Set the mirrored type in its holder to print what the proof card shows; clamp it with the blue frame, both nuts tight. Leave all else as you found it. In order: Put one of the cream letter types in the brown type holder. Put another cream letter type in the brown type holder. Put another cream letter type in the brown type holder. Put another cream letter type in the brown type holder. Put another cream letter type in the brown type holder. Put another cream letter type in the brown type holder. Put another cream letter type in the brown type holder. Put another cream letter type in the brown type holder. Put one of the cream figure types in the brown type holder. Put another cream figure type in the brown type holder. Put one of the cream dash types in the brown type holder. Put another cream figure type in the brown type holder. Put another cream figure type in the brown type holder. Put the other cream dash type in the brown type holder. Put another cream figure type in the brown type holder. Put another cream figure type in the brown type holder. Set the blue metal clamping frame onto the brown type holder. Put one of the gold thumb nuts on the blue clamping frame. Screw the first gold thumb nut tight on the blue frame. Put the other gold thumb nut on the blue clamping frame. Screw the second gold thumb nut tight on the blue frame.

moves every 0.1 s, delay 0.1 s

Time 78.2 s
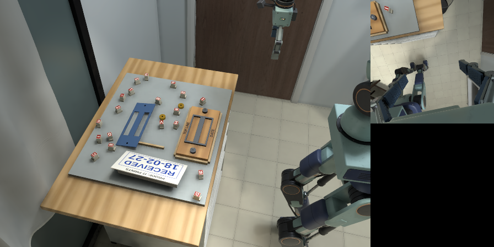C548 R586693523500600500516500599138e629584457

hold
B504500499
B516501496
B531503492
B544504488
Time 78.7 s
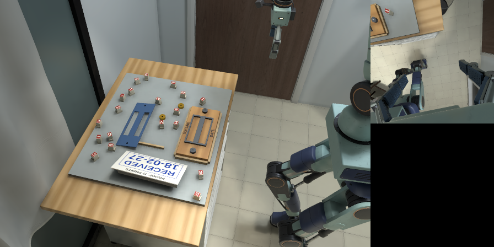C548 R583693524500600500517500599138e626584457

B553504485
B557504484
B556505485
B550505487
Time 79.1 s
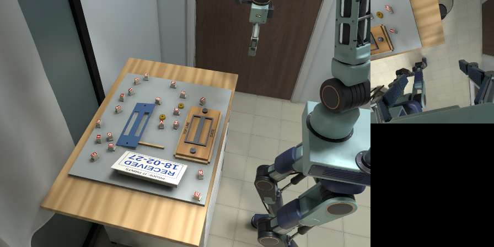C548 R564693529500600500521500598138e605584460

B539503489
B527502492
B513501496
hold
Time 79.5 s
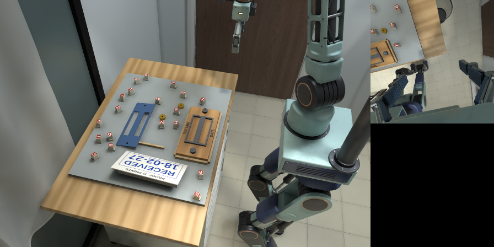C548 R550693533501600499524500597138e588584463

hold
hold
hold
hold
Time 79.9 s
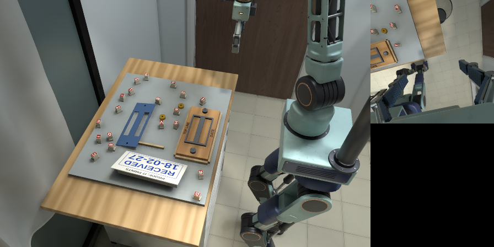C548 R551693532500600500524500597138e588584463

hold
hold
Re495500498
Re491500496
Re490500495
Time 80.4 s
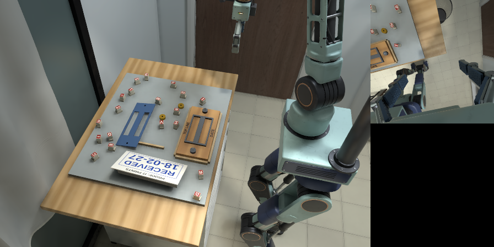C548 R551693532500600499524500597138e587584463

hold
Re491500496
R500500500500500500460e488500495
R498500495500499500460e493500494
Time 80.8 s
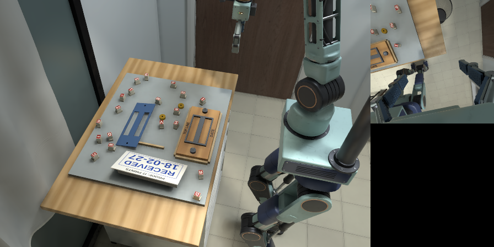C548 R551693532500600500524500597138e583584461

R497500489500499500460
R493500478500499500460
R488500465500498500460
R485500456500496500460
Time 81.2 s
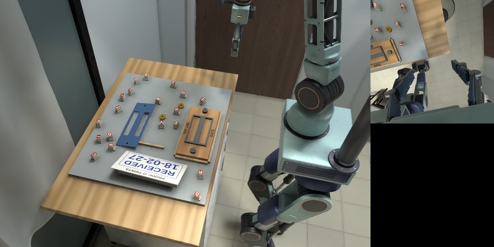C548 R549693525500600500523500597101e583583457

R485499452500496500460
R485499451500496500460
R484500450499496500465
R484500451499497500500
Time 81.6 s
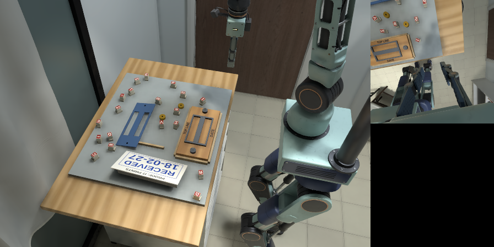C548 R542693504500600501517499599043e589580445

R483500451499497500500
R484500450499496500500
R484500450499496500500
R484500450499496500500
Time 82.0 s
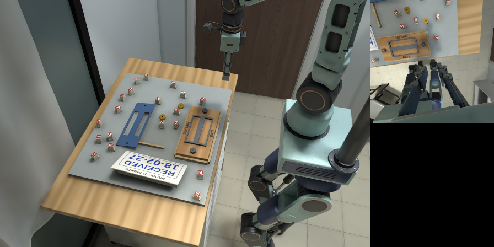C548 R535693482500600501511499599030e595579437

R484500451499496500500
R484502452499496500500
R484506451498496501500
R483516450498496501500
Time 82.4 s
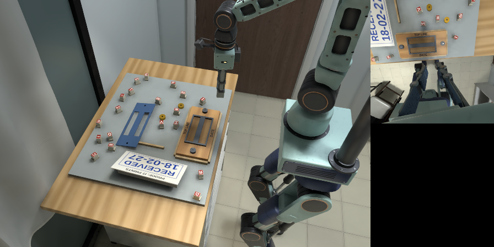C548 R529694460501600501505499600030e598578433

R483528450499497500500
R483536451499497500500
R483540450499496501500
R484541451499496501500
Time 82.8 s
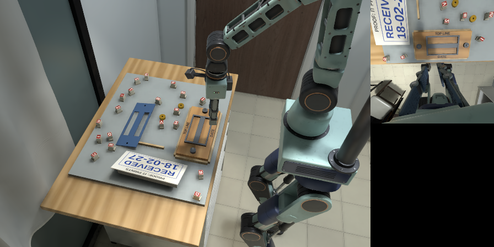C548 R521707438501600501500499600030e590579435

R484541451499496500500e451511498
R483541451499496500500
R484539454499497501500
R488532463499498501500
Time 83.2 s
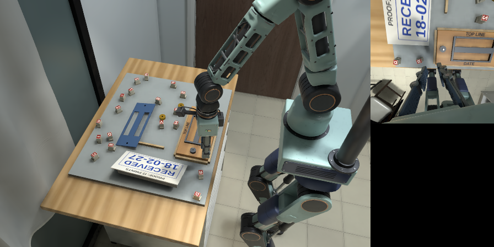C548 R515725417501600501494499600030e568584434

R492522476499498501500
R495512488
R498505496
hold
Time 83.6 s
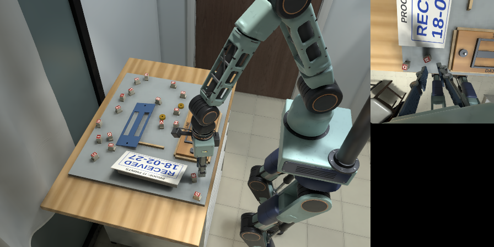C548 R512733407500600500492500600030e556590428

hold
R499499500
R496497499500498500500
R493494497500495500500
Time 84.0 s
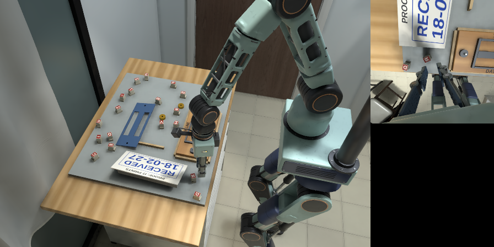C548 R512733407500600500491500600030e556590428

R489497496500491500500
R487502494500489500500
R488505495500491500500
R491504497500494500500
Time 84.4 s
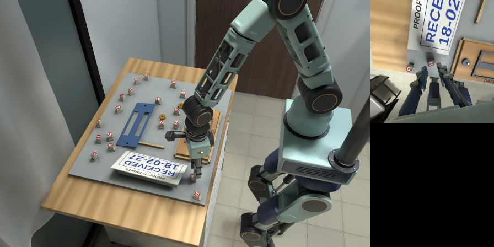C548 R507732405500600500478500598030e554591429

R496502498500497500500
R499501499
hold
hold
R500503500
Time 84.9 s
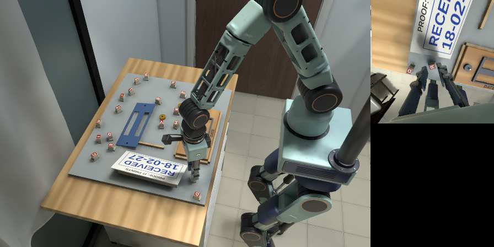C548 R505733404500600500474500597030e551592429

R500507500
R500511500
R500511500
R500508500
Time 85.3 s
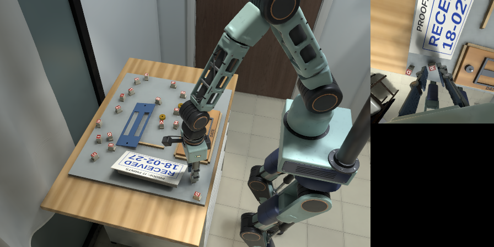C548 R505736404500600500474500597030e549594428

R500506500500500500481
hold
hold
hold
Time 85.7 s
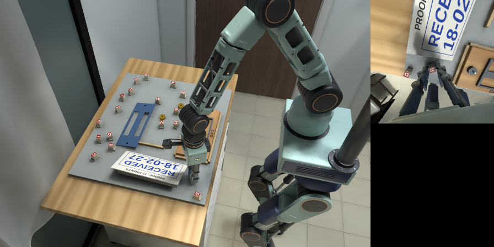C548 R505739404501600500474500597020e547595428

hold
hold
R500499500
R500492501500501500500
R501484504500504500500
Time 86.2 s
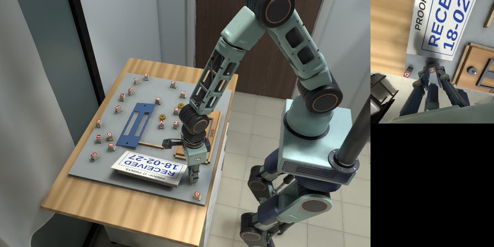C548 R505739404500600500474500597019e548595428

R502473512500511500500
R501466521500519500500
R502473532500528500500
R503484541500536500500
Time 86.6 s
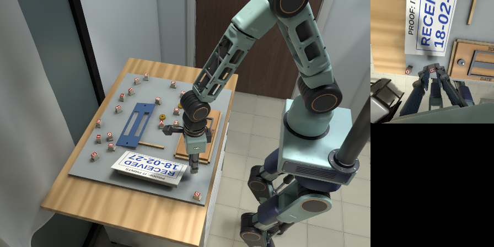C548 R506728409500600500490500600019e557589430

R503493545500540499500
R503499545500541499500
R503501547500542500500
R503500547501541500500
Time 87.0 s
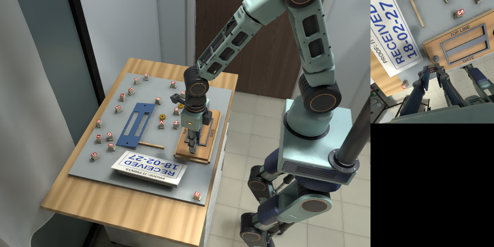C548 R507723428500600499547501588019e563586435

R504499547501542500500
R503500546501542500500
R503500547500541500500
R503500546500541500500
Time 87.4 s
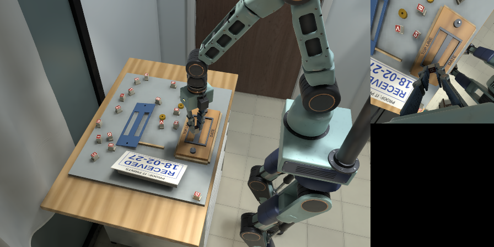C548 R508723449500600500590500543019e564586438

R503500542501537500500
R503500535501531500500
R502500525501523500500
R501500515500514500500
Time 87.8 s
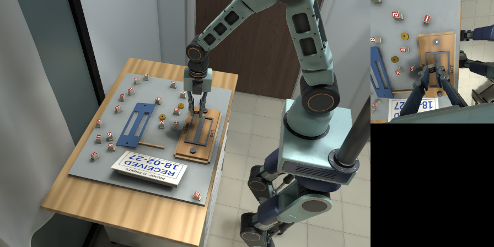C548 R509723467500600500599500488019e562587442

R501500507500506500500
R500500502
hold
hold
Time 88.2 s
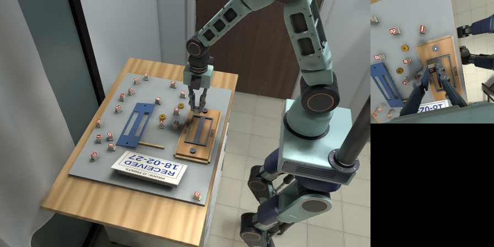C548 R510723471500600499597500475019e561588443

R500504499501499499500
R500509498
R500513499
R500514500
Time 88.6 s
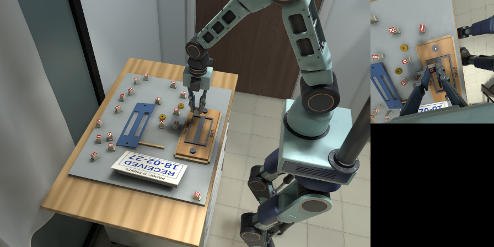C548 R510725470501600500597500476019e559588442

R501513500
R500511500
R500508500
R500505501
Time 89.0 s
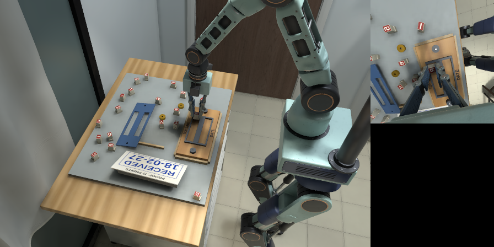C548 R510731470500600500597500476019e555591444

R501502502
R501501502
hold
hold
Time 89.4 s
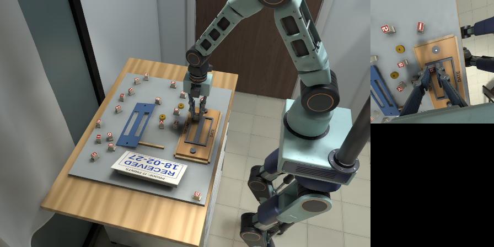C548 R510732471500600500597500476019e554591444

R500501500500500500511
hold
hold
hold
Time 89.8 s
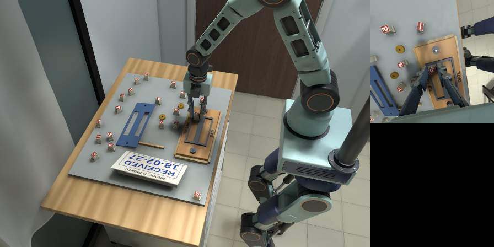C548 R510733471500600500597500476031e554591444

R500495500
R500487500
R495483498
R488484495
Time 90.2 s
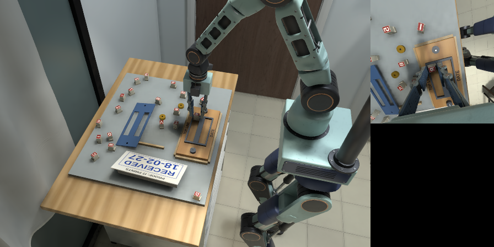C548 R510730471500600500597500476030e556590444

R476489490500499500500
R464495485
R456500481500499499500
R452500480500498500500
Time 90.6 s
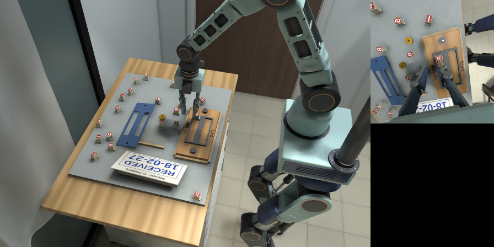C548 R500725467500600500597500477030e554591441

R452500480
R452500479500499501500
R452501479
R451501479500498501500
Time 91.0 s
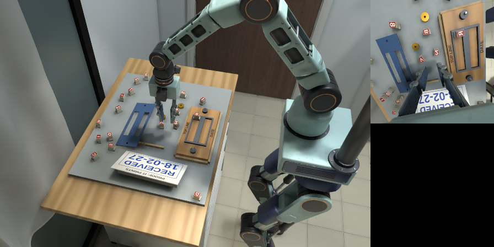C548 R479725458501600501598499479030e543599437

R452503480
R452505480
R451509480500499501500
R451512480500498501500
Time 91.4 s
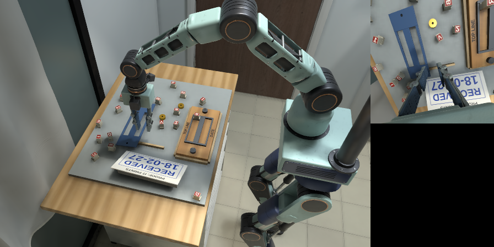C548 R457726448501600501598499480030e530611433

R452514480
R454512482500499501500
R461509484
R474506489500499501500
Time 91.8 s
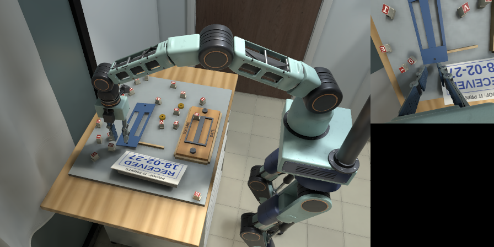C548 R436732440502600501598499482030e517631430

R485503494
hold
hold
hold
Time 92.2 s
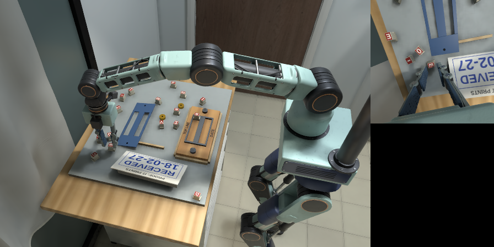C548 R429734436501600501599499483030e513642430

hold
R499503501499500501500
R498507502
R499509502
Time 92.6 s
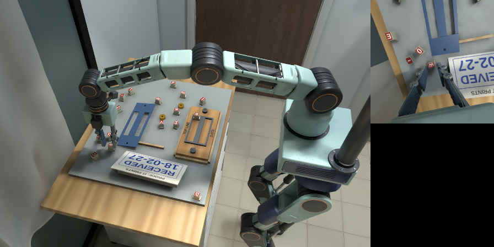C548 R429734436500600500599500483030e513641430

R499510500
R500508500
R500506500
hold
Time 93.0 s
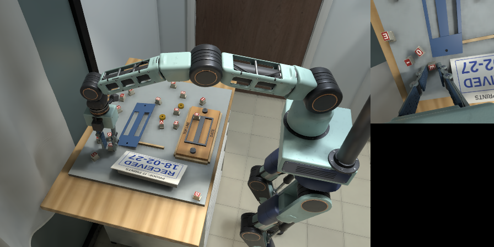C548 R429738437500600500599500483030e513643431

hold
R500500500500500500481
R500500500
hold
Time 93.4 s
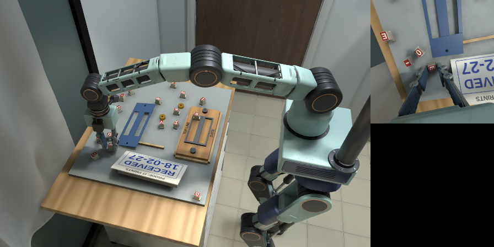C548 R429739437500600500599500483029e513644431

hold
hold
hold
R500498500
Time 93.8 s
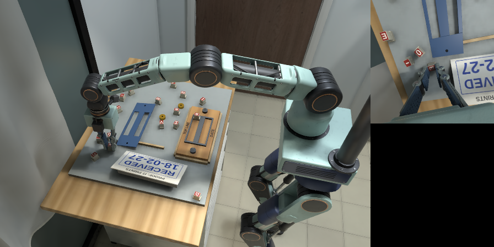C548 R429739437500600500599500483019e513644431

R500492500
R501483500
R507471503
R516463506
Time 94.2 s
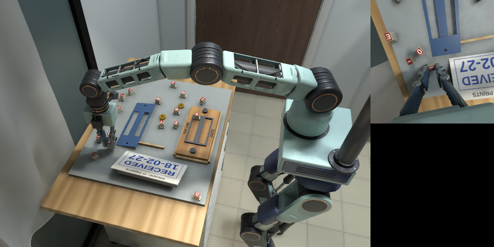C548 R429733437500600500599500483019e513641431

R529467510500501500500
R540478514
R546490516500501499500
R548497517500502499500
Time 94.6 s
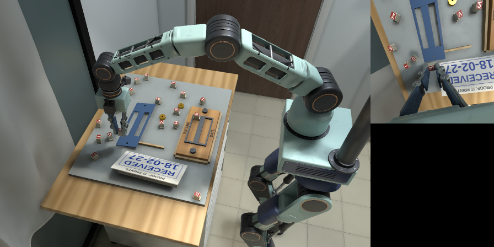C548 R443721442499600500598501482019e523621431

R549500517e527466508
R549501517500501498500
R549501517500502498500
R549501517
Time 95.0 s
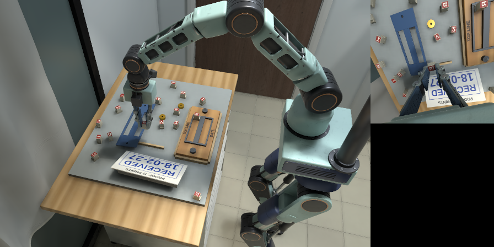C548 R464721450499600500598501480019e535605434

R549501517500501499500
R549502517500502499500
R548503517
R547503517500501499500
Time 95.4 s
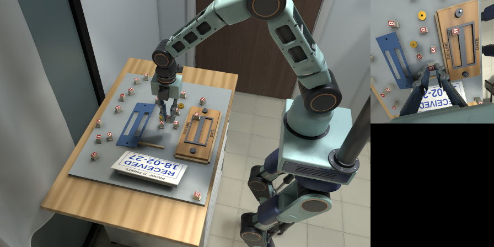C548 R486722457499600500597501477019e548595437

R545503516500501499500
R542503515500501499500
R531502511
R519501507501501499500
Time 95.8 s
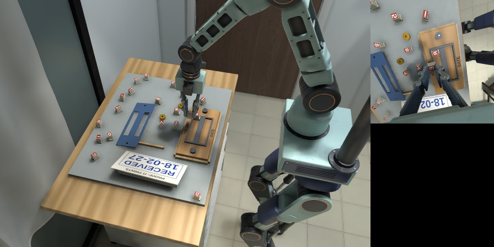C548 R505723464500600500597500476019e558589440

R509501503
hold
R500500500
hold
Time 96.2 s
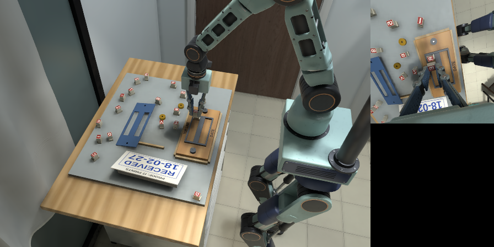C548 R508723465500600501597500476019e561587440

R500501500
R500504500499500500500
R501508500
R500512500
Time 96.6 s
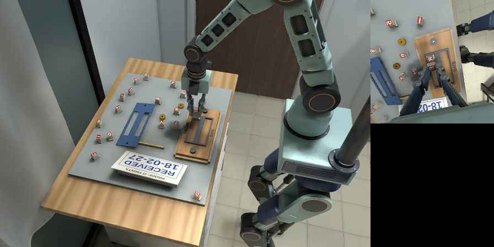C548 R508725465500600500597500476019e560588440

R500514500
R500513500
R500511501
R500507501
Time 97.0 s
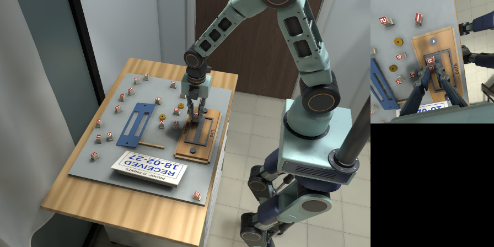C548 R508730465500600500597499476019e556590441

R500505501
R500503501
R500501501
R501501501
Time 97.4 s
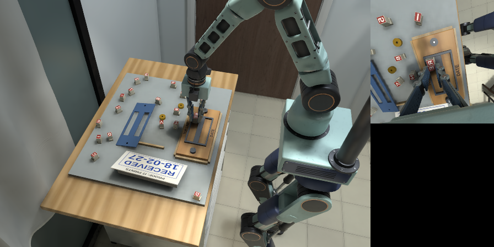C548 R508732466500600500597500476019e554591442

hold
hold
R500501501500501500512
hold
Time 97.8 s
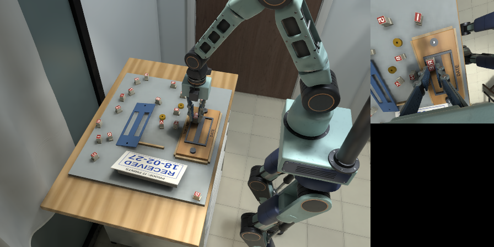C548 R509732466500600500597500476020e554591442

hold
hold
R500495499
R500487499
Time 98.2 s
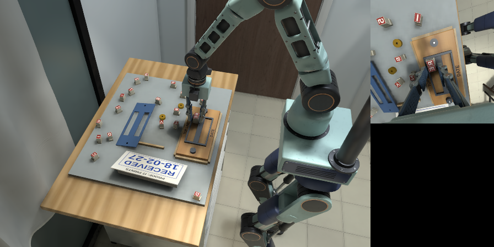C548 R509732466500600500597500475032e554591442

R496483498500498500500
R488484496500495500500
R476489491501491501500
R463495485501487501500
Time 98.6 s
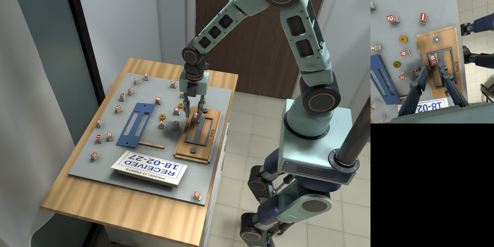C548 R505725465500600500598500480032e558589441

R455499481501484502500
R451501480501483502500
R450500480501483502500
R449500480501482503500
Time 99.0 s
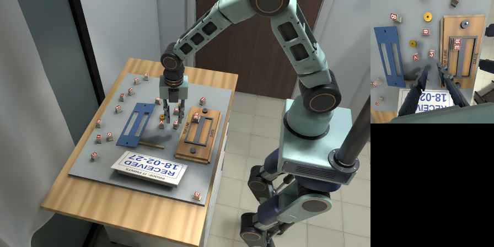C548 R485725456497600501600503504032e550593438

R451500480502482503500
R452500480502483503500
R451500481502483503500
R450501481502482503500
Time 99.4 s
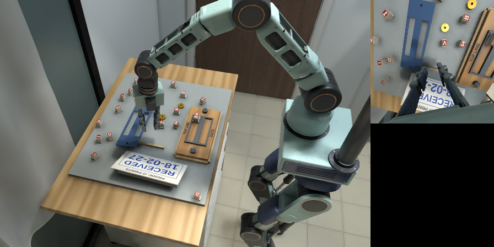C548 R463725447494600502595505530032e539602436

R450503480502482502500
R451506480502483502500
R450509480502483503500
R451511480502483503500
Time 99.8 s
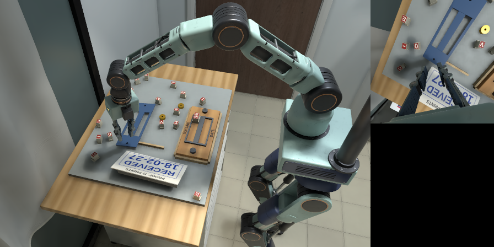C548 R442727439491600504583505555032e527614434

R452512481503483503500
R453512482503484503500
R460509485502486502500
R472506489501490502500
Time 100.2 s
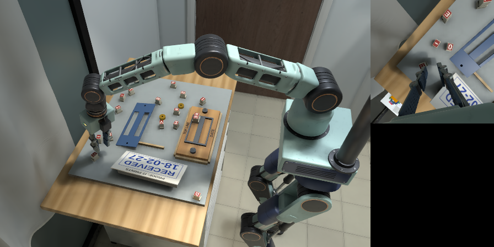C548 R421732430488599505567505574032e516635431

R484503494501495502500
hold
R498500500
hold
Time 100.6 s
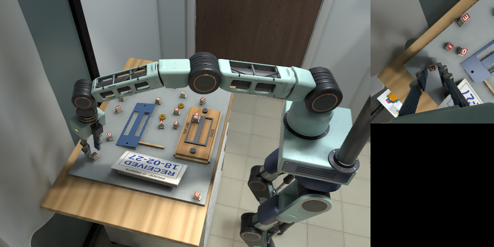C548 R416733428486599505562505578031e511648429

hold
R499504500
R498508501
R498511501
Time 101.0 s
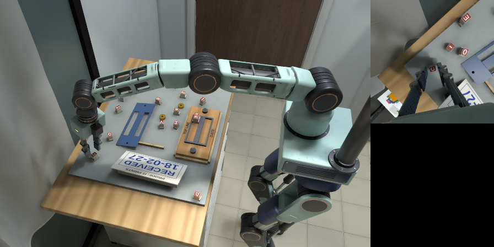C548 R415734428486599505562505578032e511648429

R498510501
R499509500
R499506500500499500480
R499503500
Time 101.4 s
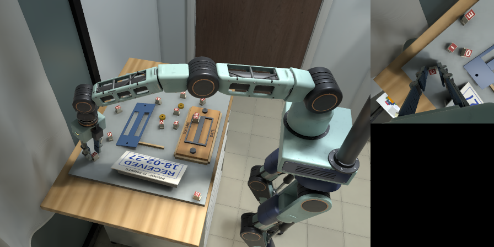C548 R415738428486599505562505578031e511652429

hold
hold
hold
hold
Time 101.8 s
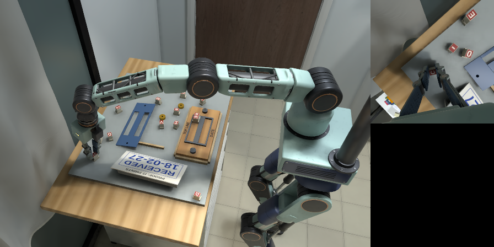C548 R414739428486599505561505579020e510653429

R501499500
R502493501
R504484502500497500500
R514471505500491499500
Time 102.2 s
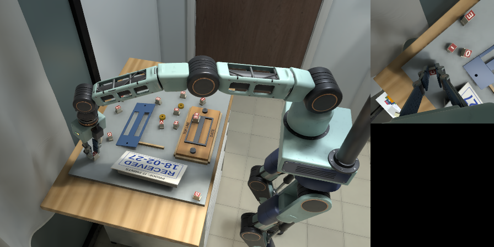C548 R415737429486599505561505579019e511651429

R526462509500484498500
R537466513500478497500
R545478516501473496500
R548490517501471496500e528455525
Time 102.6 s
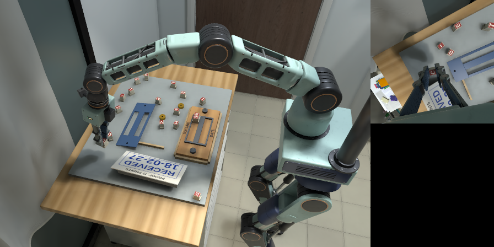C548 R427723433487599502537503593019e518629434

R548497517500471497500
R548501517500471497500
R548501516500471497500
R548500516500471497500
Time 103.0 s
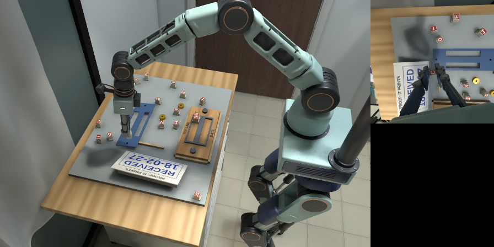C548 R448721441490599497493502600019e531611445

R548500517499470497500
R547501517499471498500
R547501517498471499500
R548502517498470499500
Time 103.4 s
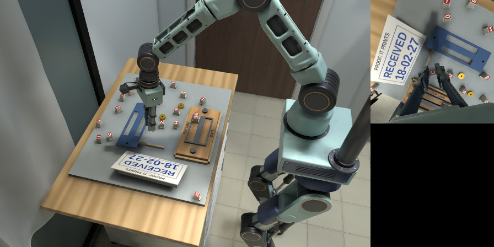C548 R469721448494600493451503587019e543601454

R548502517498470499500
R547503517498471499500
R546503517498471500500
R544503516498472501500
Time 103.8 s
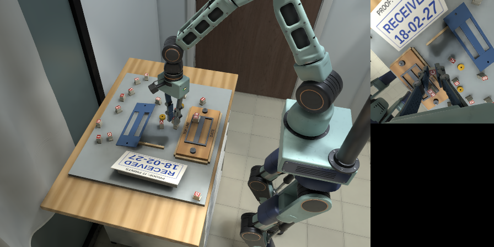C548 R488722455498599489421505561019e556595463

R540503514498475501500
R530502510498482500500
R519501507498488499500
R508501503499494499500
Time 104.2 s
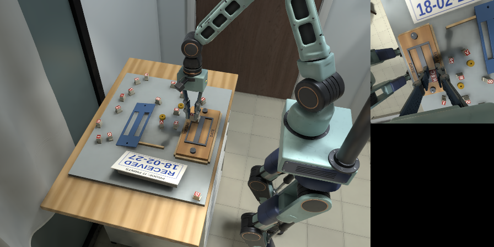C548 R506723461501599485404505527019e566592468

hold
R500500500
hold
hold
hold
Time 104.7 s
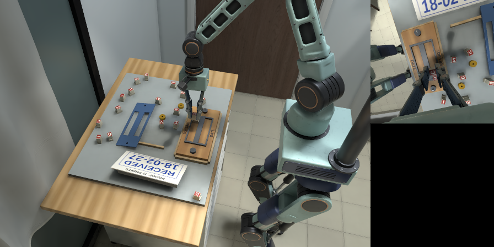C548 R507723462502599485403506524019e567592469

R500504499500500501500
R500509498
R500513499
R500514500
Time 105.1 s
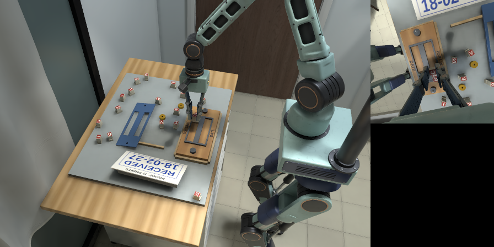C548 R507726461501599485403505524019e567593470

R500513500
R500511500
R500508501
R500505501
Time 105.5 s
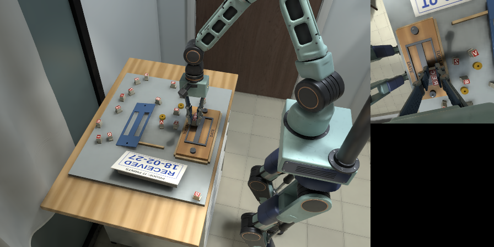C548 R507731461501599484403505524019e563595472

R500503501
hold
R500502501
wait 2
R500502501501500500511
hold
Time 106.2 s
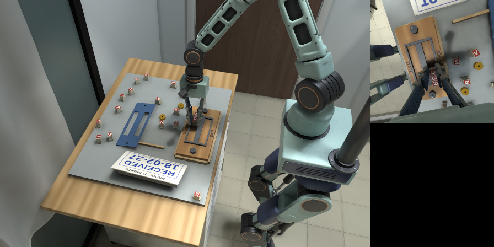C548 R507732462501599485403505524019e563596472

hold
hold
R501495500
R500488500
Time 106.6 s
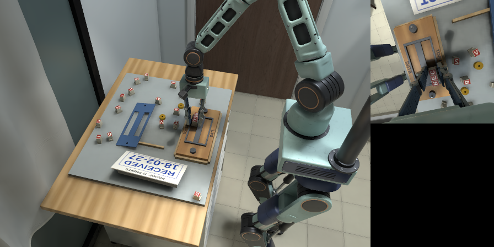C548 R507733462501599485403505524031e562596472

R498484503500501500500
R494483509500504500500
R488487518501509500500
R482493529501515499500
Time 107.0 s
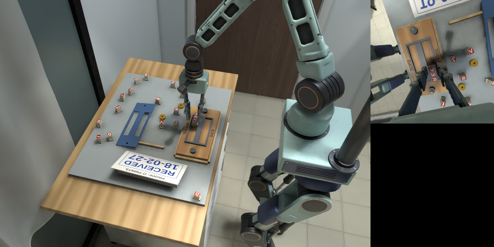C548 R506727464501599485404505526031e566593470

R476499536501519499500
R473501541502521499500
R472500542502522499500
R473499541502522500500
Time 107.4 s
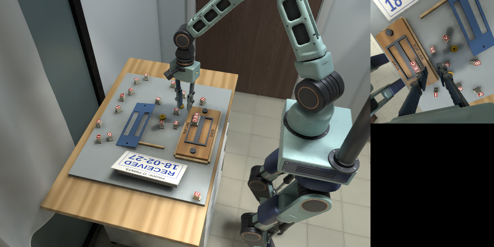C548 R496725478499599488414505551031e561597474

R473500542503522500500
R473500542503521500500
R472501542502521501500
R473502542502522501500
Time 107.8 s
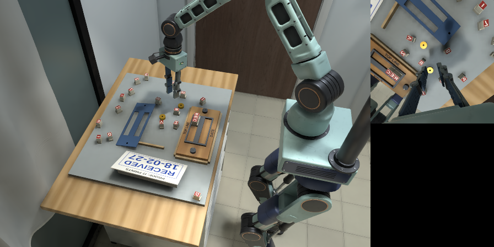C548 R484725497496600491436504576031e554604478

R474504541502522501500
R472506542502521501500
R472510542501521501500
R472513541501522502500
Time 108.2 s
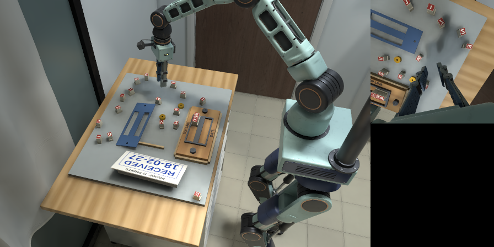C548 R472726515494600495464503593031e545616483

R473513541502521502500
R475511540502520502500
R479508532501517502500
R486505521501511502500
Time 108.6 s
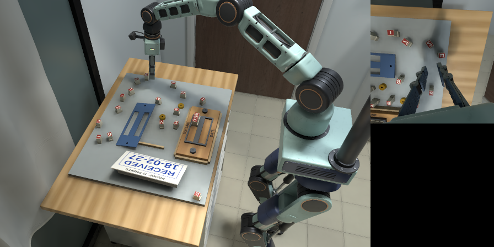C548 R460732533491600498496501600031e536635488

R492503512501506502500
hold
hold
hold
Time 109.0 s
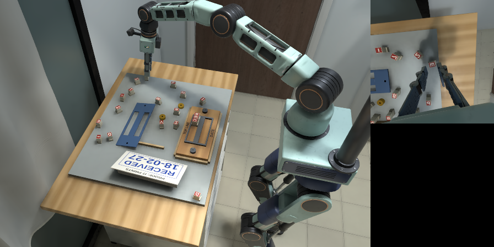C548 R456733539490599500507501600031e533643489

hold
R499504501
R499508501501500499500
R499510501
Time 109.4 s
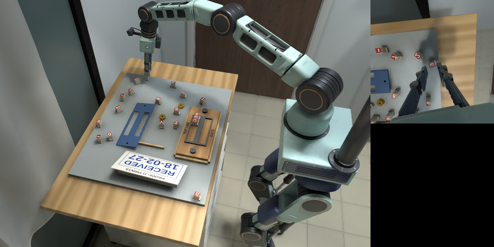C548 R456734539489599500507501600031e533643489

R498510500
R499508501
R500506501500500500480
R500502500
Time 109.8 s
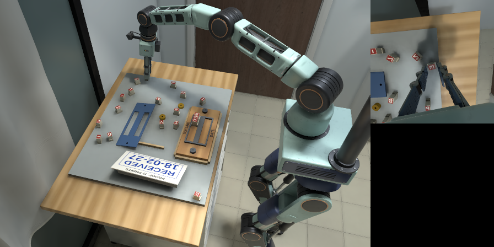C548 R455738539490600501507500600031e532647489

R500501500
hold
hold
hold
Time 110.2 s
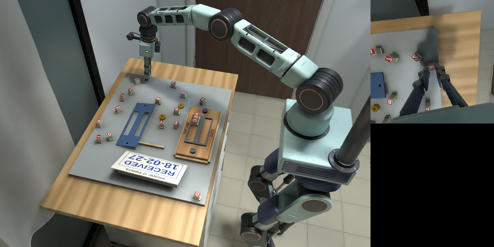C548 R455739539490600501507500600020e532647489

R500499500
R501491498500501500500
R504481494500503500500
R510468483499510500500
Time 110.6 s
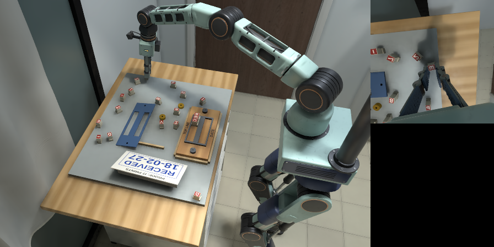C548 R456736539490599501508500600019e532645489

R517461471499517499500
R523468461499523498500
R527481455498527498500e517448471
R529493454498528498500e515457470
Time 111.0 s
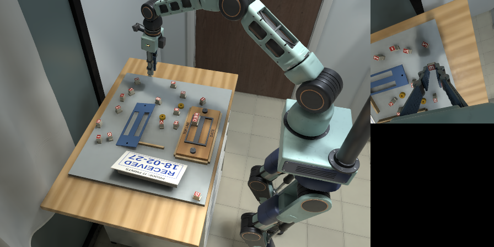C548 R464722525491600503536500593019e538622481

R529498453498528498500e512464467
R528500453499528498500e510470466
R528501454499528498500
R528501453499529498500
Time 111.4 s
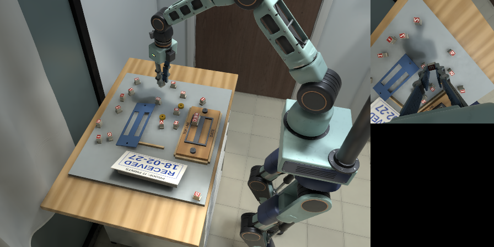C548 R477721505494600505571501570019e544605466

R528501453500529498500
R528501453501529499500
R529502453501529499500
R528502454500528499500
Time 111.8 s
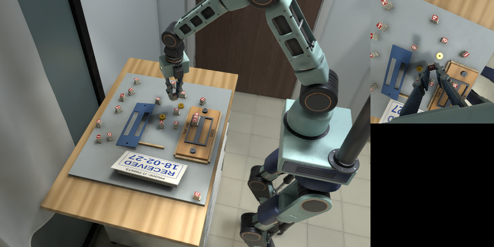C548 R489721484498600508595500532019e550595451

R527503454500528500500
R526504456501527500500
R525503458501526500500
R519502469501519500500
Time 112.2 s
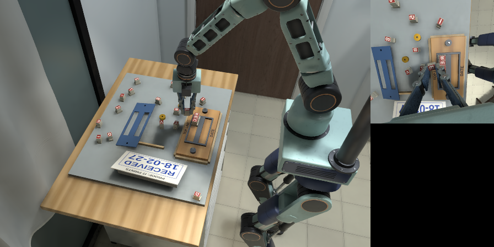C548 R502723464501600510600500491019e556589437

R512502481501512499500
R505501491500506499500
hold
hold
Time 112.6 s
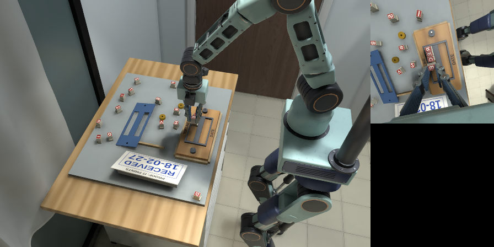C548 R506723457503599511597500476019e559588432

hold
R500504501
R501508501
R501512501499501500500
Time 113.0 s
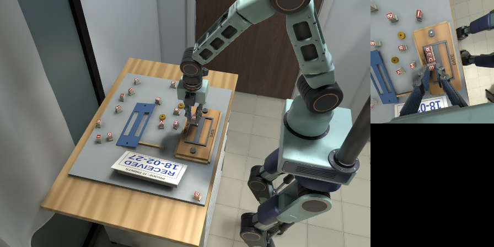C548 R506725457503599511597499476019e559588432

R500514500
R500514500
R500511500
R501508501
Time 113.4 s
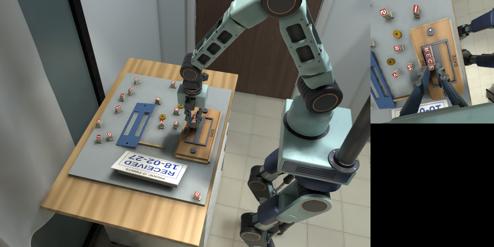C548 R506730457503599510597499475019e555590432

R500505502
hold
R500502501
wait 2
R500502501500500500511
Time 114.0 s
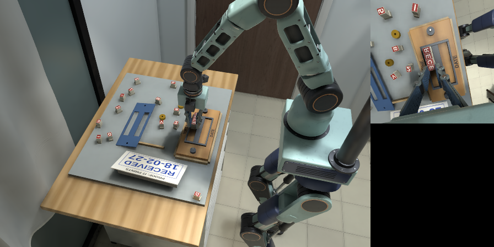C548 R507732458503599510597499475019e553591433

hold
hold
hold
hold
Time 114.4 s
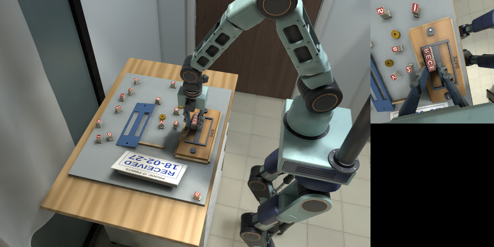C548 R506732458503599510597499475030e552592433

hold
R500495500
R500487500
R501483505500496500500
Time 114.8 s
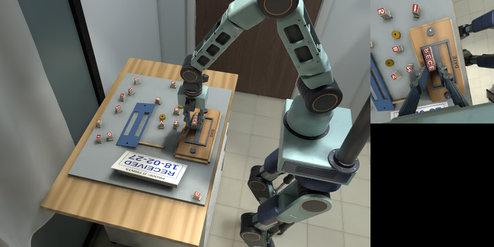C548 R507731458503599510597499475030e553591433

R504484512499491500500
R507489524498482499500
R510495537497472498500
R513501547496464498500
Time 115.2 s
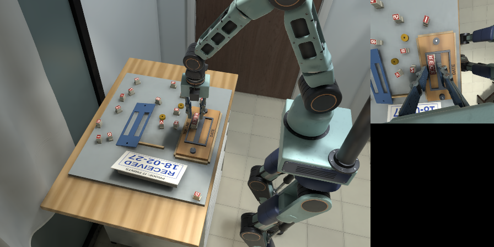C548 R509725466502600508600498496030e559588436

R515505553496460499500
R516510554496459499500
R515516551496461500500
R511518539497469500500
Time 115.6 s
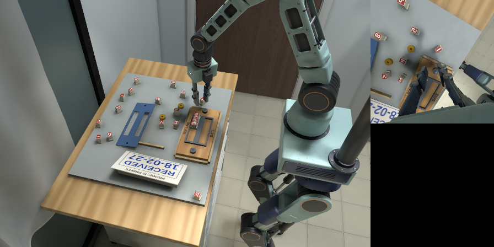C548 R515728488501600502586498552030e560590452

R507513527499479500500
R504507514500488500500
hold
hold
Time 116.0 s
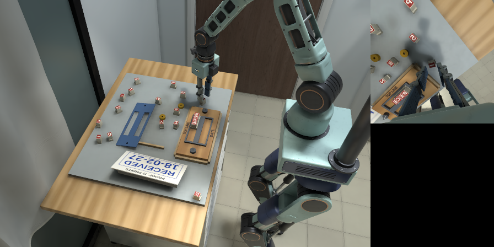C548 R518733498500600499568500573030e560594464

hold
hold
R500504500
R500508500
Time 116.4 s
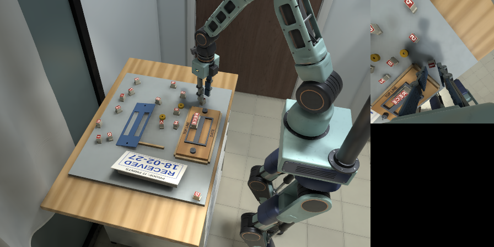C548 R518733498500600500568500573030e560594464

R500510500
R501510500
R500509500
R500506500501500501481
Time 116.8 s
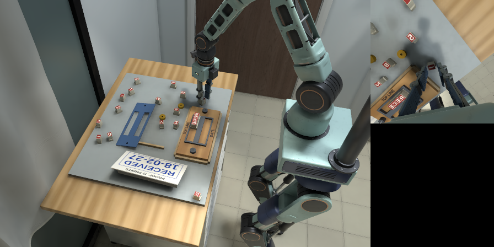C548 R518737498500600500568500573030e557596466

hold
R500501500500500500500
R500500500
hold
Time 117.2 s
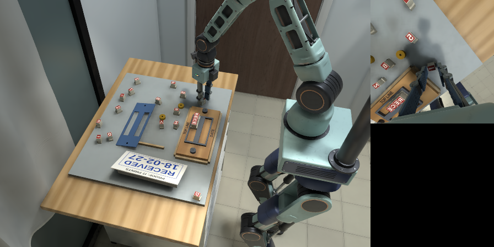C548 R518739498500600500568500573030e557596466

hold
hold
hold
R500499500
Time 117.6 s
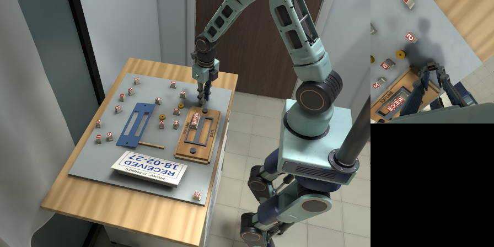C548 R518739498500600500568500573019e557596466

R499492498500502500500
R498482494500504500500
R495470483500511500500
R492463471500520500500
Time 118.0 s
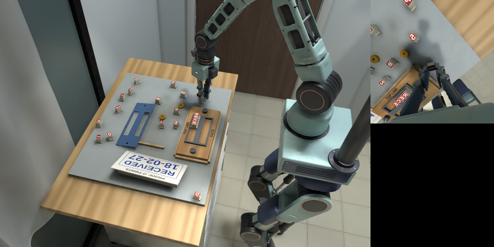C548 R517733496500600500572500569019e559594464

R488469459500528500500
R486480451499533500500
R485492449499535499500
R486500450499535500500
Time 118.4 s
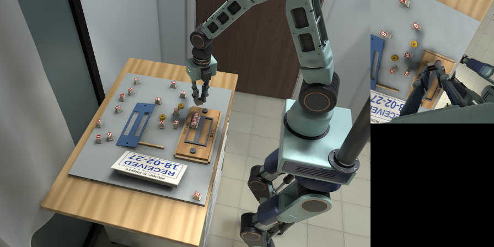C548 R512721478500600501595500533019e564587449

R486504452499534500500
R487505456499531500500
R490505466500524500500
R494503480500515501500
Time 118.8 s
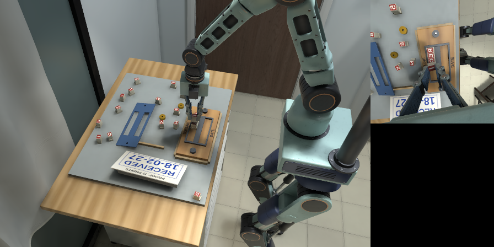C548 R506723457501600501599499485019e561587439

R498501491499507501500
R500500498499502500500
hold
R500500500
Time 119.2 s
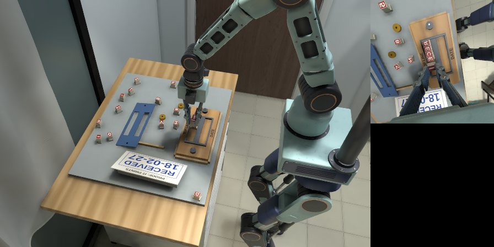C548 R505723454500600500597500475019e561587436

hold
R500504500
R500508500e494503504
R500512499e491504505
R500514500e490505503
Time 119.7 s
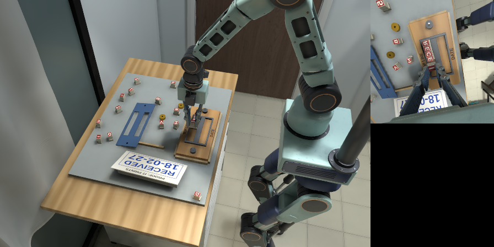C548 R505726454500600500597500475019e559588437

R500513500
R500511500
R500507501
R500505502
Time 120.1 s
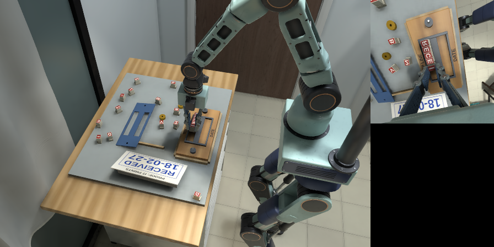C548 R506731454500600500597500476019e555590438

hold
R500501501
R500501501
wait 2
R500501501500500500511
hold
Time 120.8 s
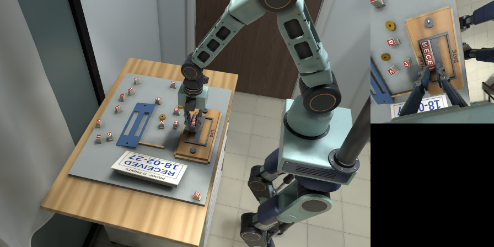C548 R506732454500600500597500475019e554591438

hold
hold
R500496499
R500488500
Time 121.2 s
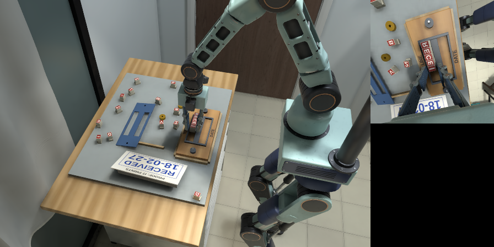C548 R506732454500600500597500475031e554591438

R499483501500497500500
R496483502500493500500
R492488503500486500500
R488495505500477499500
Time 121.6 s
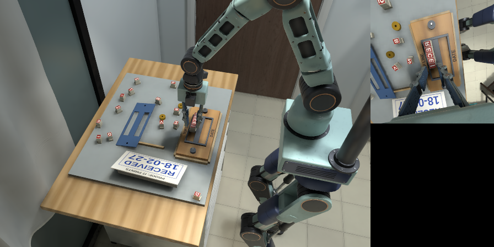C548 R505726455500600500598500480031e558588438

R482499507500468500500
R480501509500463500500
R478501509500460500500
R478502509500459500500
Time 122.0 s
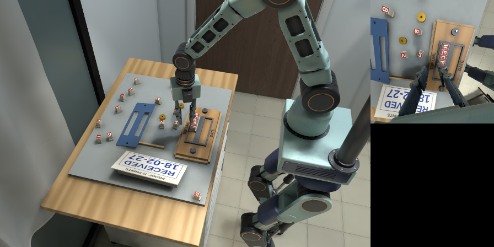C548 R498725458500600500597500525031e555590442

R477503510500458501500
R478506510500459501500
R478509510500459500500
R478512509500459500500
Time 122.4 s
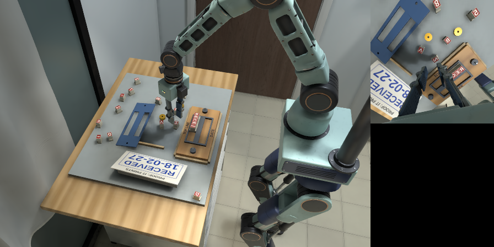C548 R488726462500600500564500577030e549595449

R479513509500461501500
R482512508500465501500
R486509506500473501500
R491505503500483500500
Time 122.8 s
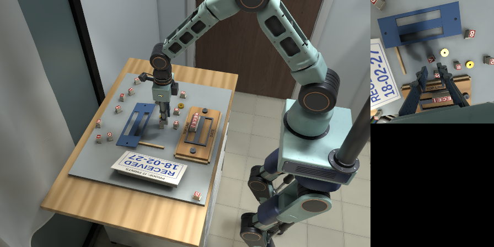C548 R479732466501600500510500599030e543602457

R495502502500491500500
R498501501500497501500
hold
hold
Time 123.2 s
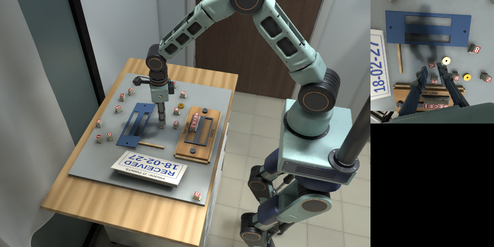C548 R476733467500600500493501600031e541605459

hold
R501504499
R501508499501500499500
R501510499
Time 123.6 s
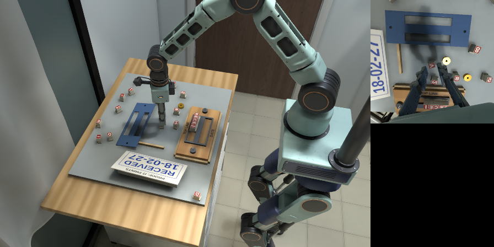C548 R476734466500600500493500600031e541605459

R500510500
R500508500
R500506500500501500481
hold
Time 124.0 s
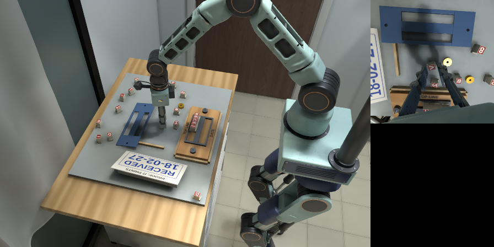C548 R476738466501600500493500600031e539607459

hold
R500500500
hold
hold
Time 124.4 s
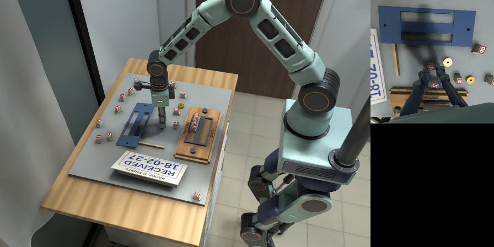C548 R476739466501600500494500600019e538607459

R500499500
R501492499500501500500
R502482498500504500500
R506468496500512500500
R511461494500521500500
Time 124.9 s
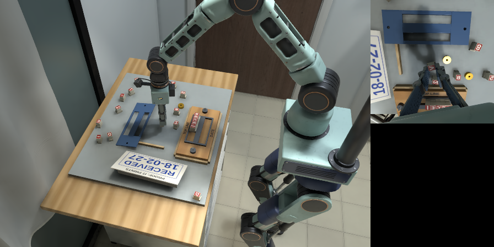C548 R477733466501600501499499600019e540605458

R516469491500531500500
R520481488500538500500e519482484
R522492487500542500500
R523498486499544500500
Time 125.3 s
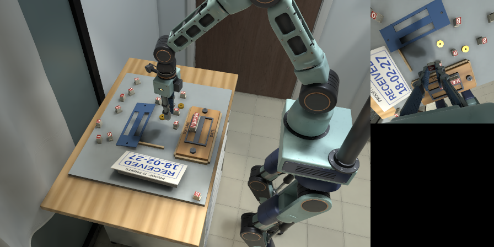C548 R485721461500600501547499588019e550595451

R522501487499544500500
R522502487500543499500
R522503486500543499500
R521504487500542500500
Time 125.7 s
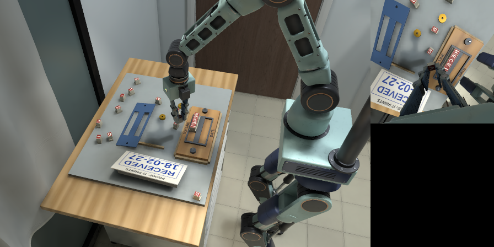C548 R495722456500600500592499540019e555590443

R521504488500540500500
R518503489500535500500
R512502492500525499500
R507501496500516499500
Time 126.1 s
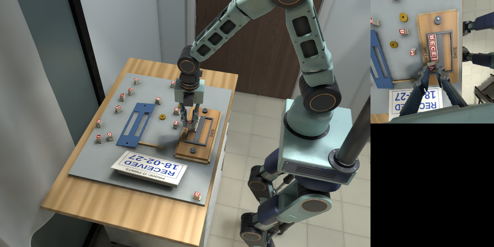C548 R503723451500600501599500485019e559588437

R504500498500507500500
hold
R500500500500500500500
hold
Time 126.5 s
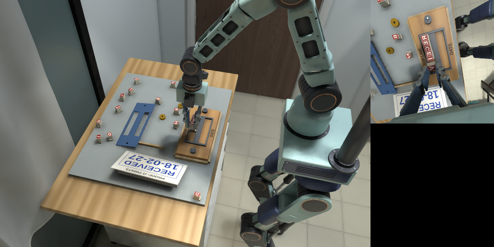C548 R505723450500600501597500475019e561587436

R500501500
R500504500
R500509500
R500513500499500499500
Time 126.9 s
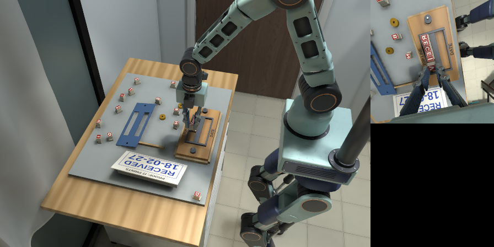C548 R504725450501600501597499475019e560587436

R500514500
R500513500500500500500
R500510500
R500507500
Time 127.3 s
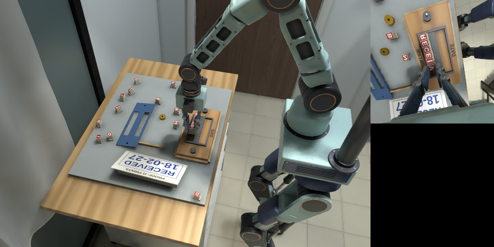C548 R504730450502600500597498475019e555590437

R501505501
R501503502
R500502502
hold
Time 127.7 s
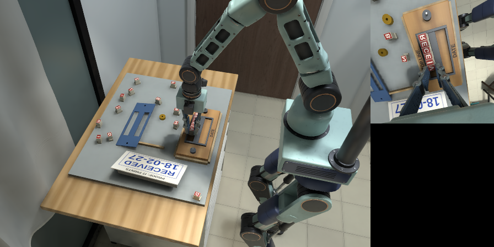C548 R505732450501600500597499475019e554591437

hold
R500501501500500500511
hold
hold
hold
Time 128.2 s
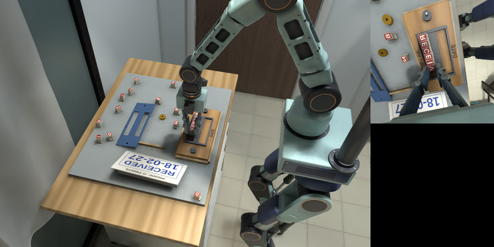C548 R505732450501600500597499475026e553591437

R500496500
R500489500
R496484500500498500500
R490483502501495501500
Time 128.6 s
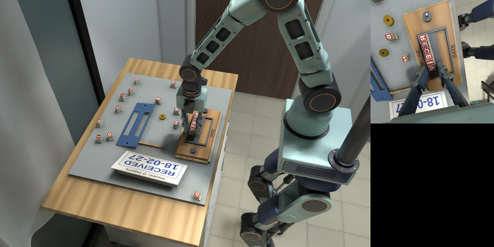C548 R505730451501600500597499475031e555590437

R478487504501489502500
R466494507501483502500
R456500509501478503500
R451501509501476503500
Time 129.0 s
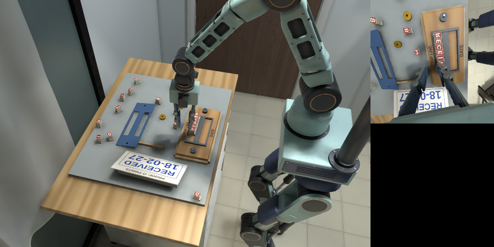C548 R496725452499600501600501491031e554590438

R451500509502476504500
R450499510502475504500
R451499510503475504500
R450500511503475504500
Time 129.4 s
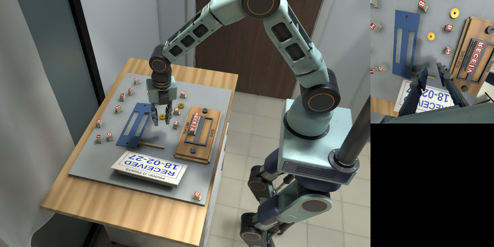C548 R474725456494600502596505528031e544598442

R451501509503475504500
R449502509504475505500
R449504510504475505500
R450506510504475504500
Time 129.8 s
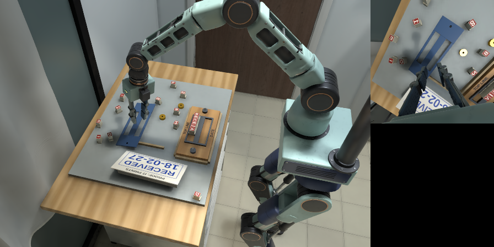C548 R452725460488599503578508562030e534608447

R451509510505476504500
R450512510506476504500
R451513509506476504500
R454512508505477504500
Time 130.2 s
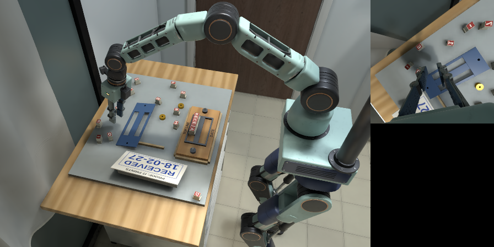C548 R430729465482598504549505587031e522625452

R462509508505481503500
R475506505504488502500
R486502502502493502500
R494500500
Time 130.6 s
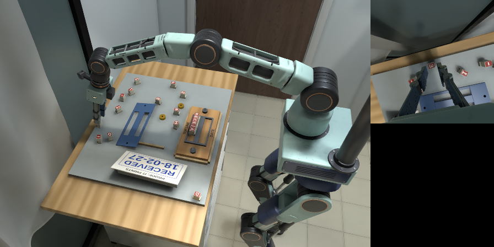C548 R414733468478598505523500597031e514646453

hold
hold
hold
R499504500
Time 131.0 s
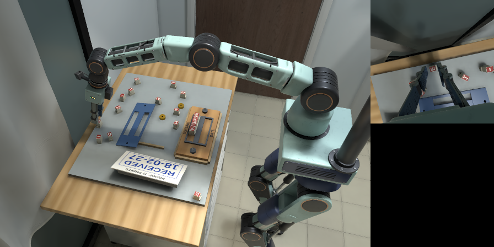C548 R412733468477597505520500598031e514647453

R497509500500500501500
R497512500
R497510501
R497508501
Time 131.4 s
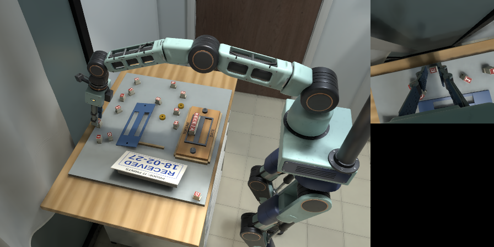C548 R412736468476597505520500598031e513650453

R498507500500500500481
hold
hold
hold
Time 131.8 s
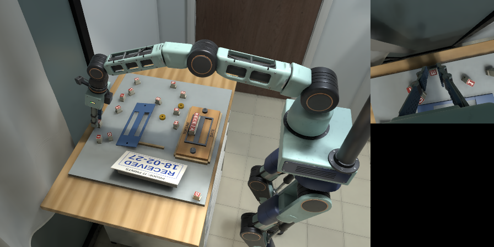C548 R411739468476597505520500598024e512653452

hold
hold
R500499500
R502492500500499500500
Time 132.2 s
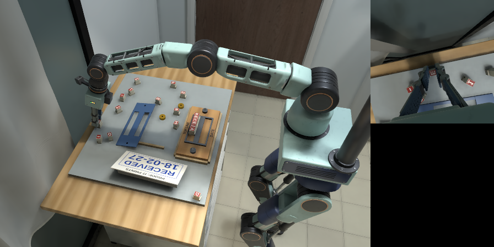C548 R411739468476597505520500598019e512653452

R507482498500497499500
R518468496500492499500
R531461493501486498500e523440512
R543467490501480497500
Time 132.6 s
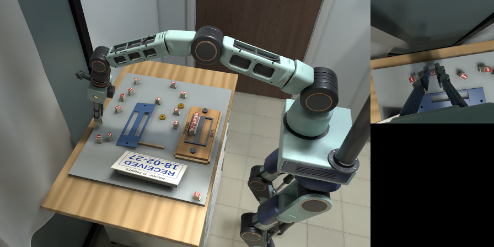C548 R416729467476597503512499599019e515642454

R551480488500476496500
R553492487500475495500
R553498487500475496500
R553501487499475497500
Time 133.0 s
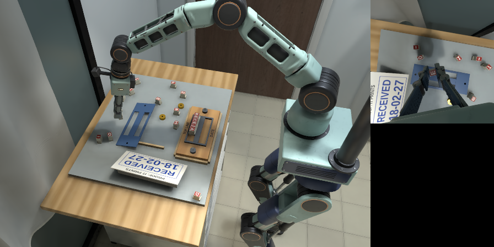C548 R438721462480598497476498597019e530618460

R552501487499475497500
R552501487499475497500
R553502487499475498500
R553502487498474499500
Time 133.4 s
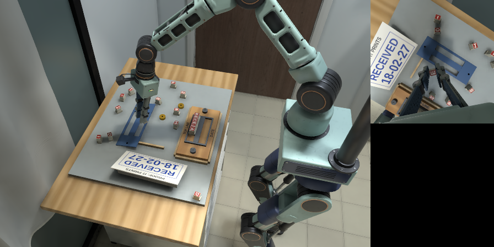C548 R461721456485598490442499582019e543605465

R553502487498474499500
R553503487497475499500
R552504487497475500500
R551504488497475501500
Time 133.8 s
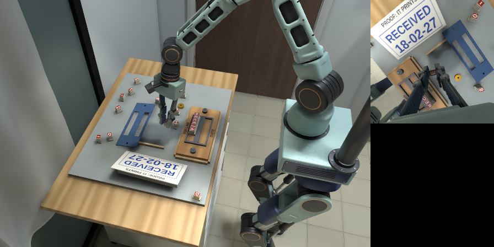C548 R484722451490598483416501554019e556598469

R546503489497478501500
R535503491498484500500
R521502495498490500500e512500508
R509501498499495500500e506502507
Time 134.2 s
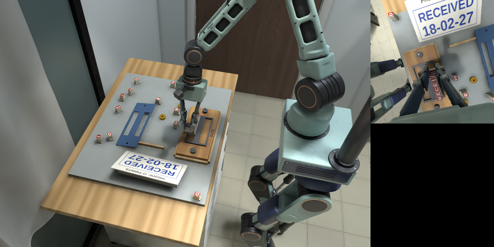C548 R502723446494597477404500527019e567594472

hold
R500500499
hold
hold
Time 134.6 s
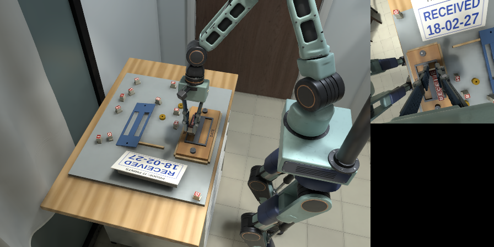C548 R504724446494597477403500525019e569594474

hold
R500503500499500499500
R500507500
R499512500
R500514500
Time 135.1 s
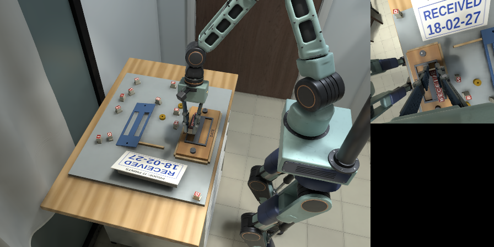C548 R503726446495597476403501525019e568595475

R500513500
R500511500
R500508501
R500505501
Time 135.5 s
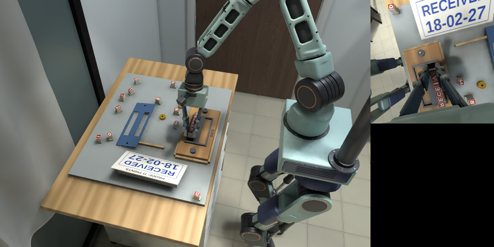C548 R503731446495597476403501525019e564598477

R501503501
R501501501
hold
R500500501
hold
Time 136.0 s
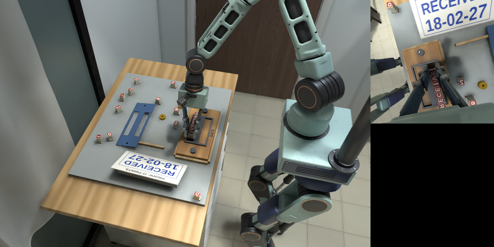C548 R504732446495597475403501525019e564599478

hold
hold
R500500501500499500511
hold
hold
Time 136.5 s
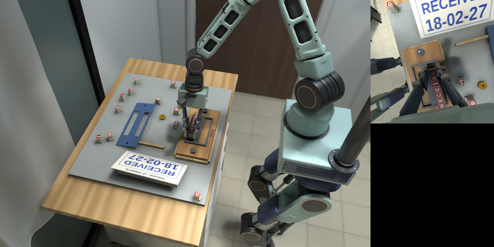C548 R504732447495597475403501524025e564599478

hold
R500496500
R500489500
R501484496501501500500
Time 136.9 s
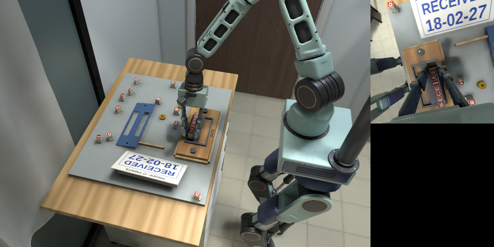C548 R504731447495597475403501524030e564599478

R501483488
R501488476502502499500
R501495464504503498500
R502499454505504498500
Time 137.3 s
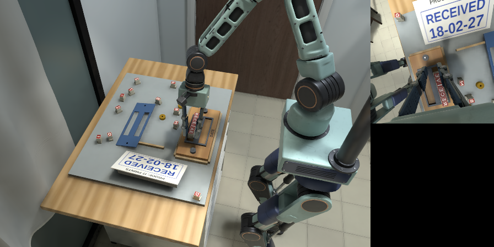C548 R504725440495598478404501527030e566594472

R504500449506505498500
R503502449506505498500
R503504449505504498500
R503507450505504498500
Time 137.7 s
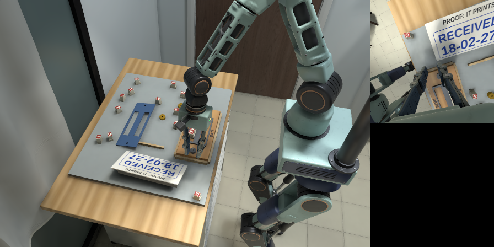C548 R506726418497599488406502533030e560590454

R504511448505505498500
R503513450505505498500
R503513452505504498500
R503511461504503499500
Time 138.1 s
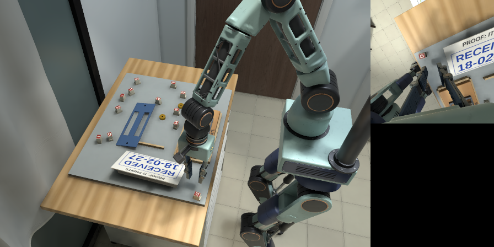C548 R507731396500600496408502540030e551593438

R503507473503502500500
R501503485
hold
R500501499
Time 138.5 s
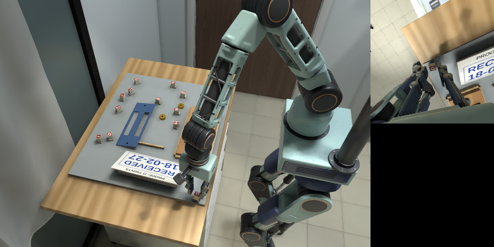C548 R508733385500600501409500542030e546596427

hold
hold
hold
R500503501500501500500
R500507501
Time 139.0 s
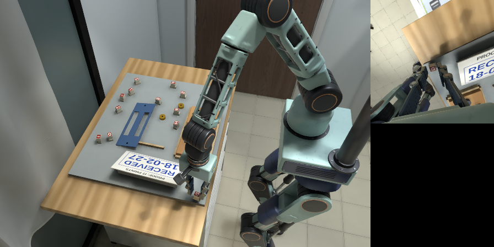C548 R508733385500600500409500542030e546596427

R500510500
R499510500
R500508500
R500505500
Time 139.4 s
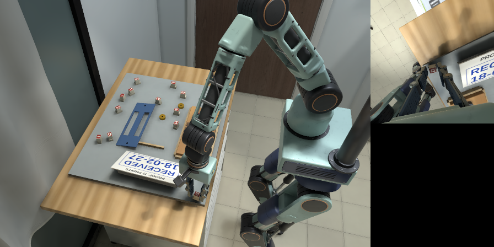C548 R508737386500600500410500543030e544598426

R500502500
hold
hold
R500500500500500500481
hold
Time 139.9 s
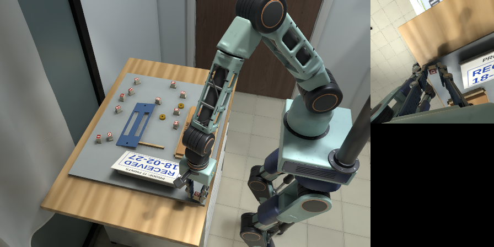C548 R508739386500600500410500543030e543599426

hold
hold
hold
hold
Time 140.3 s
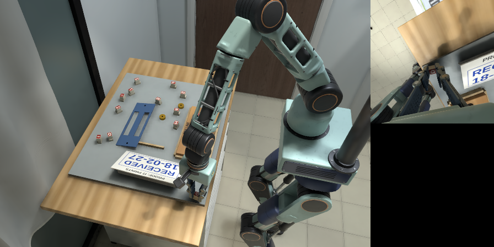C548 R508739386500600500410500543019e543599426

R500496501
R500488503
R499476511500499500500
R498464524500497499500
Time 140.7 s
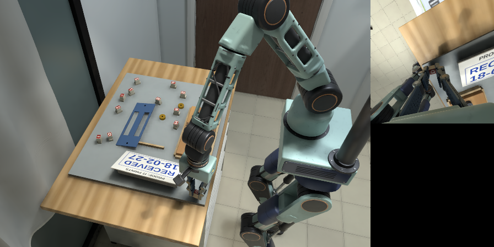C548 R508735387500600500410500543019e544597427

R497464537500496499500
R496474546500496500500
R495487550500495500500
R495496552500495499500
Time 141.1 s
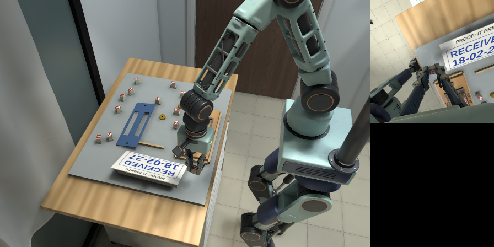C548 R506722404500600500407500537019e556590437

R496501552500495499500
R496503553501495500500
R496504551501495501500
R496504548501495500500
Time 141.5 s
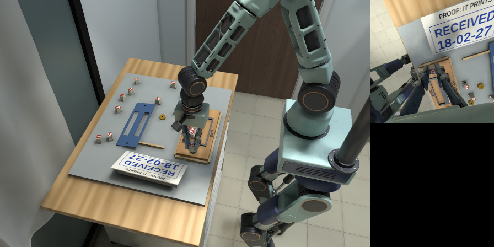C548 R504722427501600499405501530019e560589447

R496504540501496500500e501504520
R497503528e501503515
R499501515501499500500e501501507
R499500505e500500501
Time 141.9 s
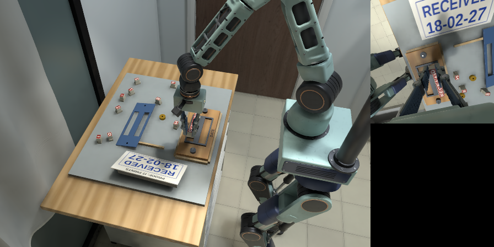C548 R503723442501600499403501525019e561590455

Re500500499
hold
hold
R501503500499500500500
R501507500
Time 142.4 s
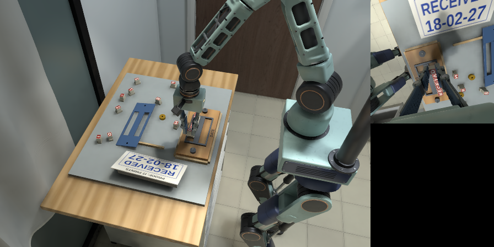C548 R502723442501600500403501525019e561590456

R500512500
R499514500
R500513500
R500510500500500501500
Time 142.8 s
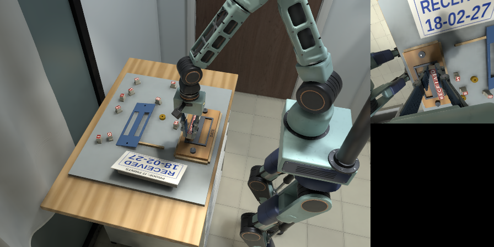C548 R503728442501600499403501525019e558592457

R501508500
R501506501
R500503501
R500501501
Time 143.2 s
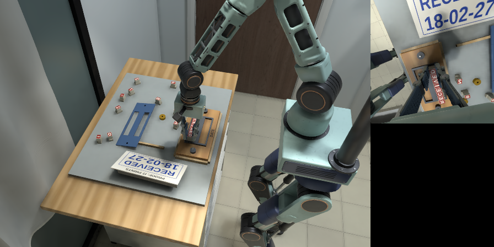C548 R503732443500600499403500525019e556593457

hold
hold
R500500500500500500511
hold
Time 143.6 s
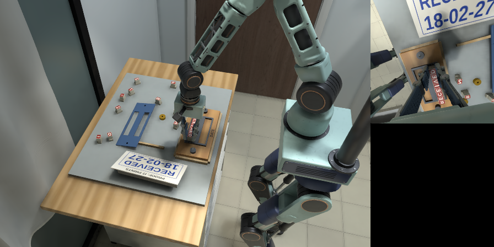C548 R503732443500600499403500525019e556594458

hold
hold
R500496500
R500489500
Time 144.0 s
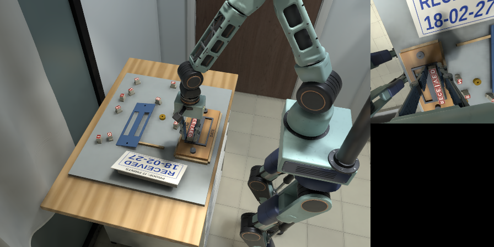C548 R503732443500600499403500525031e556594458

R497484502500503500500
R490484506500509500500
R479488512500517500500
R468494520500527500500
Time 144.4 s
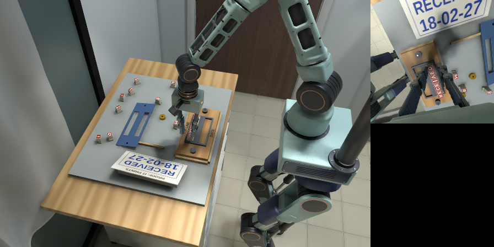C548 R500725445500600499406500534031e559592457

R460499524500535501500
R457501526501538501500
R456501527501539501500
R457500527501538502500
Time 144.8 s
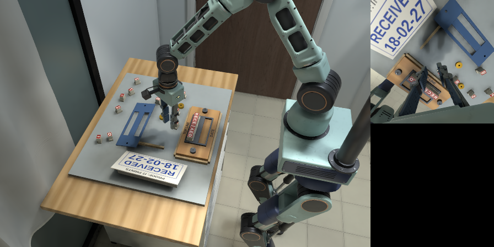C548 R482725455500600500436500577031e551597458

R456500528501539503500
R456501526500539503500
R455504527500540503500
R456507527500539502500
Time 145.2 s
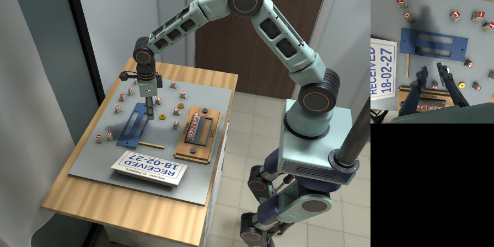C548 R462725467497600501491498600031e539606458

R456509527500538502500
R455512527500539503500
R457513526500538504500
R458512526500536504500
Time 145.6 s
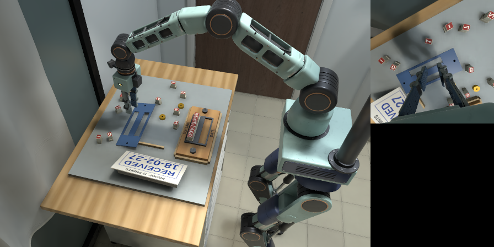C548 R443730478497600503549499587030e526622458

R465509521500529503500
R476506513500520502500
R487503507500511502500
R495500504
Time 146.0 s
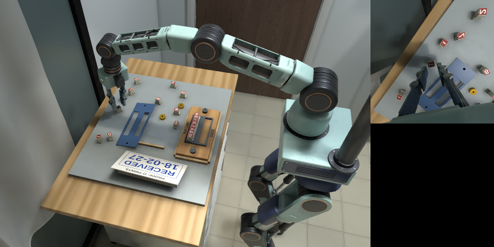C548 R430733486496600504578501563031e516644459

R498499502500501501500
hold
hold
R500504501501500500500
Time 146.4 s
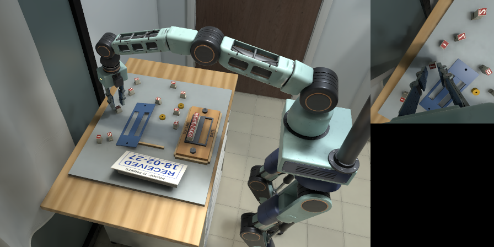C548 R429733487495600504579502561031e516647459

R500508501
R500511501
R500511501
R500508501
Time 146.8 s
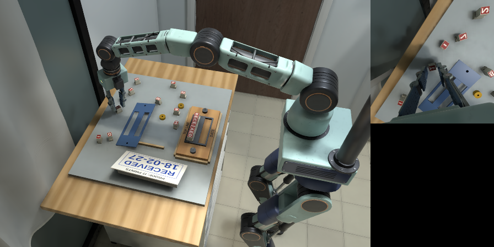C548 R429737487495600505579501561031e515648459

R499506500500500500481
R499503500
hold
hold
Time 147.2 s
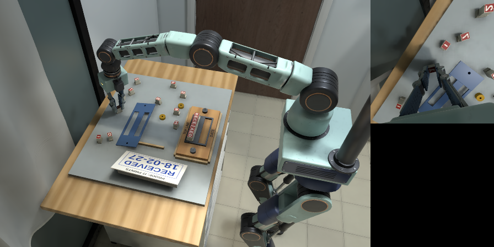C548 R429739487495600505579501561020e515650459

hold
hold
R500498500
R502491500500499500500
R506482499500496500500
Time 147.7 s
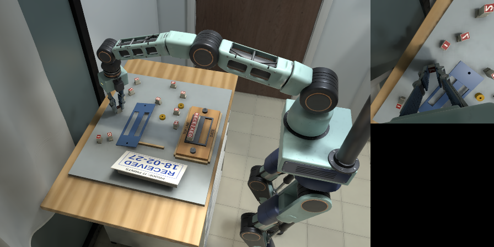C548 R429739487495600505579501561019e515649459

R518469496500487499500
R531462493500479498500
R543467491500471498500
R549480489499466497500
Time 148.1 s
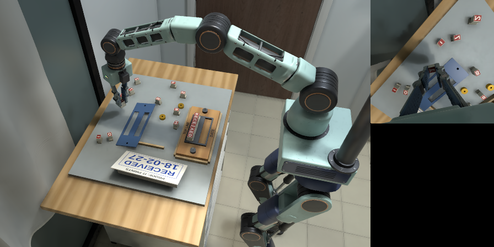C548 R437727486494600504567501574019e521631459

R552492489499464497500e535456510
R553498488499463497500e536463512
R552500489499464497500
R552501489499464498500
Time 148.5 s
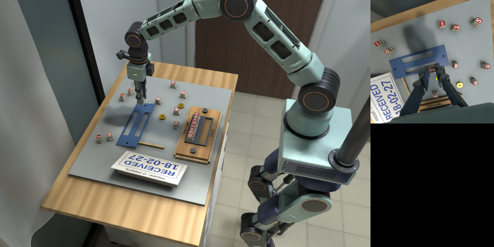C548 R459721481495600501519500598019e537609462

R552501488499464498500
R554501488499463498500
R552502489498464499500
R552503489498463499500
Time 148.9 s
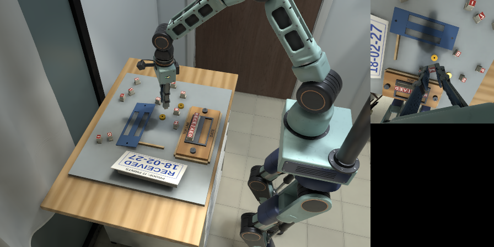C548 R482721476497600498464500593019e553598464

R552503489498463499500
R551504489498464499500
R550504490498465500500
R545503491499469501500
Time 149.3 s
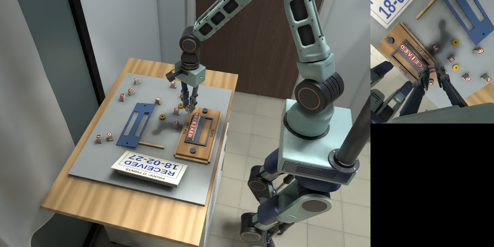C548 R505722471499600495420502559019e567590465

R534502492499476500500
R521501495499485499500
R509501498499492499500
hold
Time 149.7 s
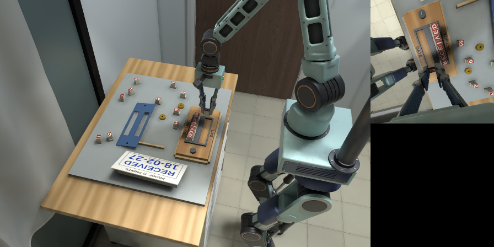C548 R520723468500600493404502527019e576587463

R500500500
hold
hold
R500503500
R499508500
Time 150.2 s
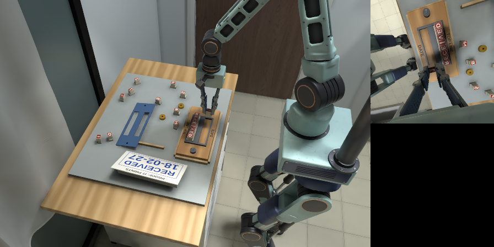C548 R521723468501600493403502524019e577587464

R499512500500501500500
R500514501
R500513500
R500511500
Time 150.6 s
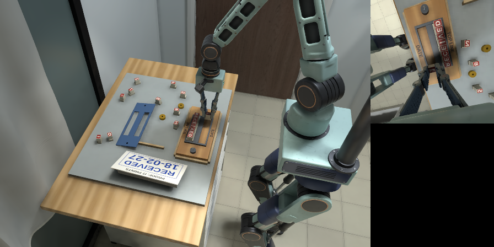C548 R521729468501600492403503525019e573589466

R500507500
R501505501
R501503502
R500502502
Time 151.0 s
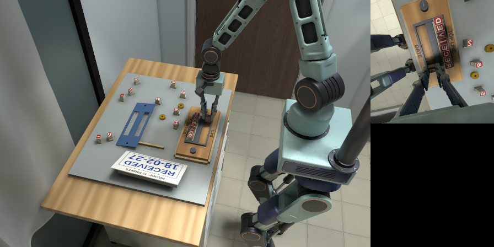C548 R521732468501600492403502525019e571590468

hold
hold
R500500501500500500511
hold
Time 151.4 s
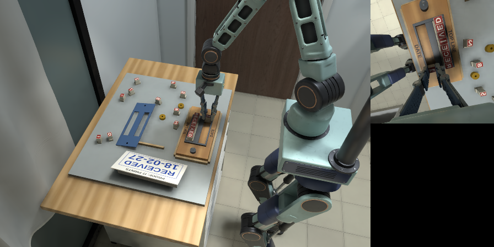C548 R521732468500600492403502525019e571591469

hold
hold
R500498500
R500492500
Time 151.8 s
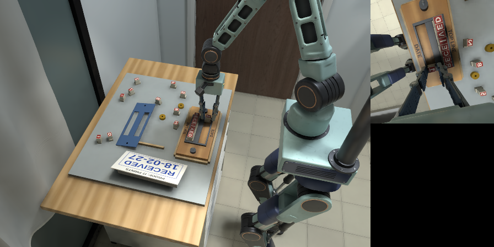C548 R521732469500600492403502525031e571591469

R499485501
R496483503
R490485507501502500500
R478491514501504500500
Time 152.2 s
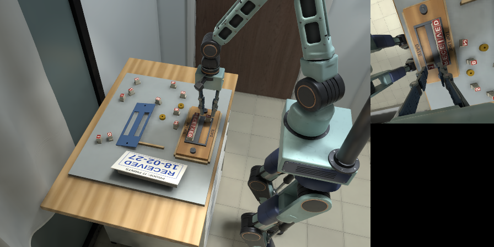C548 R520726470500600493403502525031e574589466

R467497520501505500500
R460501525501505499500
R458501527502506499500
R457503528502507500500
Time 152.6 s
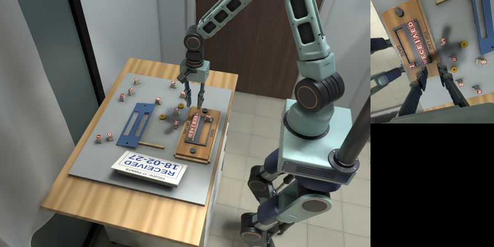C548 R505725479501600494406503533031e568593471

R457505528502506501500
R457510528502506501500
R457513528503507500500
R459514527503506500500
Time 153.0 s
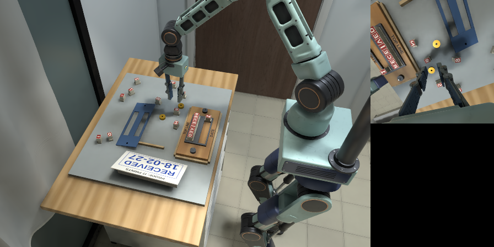C548 R486728491501600496409502542031e555603477

R463513523502505501500
R472510518502504501500
R482506512502503501500
R491502506
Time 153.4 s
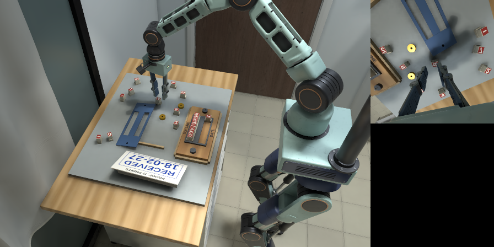C548 R471733500502600499413502549031e543616481

hold
hold
hold
hold
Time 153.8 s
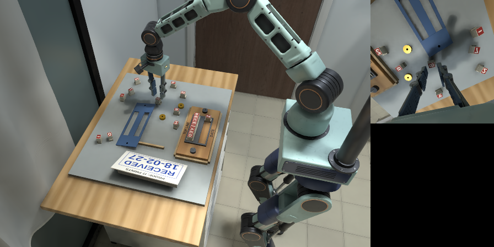C548 R470733501501600500413501549031e542618481

R501504500
R501508499
R500510499
R500510500
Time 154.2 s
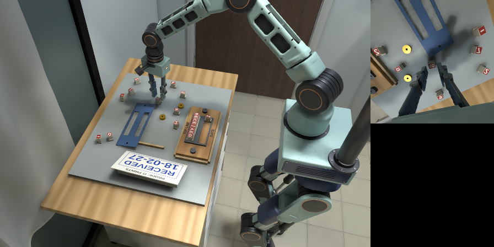C548 R470735501501600500413501549031e542618481

R500508500
R500506500499500500481
R500503500
hold
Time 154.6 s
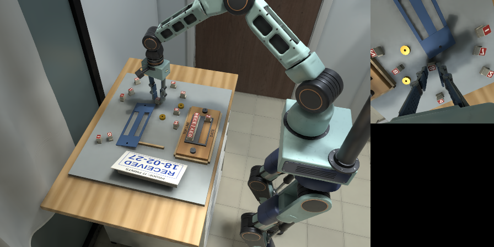C548 R470739501501600499413501549025e541620482

hold
hold
hold
R500499500
R501492499500502500500
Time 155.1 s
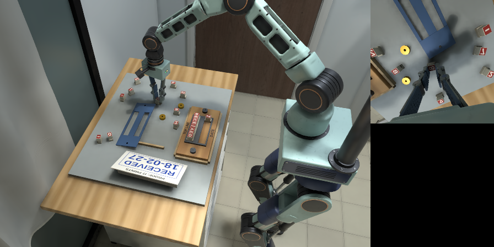C548 R470739501501600499413501549019e541620482

R503482497500506500500
R509470493500514500500
R514463489500523500500
R519467485500533500500e519468481
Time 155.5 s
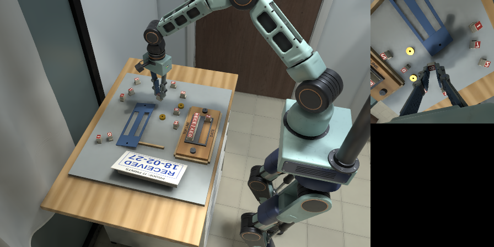C548 R473729499500600499422500562019e544615480

R523479481500539499500
R525491480500543499500
R525497479499543499500
R526500480499543499500
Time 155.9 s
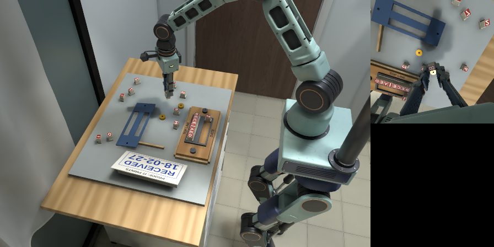C548 R483721491500600500470500596019e551602470

R526500480500543499500
R525500480500543500500
R525500480500543500500
R525500480499543499500
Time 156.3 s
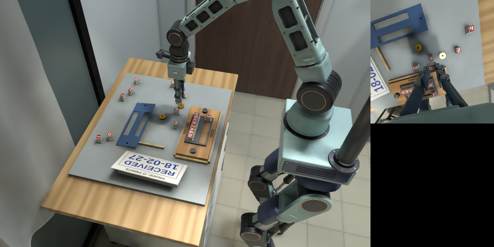C548 R495721482499600500535500594019e556594459

R525500480499542499500
R526501480500544500500
R525502480500543500500
R525503480499543499500
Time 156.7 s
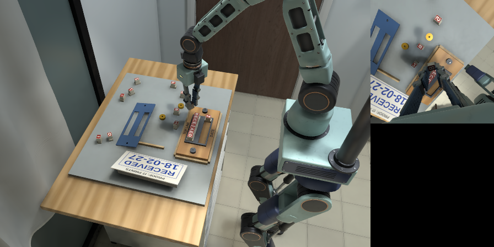C548 R506721473499600501585500553019e561588450

R525504480499543499500
R522503482500538500500
R520503484500534500500
R514502489500524499500
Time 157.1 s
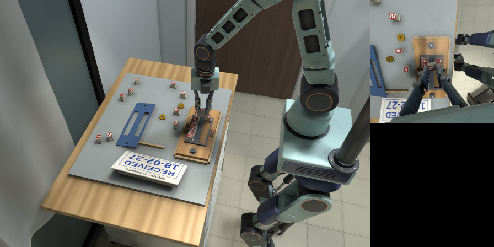C548 R516723465500600500600500494019e567585443

R508501494500514499500
R504501498500506499500
R501500499499502500500
hold
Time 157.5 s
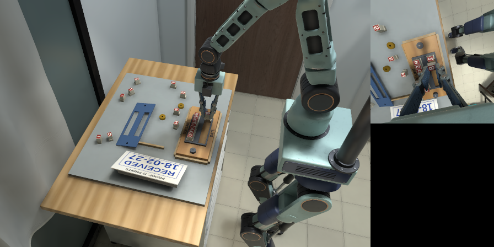C548 R520723462501600500597499475019e569584441

R500500500500500500500
hold
hold
R500504500
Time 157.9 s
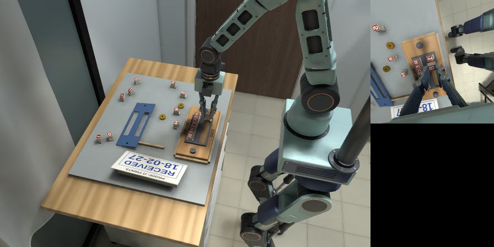C548 R520723462501600500597499475019e569584441

R499509500501499500500
R499513500
R500514500
R501513501
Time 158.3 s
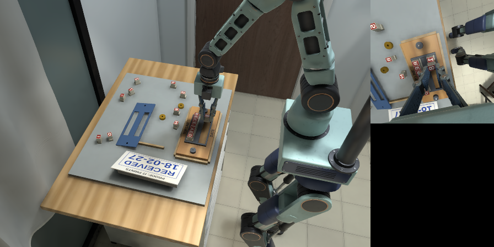C548 R519728462501600501597499476019e566585441

R500510501
R500507500
R500505501
R500503502
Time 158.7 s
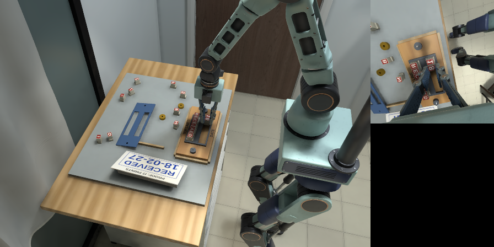C548 R520732463501600501597500476019e562587442

hold
R500501501
hold
hold
R500501501500500500511
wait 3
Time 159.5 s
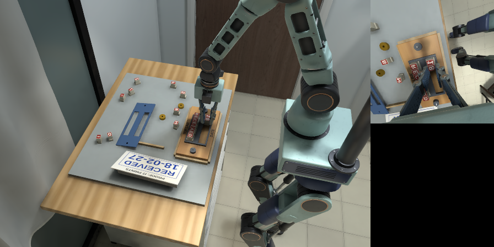C548 R520732463500600500597500476019e561587443

hold
hold
hold
hold
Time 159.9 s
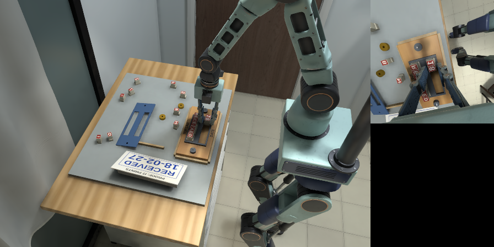C548 R520732463501600501597500476030e561587443

R500496500
R500489500
R497484499500499500500
R490483498500495500500
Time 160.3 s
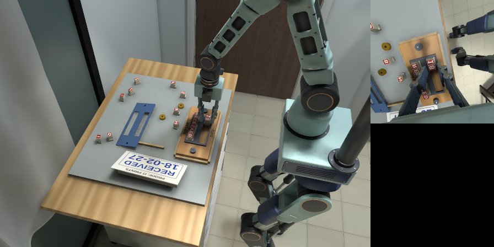C548 R519729463500600501597500476031e563586442

R478487497500489500500
R465494495500483501500
R456499494500479502500
R451500493500476502500
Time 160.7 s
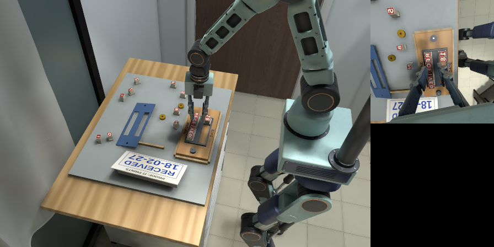C548 R508725461499600501600501496031e562587441

R450500493501475502500e476514508
R449500493501475503500
R450500493501475503500
R451500493501476503500
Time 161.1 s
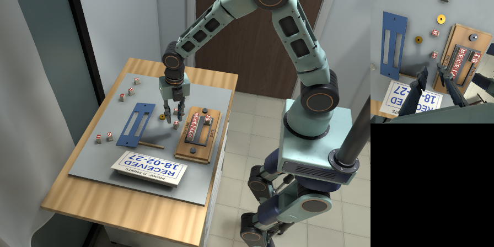C548 R486725458496600501594503533031e552593444

R449500493501475503500
R450500493501475503500
R451501494502476503500
R451502494502476503500
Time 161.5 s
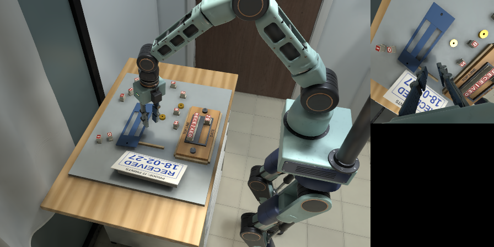C548 R464725455493600500575505566031e540602447

R450504493502475502500
R449506493502475502500
R449509493503476503500
R449512493503476504500
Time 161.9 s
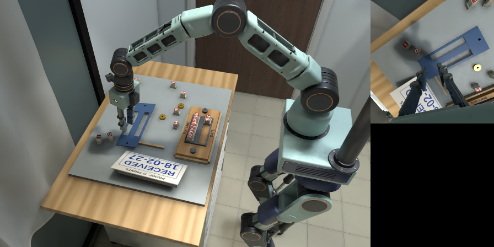C548 R441727452491600500545504589031e528615449

R451513493503476503500
R453511493503477503500
R461508494502481503500
R473505497502487502500
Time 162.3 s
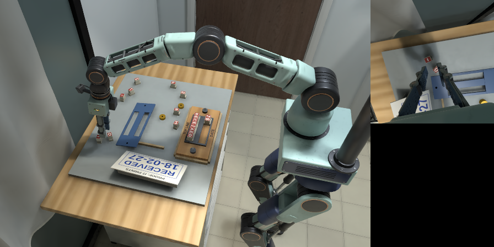C548 R421732449488599500511501599031e516638447

R484502498501493502500
hold
hold
hold
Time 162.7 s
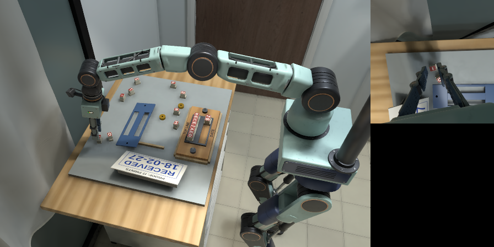C548 R415733448486599500502500600031e512650445

hold
R499504500
R498508500
R498512500
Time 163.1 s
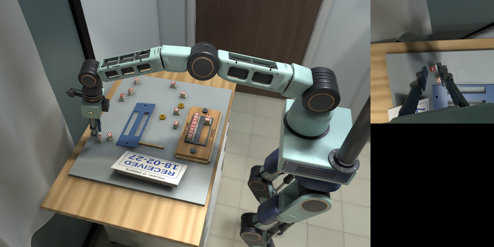C548 R415734448486599500502500600031e512650445

R498512500
R498509500
R499506500
R499503500
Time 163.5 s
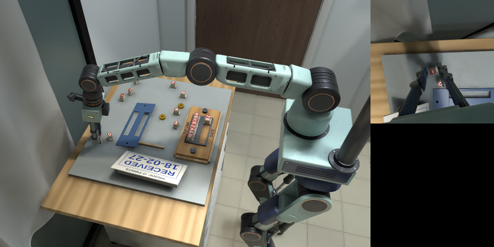C548 R415739448486599500502500600030e511654444

hold
R500500500
R500500500501500500481
hold
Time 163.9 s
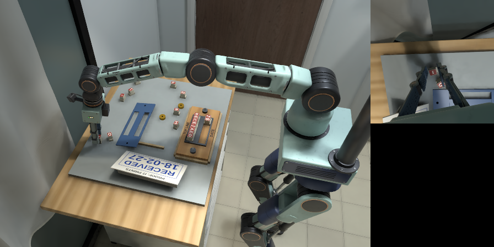C548 R414739448486599500502500600031e511655444

R500500500500500500500
hold
hold
hold
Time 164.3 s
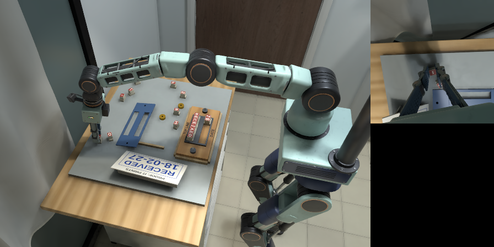C548 R414739448486599501502500600019e511655444

R500498500
R501492500
R504483501500499500500
R513470502500495499500
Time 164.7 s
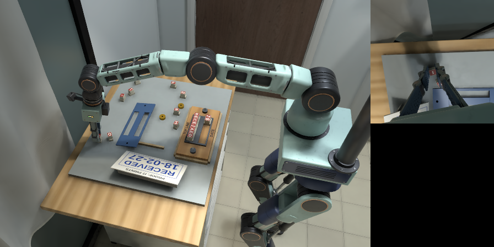C548 R415737448486599501502500600019e511654444

R524462502500491499500
R536467503500487499500
R545478504500484498500
R549490505500482497500
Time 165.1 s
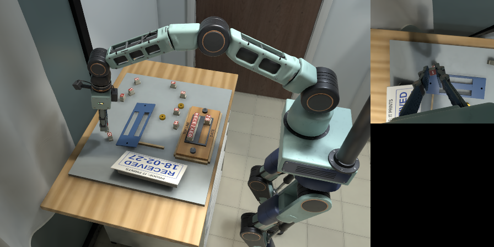C548 R427723450486599499486499599019e519631449

R549498504500482497500e529464520
R548501504500482498500
R549501505500482498500
R548501504499483498500
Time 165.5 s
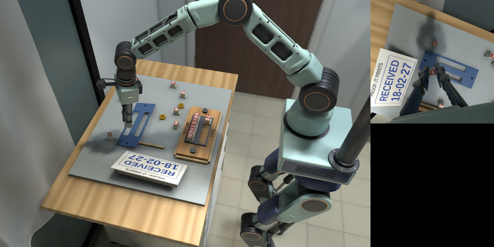C548 R448721452488599496460499592019e532613457

R548501504499482498500
R549500505500482499500
R548500505500483499500
R548500504499482498500
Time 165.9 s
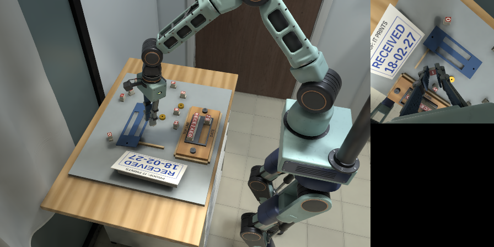C548 R469721454491599493437499577019e546602462

R548501505499482499500
R548501505499482499500
R548502504499483499500
R547503505499482499500
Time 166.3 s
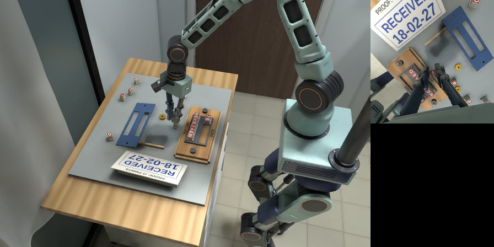C548 R490721456493599490418500558019e559594465

R547503505499482500500
R546503504499483500500
R543503504499484500500
R532502503499488500500
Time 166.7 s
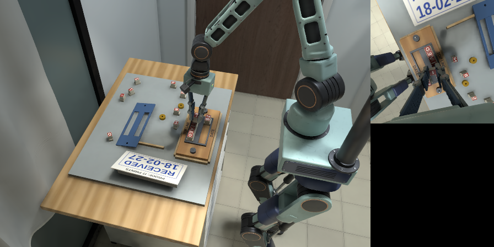C548 R511723458495599488406500534019e572589466

R520501502499493499500
R509501501500496499500
hold
R500500500
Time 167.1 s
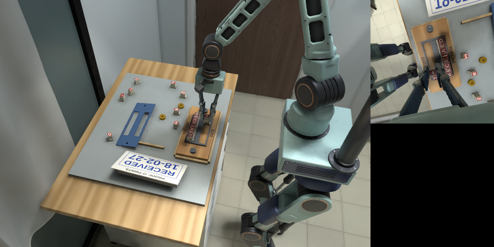C548 R519723459497599486403500524019e578587466

hold
hold
R499504500
R499508499499501500500
R500512499
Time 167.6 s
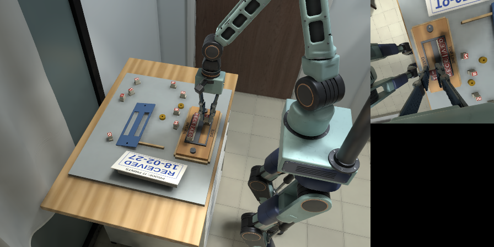C548 R519724459497599487403500524019e577588467

R500514500
R500513500
R500511500
R500508501
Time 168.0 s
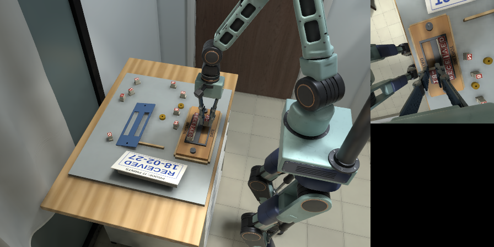C548 R518730459497599485403501525019e573590470

R500505501
R500502501
R501501501
R501501501
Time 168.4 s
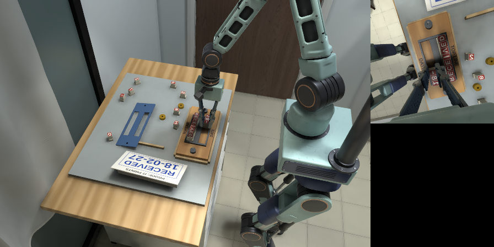C548 R518732459497599486403501525019e572591472

hold
hold
R500500501500500499511
hold
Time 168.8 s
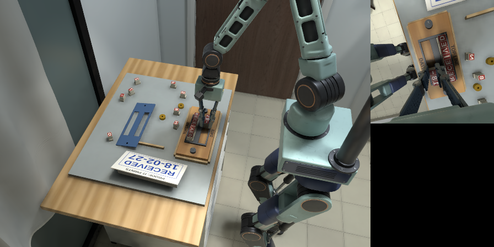C548 R519732459497599485403501525019e572591472

hold
hold
R500496500
R500489500
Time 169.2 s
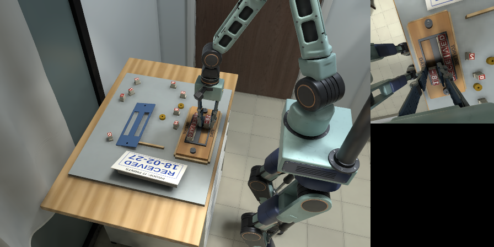C548 R519732459498599485403501525031e571592472

R496484499501501500500
R489483498501503500500
R477487498500506499500
R465494497500511499500
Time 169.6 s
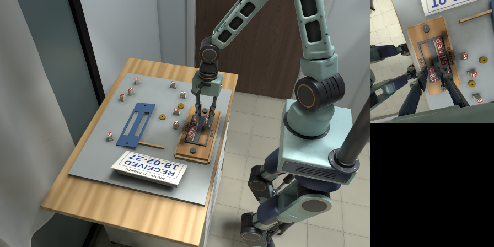C548 R515725459497599487404501528030e574589468

R455500496501513498500
R451501496502514498500
R449500496502515499500
R449500496502516500500
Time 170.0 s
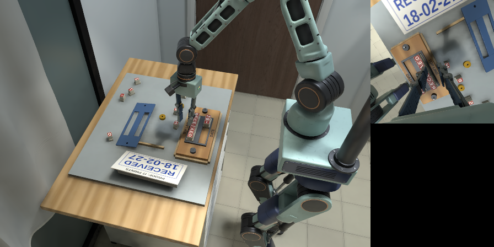C548 R495725457498599489412503547030e562594468

R450500495501515500500e469519497
R449500495501515499500e468521496
R449501496502515499500e467522492
R450501496502515500500
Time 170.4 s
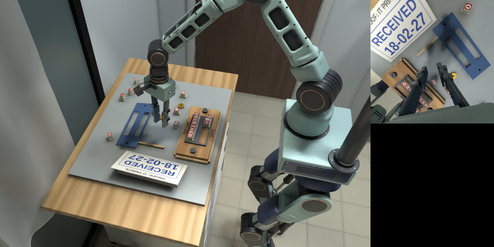C548 R473725455498600491425504566030e547602466

R449503496502515500500
R450507496502515500500
R450510496502515500500
R450512496502515501500
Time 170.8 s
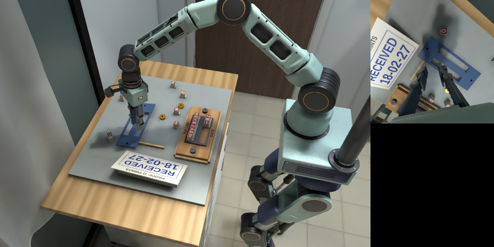C548 R451727453498600495443503582030e532615461

R450513496502514501500
R452511496502514501500
R460509497501512501500
R473506498501508501500
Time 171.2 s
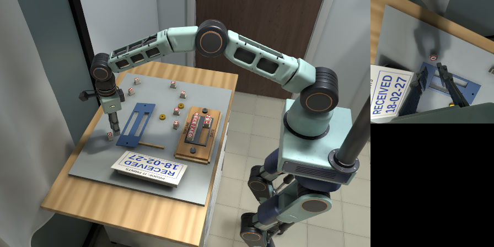C548 R430732451498600498462501592030e518635453

R485502500501504501500
R493500501
R498500501
R500500500500500501500
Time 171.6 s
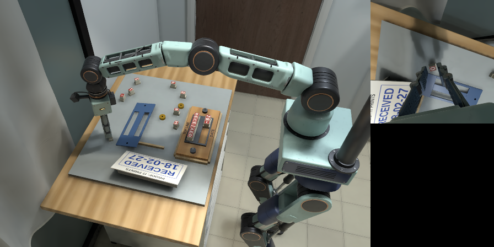C548 R425734451498600499467500594031e513648448

hold
hold
hold
R499504500
R499507500
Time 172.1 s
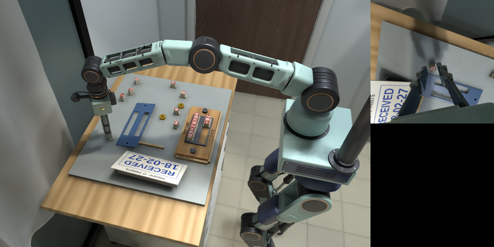C548 R425733451497600499467500594031e513647448

R500510500
R500510500
R500509500
R499506500500500500481
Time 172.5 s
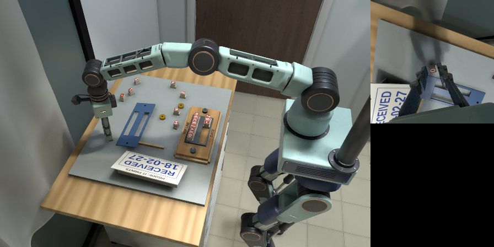C548 R425737451497600499467500594030e512649448

hold
hold
hold
hold
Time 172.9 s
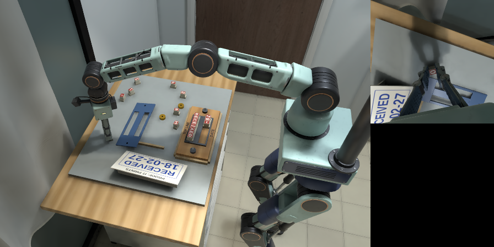C548 R424739451497600499467500594020e512650448

hold
R500499500
R502492500500499500500
R506482500500498500500
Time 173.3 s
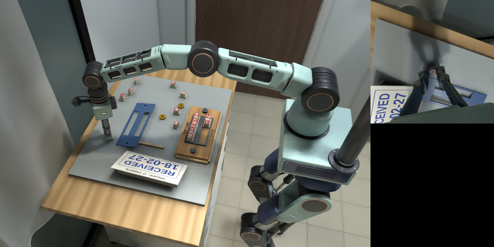C548 R424738451497600499467500594019e512650448

R518469501500495500500
R531462501500491500500
R543467502500487500500
R551479502500485499500
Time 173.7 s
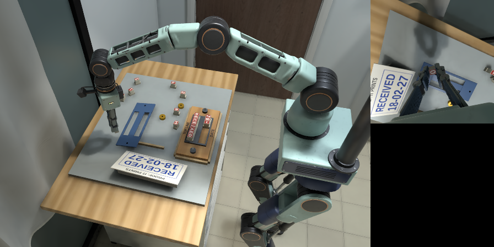C548 R434725451496600499457499590019e519632452

R553491502499484498500e534458516
R553498502500484498500e533465515
R553501502500484498500e532469511
R554501501500484499500
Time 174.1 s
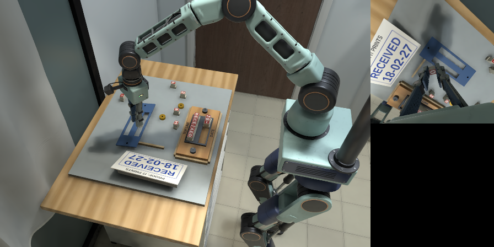C548 R457721452497600498437499577019e534611458

R554500502499484499500
R553500503499484498500
R553501502500484498500
R552502501500484499500
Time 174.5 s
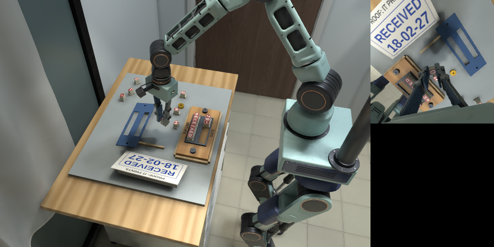C548 R481721453498600497420500560019e550598461

R554503502500484499500
R553504503500484499500
R550504502499485499500
R546503501499486499500
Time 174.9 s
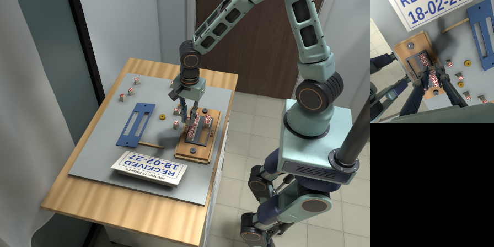C548 R504723454498600497408500538019e564590460

R534502501500489499500
R521501501500494499500
R509500500500497499500
R503500500
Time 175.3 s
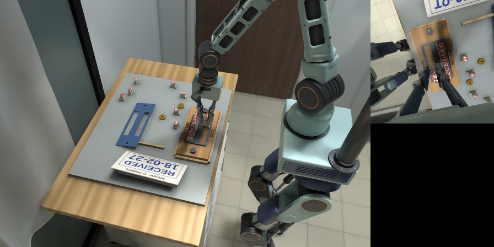C548 R517723455499600496403500525019e573586458

hold
hold
R499504500
R499509500
R500513500
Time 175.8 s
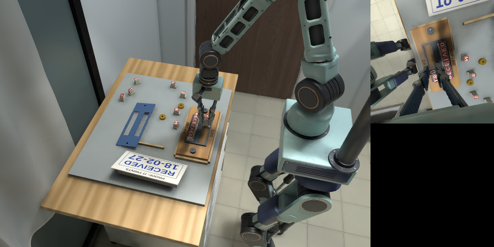C548 R518724455500600496403501525019e573586458

R500514500
R500513500
R500510500
R501507500
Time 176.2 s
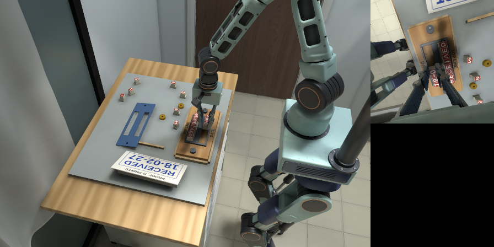C548 R517730455500600496403501525019e568588461

R500505501
R500503502
hold
R500501501
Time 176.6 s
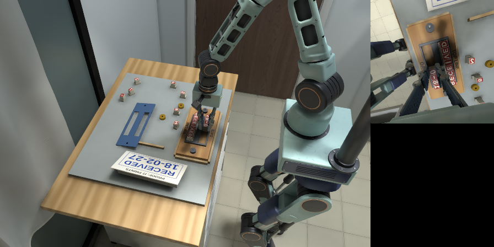C548 R518732455500600496403501525019e567589462

hold
hold
R500501501500500501511
hold
R500501501500500500500
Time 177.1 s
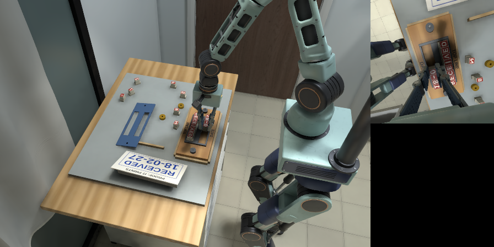C548 R518732455499600496403500525023e567589462

R500500500
R500496500
R500489500
R499484500500502500500
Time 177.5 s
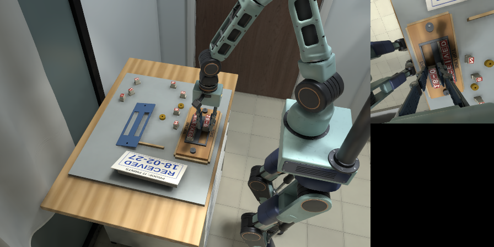C548 R518731456499600496403500525030e567589462

R497483501500506500500
R493487502500513499500
R488494504500521499500
R483499506500529499500
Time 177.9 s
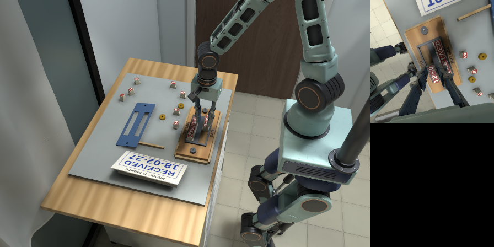C548 R515725456499600497408501538031e571586459

R480500507500536499500
R479501508500539499500
R479501508501540499500
R479503508501539499500
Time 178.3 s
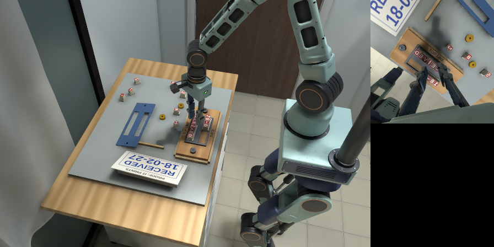C548 R507725459500600497441502581031e566588458

R478505508501540499500
R479509508501540499500
R479512508501540500500
R480513507501536500500
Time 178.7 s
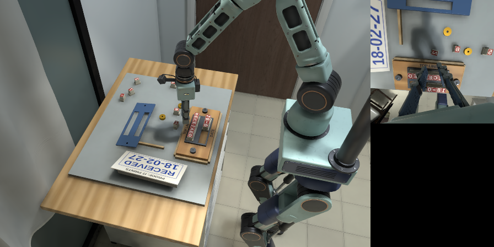C548 R497728463501600499498501600031e557592456

R484511506501529500500e484511500
R489509504501522501500e489508500
R494506503500513501500
R497503501500506500500
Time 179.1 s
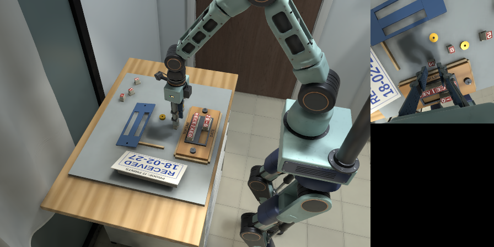C548 R491733465500600500538500593031e549597455

hold
R499500500
hold
R500500500
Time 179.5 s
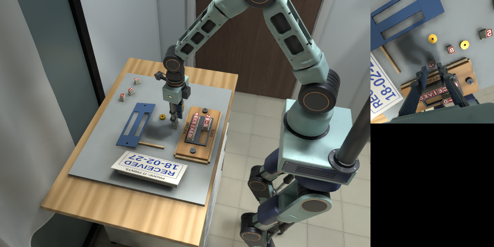C548 R490733465501600500541500591030e548598455

R500502500500500501500
R500505499
R501509499
R501510500
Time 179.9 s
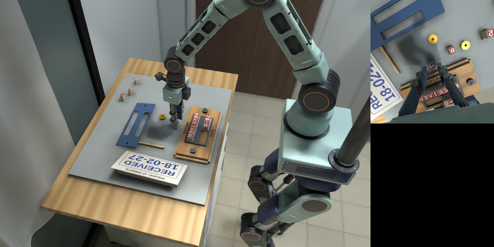C548 R490735465500600500541500591031e548598455

R500510500
R500507500
R500504500500500500481
hold
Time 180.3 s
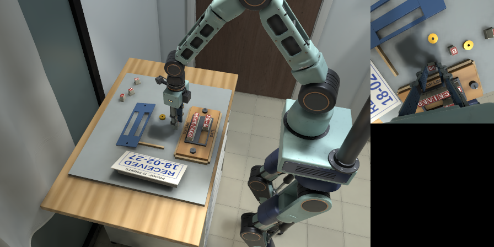C548 R490738465500600500541500591030e545600456

hold
hold
hold
hold
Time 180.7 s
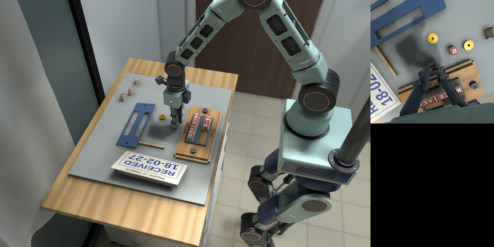C548 R490739465500600500541500591019e545600456

R501496500
R501489499500502500500
R504478497500507500500
R509466495500514500500
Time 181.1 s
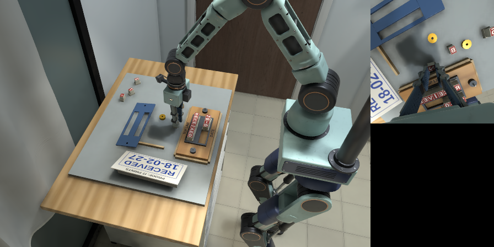C548 R491735465500600500543500590019e546599455

R515464492500523500500
R521471488500532499500
R524484486500537499500
R525494486500540499500
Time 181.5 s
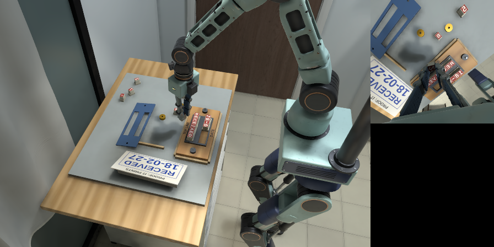C548 R498722461499600500575500566019e557590448

R525501486499540500500
R526504485499541500500
R525504486500539499500
R522504488500534499500
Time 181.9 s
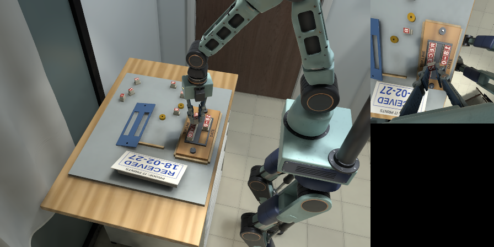C548 R510722454500600500599500511019e565586441

R516504491500526500500
R511502494500517500500
R506501497499509499500
R502500499499503499500
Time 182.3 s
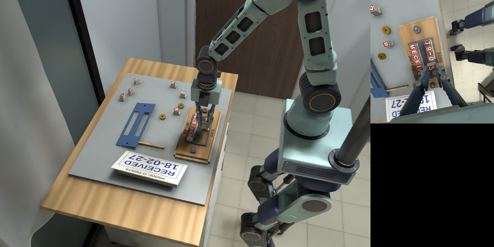C548 R516723451500600500597500477019e568584437

R500500500500501500500
hold
hold
R500504500
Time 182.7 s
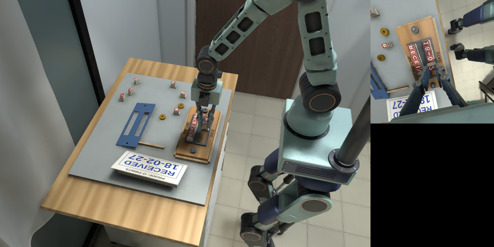C548 R517723451500600500597500475019e569584437

R501508500
R501512500
R500514500
R500514500
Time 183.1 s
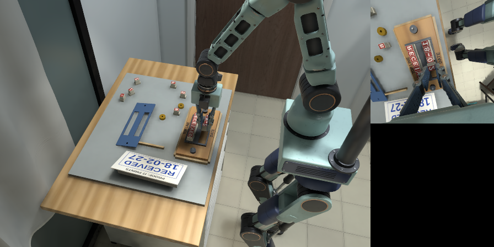C548 R517727451500600500597500475019e566585438

R500511500
R500507500
R500505501
R501503502
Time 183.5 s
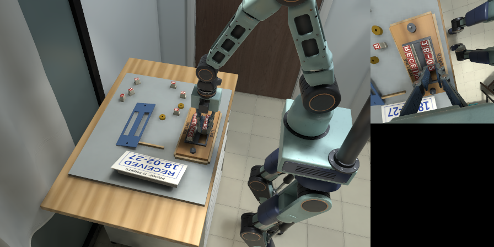C548 R517732451500600500597500475019e561587438

hold
R500501501
hold
hold
R500501501500500500511
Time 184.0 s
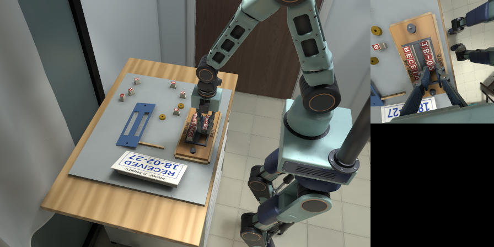C548 R517732451500600500597500475019e561587439

hold
hold
hold
R500495499
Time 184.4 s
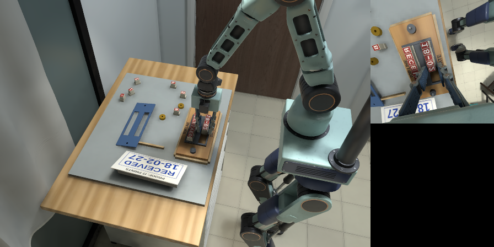C548 R517732452500600500597500475031e561587439

R500487500
R496482503501498500500
R488484507501494501500
R477489513500488501500
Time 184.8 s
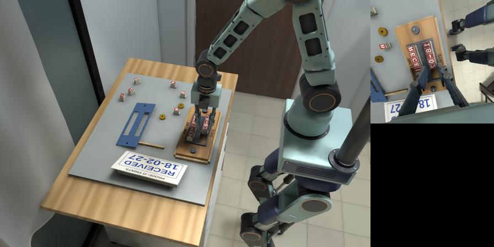C548 R516727452500600501597500478031e565585438

R466495522500482501500
R458500527501478501500
R455501528501476502500
R456500528501476502500
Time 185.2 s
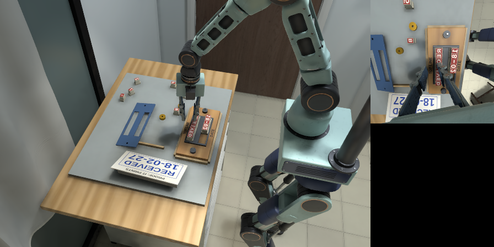C548 R500725462498600501600502506031e559589442

R455499529502476503500
R454500529502476503500e480519524
R454500528502476503500
R455500529502476502500
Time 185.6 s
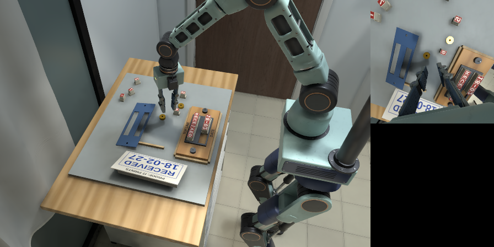C548 R480725475495600501591504542031e548597452

R455501528502476502500
R454503529503475503500
R454505530503475503500
R455508528503476503500
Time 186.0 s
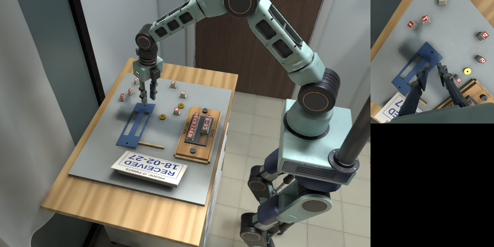C548 R462725486492600502572505569031e538609462

R454512529504476503500
R454513528504477502500
R455512527504477502500
R463510523503480502500
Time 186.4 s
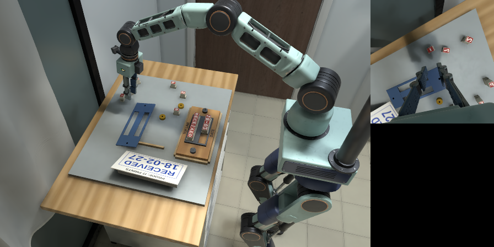C548 R440730499489599502539502592031e527628470

R474506516502487502500
R485502508502493502500
hold
hold
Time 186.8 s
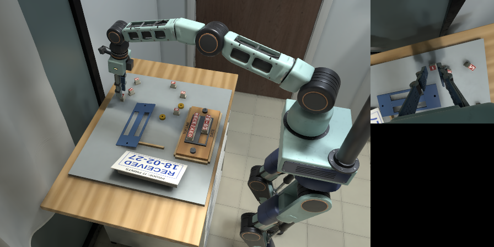C548 R430733505487599503522500598031e520649472

hold
hold
R499504501
R498509501
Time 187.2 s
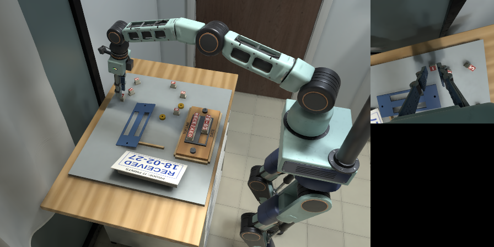C548 R430733505487599503522500598031e520648472

R498512501
R498511500
R498508500
R499506500500500501481
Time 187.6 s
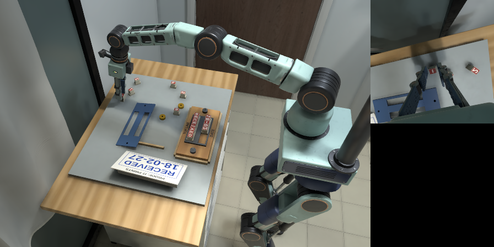C548 R429738506487599503522500598031e519652472

R500504500
hold
hold
hold
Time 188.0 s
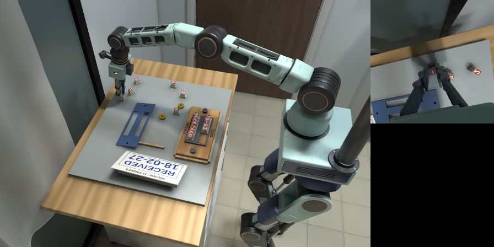C548 R429739506486599503522500598020e519653472

hold
R500499500
R501492499500499500500
R505483497500498499500
R514469490500493499500
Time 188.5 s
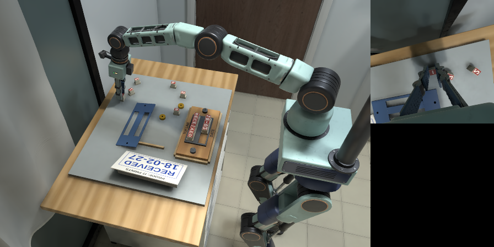C548 R429738505486599503521500598019e520651472

R525462483500487499500
R536466476500482498500
R542480471500479497500
R543492470500478497500
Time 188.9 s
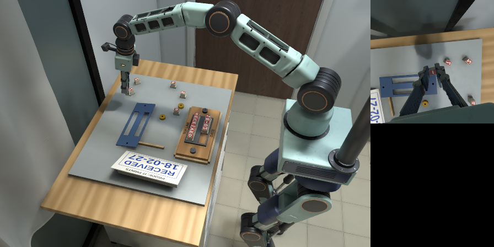C548 R439723499486599501503499600019e529628472

R544498470499478497500e530464502
R545501470499477498500e529470503
R545501469499477498500e528473500
R543501470499478498500
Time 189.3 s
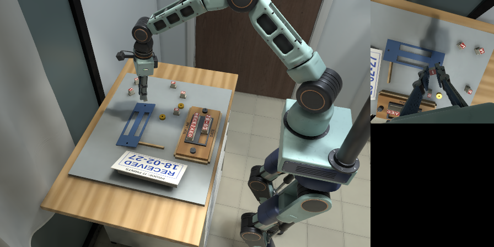C548 R459721486489599498469499595019e542610472

R543501470499478498500
R543501470499477499500
R543501470499477499500
R544502470499477499500
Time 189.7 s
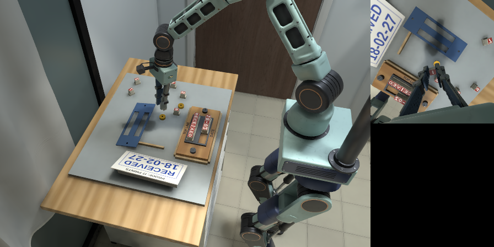C548 R478721473491599494439499580019e554599470

R543502470498478499500
R543503470498478499500
R543504470498478500500
R541503472498479500500
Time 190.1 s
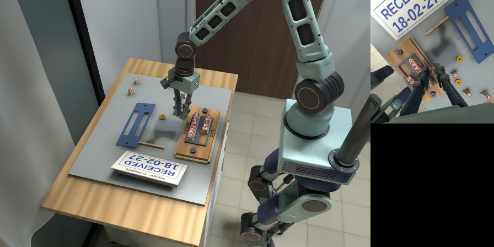C548 R497722459494599490416501554019e565592467

R539503474498480500500
R527502481499486500500
R516501488499491500500
R507500494
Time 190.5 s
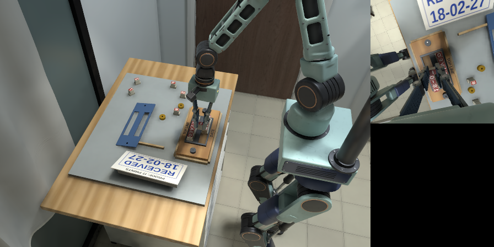C548 R514723449496599487404500529019e573587463

R502500499
R500500500
R500500500500500500500
R500501500
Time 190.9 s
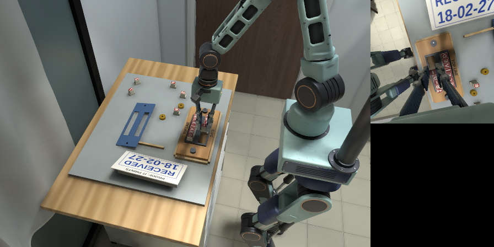C548 R516723447497599486403501525019e574587463

R500504500
R500508499
R500511499
R500514500
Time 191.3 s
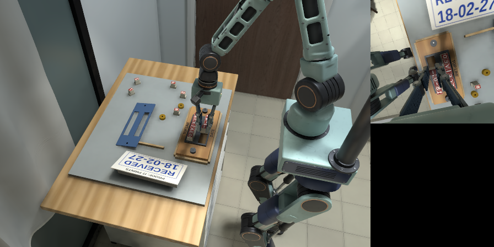C548 R516726447497599486403501525019e573588464

R500513500
R500511500
R500507500
R500505501
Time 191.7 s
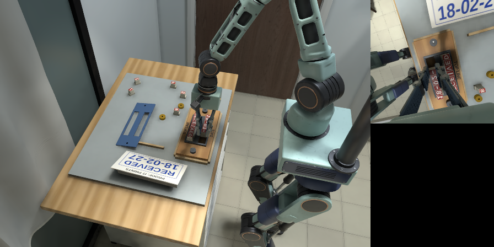C548 R515731447497599486403501525019e568590466

R500503502
R500502502
hold
hold
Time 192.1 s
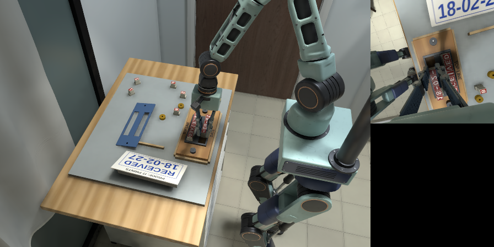C548 R516732447497599486403500525019e567591467

R500501501500500500511
hold
hold
hold
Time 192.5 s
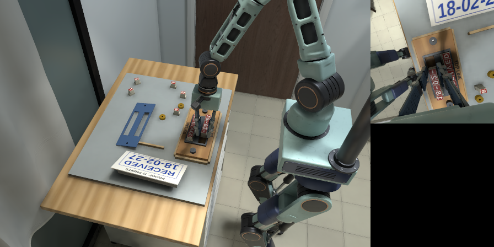C548 R516732448497599486403500525031e568591467

R500495499
R500488500
R497483503500502500500
R492484510500507499500
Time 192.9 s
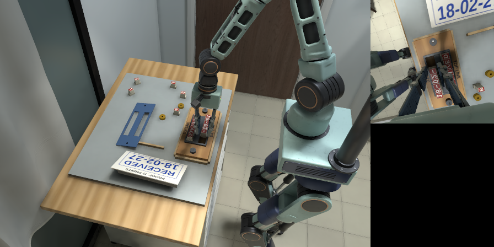C548 R516729448497599486403500525030e569590466

R484489519501515498500
R475495530502524498500
R469499536502530498500
R467500539502533497500
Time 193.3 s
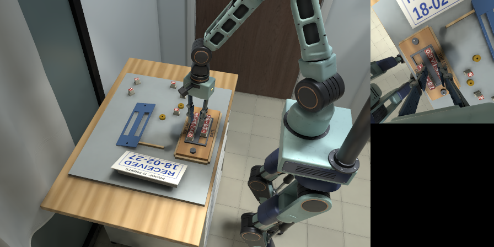C548 R507725458496599489414502551030e570590465

R466500541502533498500
R465500541502533499500
R467500540502533500500
R467500540502533500500
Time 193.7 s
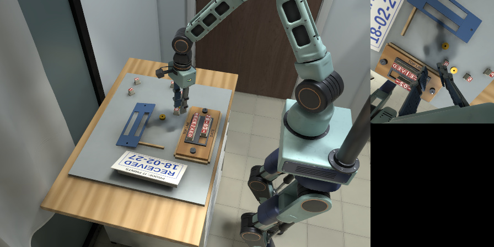C548 R492725475495600494449503586030e560595468

R466500541502533500500
R466500541502533500500e478519508
R467500539502532501500
R466501540502533502500
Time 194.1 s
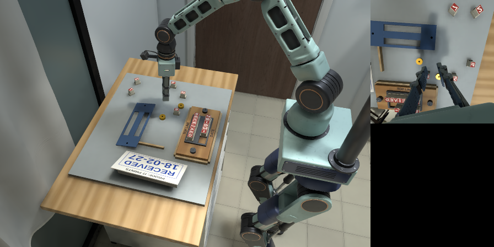C548 R477725493494600499498501600030e550603471

R466503539501533502500
R466505541501533502500
R466509542501533503500
R466512540502532504500
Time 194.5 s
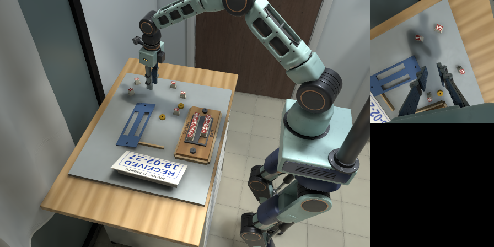C548 R462726511493600503547500588030e539615474

R467512539502532504500
R467511538501531504500
R473509531501525504500
R481506522501518503500
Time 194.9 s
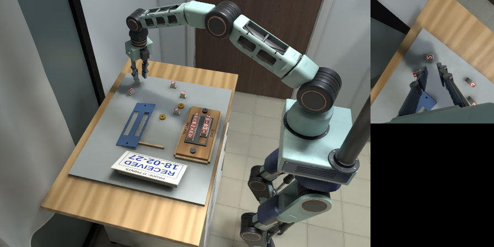C548 R449731526492599508579502562030e528636478

R489503512501510502500
hold
R499500502
hold
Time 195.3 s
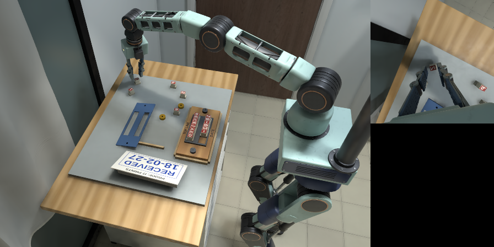C548 R444733532491599510588503547030e524649479

hold
hold
R499504501
R499508502
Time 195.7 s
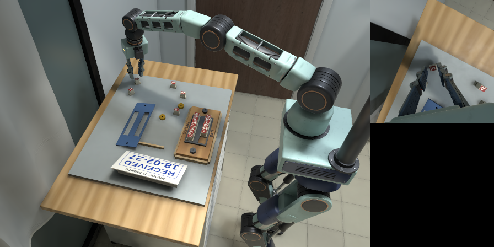C548 R444733532490599511588503547031e524648479

R499511502
R499512501
R499510501
R500506501500500500481
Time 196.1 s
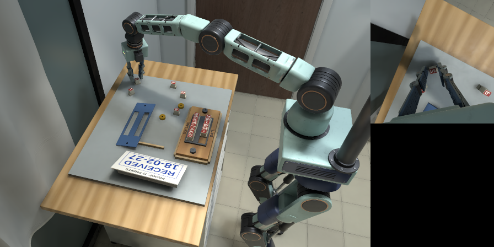C548 R443738533491599511588503547030e523652480

R500503500
hold
hold
R500500500
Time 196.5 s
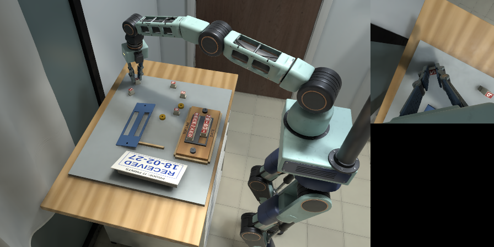C548 R443739533491599511588503547020e523654480

hold
R500499500
R501492499500499500500
R504483495500497500500
R511470486500490499500
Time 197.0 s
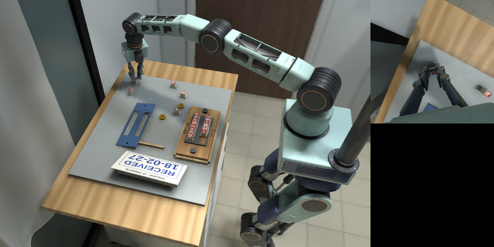C548 R443737532490599510588503548019e523652480

R518462477500482497500
R526466467500475496500
R531479461499471496500
R532491459498469496500
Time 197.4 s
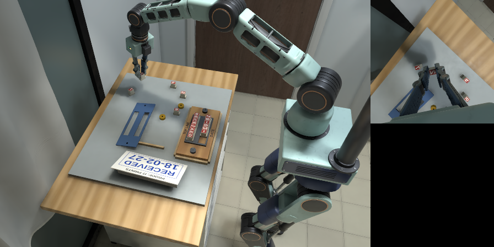C548 R452723521491599508569500572019e530628475

R532498459498469496500
R533501458498468496500
R533501459498469496500
R532501459498469497500
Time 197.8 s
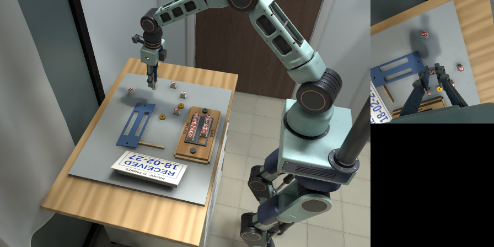C548 R467721503492600503528500596019e541610471

R532501459498468498500
R533500459498468498500
R532500459498469498500e523483497
R532500458497468499500
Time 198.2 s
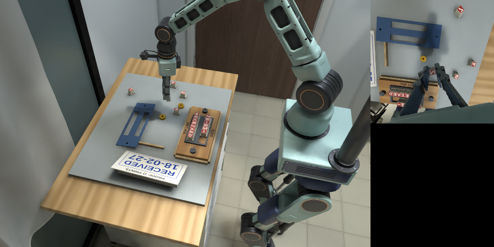C548 R481721485495600498480501598019e552600468

R532500460497468500500
R532501459497469500500
R531502459497469500500
R532504459497468501500
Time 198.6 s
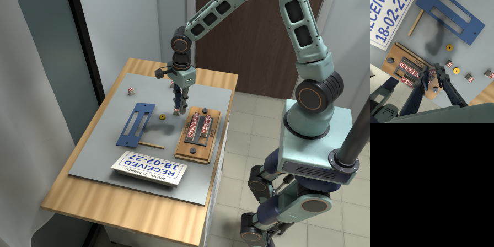C548 R495722467497600492437504577019e561593466

R532504460497469501500
R530503462497471501500
R528503464497472501500
R521502473497480501500
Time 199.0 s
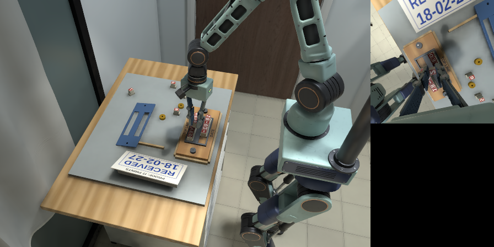C548 R509723450499599488409504540019e568589462

R513501484498487501500
R506501493
R501500498499499500500
hold
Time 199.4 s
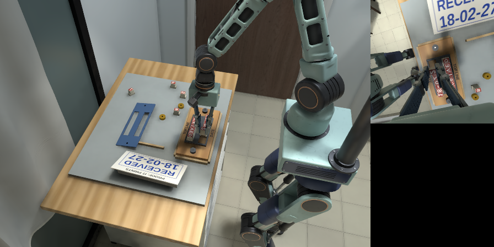C548 R515723443500599486403504524019e571587461

hold
R499504500
R499508500
R500512500
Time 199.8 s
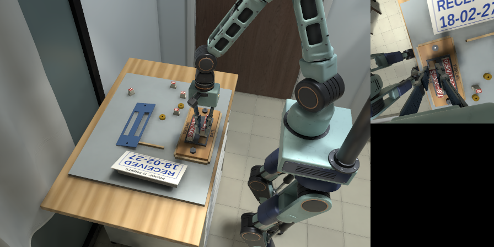C548 R514725443500599485403504524019e571588462

R501514500
R500513500
R500511500
R500507500
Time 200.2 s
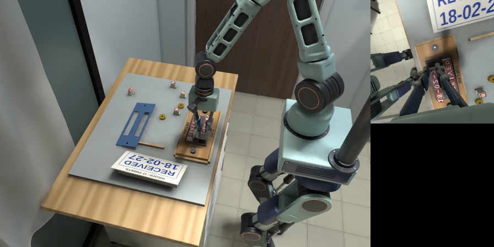C548 R514730443500599485403504524019e566590464

R500506501
R500504502
R500501502
hold
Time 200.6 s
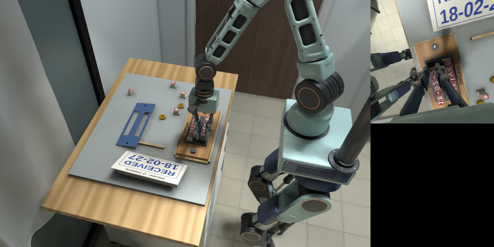C548 R515732444500599485403504524019e565592465

hold
R500501501500500500511
hold
hold
hold
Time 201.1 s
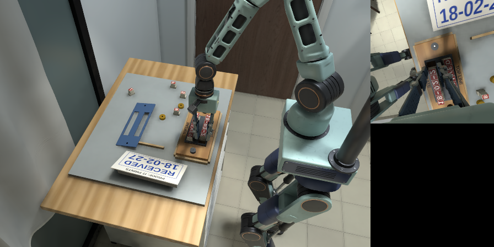C548 R515732444500599485403504524031e564592465

R500496500
R500489500
R497483502500502499500
R493482506501506499500
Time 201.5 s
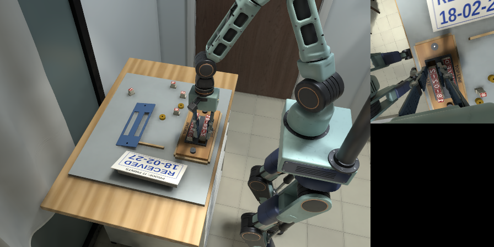C548 R514729444500599485403504525031e566591465

R484487515501513499500
R475495524501520498500
R467499531502526497500
R465500533502529497500
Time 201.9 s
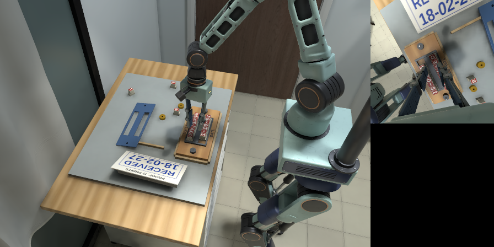C548 R506725452500599487412506547031e567590464

R464500534502530498500
R464500534502529499500
R463500534502530499500
R464500534502530499500
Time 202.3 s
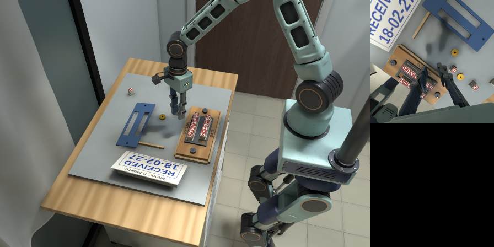C548 R490725467498599490442507581031e557596467

R464500535503530499500
R464500534502530500500
R464501534502530500500
R464502535502530500500
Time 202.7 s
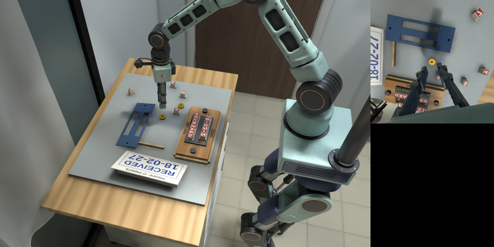C548 R474725482496600494485506599031e547604468

R463504534502530501500
R464506534502530501500
R464509534501530501500
R463512535501530502500
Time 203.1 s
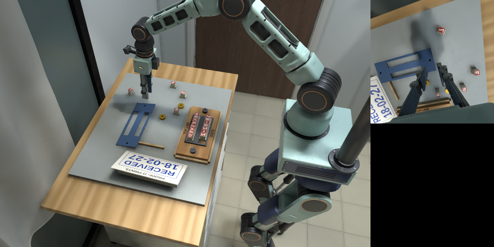C548 R457727497495600498531503595031e536616470

R465512533502529502500
R466510533502528502500
R472508526501522502500
R481506519501515502500
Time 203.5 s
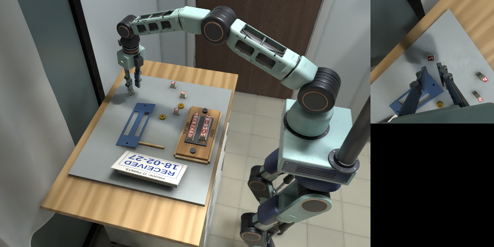C548 R442732511494600502568503574031e524637472

R489502510501508502500
hold
hold
R500500500500500500500
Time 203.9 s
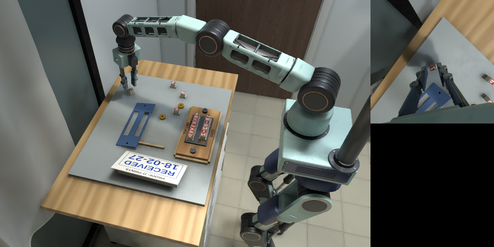C548 R439733515493600503575503566031e521649474

R500500500
hold
hold
R500504501
R499509502
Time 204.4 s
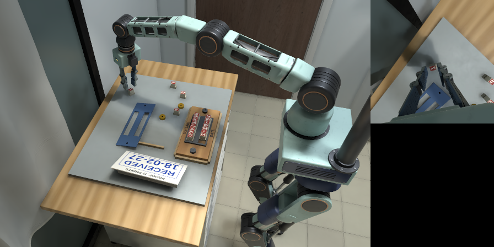C548 R439733515493600503575503566031e521649474

R499511501
R499512500
R499509500
R499507501500500501481
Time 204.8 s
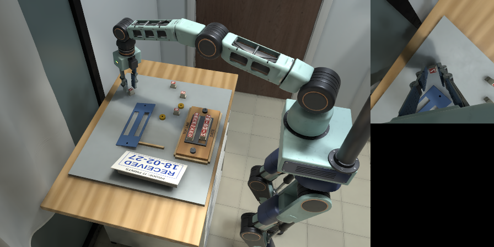C548 R438737515493600503575503566031e520653474

hold
R501500500500500500500
hold
hold
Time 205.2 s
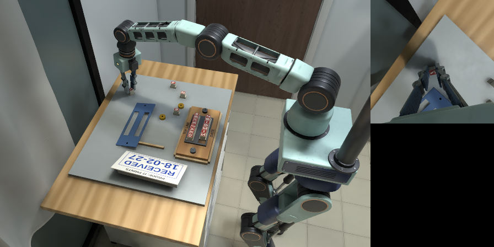C548 R438739516492600503575504566020e520653474

hold
R500499500
R501492498500499500500
R504482495500496500500
R513468487500489499500
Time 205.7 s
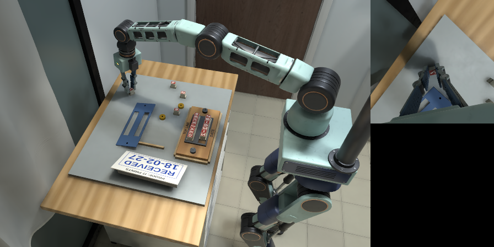C548 R438738515493600503575504566019e520652474

R523461478500482498500
R531467468500475498500e526435491
R536480463500470498500e529443491
R538492461500469497500e528455491
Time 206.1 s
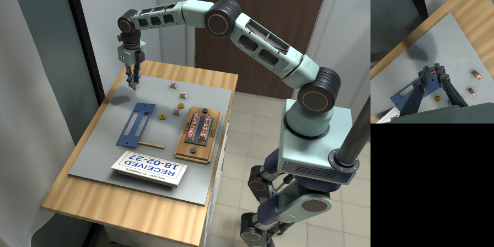C548 R447723506493600502555502583019e528627471

R538498460500469497500e526464492
R539501460499468497500e525468493
R539501461499468498500
R538501462499469498500
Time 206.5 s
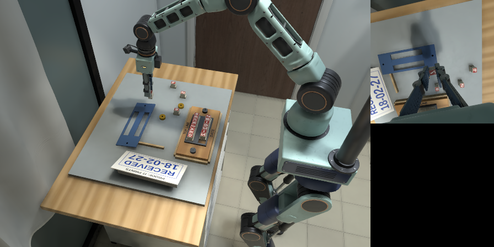C548 R464721489495600500510501599019e541608467

R537501462499469498500
R537501462499469498500
R538501462499468499500
R537501462498469499500
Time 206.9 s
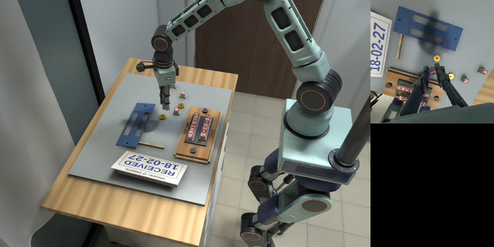C548 R481721472497600497462501593019e552598463

R537502462498469499500
R538503462498469499500
R537503462498469499500
R535503463498470500500
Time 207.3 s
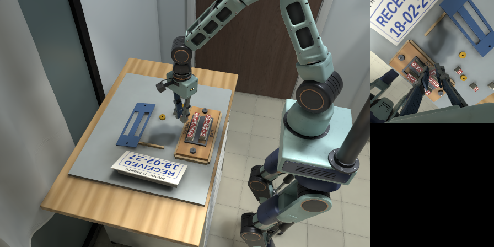C548 R498722455499600495424503565019e561591459

R533503466498472500500
R524502476498480500500
R515502484498487500500
R507501493
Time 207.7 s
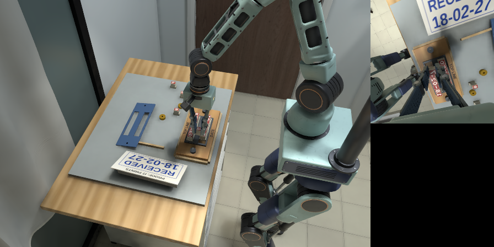C548 R512723441501600493404503529019e567587455

hold
R500500500500500499500
R499500500
hold
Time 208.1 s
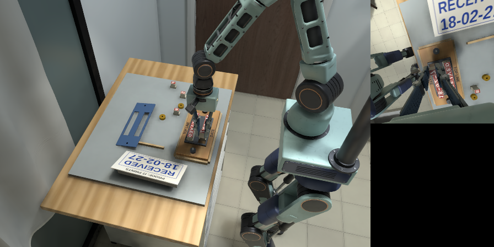C548 R514723440502600492403504524019e568587455

hold
R500503499
R500508499
R500512499
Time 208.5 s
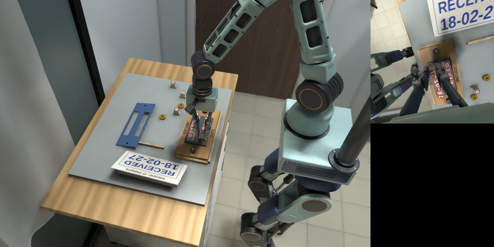C548 R513724439503600492403504524019e567587455

R500514500
R500513500
R500511500
R500507500
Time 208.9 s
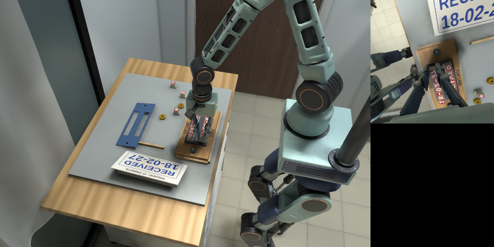C548 R513730439503600492403505524019e563589457

R500505501
hold
R500501501
R500501501
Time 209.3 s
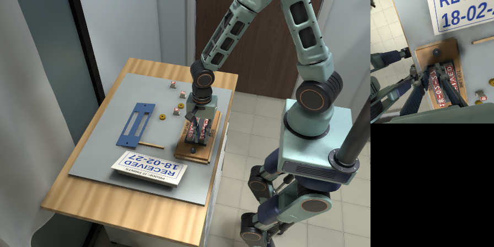C548 R513732439503600492403504524019e561591458

hold
hold
R500500501500500500511
hold
hold
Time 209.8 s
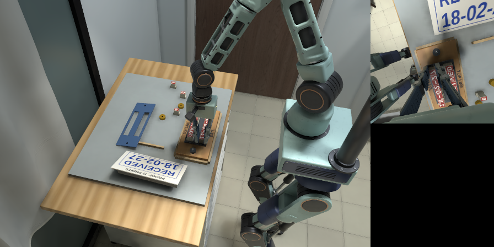C548 R513732440503600492403505524022e561591458

hold
R500496499
R500489500
R497484502500500500540
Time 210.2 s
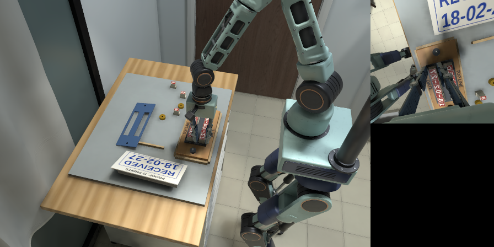C548 R514731440503600492403505524031e561590458

R491483504501500500540
R480487509501500500540
R468494514501500499540
R460500519501500498540
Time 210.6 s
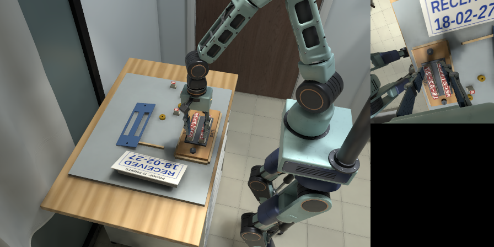C548 R507724443503600493403504525057e564589457

R455501521501500499536
R454501521501500499500
R455502520501500499500
R455505521
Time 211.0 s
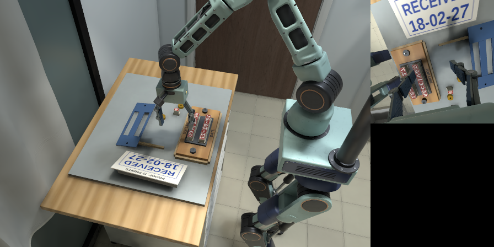C548 R487725451506600494403507524100e552598463

R455509521502500500500
R455514521502500499500
R454518520
R456518521501500500500
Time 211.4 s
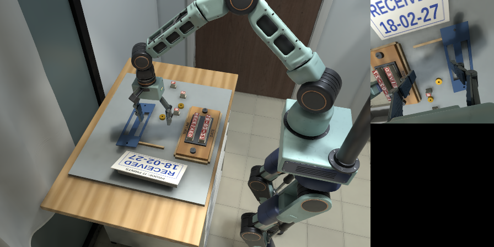C548 R467730461508600496403509525100e538611467

R458516519502500500500
R465512516
R476508510
R487503506501500501500
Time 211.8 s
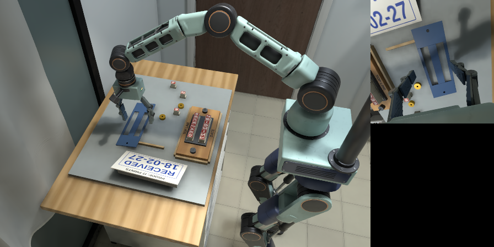C548 R451736468510599497404510525100e525630467

R495501502
hold
hold
hold
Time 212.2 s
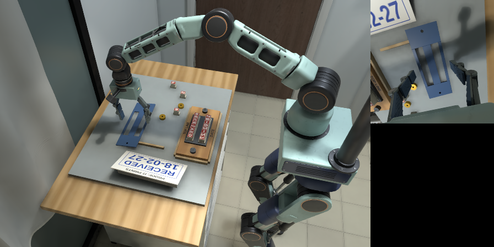C548 R449737469509600498404510525100e523633467

R500506500
R501511500500500501500
R501513499
R501510500
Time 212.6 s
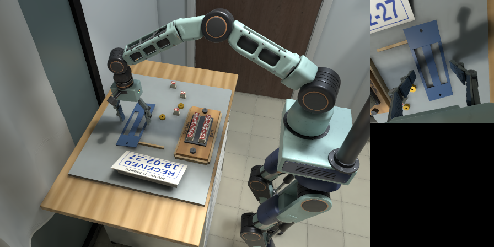C548 R449740469508600498403509525100e523634467

R500508500
R500504500500500500476
hold
hold
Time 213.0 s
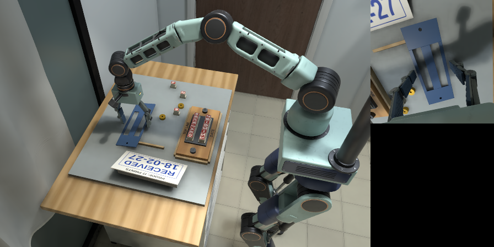C548 R449742469508600498403509525094e523635467

hold
hold
hold
R501499500
R502492500
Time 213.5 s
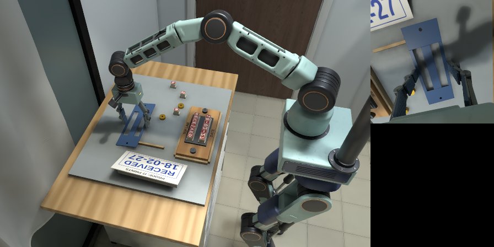C548 R449742469508600498403509525085e523635467

R506482499e510485503
R518468496500500501500e520467505
R531461493500500502500
R540468491501500502500
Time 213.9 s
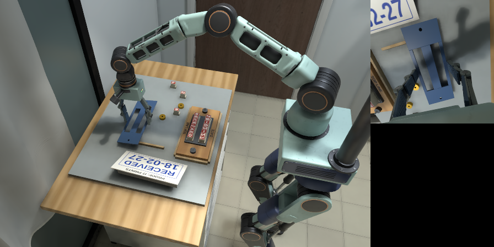C548 R453735468507600498403508525085e527627468

R544482490501500502500
R545493490500500502500
R545498490500500502500
R546501490500500502500
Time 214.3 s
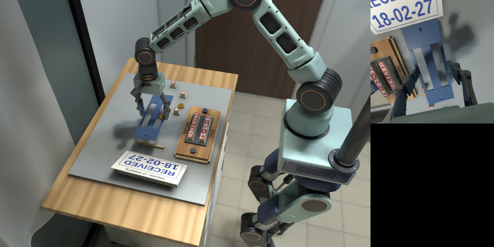C548 R471726464502600499403502525085e543607468

R546502490500500502500
R546503490501500501500
R545503490501500501500
R545503490500500502500
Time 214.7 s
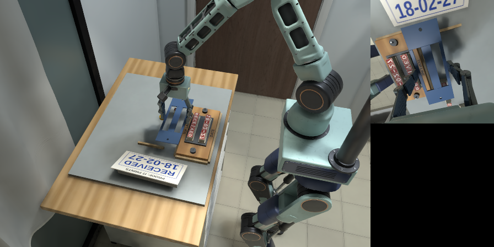C548 R489727461498600500403498525085e556595463

R543503491500500502500
R532502494501500501500
R521501496
R510500498500500500500
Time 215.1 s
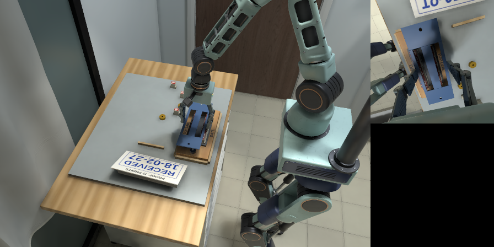C548 R509728456494600501403494525085e566588458

R503500499
hold
hold
R499502500
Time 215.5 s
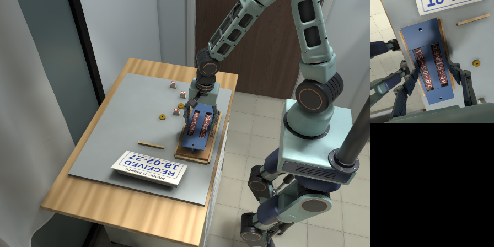C548 R512728456494600501403494525085e568587457

R499504500
R499505500499499500500
R500505500
R501506500500500500500
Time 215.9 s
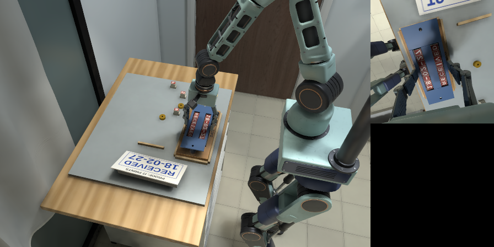C548 R512730456494600501403494524085e566588458

R500507500
R500507500
R500507500
R500506500
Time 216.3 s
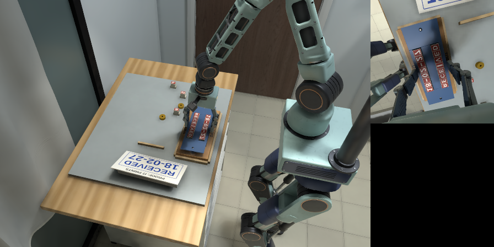C548 R512733456494600501403494524085e564589459

R500504500
R500502500
hold
hold
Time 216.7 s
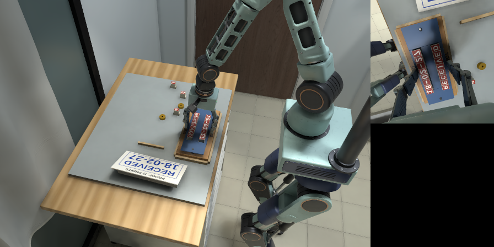C548 R512735456494600501403494524085e562590459

R500502500500500499511
hold
R500501500
hold
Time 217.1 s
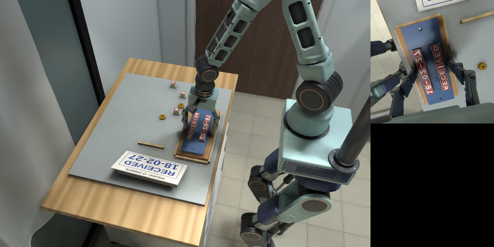C548 R512735456495600501403495524096e562591459

R500495500
R500487500
R499480501500499500460
R499476504500499500460
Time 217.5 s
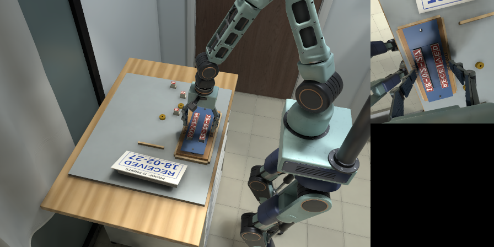C548 R512731456495600501403495524096e564589458

R495480512500496500460
R490489522500490499460
R485498532500486498460
R482500539500483498472
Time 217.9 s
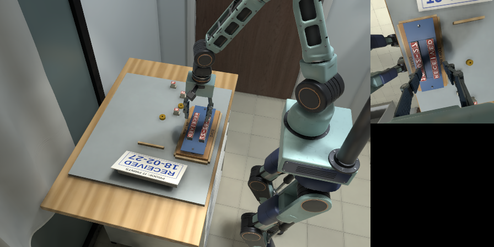C548 R509724463495600501401495514057e570587459

R481501541500482498500
R481501541501482498500
R481506540501482498500
R482513540500482499500
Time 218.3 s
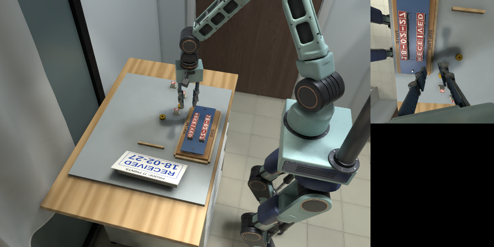C548 R500725481499600500401499486036e566594472

R484520534500485499500
R489525524501489499500e488525523
R493524513501493500500
R497517505
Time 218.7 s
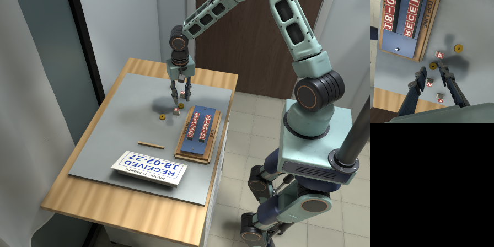C548 R494734494502600499406501466036e560606485

R499509501
hold
hold
hold
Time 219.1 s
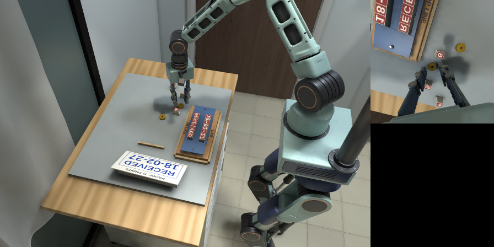C548 R493738494501600499406501465036e558609487

hold
R500503500
R501506500501500500500
R501508500
R500508500
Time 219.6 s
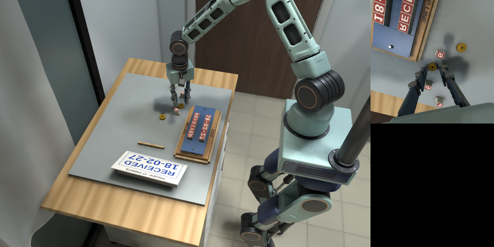C548 R494739494501600500406501465036e557610487

R500506500
R500504500500500501478
hold
R500501500
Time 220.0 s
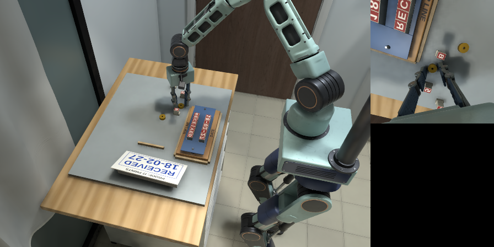C548 R494742494500600500406500465035e556611488

hold
hold
hold
R500499500
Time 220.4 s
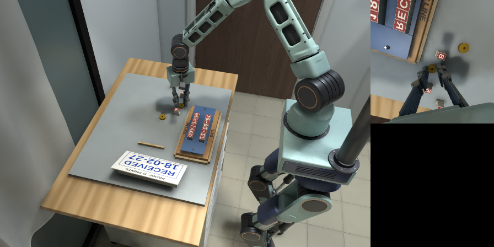C548 R494742494500600500406500465025e556611488

R500493500500499500500
R502484499500498499500
R507472496500493499500
R514464492500486500500
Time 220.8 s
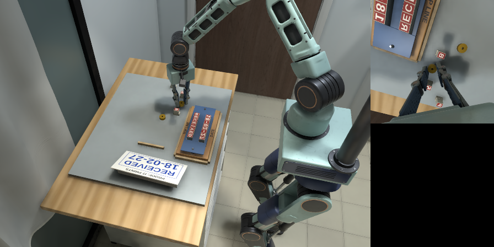C548 R494737494501600500407501462025e558609487

R523468487500476500500
R530477483499468499500
R534489481499464499500
R534497481499464499500
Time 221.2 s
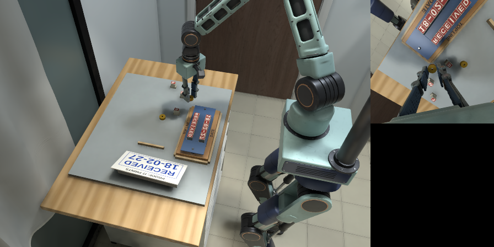C548 R505725488500600501429501430025e570599483

R530502483499469499500
R523505487499475499500
R514508492499485500500
R506510496500493500500
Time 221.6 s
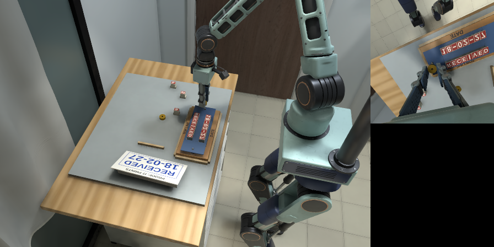C548 R517726481501600500465500406025e579595481

R502507498
hold
hold
hold
hold
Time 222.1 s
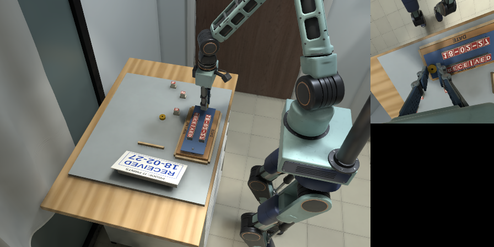C548 R518728481501600500468500405025e579595482

R500502501
R500505501
R500505501
R500504500
R500503500
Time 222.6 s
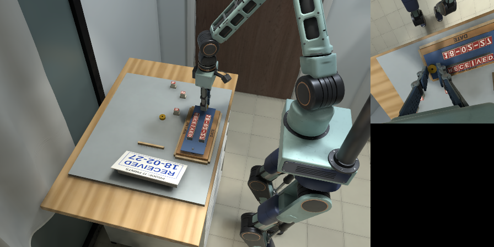C548 R518730481501600500468500405025e578596483

R500503500
R500503500499500500500
R500502500499501500500
R500502500500507500500
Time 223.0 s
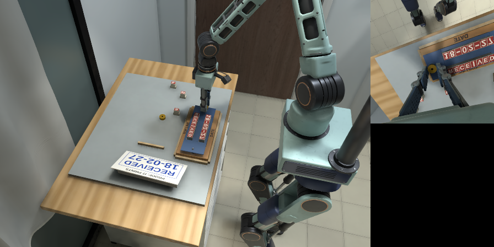C548 R518731481501600500468500405025e578597484

R500502500500516500500
R500502500500530500500
R500502500500543500500
R500502500500550500500
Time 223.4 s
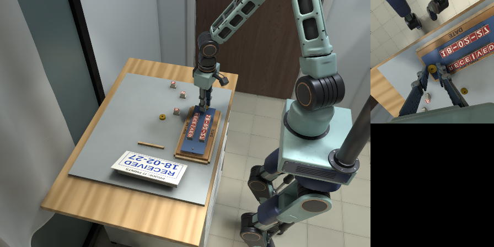C548 R518731481500600500445500416025e576596481

R500502500500554499500
R500502500500555499500
R500502500501555500500
R500502500501555500500
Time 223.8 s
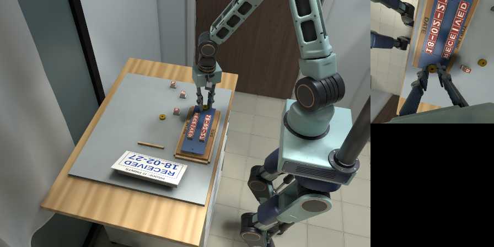C548 R518731481501600499402500479025e572593474

R499502500500556499500
R499502500500555499500
R499501500501556500500
R499501500501555500500
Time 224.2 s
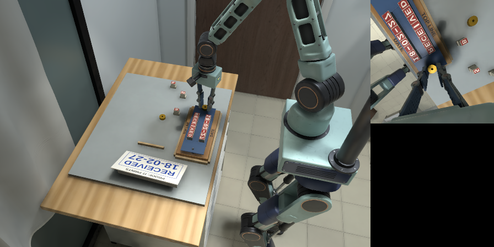C548 R518731481501600499418501558025e568591467

R499501500500555500500
R499501500500555500500
R499501500501554500500
R499501500501554500500
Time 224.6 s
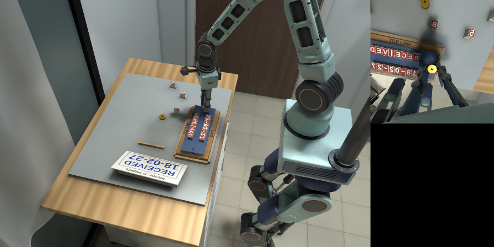C548 R518731481501600499488501599025e565590461

R499501500501556500500
R499501501500556500500
R499501501500554500500
R499501501501555500500
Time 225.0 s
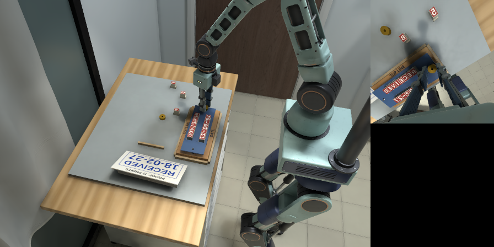C548 R518731481501600499565500576025e562590456

R499501501501555500500
R499501501501555500500
R499501501501555500500
R499501501501555500500e493501490
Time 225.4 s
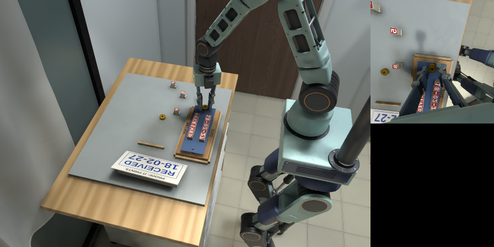C548 R518731481501600499600499504025e559590450

R499501501500555500500
R499501501500555500500
R499501501501554500500
R499501501501554500500
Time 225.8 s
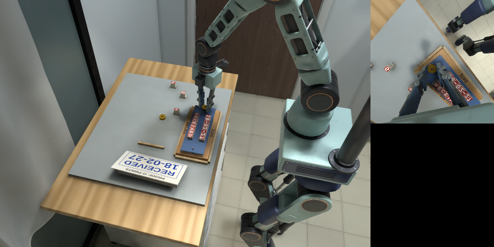C548 R518731481500600499570499428025e556590446

R499501501500554500500
R499501501500553500500
R499500500501548500500
R499500500501535500500
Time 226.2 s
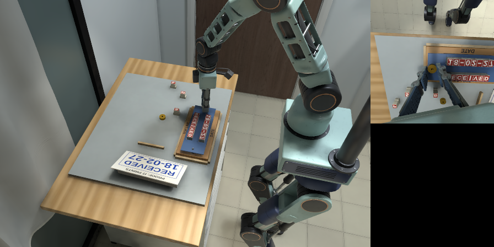C548 R518731481500600499496499400025e552592440

R499500500500523500500
R499500500500511500500
hold
hold
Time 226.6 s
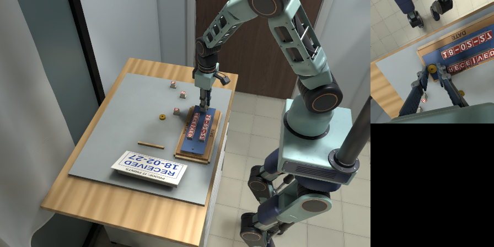C548 R518731481501600499459500409025e550593436

R499500500500494500510
R499500500500485500508
R500501500500472500500
R501500500500460500500
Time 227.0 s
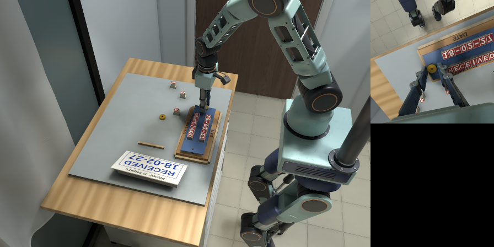C548 R518731481501600500469500405035e550593437

R501500500500452500500
R500500500500448500500
R500500500500447500500
R500500500500446500500
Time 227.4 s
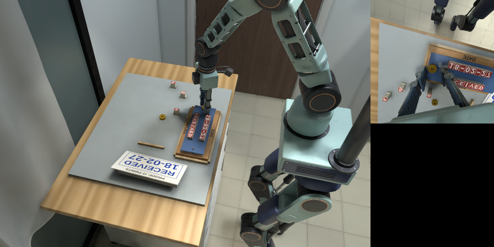C548 R518731481501600500536500407033e553591442

R500500500500446500500
R500500500499446500500
R500500500499446500500
R500500500500446500500
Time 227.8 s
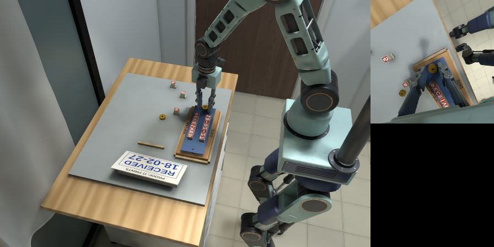C548 R518731481501600500593499464033e557590448

R500500500500445500500
R501500500500445500500
R500500501500445500500
R500500500499447500500
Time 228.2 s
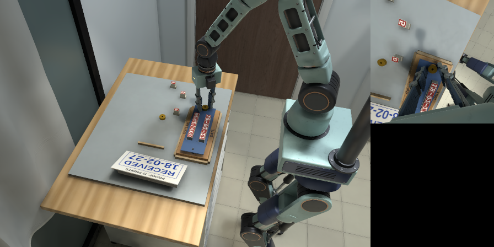C548 R518731481501600500589499545033e560590453

R500500500499446500500
R500500500500446500500
R500500499500447500500e509501514
R500500500500446500500
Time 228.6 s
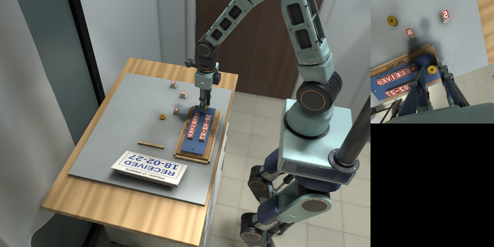C548 R518731481501600500528500596033e563590458

R501500501500445500500
R500501500500446500500
R500501499499446500500
R500500500499446500500
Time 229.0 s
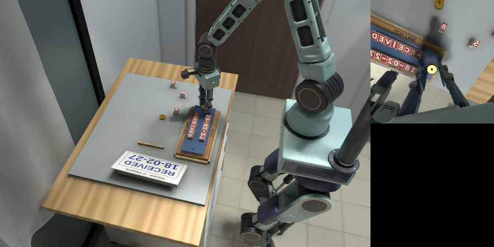C548 R518731481501600500448500585033e567590464

R500500500500446500500
R500500500500446500500
R500500500500446500500
R500500500500446500500
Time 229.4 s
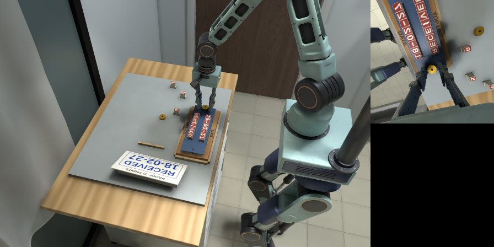C548 R518731481501600500402501520033e570592471

R501500500500447500500
R500500500499446500500
R500500500499451500500
R500501500500456500500
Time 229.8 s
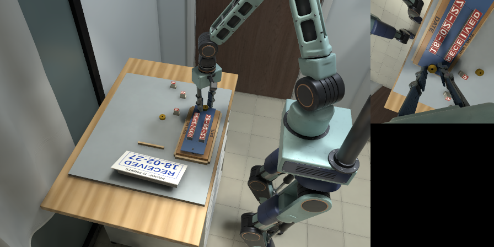C548 R518731481501600500419501442033e574594477

R500500500500467500500
R500500500500482500481
R500500500500497500500
R500500500500511500500
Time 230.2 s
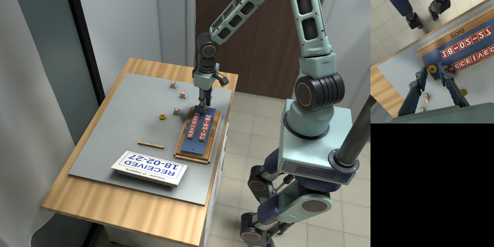C548 R518731481501600500456500410033e576596482

R500500500500527500500
R500500500500540500500
R500500500500548500500
R500500500500552500500
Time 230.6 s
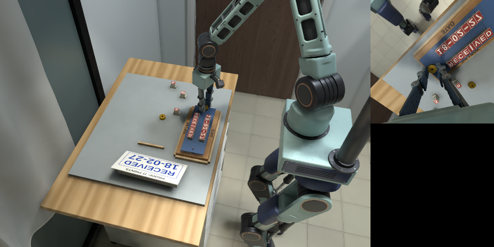C548 R518731481501600500427501432025e574595479

R500500500501554500500
R500500500501555500500
R500500500501554500500
R500500500500554500500
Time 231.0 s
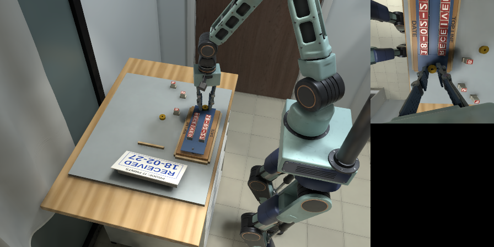C548 R518731481501600500400501506025e571592471

R499500500500554500500
R499500500500555500500
R499500500501553500500
R499500500501554500500
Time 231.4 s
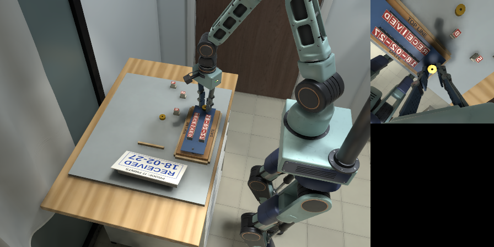C548 R518732481501600499437501577025e567591465

R499499500500554500500
R499499500500555500500
R499499500500554500500
R499499500500554500500e494499491
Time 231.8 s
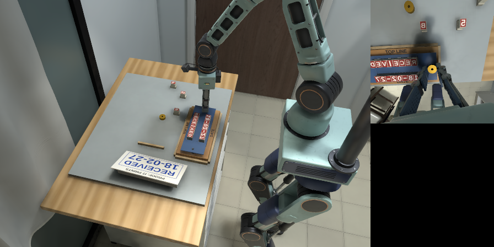C548 R518732481501600500514500599025e564590459

R499499501501553500500
R499499501501554500500
R499499501500554500500
R499499501500555500500
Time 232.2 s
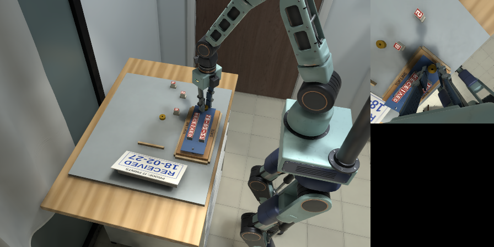C548 R518732481501600500582500557025e561590455

R499499501501553500500
R499499501501553500500
R499499501501554500500
R499499501500555500500
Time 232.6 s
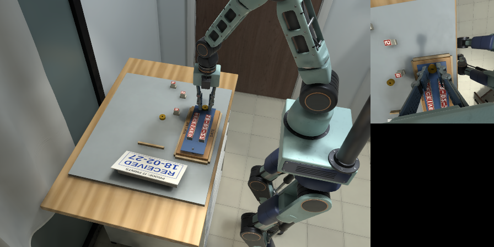C548 R518732481500600499598499478025e558590449

R499499501500554500500
R499499501500555499500
R499499501500554499500
R500499500501553500500e494503488
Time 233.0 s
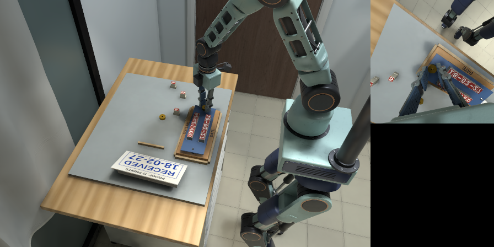C548 R518732481501600499549499413025e554591443

R500499500501550500500
R500499500500544500500
R500499500500532500500
R500499500500519500500
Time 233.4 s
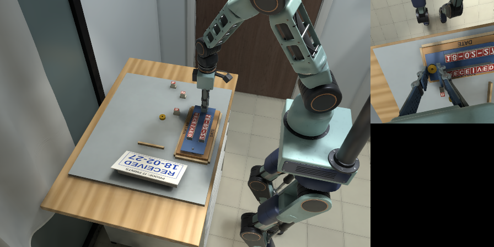C548 R518732481501600499476500403025e551593438

R500499500500509500500
hold
hold
hold
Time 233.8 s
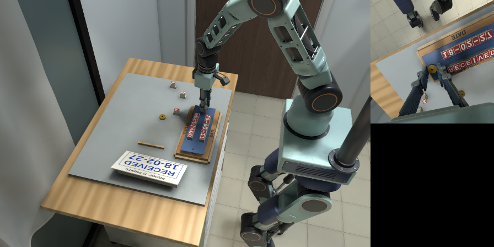C548 R518732481500600499459499409025e550593437

hold
R500498500
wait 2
R500498500500494500510
R500498500500486500508
R500498500500472500500
R500498500500461500500
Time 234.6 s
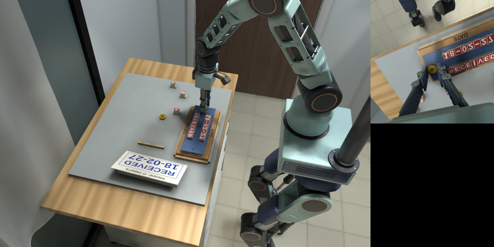C548 R518732481501600499469500405025e550593437

R500498500500452500500
R500498500500448500500
R501499500500447500500
R501501500500446500500
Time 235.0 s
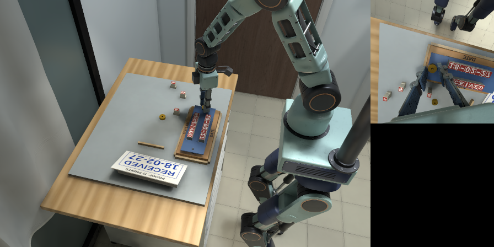C548 R518731481501600500536500407033e554591442

R501501500499446500500
R500500500499445500500
R500500500500445500500
R500500500500446500500
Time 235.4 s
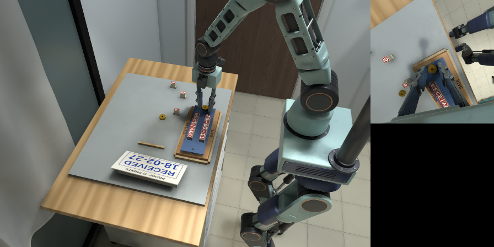C548 R518731481501600500593499464033e557590448

R500500500499446500500
R500500500499447500500
R500500500500446500500
R500500500500446500500
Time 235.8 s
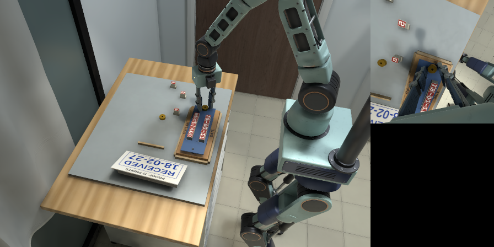C548 R518731481501600500590499544033e560590453

R500500500500446500500
R501500500500446500500
R501500499499446500500
R500500500499445500500
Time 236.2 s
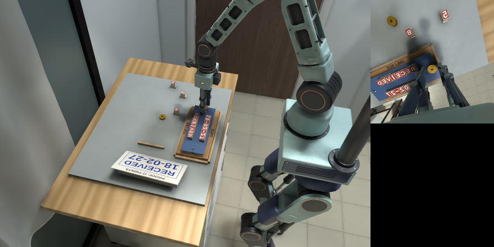C548 R518731481501600500529500596033e563590458

R500500500500445500500
R500500500500447500500
R500500500500445500500e509503516
R500500500500445500500
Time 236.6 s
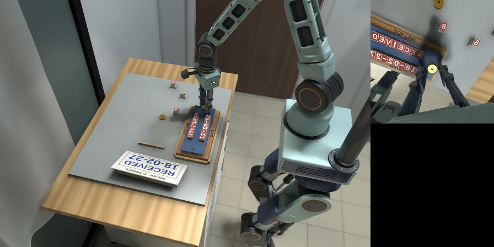C548 R518731481501600500449501586033e566590464

R500500500500446500500
R500500500499445500500
R500500500499446500500
R500500500500446500500
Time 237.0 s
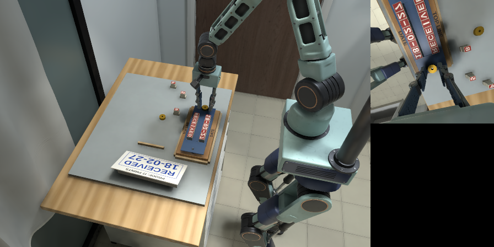C548 R518731481501600500402501520033e570592470

R500500500500446500500
R500501500499447500500
R500500500499450500500
R501500500500455500500
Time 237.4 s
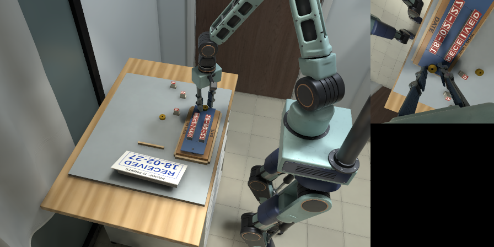C548 R518731481501600500419501442033e574594477

R500500500500467501500
R500501500500482500481
R500500500500497500500
R500500500500511500500
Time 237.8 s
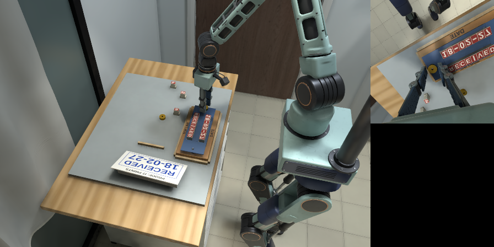C548 R518731481501600500456500410033e576596482

R500500500500527500500
R500500500500540500500
R500500500500548500500
R500500500500552500500
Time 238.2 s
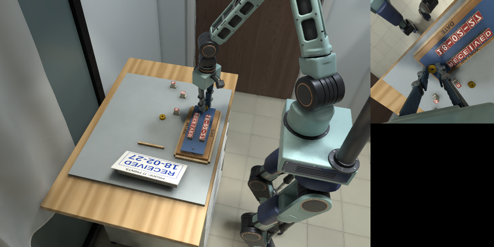C548 R518731481501600500427500432024e575594478

R500500500500554500500
R500500500501554499500
R500500500501553499500
R500499501500554500500
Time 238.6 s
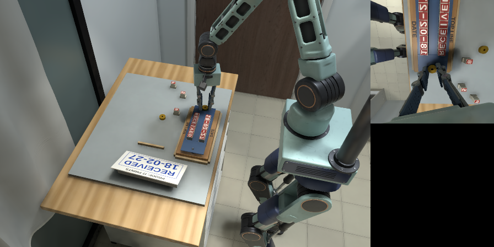C548 R518731481500600500400501506024e571592471

R500499501500554500500
R500499500501553499500
R500499500501553499500
R501499500500554500500
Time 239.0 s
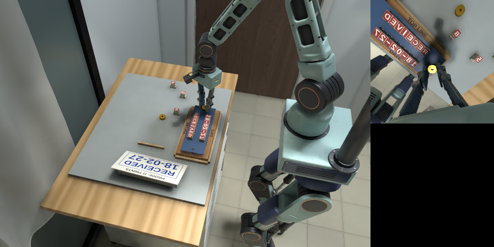C548 R518731481501600500437501578024e567590465

R501499500500555500500
R501499500500555500500
R500499500500554500500
R500499500500555499500
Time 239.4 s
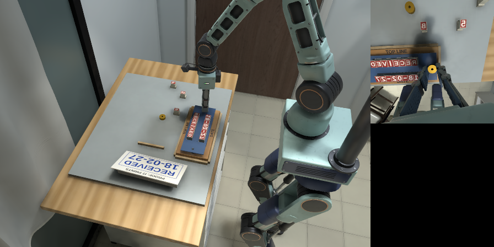C548 R518731481500600499513500599024e564590459

R500499500500553499500
R500499500501555500500
R500499500501554500500
R500499500500553500500e495500491
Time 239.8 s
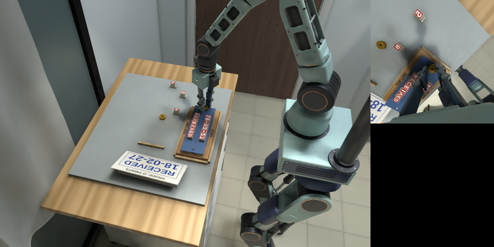C548 R518731481501600500583500556024e561590454

R500499500500554500500
R500499500500554500500
R500499500500555500500
R500499500500555499500
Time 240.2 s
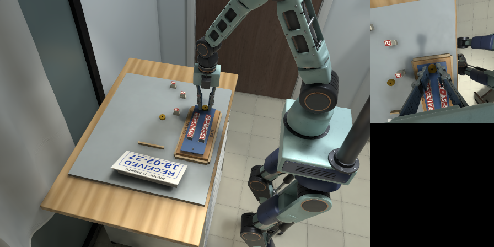C548 R518731481500600500598500478024e558590449

R500499500500555499500
R500499500501553500500
R500499500501554500500
R500499500500553500500
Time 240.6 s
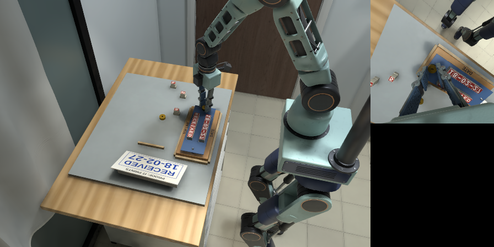C548 R518731481501600499549499413024e554591443

R500499500500550500500
R500499500501545500500
R500499500501532499500
R500499500500520499500
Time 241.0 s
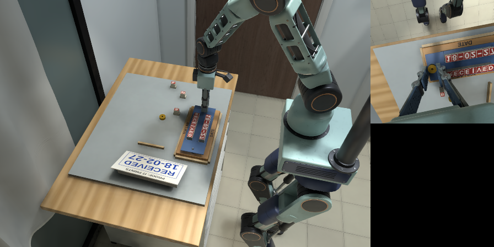C548 R518732481500600499477500403024e551593437

R500499500500509500500
hold
hold
R500499500500493500510
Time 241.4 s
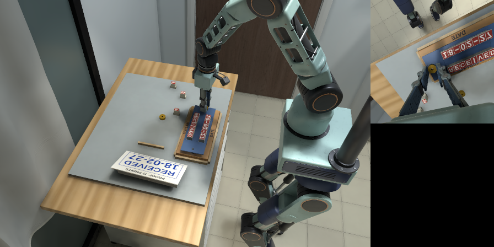C548 R518732481501600500459500409024e549593436

R500499500500485500500
R500499500500473500500
R500500500500461500500e510495514
R500500500500453500500
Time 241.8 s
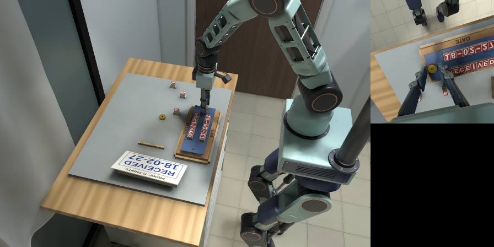C548 R518731481501600500481500402034e551592437

R501500500500447500500
R500500500500446500500
R500500500499446500500
R500500500499447500500
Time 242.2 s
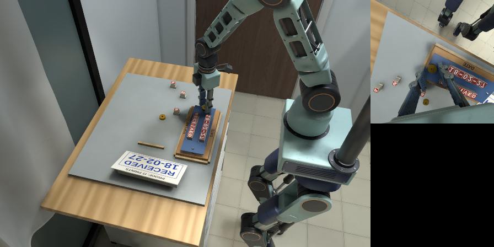C548 R518731481501600500555500417034e555591444

R500500500500447500500
R500500500500445500500
R500500500499446500500
R500500500499446500500
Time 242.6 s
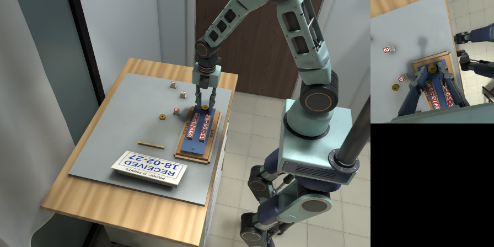C548 R518731481501600500599499484034e558590449

R501500500500447500500
R501500500500445500500
R500500500500446500500
R500500500500446500500
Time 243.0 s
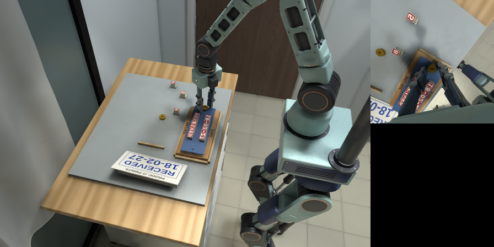C548 R518731481501600500579499561034e561590455

R500500500499446500500
R500500500499446500500
R500500500500446500500
R500500500500447500500
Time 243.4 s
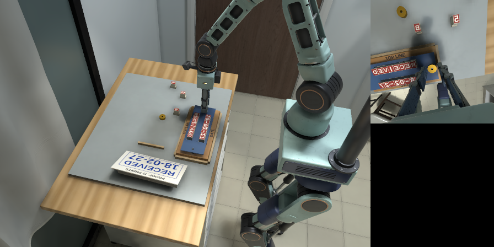C548 R518731481501600500507500600034e564590460

R500500500500447500500
R500500500500446500500
R500500500500446500500
R500500500499445500500
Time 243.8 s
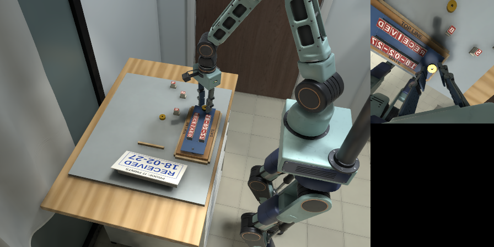C548 R518731481501600500432500574034e567590465

R500500500499446500500
R500500500500447500500
R500500500500446500500e510505518
R501500500500446500500
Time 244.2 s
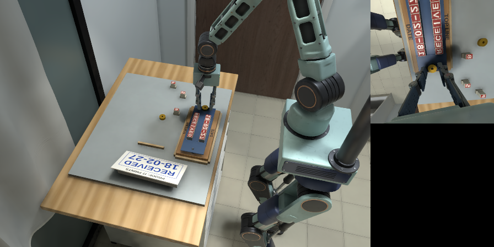C548 R518731481501600500400501499034e571592472

R501501500499447500500
R500501500499451500500
R499500500500457500500
R500500500500469501500
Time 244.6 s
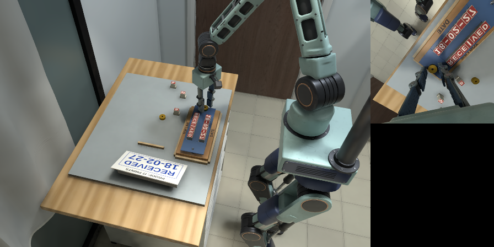C548 R518731481501600499431500427034e575595480

R501500500500482500480
R500500500500498500500
R499500500500514500500
R500500500500531500500
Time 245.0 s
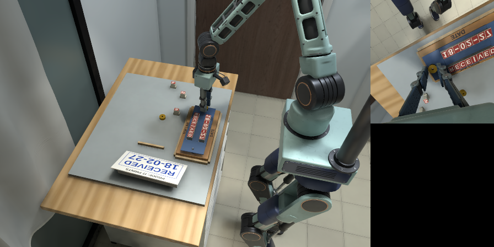C548 R518731481501600500455500411024e576596482

R500500500500544500500
R500500500500551500500
R500500501501553500500
R500500501501555500500
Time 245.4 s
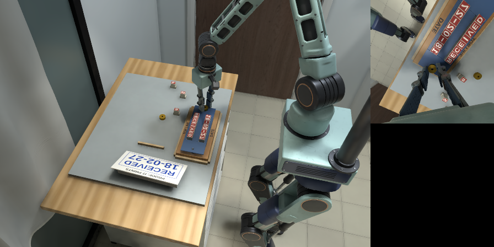C548 R518731481501600499412500452024e574594477

R500500501501555499500
R500500501500555499500
R500500501500554500500
R501500501501554500500
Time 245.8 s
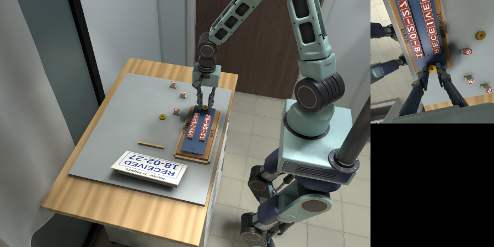C548 R518731481501600499406501533024e570591470

R501500501501554499500
R501499501501555499500
R501499500500555499500
R501499500500555500500
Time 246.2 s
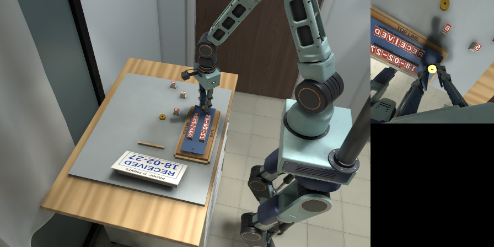C548 R518731481500600500459501591024e566590463

R501499500500554500500
R501499500500554499500
R501499500500555499500
R500499500500554499500
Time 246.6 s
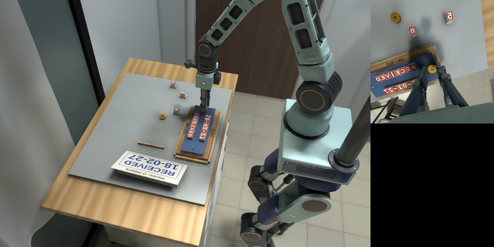C548 R518731481500600499541500591024e563590458

R500499500501554499500
R500499500501553500500
R500499500501554500500
R500499500500554500500
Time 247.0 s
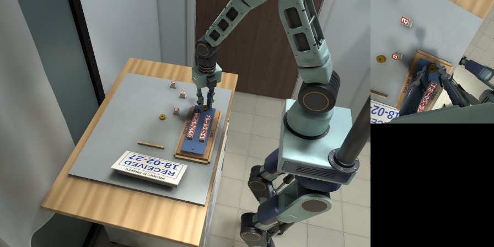C548 R518731481501600500595499532024e560590452

R500499500500555500500e495501490
R500499500500554500500
R500499500500554500500
R500499500500553500500
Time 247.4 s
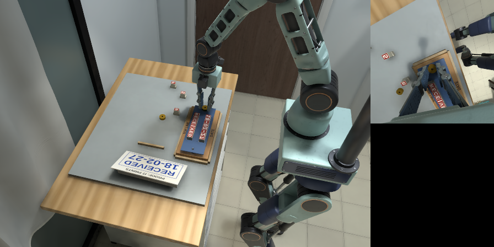C548 R518731481501600499587499451023e557590447

R499499500500554500500
R499499500501554499500
R499499500500554499500
R499499500500554500500
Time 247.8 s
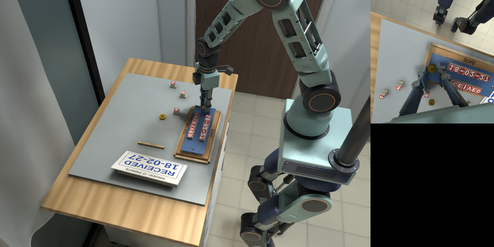C548 R518731481501600499524499403024e553592441

R500499500501553500500
R500499500501552500500
R500499500501549500500
R500499500501537500500e489508482
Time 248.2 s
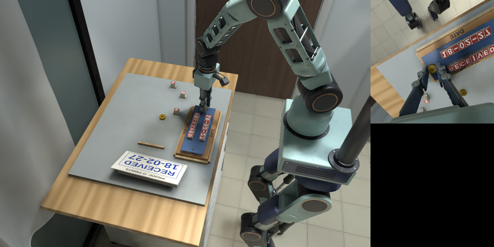C548 R518731481501600499446500416024e549594435

R500499500501523500500e489508482
R499499500500511500500
R499499501500504500500
hold
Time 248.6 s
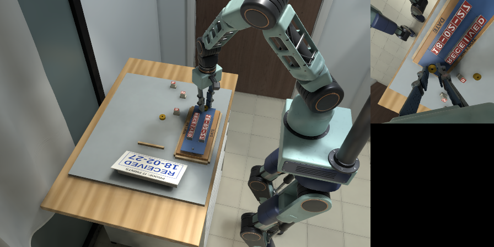C548 R518731481500600500418500442024e545596429

hold
R500499500500492500510e498503494
R500499500500481500500
R500500499500467500500
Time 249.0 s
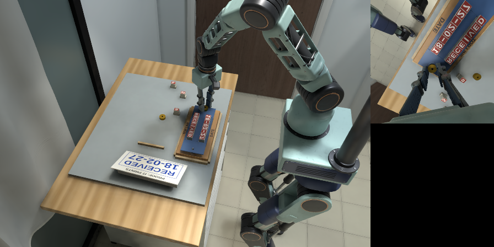C548 R518731481500600500421500439027e545597428

R501500501500454500500
R501500501500448500500
R500500500500446500500
R500500500500445500500
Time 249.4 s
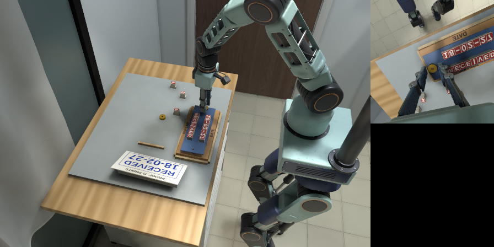C548 R518731481501600500472500404034e548594433

R500500500500446500500
R500500500500446500500
R501500499500446500500
R500500500500447500500
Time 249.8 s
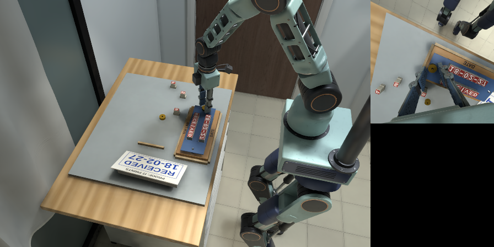C548 R518731481501600500552500415034e552592439

R500499500499449500500
R500500500499461500500
R500500500500475500500
R500500500500487500500
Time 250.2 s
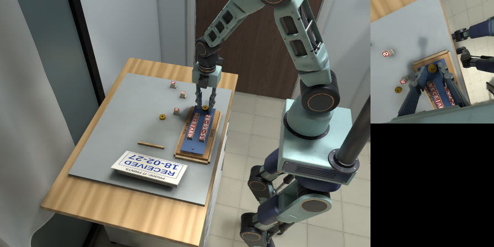C548 R518731481501600500596499471034e556591445

hold
R500500500
R500500499500501500480
hold
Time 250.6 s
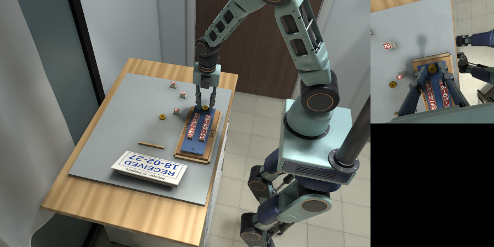C548 R518731481501600500598499482034e556590446

hold
hold
hold
hold
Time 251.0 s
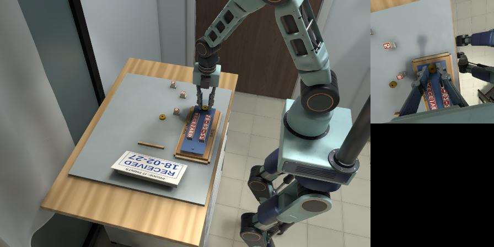C548 R518731481501600500598499482024e556590446

R500500501500501500500
R500500501500507500500
R500500500500515500500
R500500500500529500500
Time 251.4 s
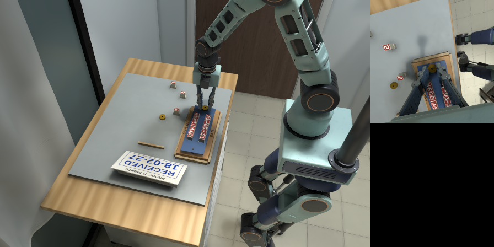C548 R518731481501600500597499476024e556590445

R500500500500542500500
R500500500500550500500
R500500500500553500500e493503489
R500500500500551499500
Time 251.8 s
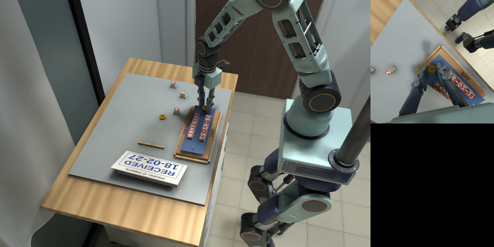C548 R518731481500600499563499422025e554591441

R500500500501545499500
R499500500501534500500
R500500500500521500500
R500500500500510500500
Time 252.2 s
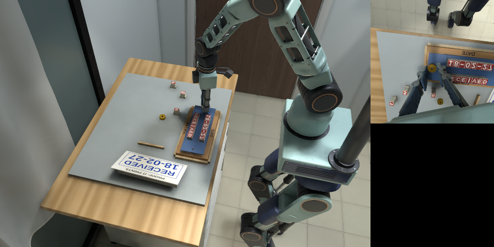C548 R518731481501600500509500400025e550593436

R500500500
hold
R500500500500500500500
R500500500500500500512
hold
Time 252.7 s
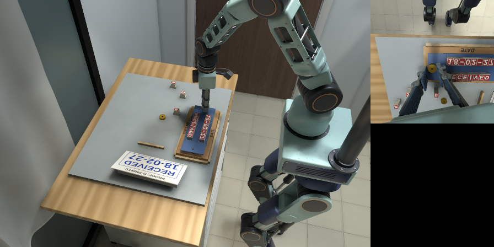C548 R518731481501600500504500400025e550593436

hold
hold
R500499500
R500492500
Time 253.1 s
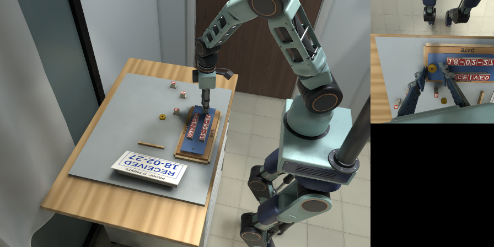C548 R518731481501600500504500400037e550593436

R499485500500498500500
R496485500500492500500
R493489500500485500500
R487494499500475500500
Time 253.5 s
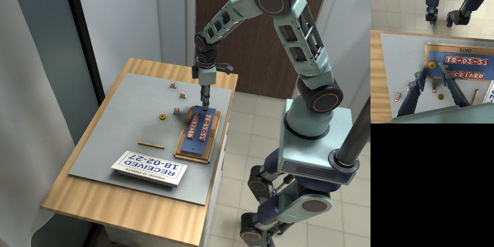C548 R517726481501600500512500401037e553591435

R483498499500465500500
R481500499500460500500
R480500499500457500500
R479500499500456500500
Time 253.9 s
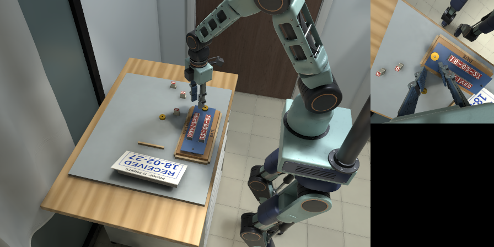C548 R509725480501600500562500421037e553591437

R479500499500456501500
R479500499500457501500
R480500499500457500500
R479500499500456500500
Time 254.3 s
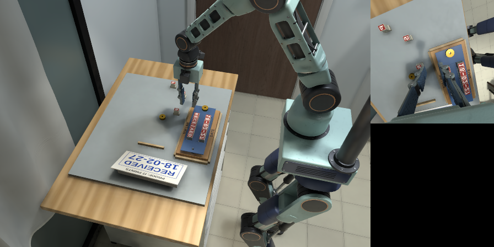C548 R500725480501600500597500478037e551593441

R479500499500457500500
R480500499500456500500
R479502499499456501500
R479506499499456501500
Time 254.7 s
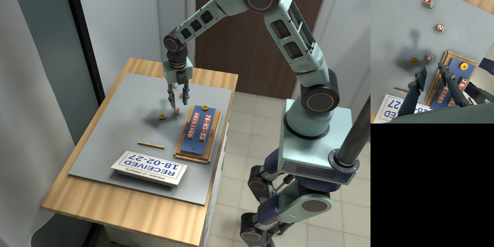C548 R491725479501600500590499543037e548596446

R479511499500456500500
R479516498500456500500
R479520498500457501500
R481520499500460501500
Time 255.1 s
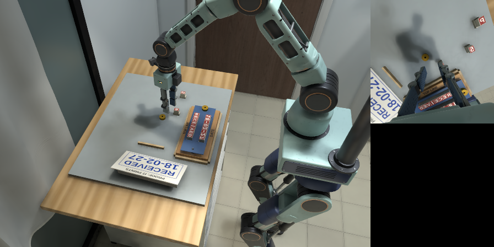C548 R482730479501600500544500590037e543601453

R484517500500466500500
R488512500500475500500
R493507499500485501500
R497503500500493501500
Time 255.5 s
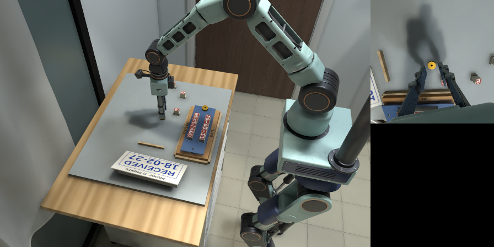C548 R475737478501600500500500600037e537608458

hold
R500500500
hold
hold
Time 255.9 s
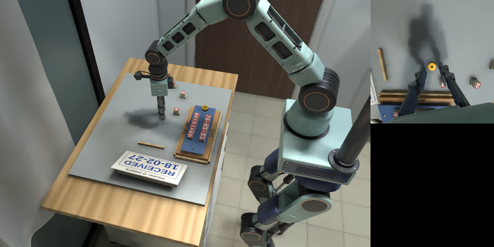C548 R475737479500600499496501600037e537609459

hold
hold
R500501500
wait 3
R500503499500499500500
R500506499
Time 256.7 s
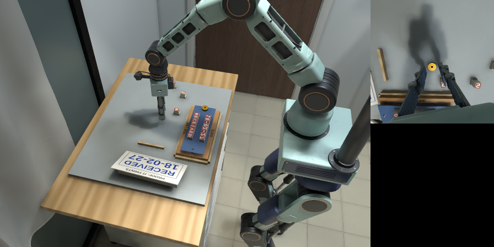C548 R475738479500600500496501600037e537609459

R500508499
R500508500
R500507500
R500505500501500500477
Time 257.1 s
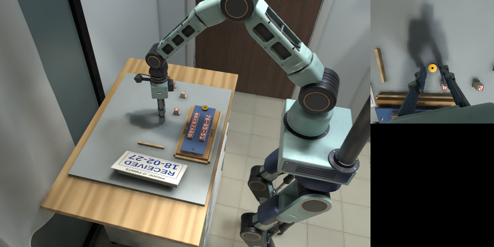C548 R475741478500600499495501600037e536610460

hold
R500500500500500500500
hold
hold
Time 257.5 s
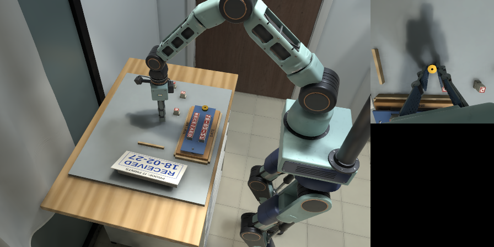C548 R475742478500600500495500600024e535611459

hold
R500498500
R500491500500499500500
R501482498500496500500
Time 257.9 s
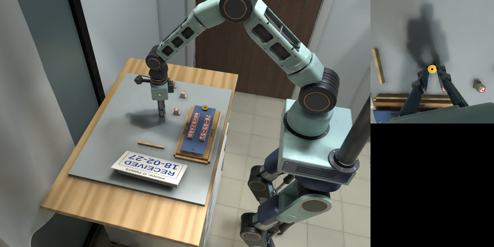C548 R475742478500600500495500600024e535611459

R504470494500488500500
R507462489500479500500
R511468484500468500500
R512480481500461499500
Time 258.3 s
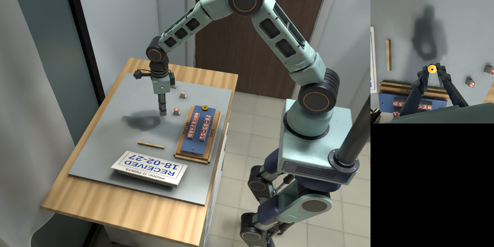C548 R476730476500600500478500597024e542603458

R512492481500458499500
R512498480499456499500
R514500478499456499500
R514501479500457500500
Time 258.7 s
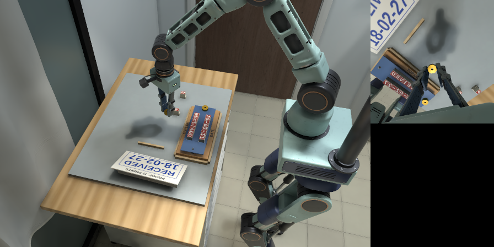C548 R482724467500600500424500565024e549598458

R513501479500456500500
R513500479499456500500
R514500479499456499500
R513500479500457499500
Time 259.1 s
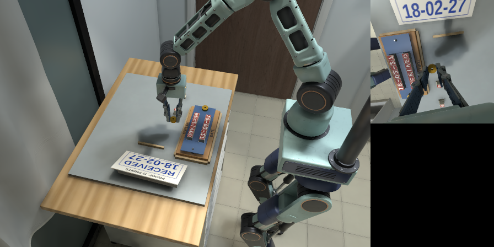C548 R488725458500600500400500504024e553596459

R513500479500456500500
R513500479499456500500
R513500480499457500500
R513500479500457500500
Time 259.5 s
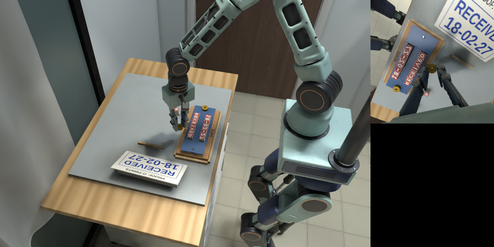C548 R494725449501600500420500441024e556594461

R513500479500456500500
R514500479500456499500
R514500479499457499500
R513500479499458500500
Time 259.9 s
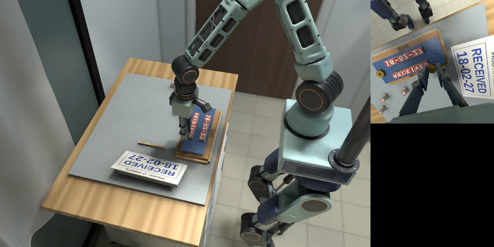C548 R500725440501600501474501404024e558594462

R511502483499463500500
R508504486500470500500
R505508491500482500500
R503510495499491500500
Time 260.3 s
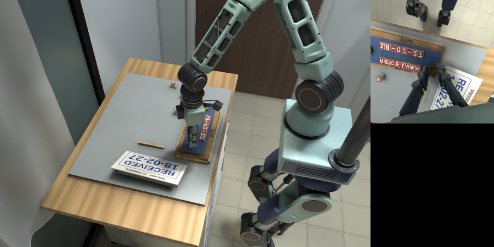C548 R505725432501600500529500404024e558594464

R502507498
hold
R500500500
R500500501501500500500
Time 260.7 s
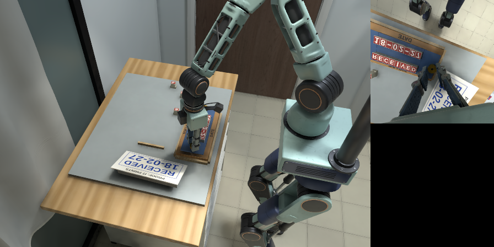C548 R506728430501600500537499407024e557596465

hold
R500500500
hold
R499502500
R498505500
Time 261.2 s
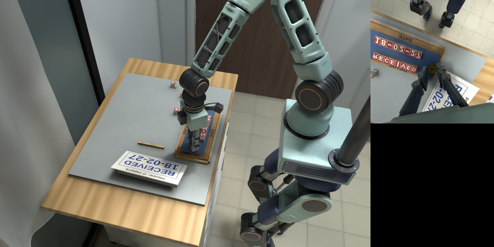C548 R506728431501600500537500407024e556596465

R499505500
R500504500
R500503500
R500503500
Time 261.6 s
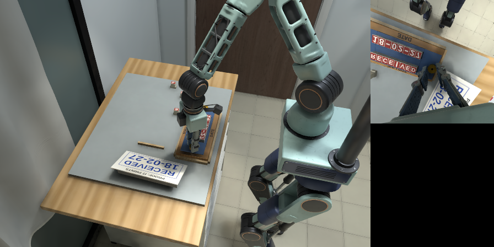C548 R505730431501600500537500407024e555597465

R500503500
R500502500500501500500
R500502500500507500500
R500502500500516500500
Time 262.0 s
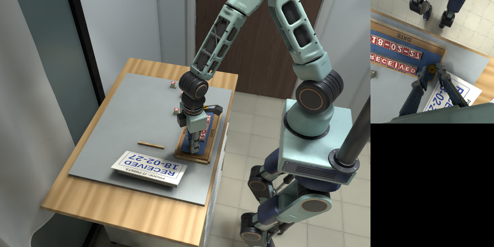C548 R505731431501600500537500407024e554597465

R500502500501530500500
R500502500501543500500
R500502500500551500500
R500502500500554500500
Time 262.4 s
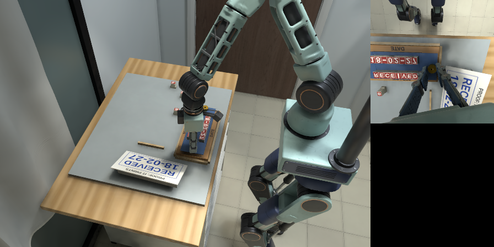C548 R505731431501600500495501400024e554595460

R500502500501555500500
R500502500501555500500
R499502500501555500500
R499502500501555500500
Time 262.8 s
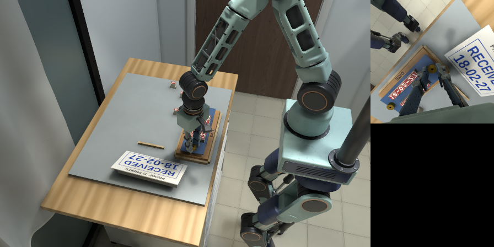C548 R505731431501600500431501428024e555592452

R499502500501556501500
R499502500501555501500
R499501500500555500500
R499501500500555500500
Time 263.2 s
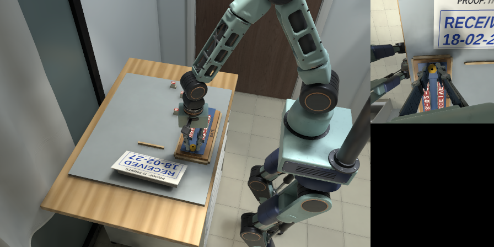C548 R505731431501600501401501513024e555591445

R499501500501556501500
R499501500501556501500
R499501500500556500500
R499501500500554500500
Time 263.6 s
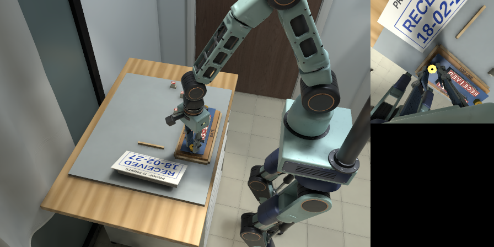C548 R506731431501600501443500582024e556590438

R499501500501555501500
R499501500501554501500
R499501500500554501500
R499501500500554500500
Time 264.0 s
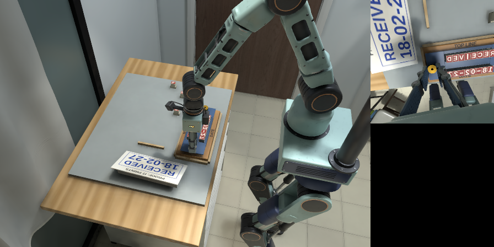C548 R506731431501600500522499598024e556590432

R499501500501555500500
R499501500501555501500
R499501500501555501500
R499501500500554500500
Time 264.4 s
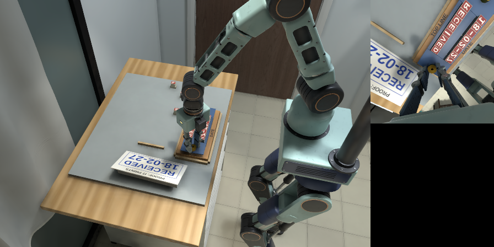C548 R506731431501600500587499550024e556590426

R499501500500555501500
R499501500501554501500
R499501500501554500500
R499501500500554500500
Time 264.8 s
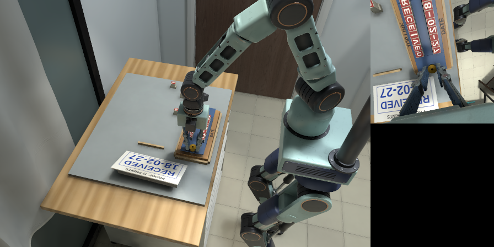C548 R505731431501600500595499470024e556591419

R499501500500551501500
R499501500501547501500
R499500500501535500500
R499500500501522500500
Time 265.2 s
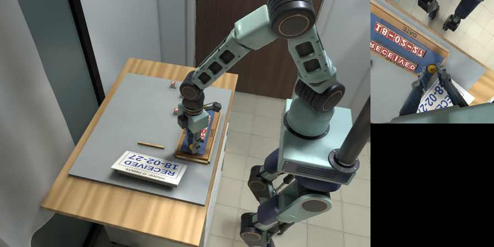C548 R505731431501600500547500412024e556592412

R499500500500511501500
hold
hold
R499500500500493500510
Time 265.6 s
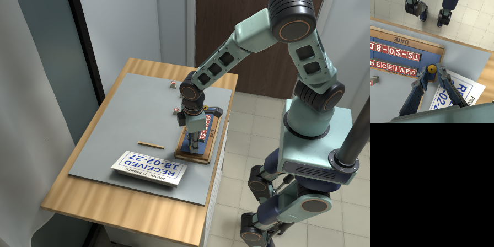C548 R505731431501600500527500404024e556593410

R499500500500485500500
R500501500500472500500
R501501500500460500500
R500500500500452500500
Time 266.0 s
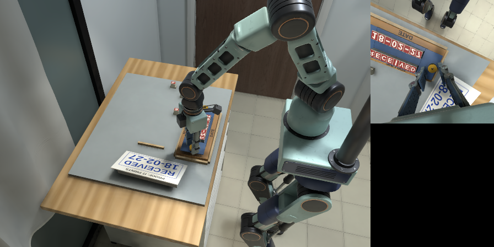C548 R505732431501600500548500412034e556592412

R500499500500448500500
R500500500500447500500
R501500500500445499500
R500500500500446499500
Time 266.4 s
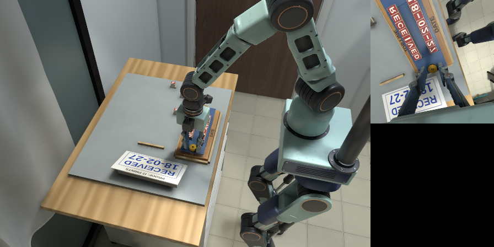C548 R505732431501600501596500471034e556591419

R499500500499445500500
R500500500499445500500
R501500500500446500500
R500500500500447500500
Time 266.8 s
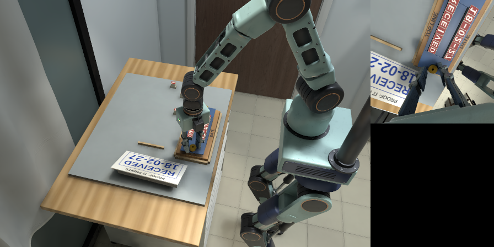C548 R505732431501600500586499552034e556590426

R500500500500446499500
R500500500500445499500
R500500500500446500500
R500500500500446500500
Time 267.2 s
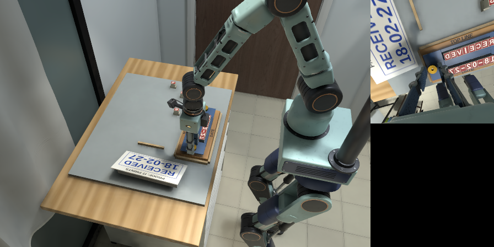C548 R505732431501600501521499598034e556590432

R500500500500446499500
R500500500500447499500
R500500500499445499500
R501501500499446500500
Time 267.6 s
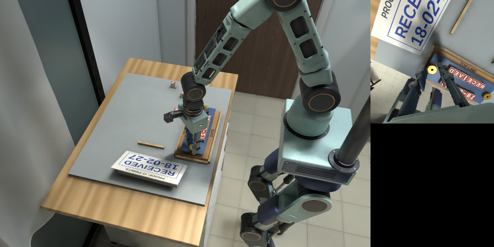C548 R505731431501600501442500581034e555590438

R500501500500445500500
R500500500500445500500
R500500500500445500500
R500500501500446499500
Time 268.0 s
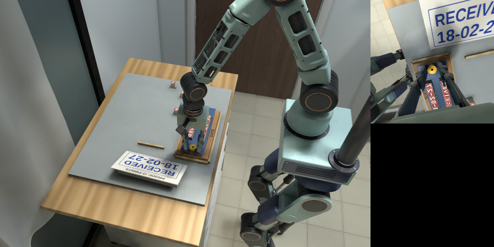C548 R505732431501600501401500512034e555591445

R500500500500447499500
R500500500499446500500
R501500500499446500500
R501500500500445500500
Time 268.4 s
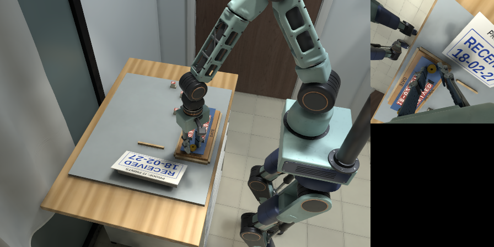C548 R505731431501600501423501436034e555593452

R500500500500447500500
R500501500500451499500
R500501501500456499500
R500500500500468500500
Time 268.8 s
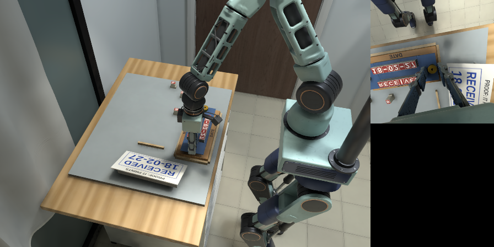C548 R505732431501600501494501400034e554595460

R501499500499481500480
R501500500500498500500
R500501500500512500500
R500500500500527500500
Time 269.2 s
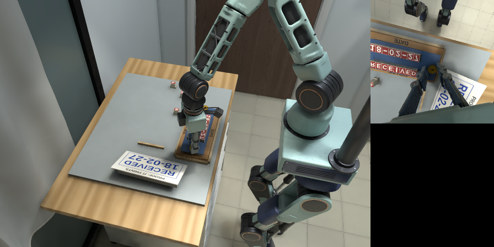C548 R506731431501600501524500403024e554597464

R500500500500540500500
R500500500500548500500
R500500500500552500500
R500500500501554500500
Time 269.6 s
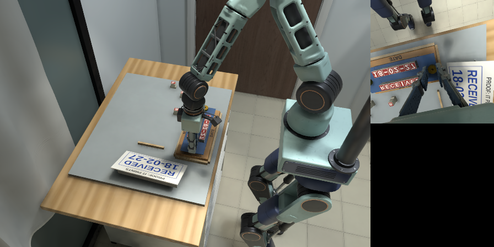C548 R506732431501600500469500405024e554594458

R500500501501554500500
R500500501501554500500
R500500501501555500500
R500500501501554500500
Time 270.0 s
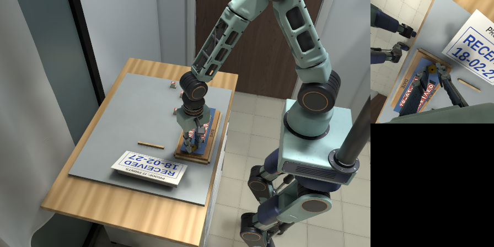C548 R505732431501600500409501458024e555592450

R500500501501553500500
R500500501501554500500
R501500501501554500500
R501500501501554500500
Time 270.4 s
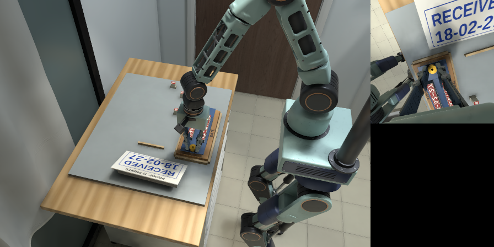C548 R505732431501600500408501538024e555591443

R501500501501554500500
R501500501501555500500
R501500500501554500500
R501500500501554500500
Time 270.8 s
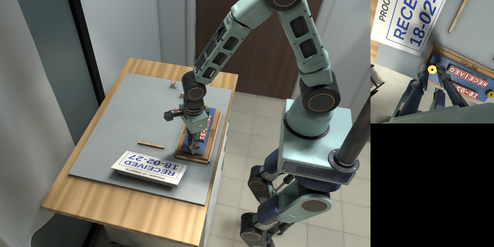C548 R505732431500600500466500594024e556590437

R501499500501555500500
R501499500501553500500
R501499500500554500500
R501499500500553500500
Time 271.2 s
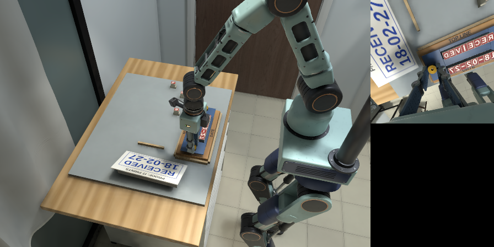C548 R505732431500600500546499589024e556590430

R500499500500554500500
R500499500500555500500
R500499500500555500500
R500499499500554500500
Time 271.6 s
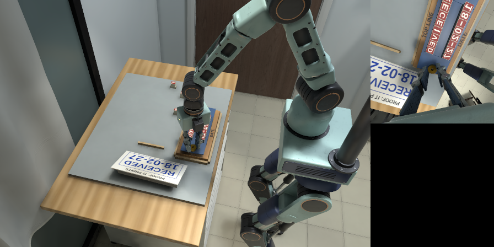C548 R506732431501600500597499526024e556590424

R500499499501554500500
R500499499501553500500
R500499500500553500500
R499499500500550501500
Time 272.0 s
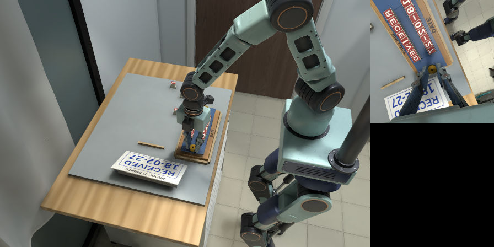C548 R506732431501600501585499447024e556591417

R499499500500544501500
R499499500501532500500
R500499500501519500500
R500499500500509501500
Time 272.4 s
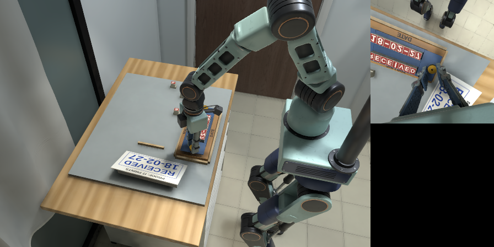C548 R506732431501600500535500407024e556593411

R500499500500502501500
hold
R499499500500500500500
hold
R499499500500499500510
R499499500500494500500
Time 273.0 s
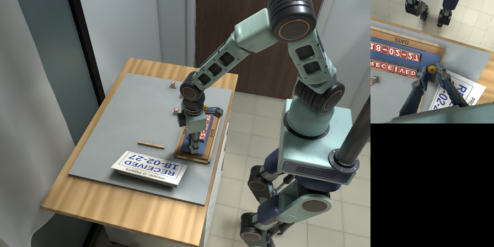C548 R506732431501600500527500404024e556593411

R500499500500486500500
R501500500500473500500
R501501500500461500500
R500500500500453500500
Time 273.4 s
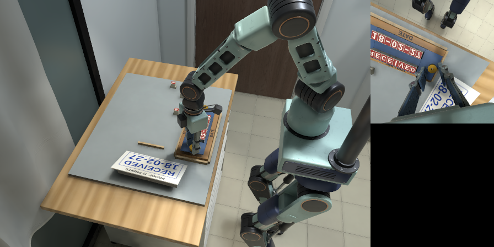C548 R505731431500600500549500413034e556592413

R500500500500448499500
R500500500500446499500
R500500500500445500500
R500500500500446500500
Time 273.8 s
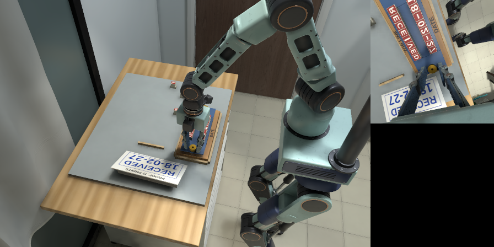C548 R505732431501600501596499471034e556591419

R501500500500446500500
R500500500500446499500
R500500500500446499500
R500500500499446499500
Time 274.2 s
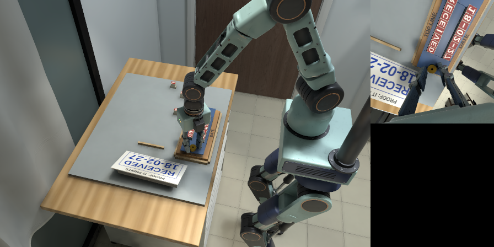C548 R506732431501600501586499551034e556590426

R500500501499446499500
R500500501500446500500
R500500500500445500500
R500500499500446500500
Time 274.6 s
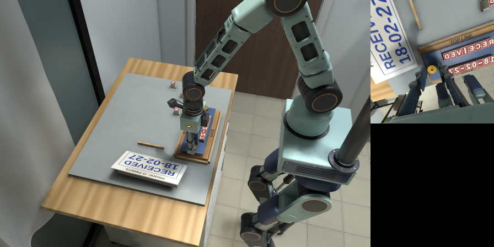C548 R505732431501600501520499598034e556590432

R500500500499445499500
R501500500500446499500
R500500500500446500500
R500500500500446500500
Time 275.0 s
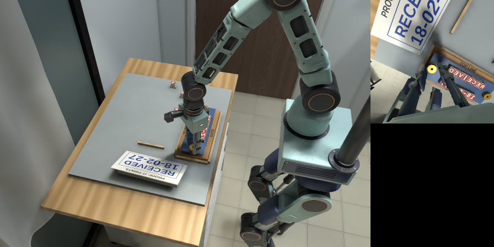C548 R505732431501600501442500581034e555590438

R500500500500447499500
R500500500500445499500
R500500500499446500500
R501500500499446500500
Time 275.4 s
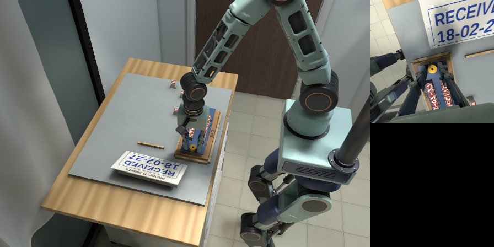C548 R505732431501600501401501513034e555591445

R501500500500447499500
R500500500500446499500
R499500500499446500500
R500501500499446500500
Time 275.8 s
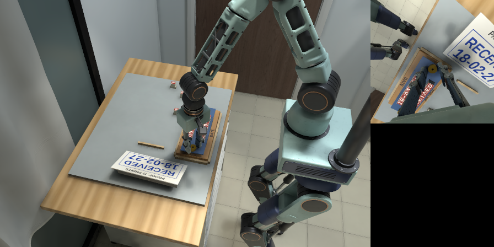C548 R506731431501600501424501435034e555593452

R500501500500446500500
R500500500500450500500
R500500500500456500500
R501500500500468500500
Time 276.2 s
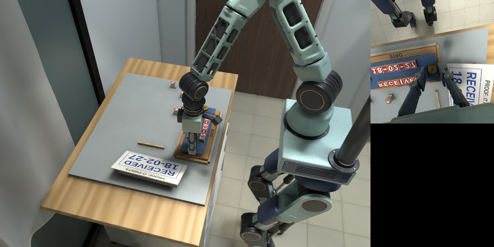C548 R505731431501600501494501400034e554595461

R500500500500482500480
R500500500500497500500
R500500500500511500500
R500500500500527500500
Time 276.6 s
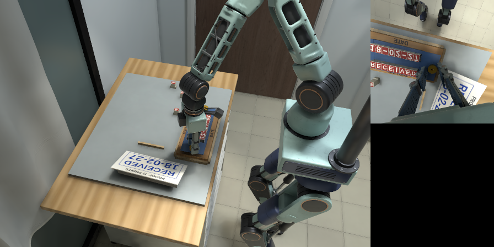C548 R506732431500600501524501403028e554597464

R500500500500540500500
R500500500500548500500
R500500501500552500500
R500500501500554500500
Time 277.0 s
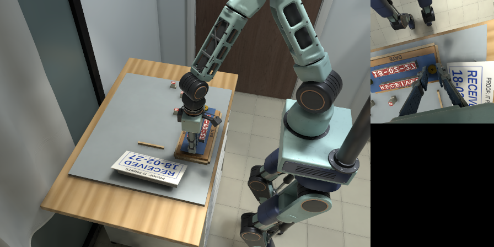C548 R506732431501600501470501405024e554594458

R500500501501554500500
R500500501501555500500
R500500501501554500500
R500500501501554500500
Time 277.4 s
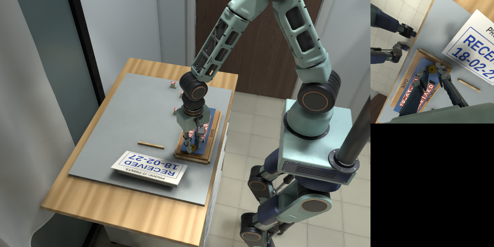C548 R506732431501600500409501458024e555592451

R500500501501555500500
R500500501501555500500
R501499501501554500500
R501499501501554500500
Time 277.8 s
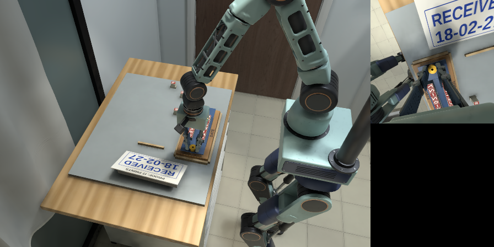C548 R505732431501600500408501538024e555591444

R501499501501554500500
R501499501501554500500
R501499501501555500500
R501499500501555500500
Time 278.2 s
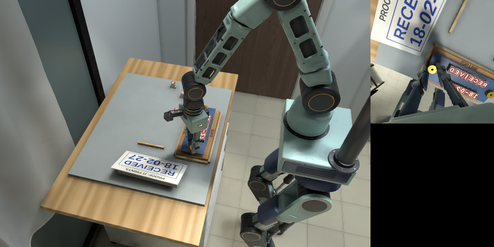C548 R505732431500600500465500594024e555590437

R501499500501553500500
R501499500501553500500
R501499500501554500500
R501499500500554500500
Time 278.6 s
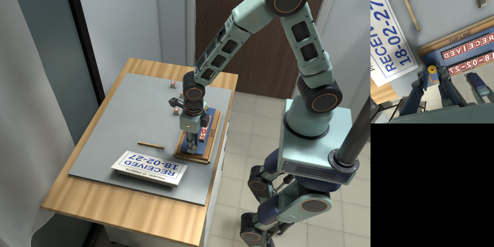C548 R505732431500600500546500589024e556590431

R501499500500554500500
R501499500500554500500
R500499499500553500500
R500499499500555500500
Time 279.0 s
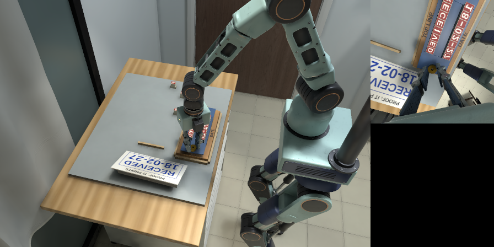C548 R506732431501600500596499527024e556590424

R500499499500554500500
R500499499501554500500
R500499499501553500500
R499499499500550501500
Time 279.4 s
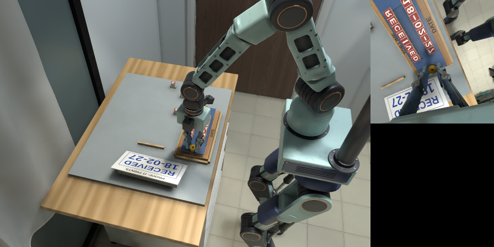C548 R506732431501600500585499447024e556591417

R499499500500544501500
R499499500500533500500
R499499500501519500500
R499499500500509500500
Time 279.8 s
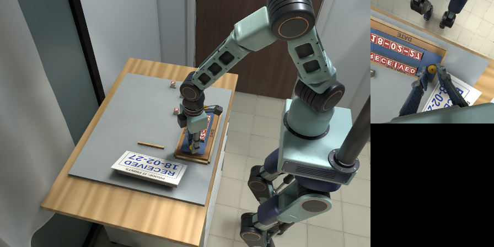C548 R506732431501600500535500406024e556593412

R499499500500503501500
hold
hold
R499499500500493500510
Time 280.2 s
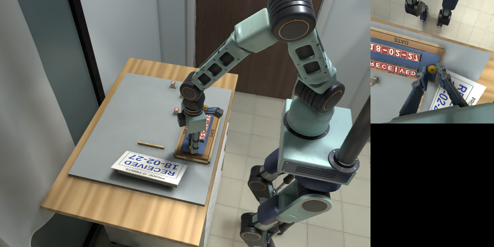C548 R506732431501600500527500404024e556593411

R499499500500484500500
R499499500500471500500
R501500500500461500500
R501500500500452500500
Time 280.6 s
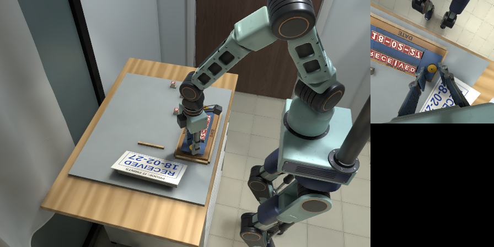C548 R505732431501600501549500413034e556592413

R501500500500448500500
R500500501500447500500
R500500501500446499500
R500500500500446499500
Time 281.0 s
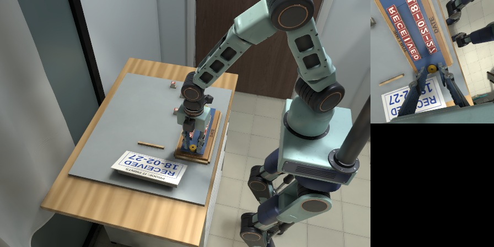C548 R506732431500600501596500471034e556591420

R500500499499446500500
R500500500499446500500
R500500501500446499500
R500500500500447499500
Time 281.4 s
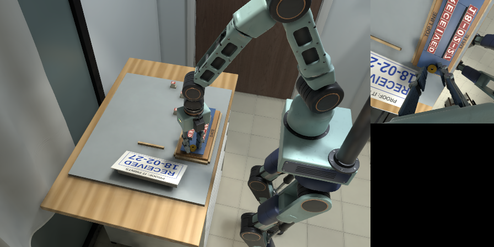C548 R506732431500600500586499552034e556590426

R500500500500446500500
R500500500500446500500
R500500500500446499500
R500500500499446499500
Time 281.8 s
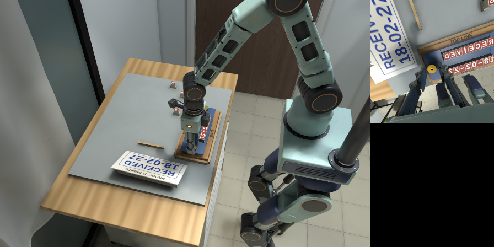C548 R506732431501600501520499598034e556590432

R500500500499447500500
R500500500500446500500
R500500500500445500500
R500500500500445499500
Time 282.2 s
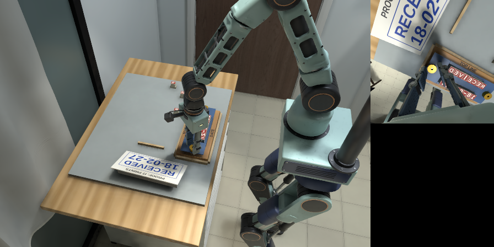C548 R506732431501600501442500582034e555590439

R501500500500447499500
R500500500500445500500
R500500500499446500500
R500500500499446499500
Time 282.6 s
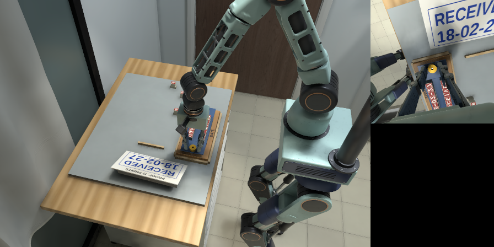C548 R506732431501600501401501512034e555591445

R500500500500446500500
R500501500500445500500
R501500500500446500500
R500500500500446500500
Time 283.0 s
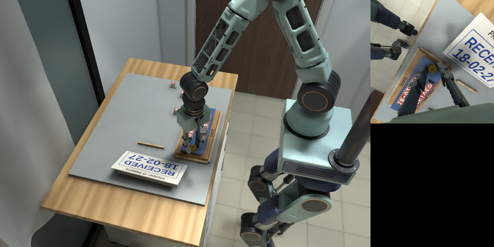C548 R506732431501600501424501435034e555593453

R500500500500448499500
R500500500499451499500
R500500500499456500500
R500501500500468500500
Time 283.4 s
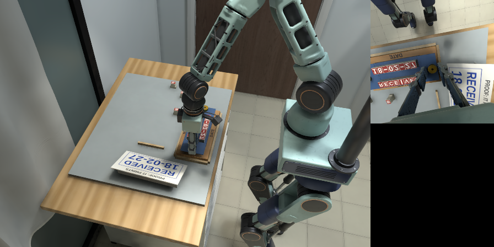C548 R505731431501600501493501400034e554596461

R500501500500481500480
R500500500500498500500
R501500500500514500500
R500500500500531500500
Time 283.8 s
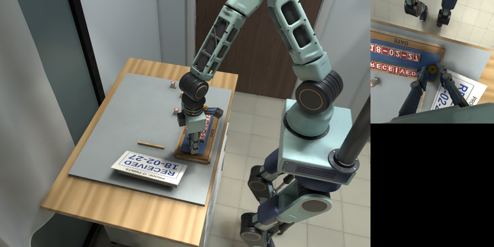C548 R506732431501600501523500403025e554597464

R500500500500545500500
R500499500500551500500
R500499501501554500500
R500499501501554500500
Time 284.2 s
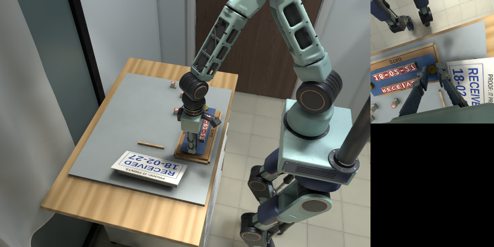C548 R506732431501600500463500407024e554594458

R500499501501555500500
R500499501501555500500
R500499501501554500500
R500499501501554500500
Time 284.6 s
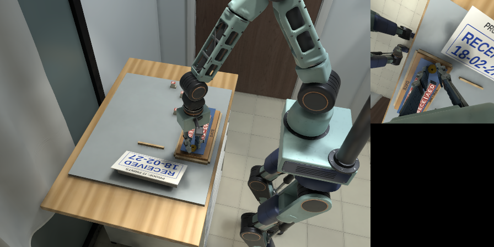C548 R506732431501600500407501464024e555592450

R500499501501555500500
R500499501501554500500
R501499501501554500500
R501499501501554500500
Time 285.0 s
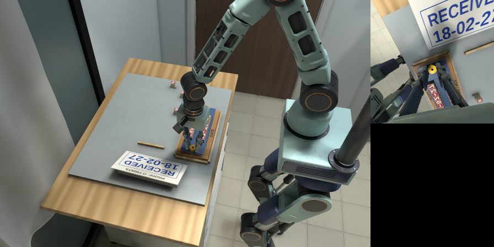C548 R505732431501600500410501544024e555591443

R501499501501555500500
R501499501501554500500
R501499501501554500500
R501499501501554500500
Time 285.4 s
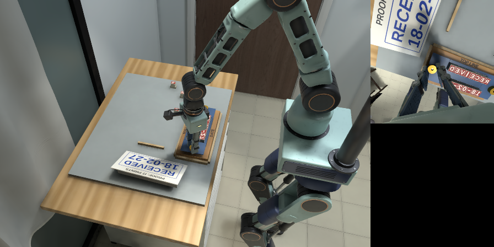C548 R505732431500600500472500596024e555590436

R501499500501555500500
R501499500500555500500
R501499500500554500500
R501499500500554500500
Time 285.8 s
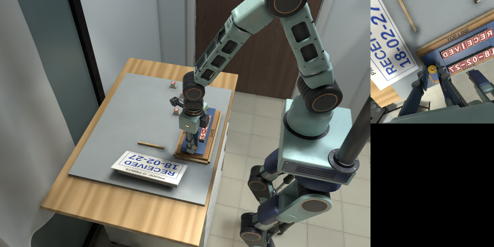C548 R505732431501600500552500585024e556590430

R501499500500554500500
R501499500501554500500
R500499499501554500500
R500499499500554500500
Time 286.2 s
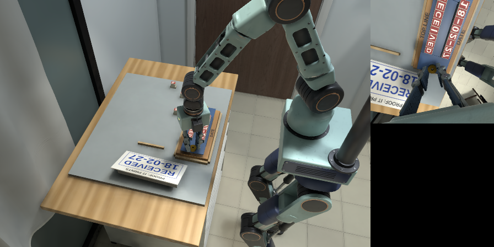C548 R506732431501600500598499519024e556590424

R500498499500555500500
R500498499500555501500
R500499500501554501500
R500499500501554500500
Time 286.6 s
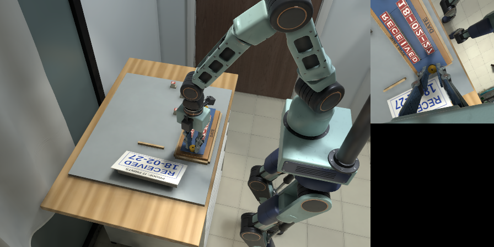C548 R506732431501600500581499441024e556591417

R499498500500555500500
R499498500500553501500
R500498500501548501500
R500499500501538500500
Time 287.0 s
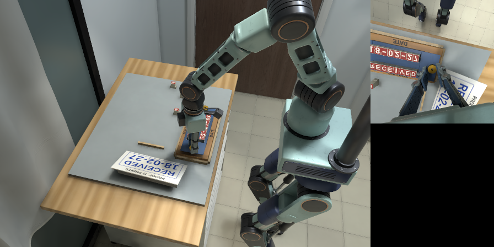C548 R506732431501600500514500401024e556593410

R500499501500525500500e500506484
R500499501500513500500
hold
hold
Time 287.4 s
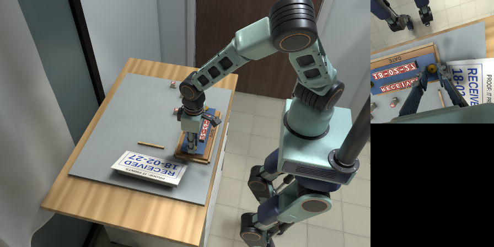C548 R505732431500600500474500404025e556595404

hold
hold
R500500500501500500511
hold
hold
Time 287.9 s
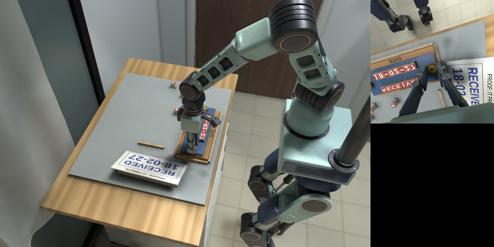C548 R505732431500600500473501404028e556595403

hold
R501497500500497500500
R501491500500492500500
R500482500500487500540
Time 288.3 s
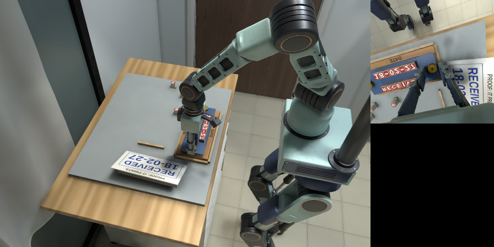C548 R506731431500600501475501403036e557595403

R500473500500483499540
R500466500499482499540
R500462500499482500532
R501462500500483500500
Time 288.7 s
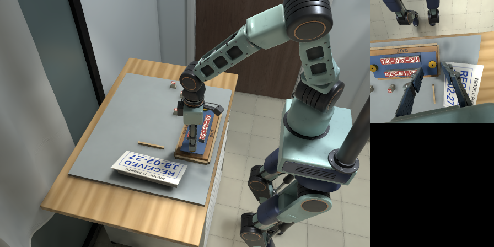C548 R506720431501600500498500400062e565589408

R501467500500484499500
R500474500500486499500
R500482500500490500500
R500489499500494500500
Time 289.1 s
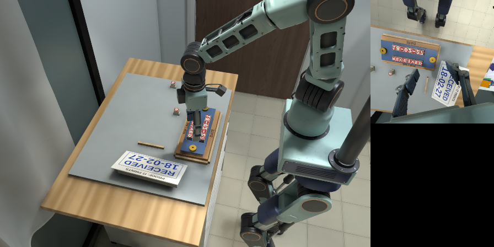C548 R506705431501600500522500402080e575584415

R500496500
hold
hold
hold
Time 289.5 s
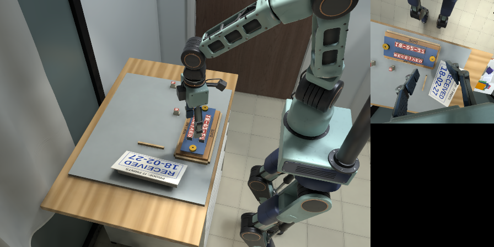C548 R506703431500600500527500404081e577583417

hold
hold
hold
hold
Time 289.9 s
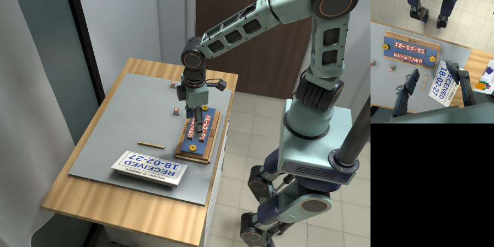C548 R506703431501600500527500404081e577583417

hold
hold
hold
hold
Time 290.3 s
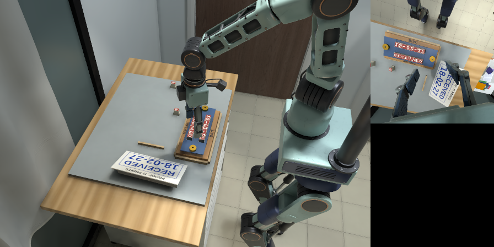C548 R506703431501600500527500404081e577583417

done
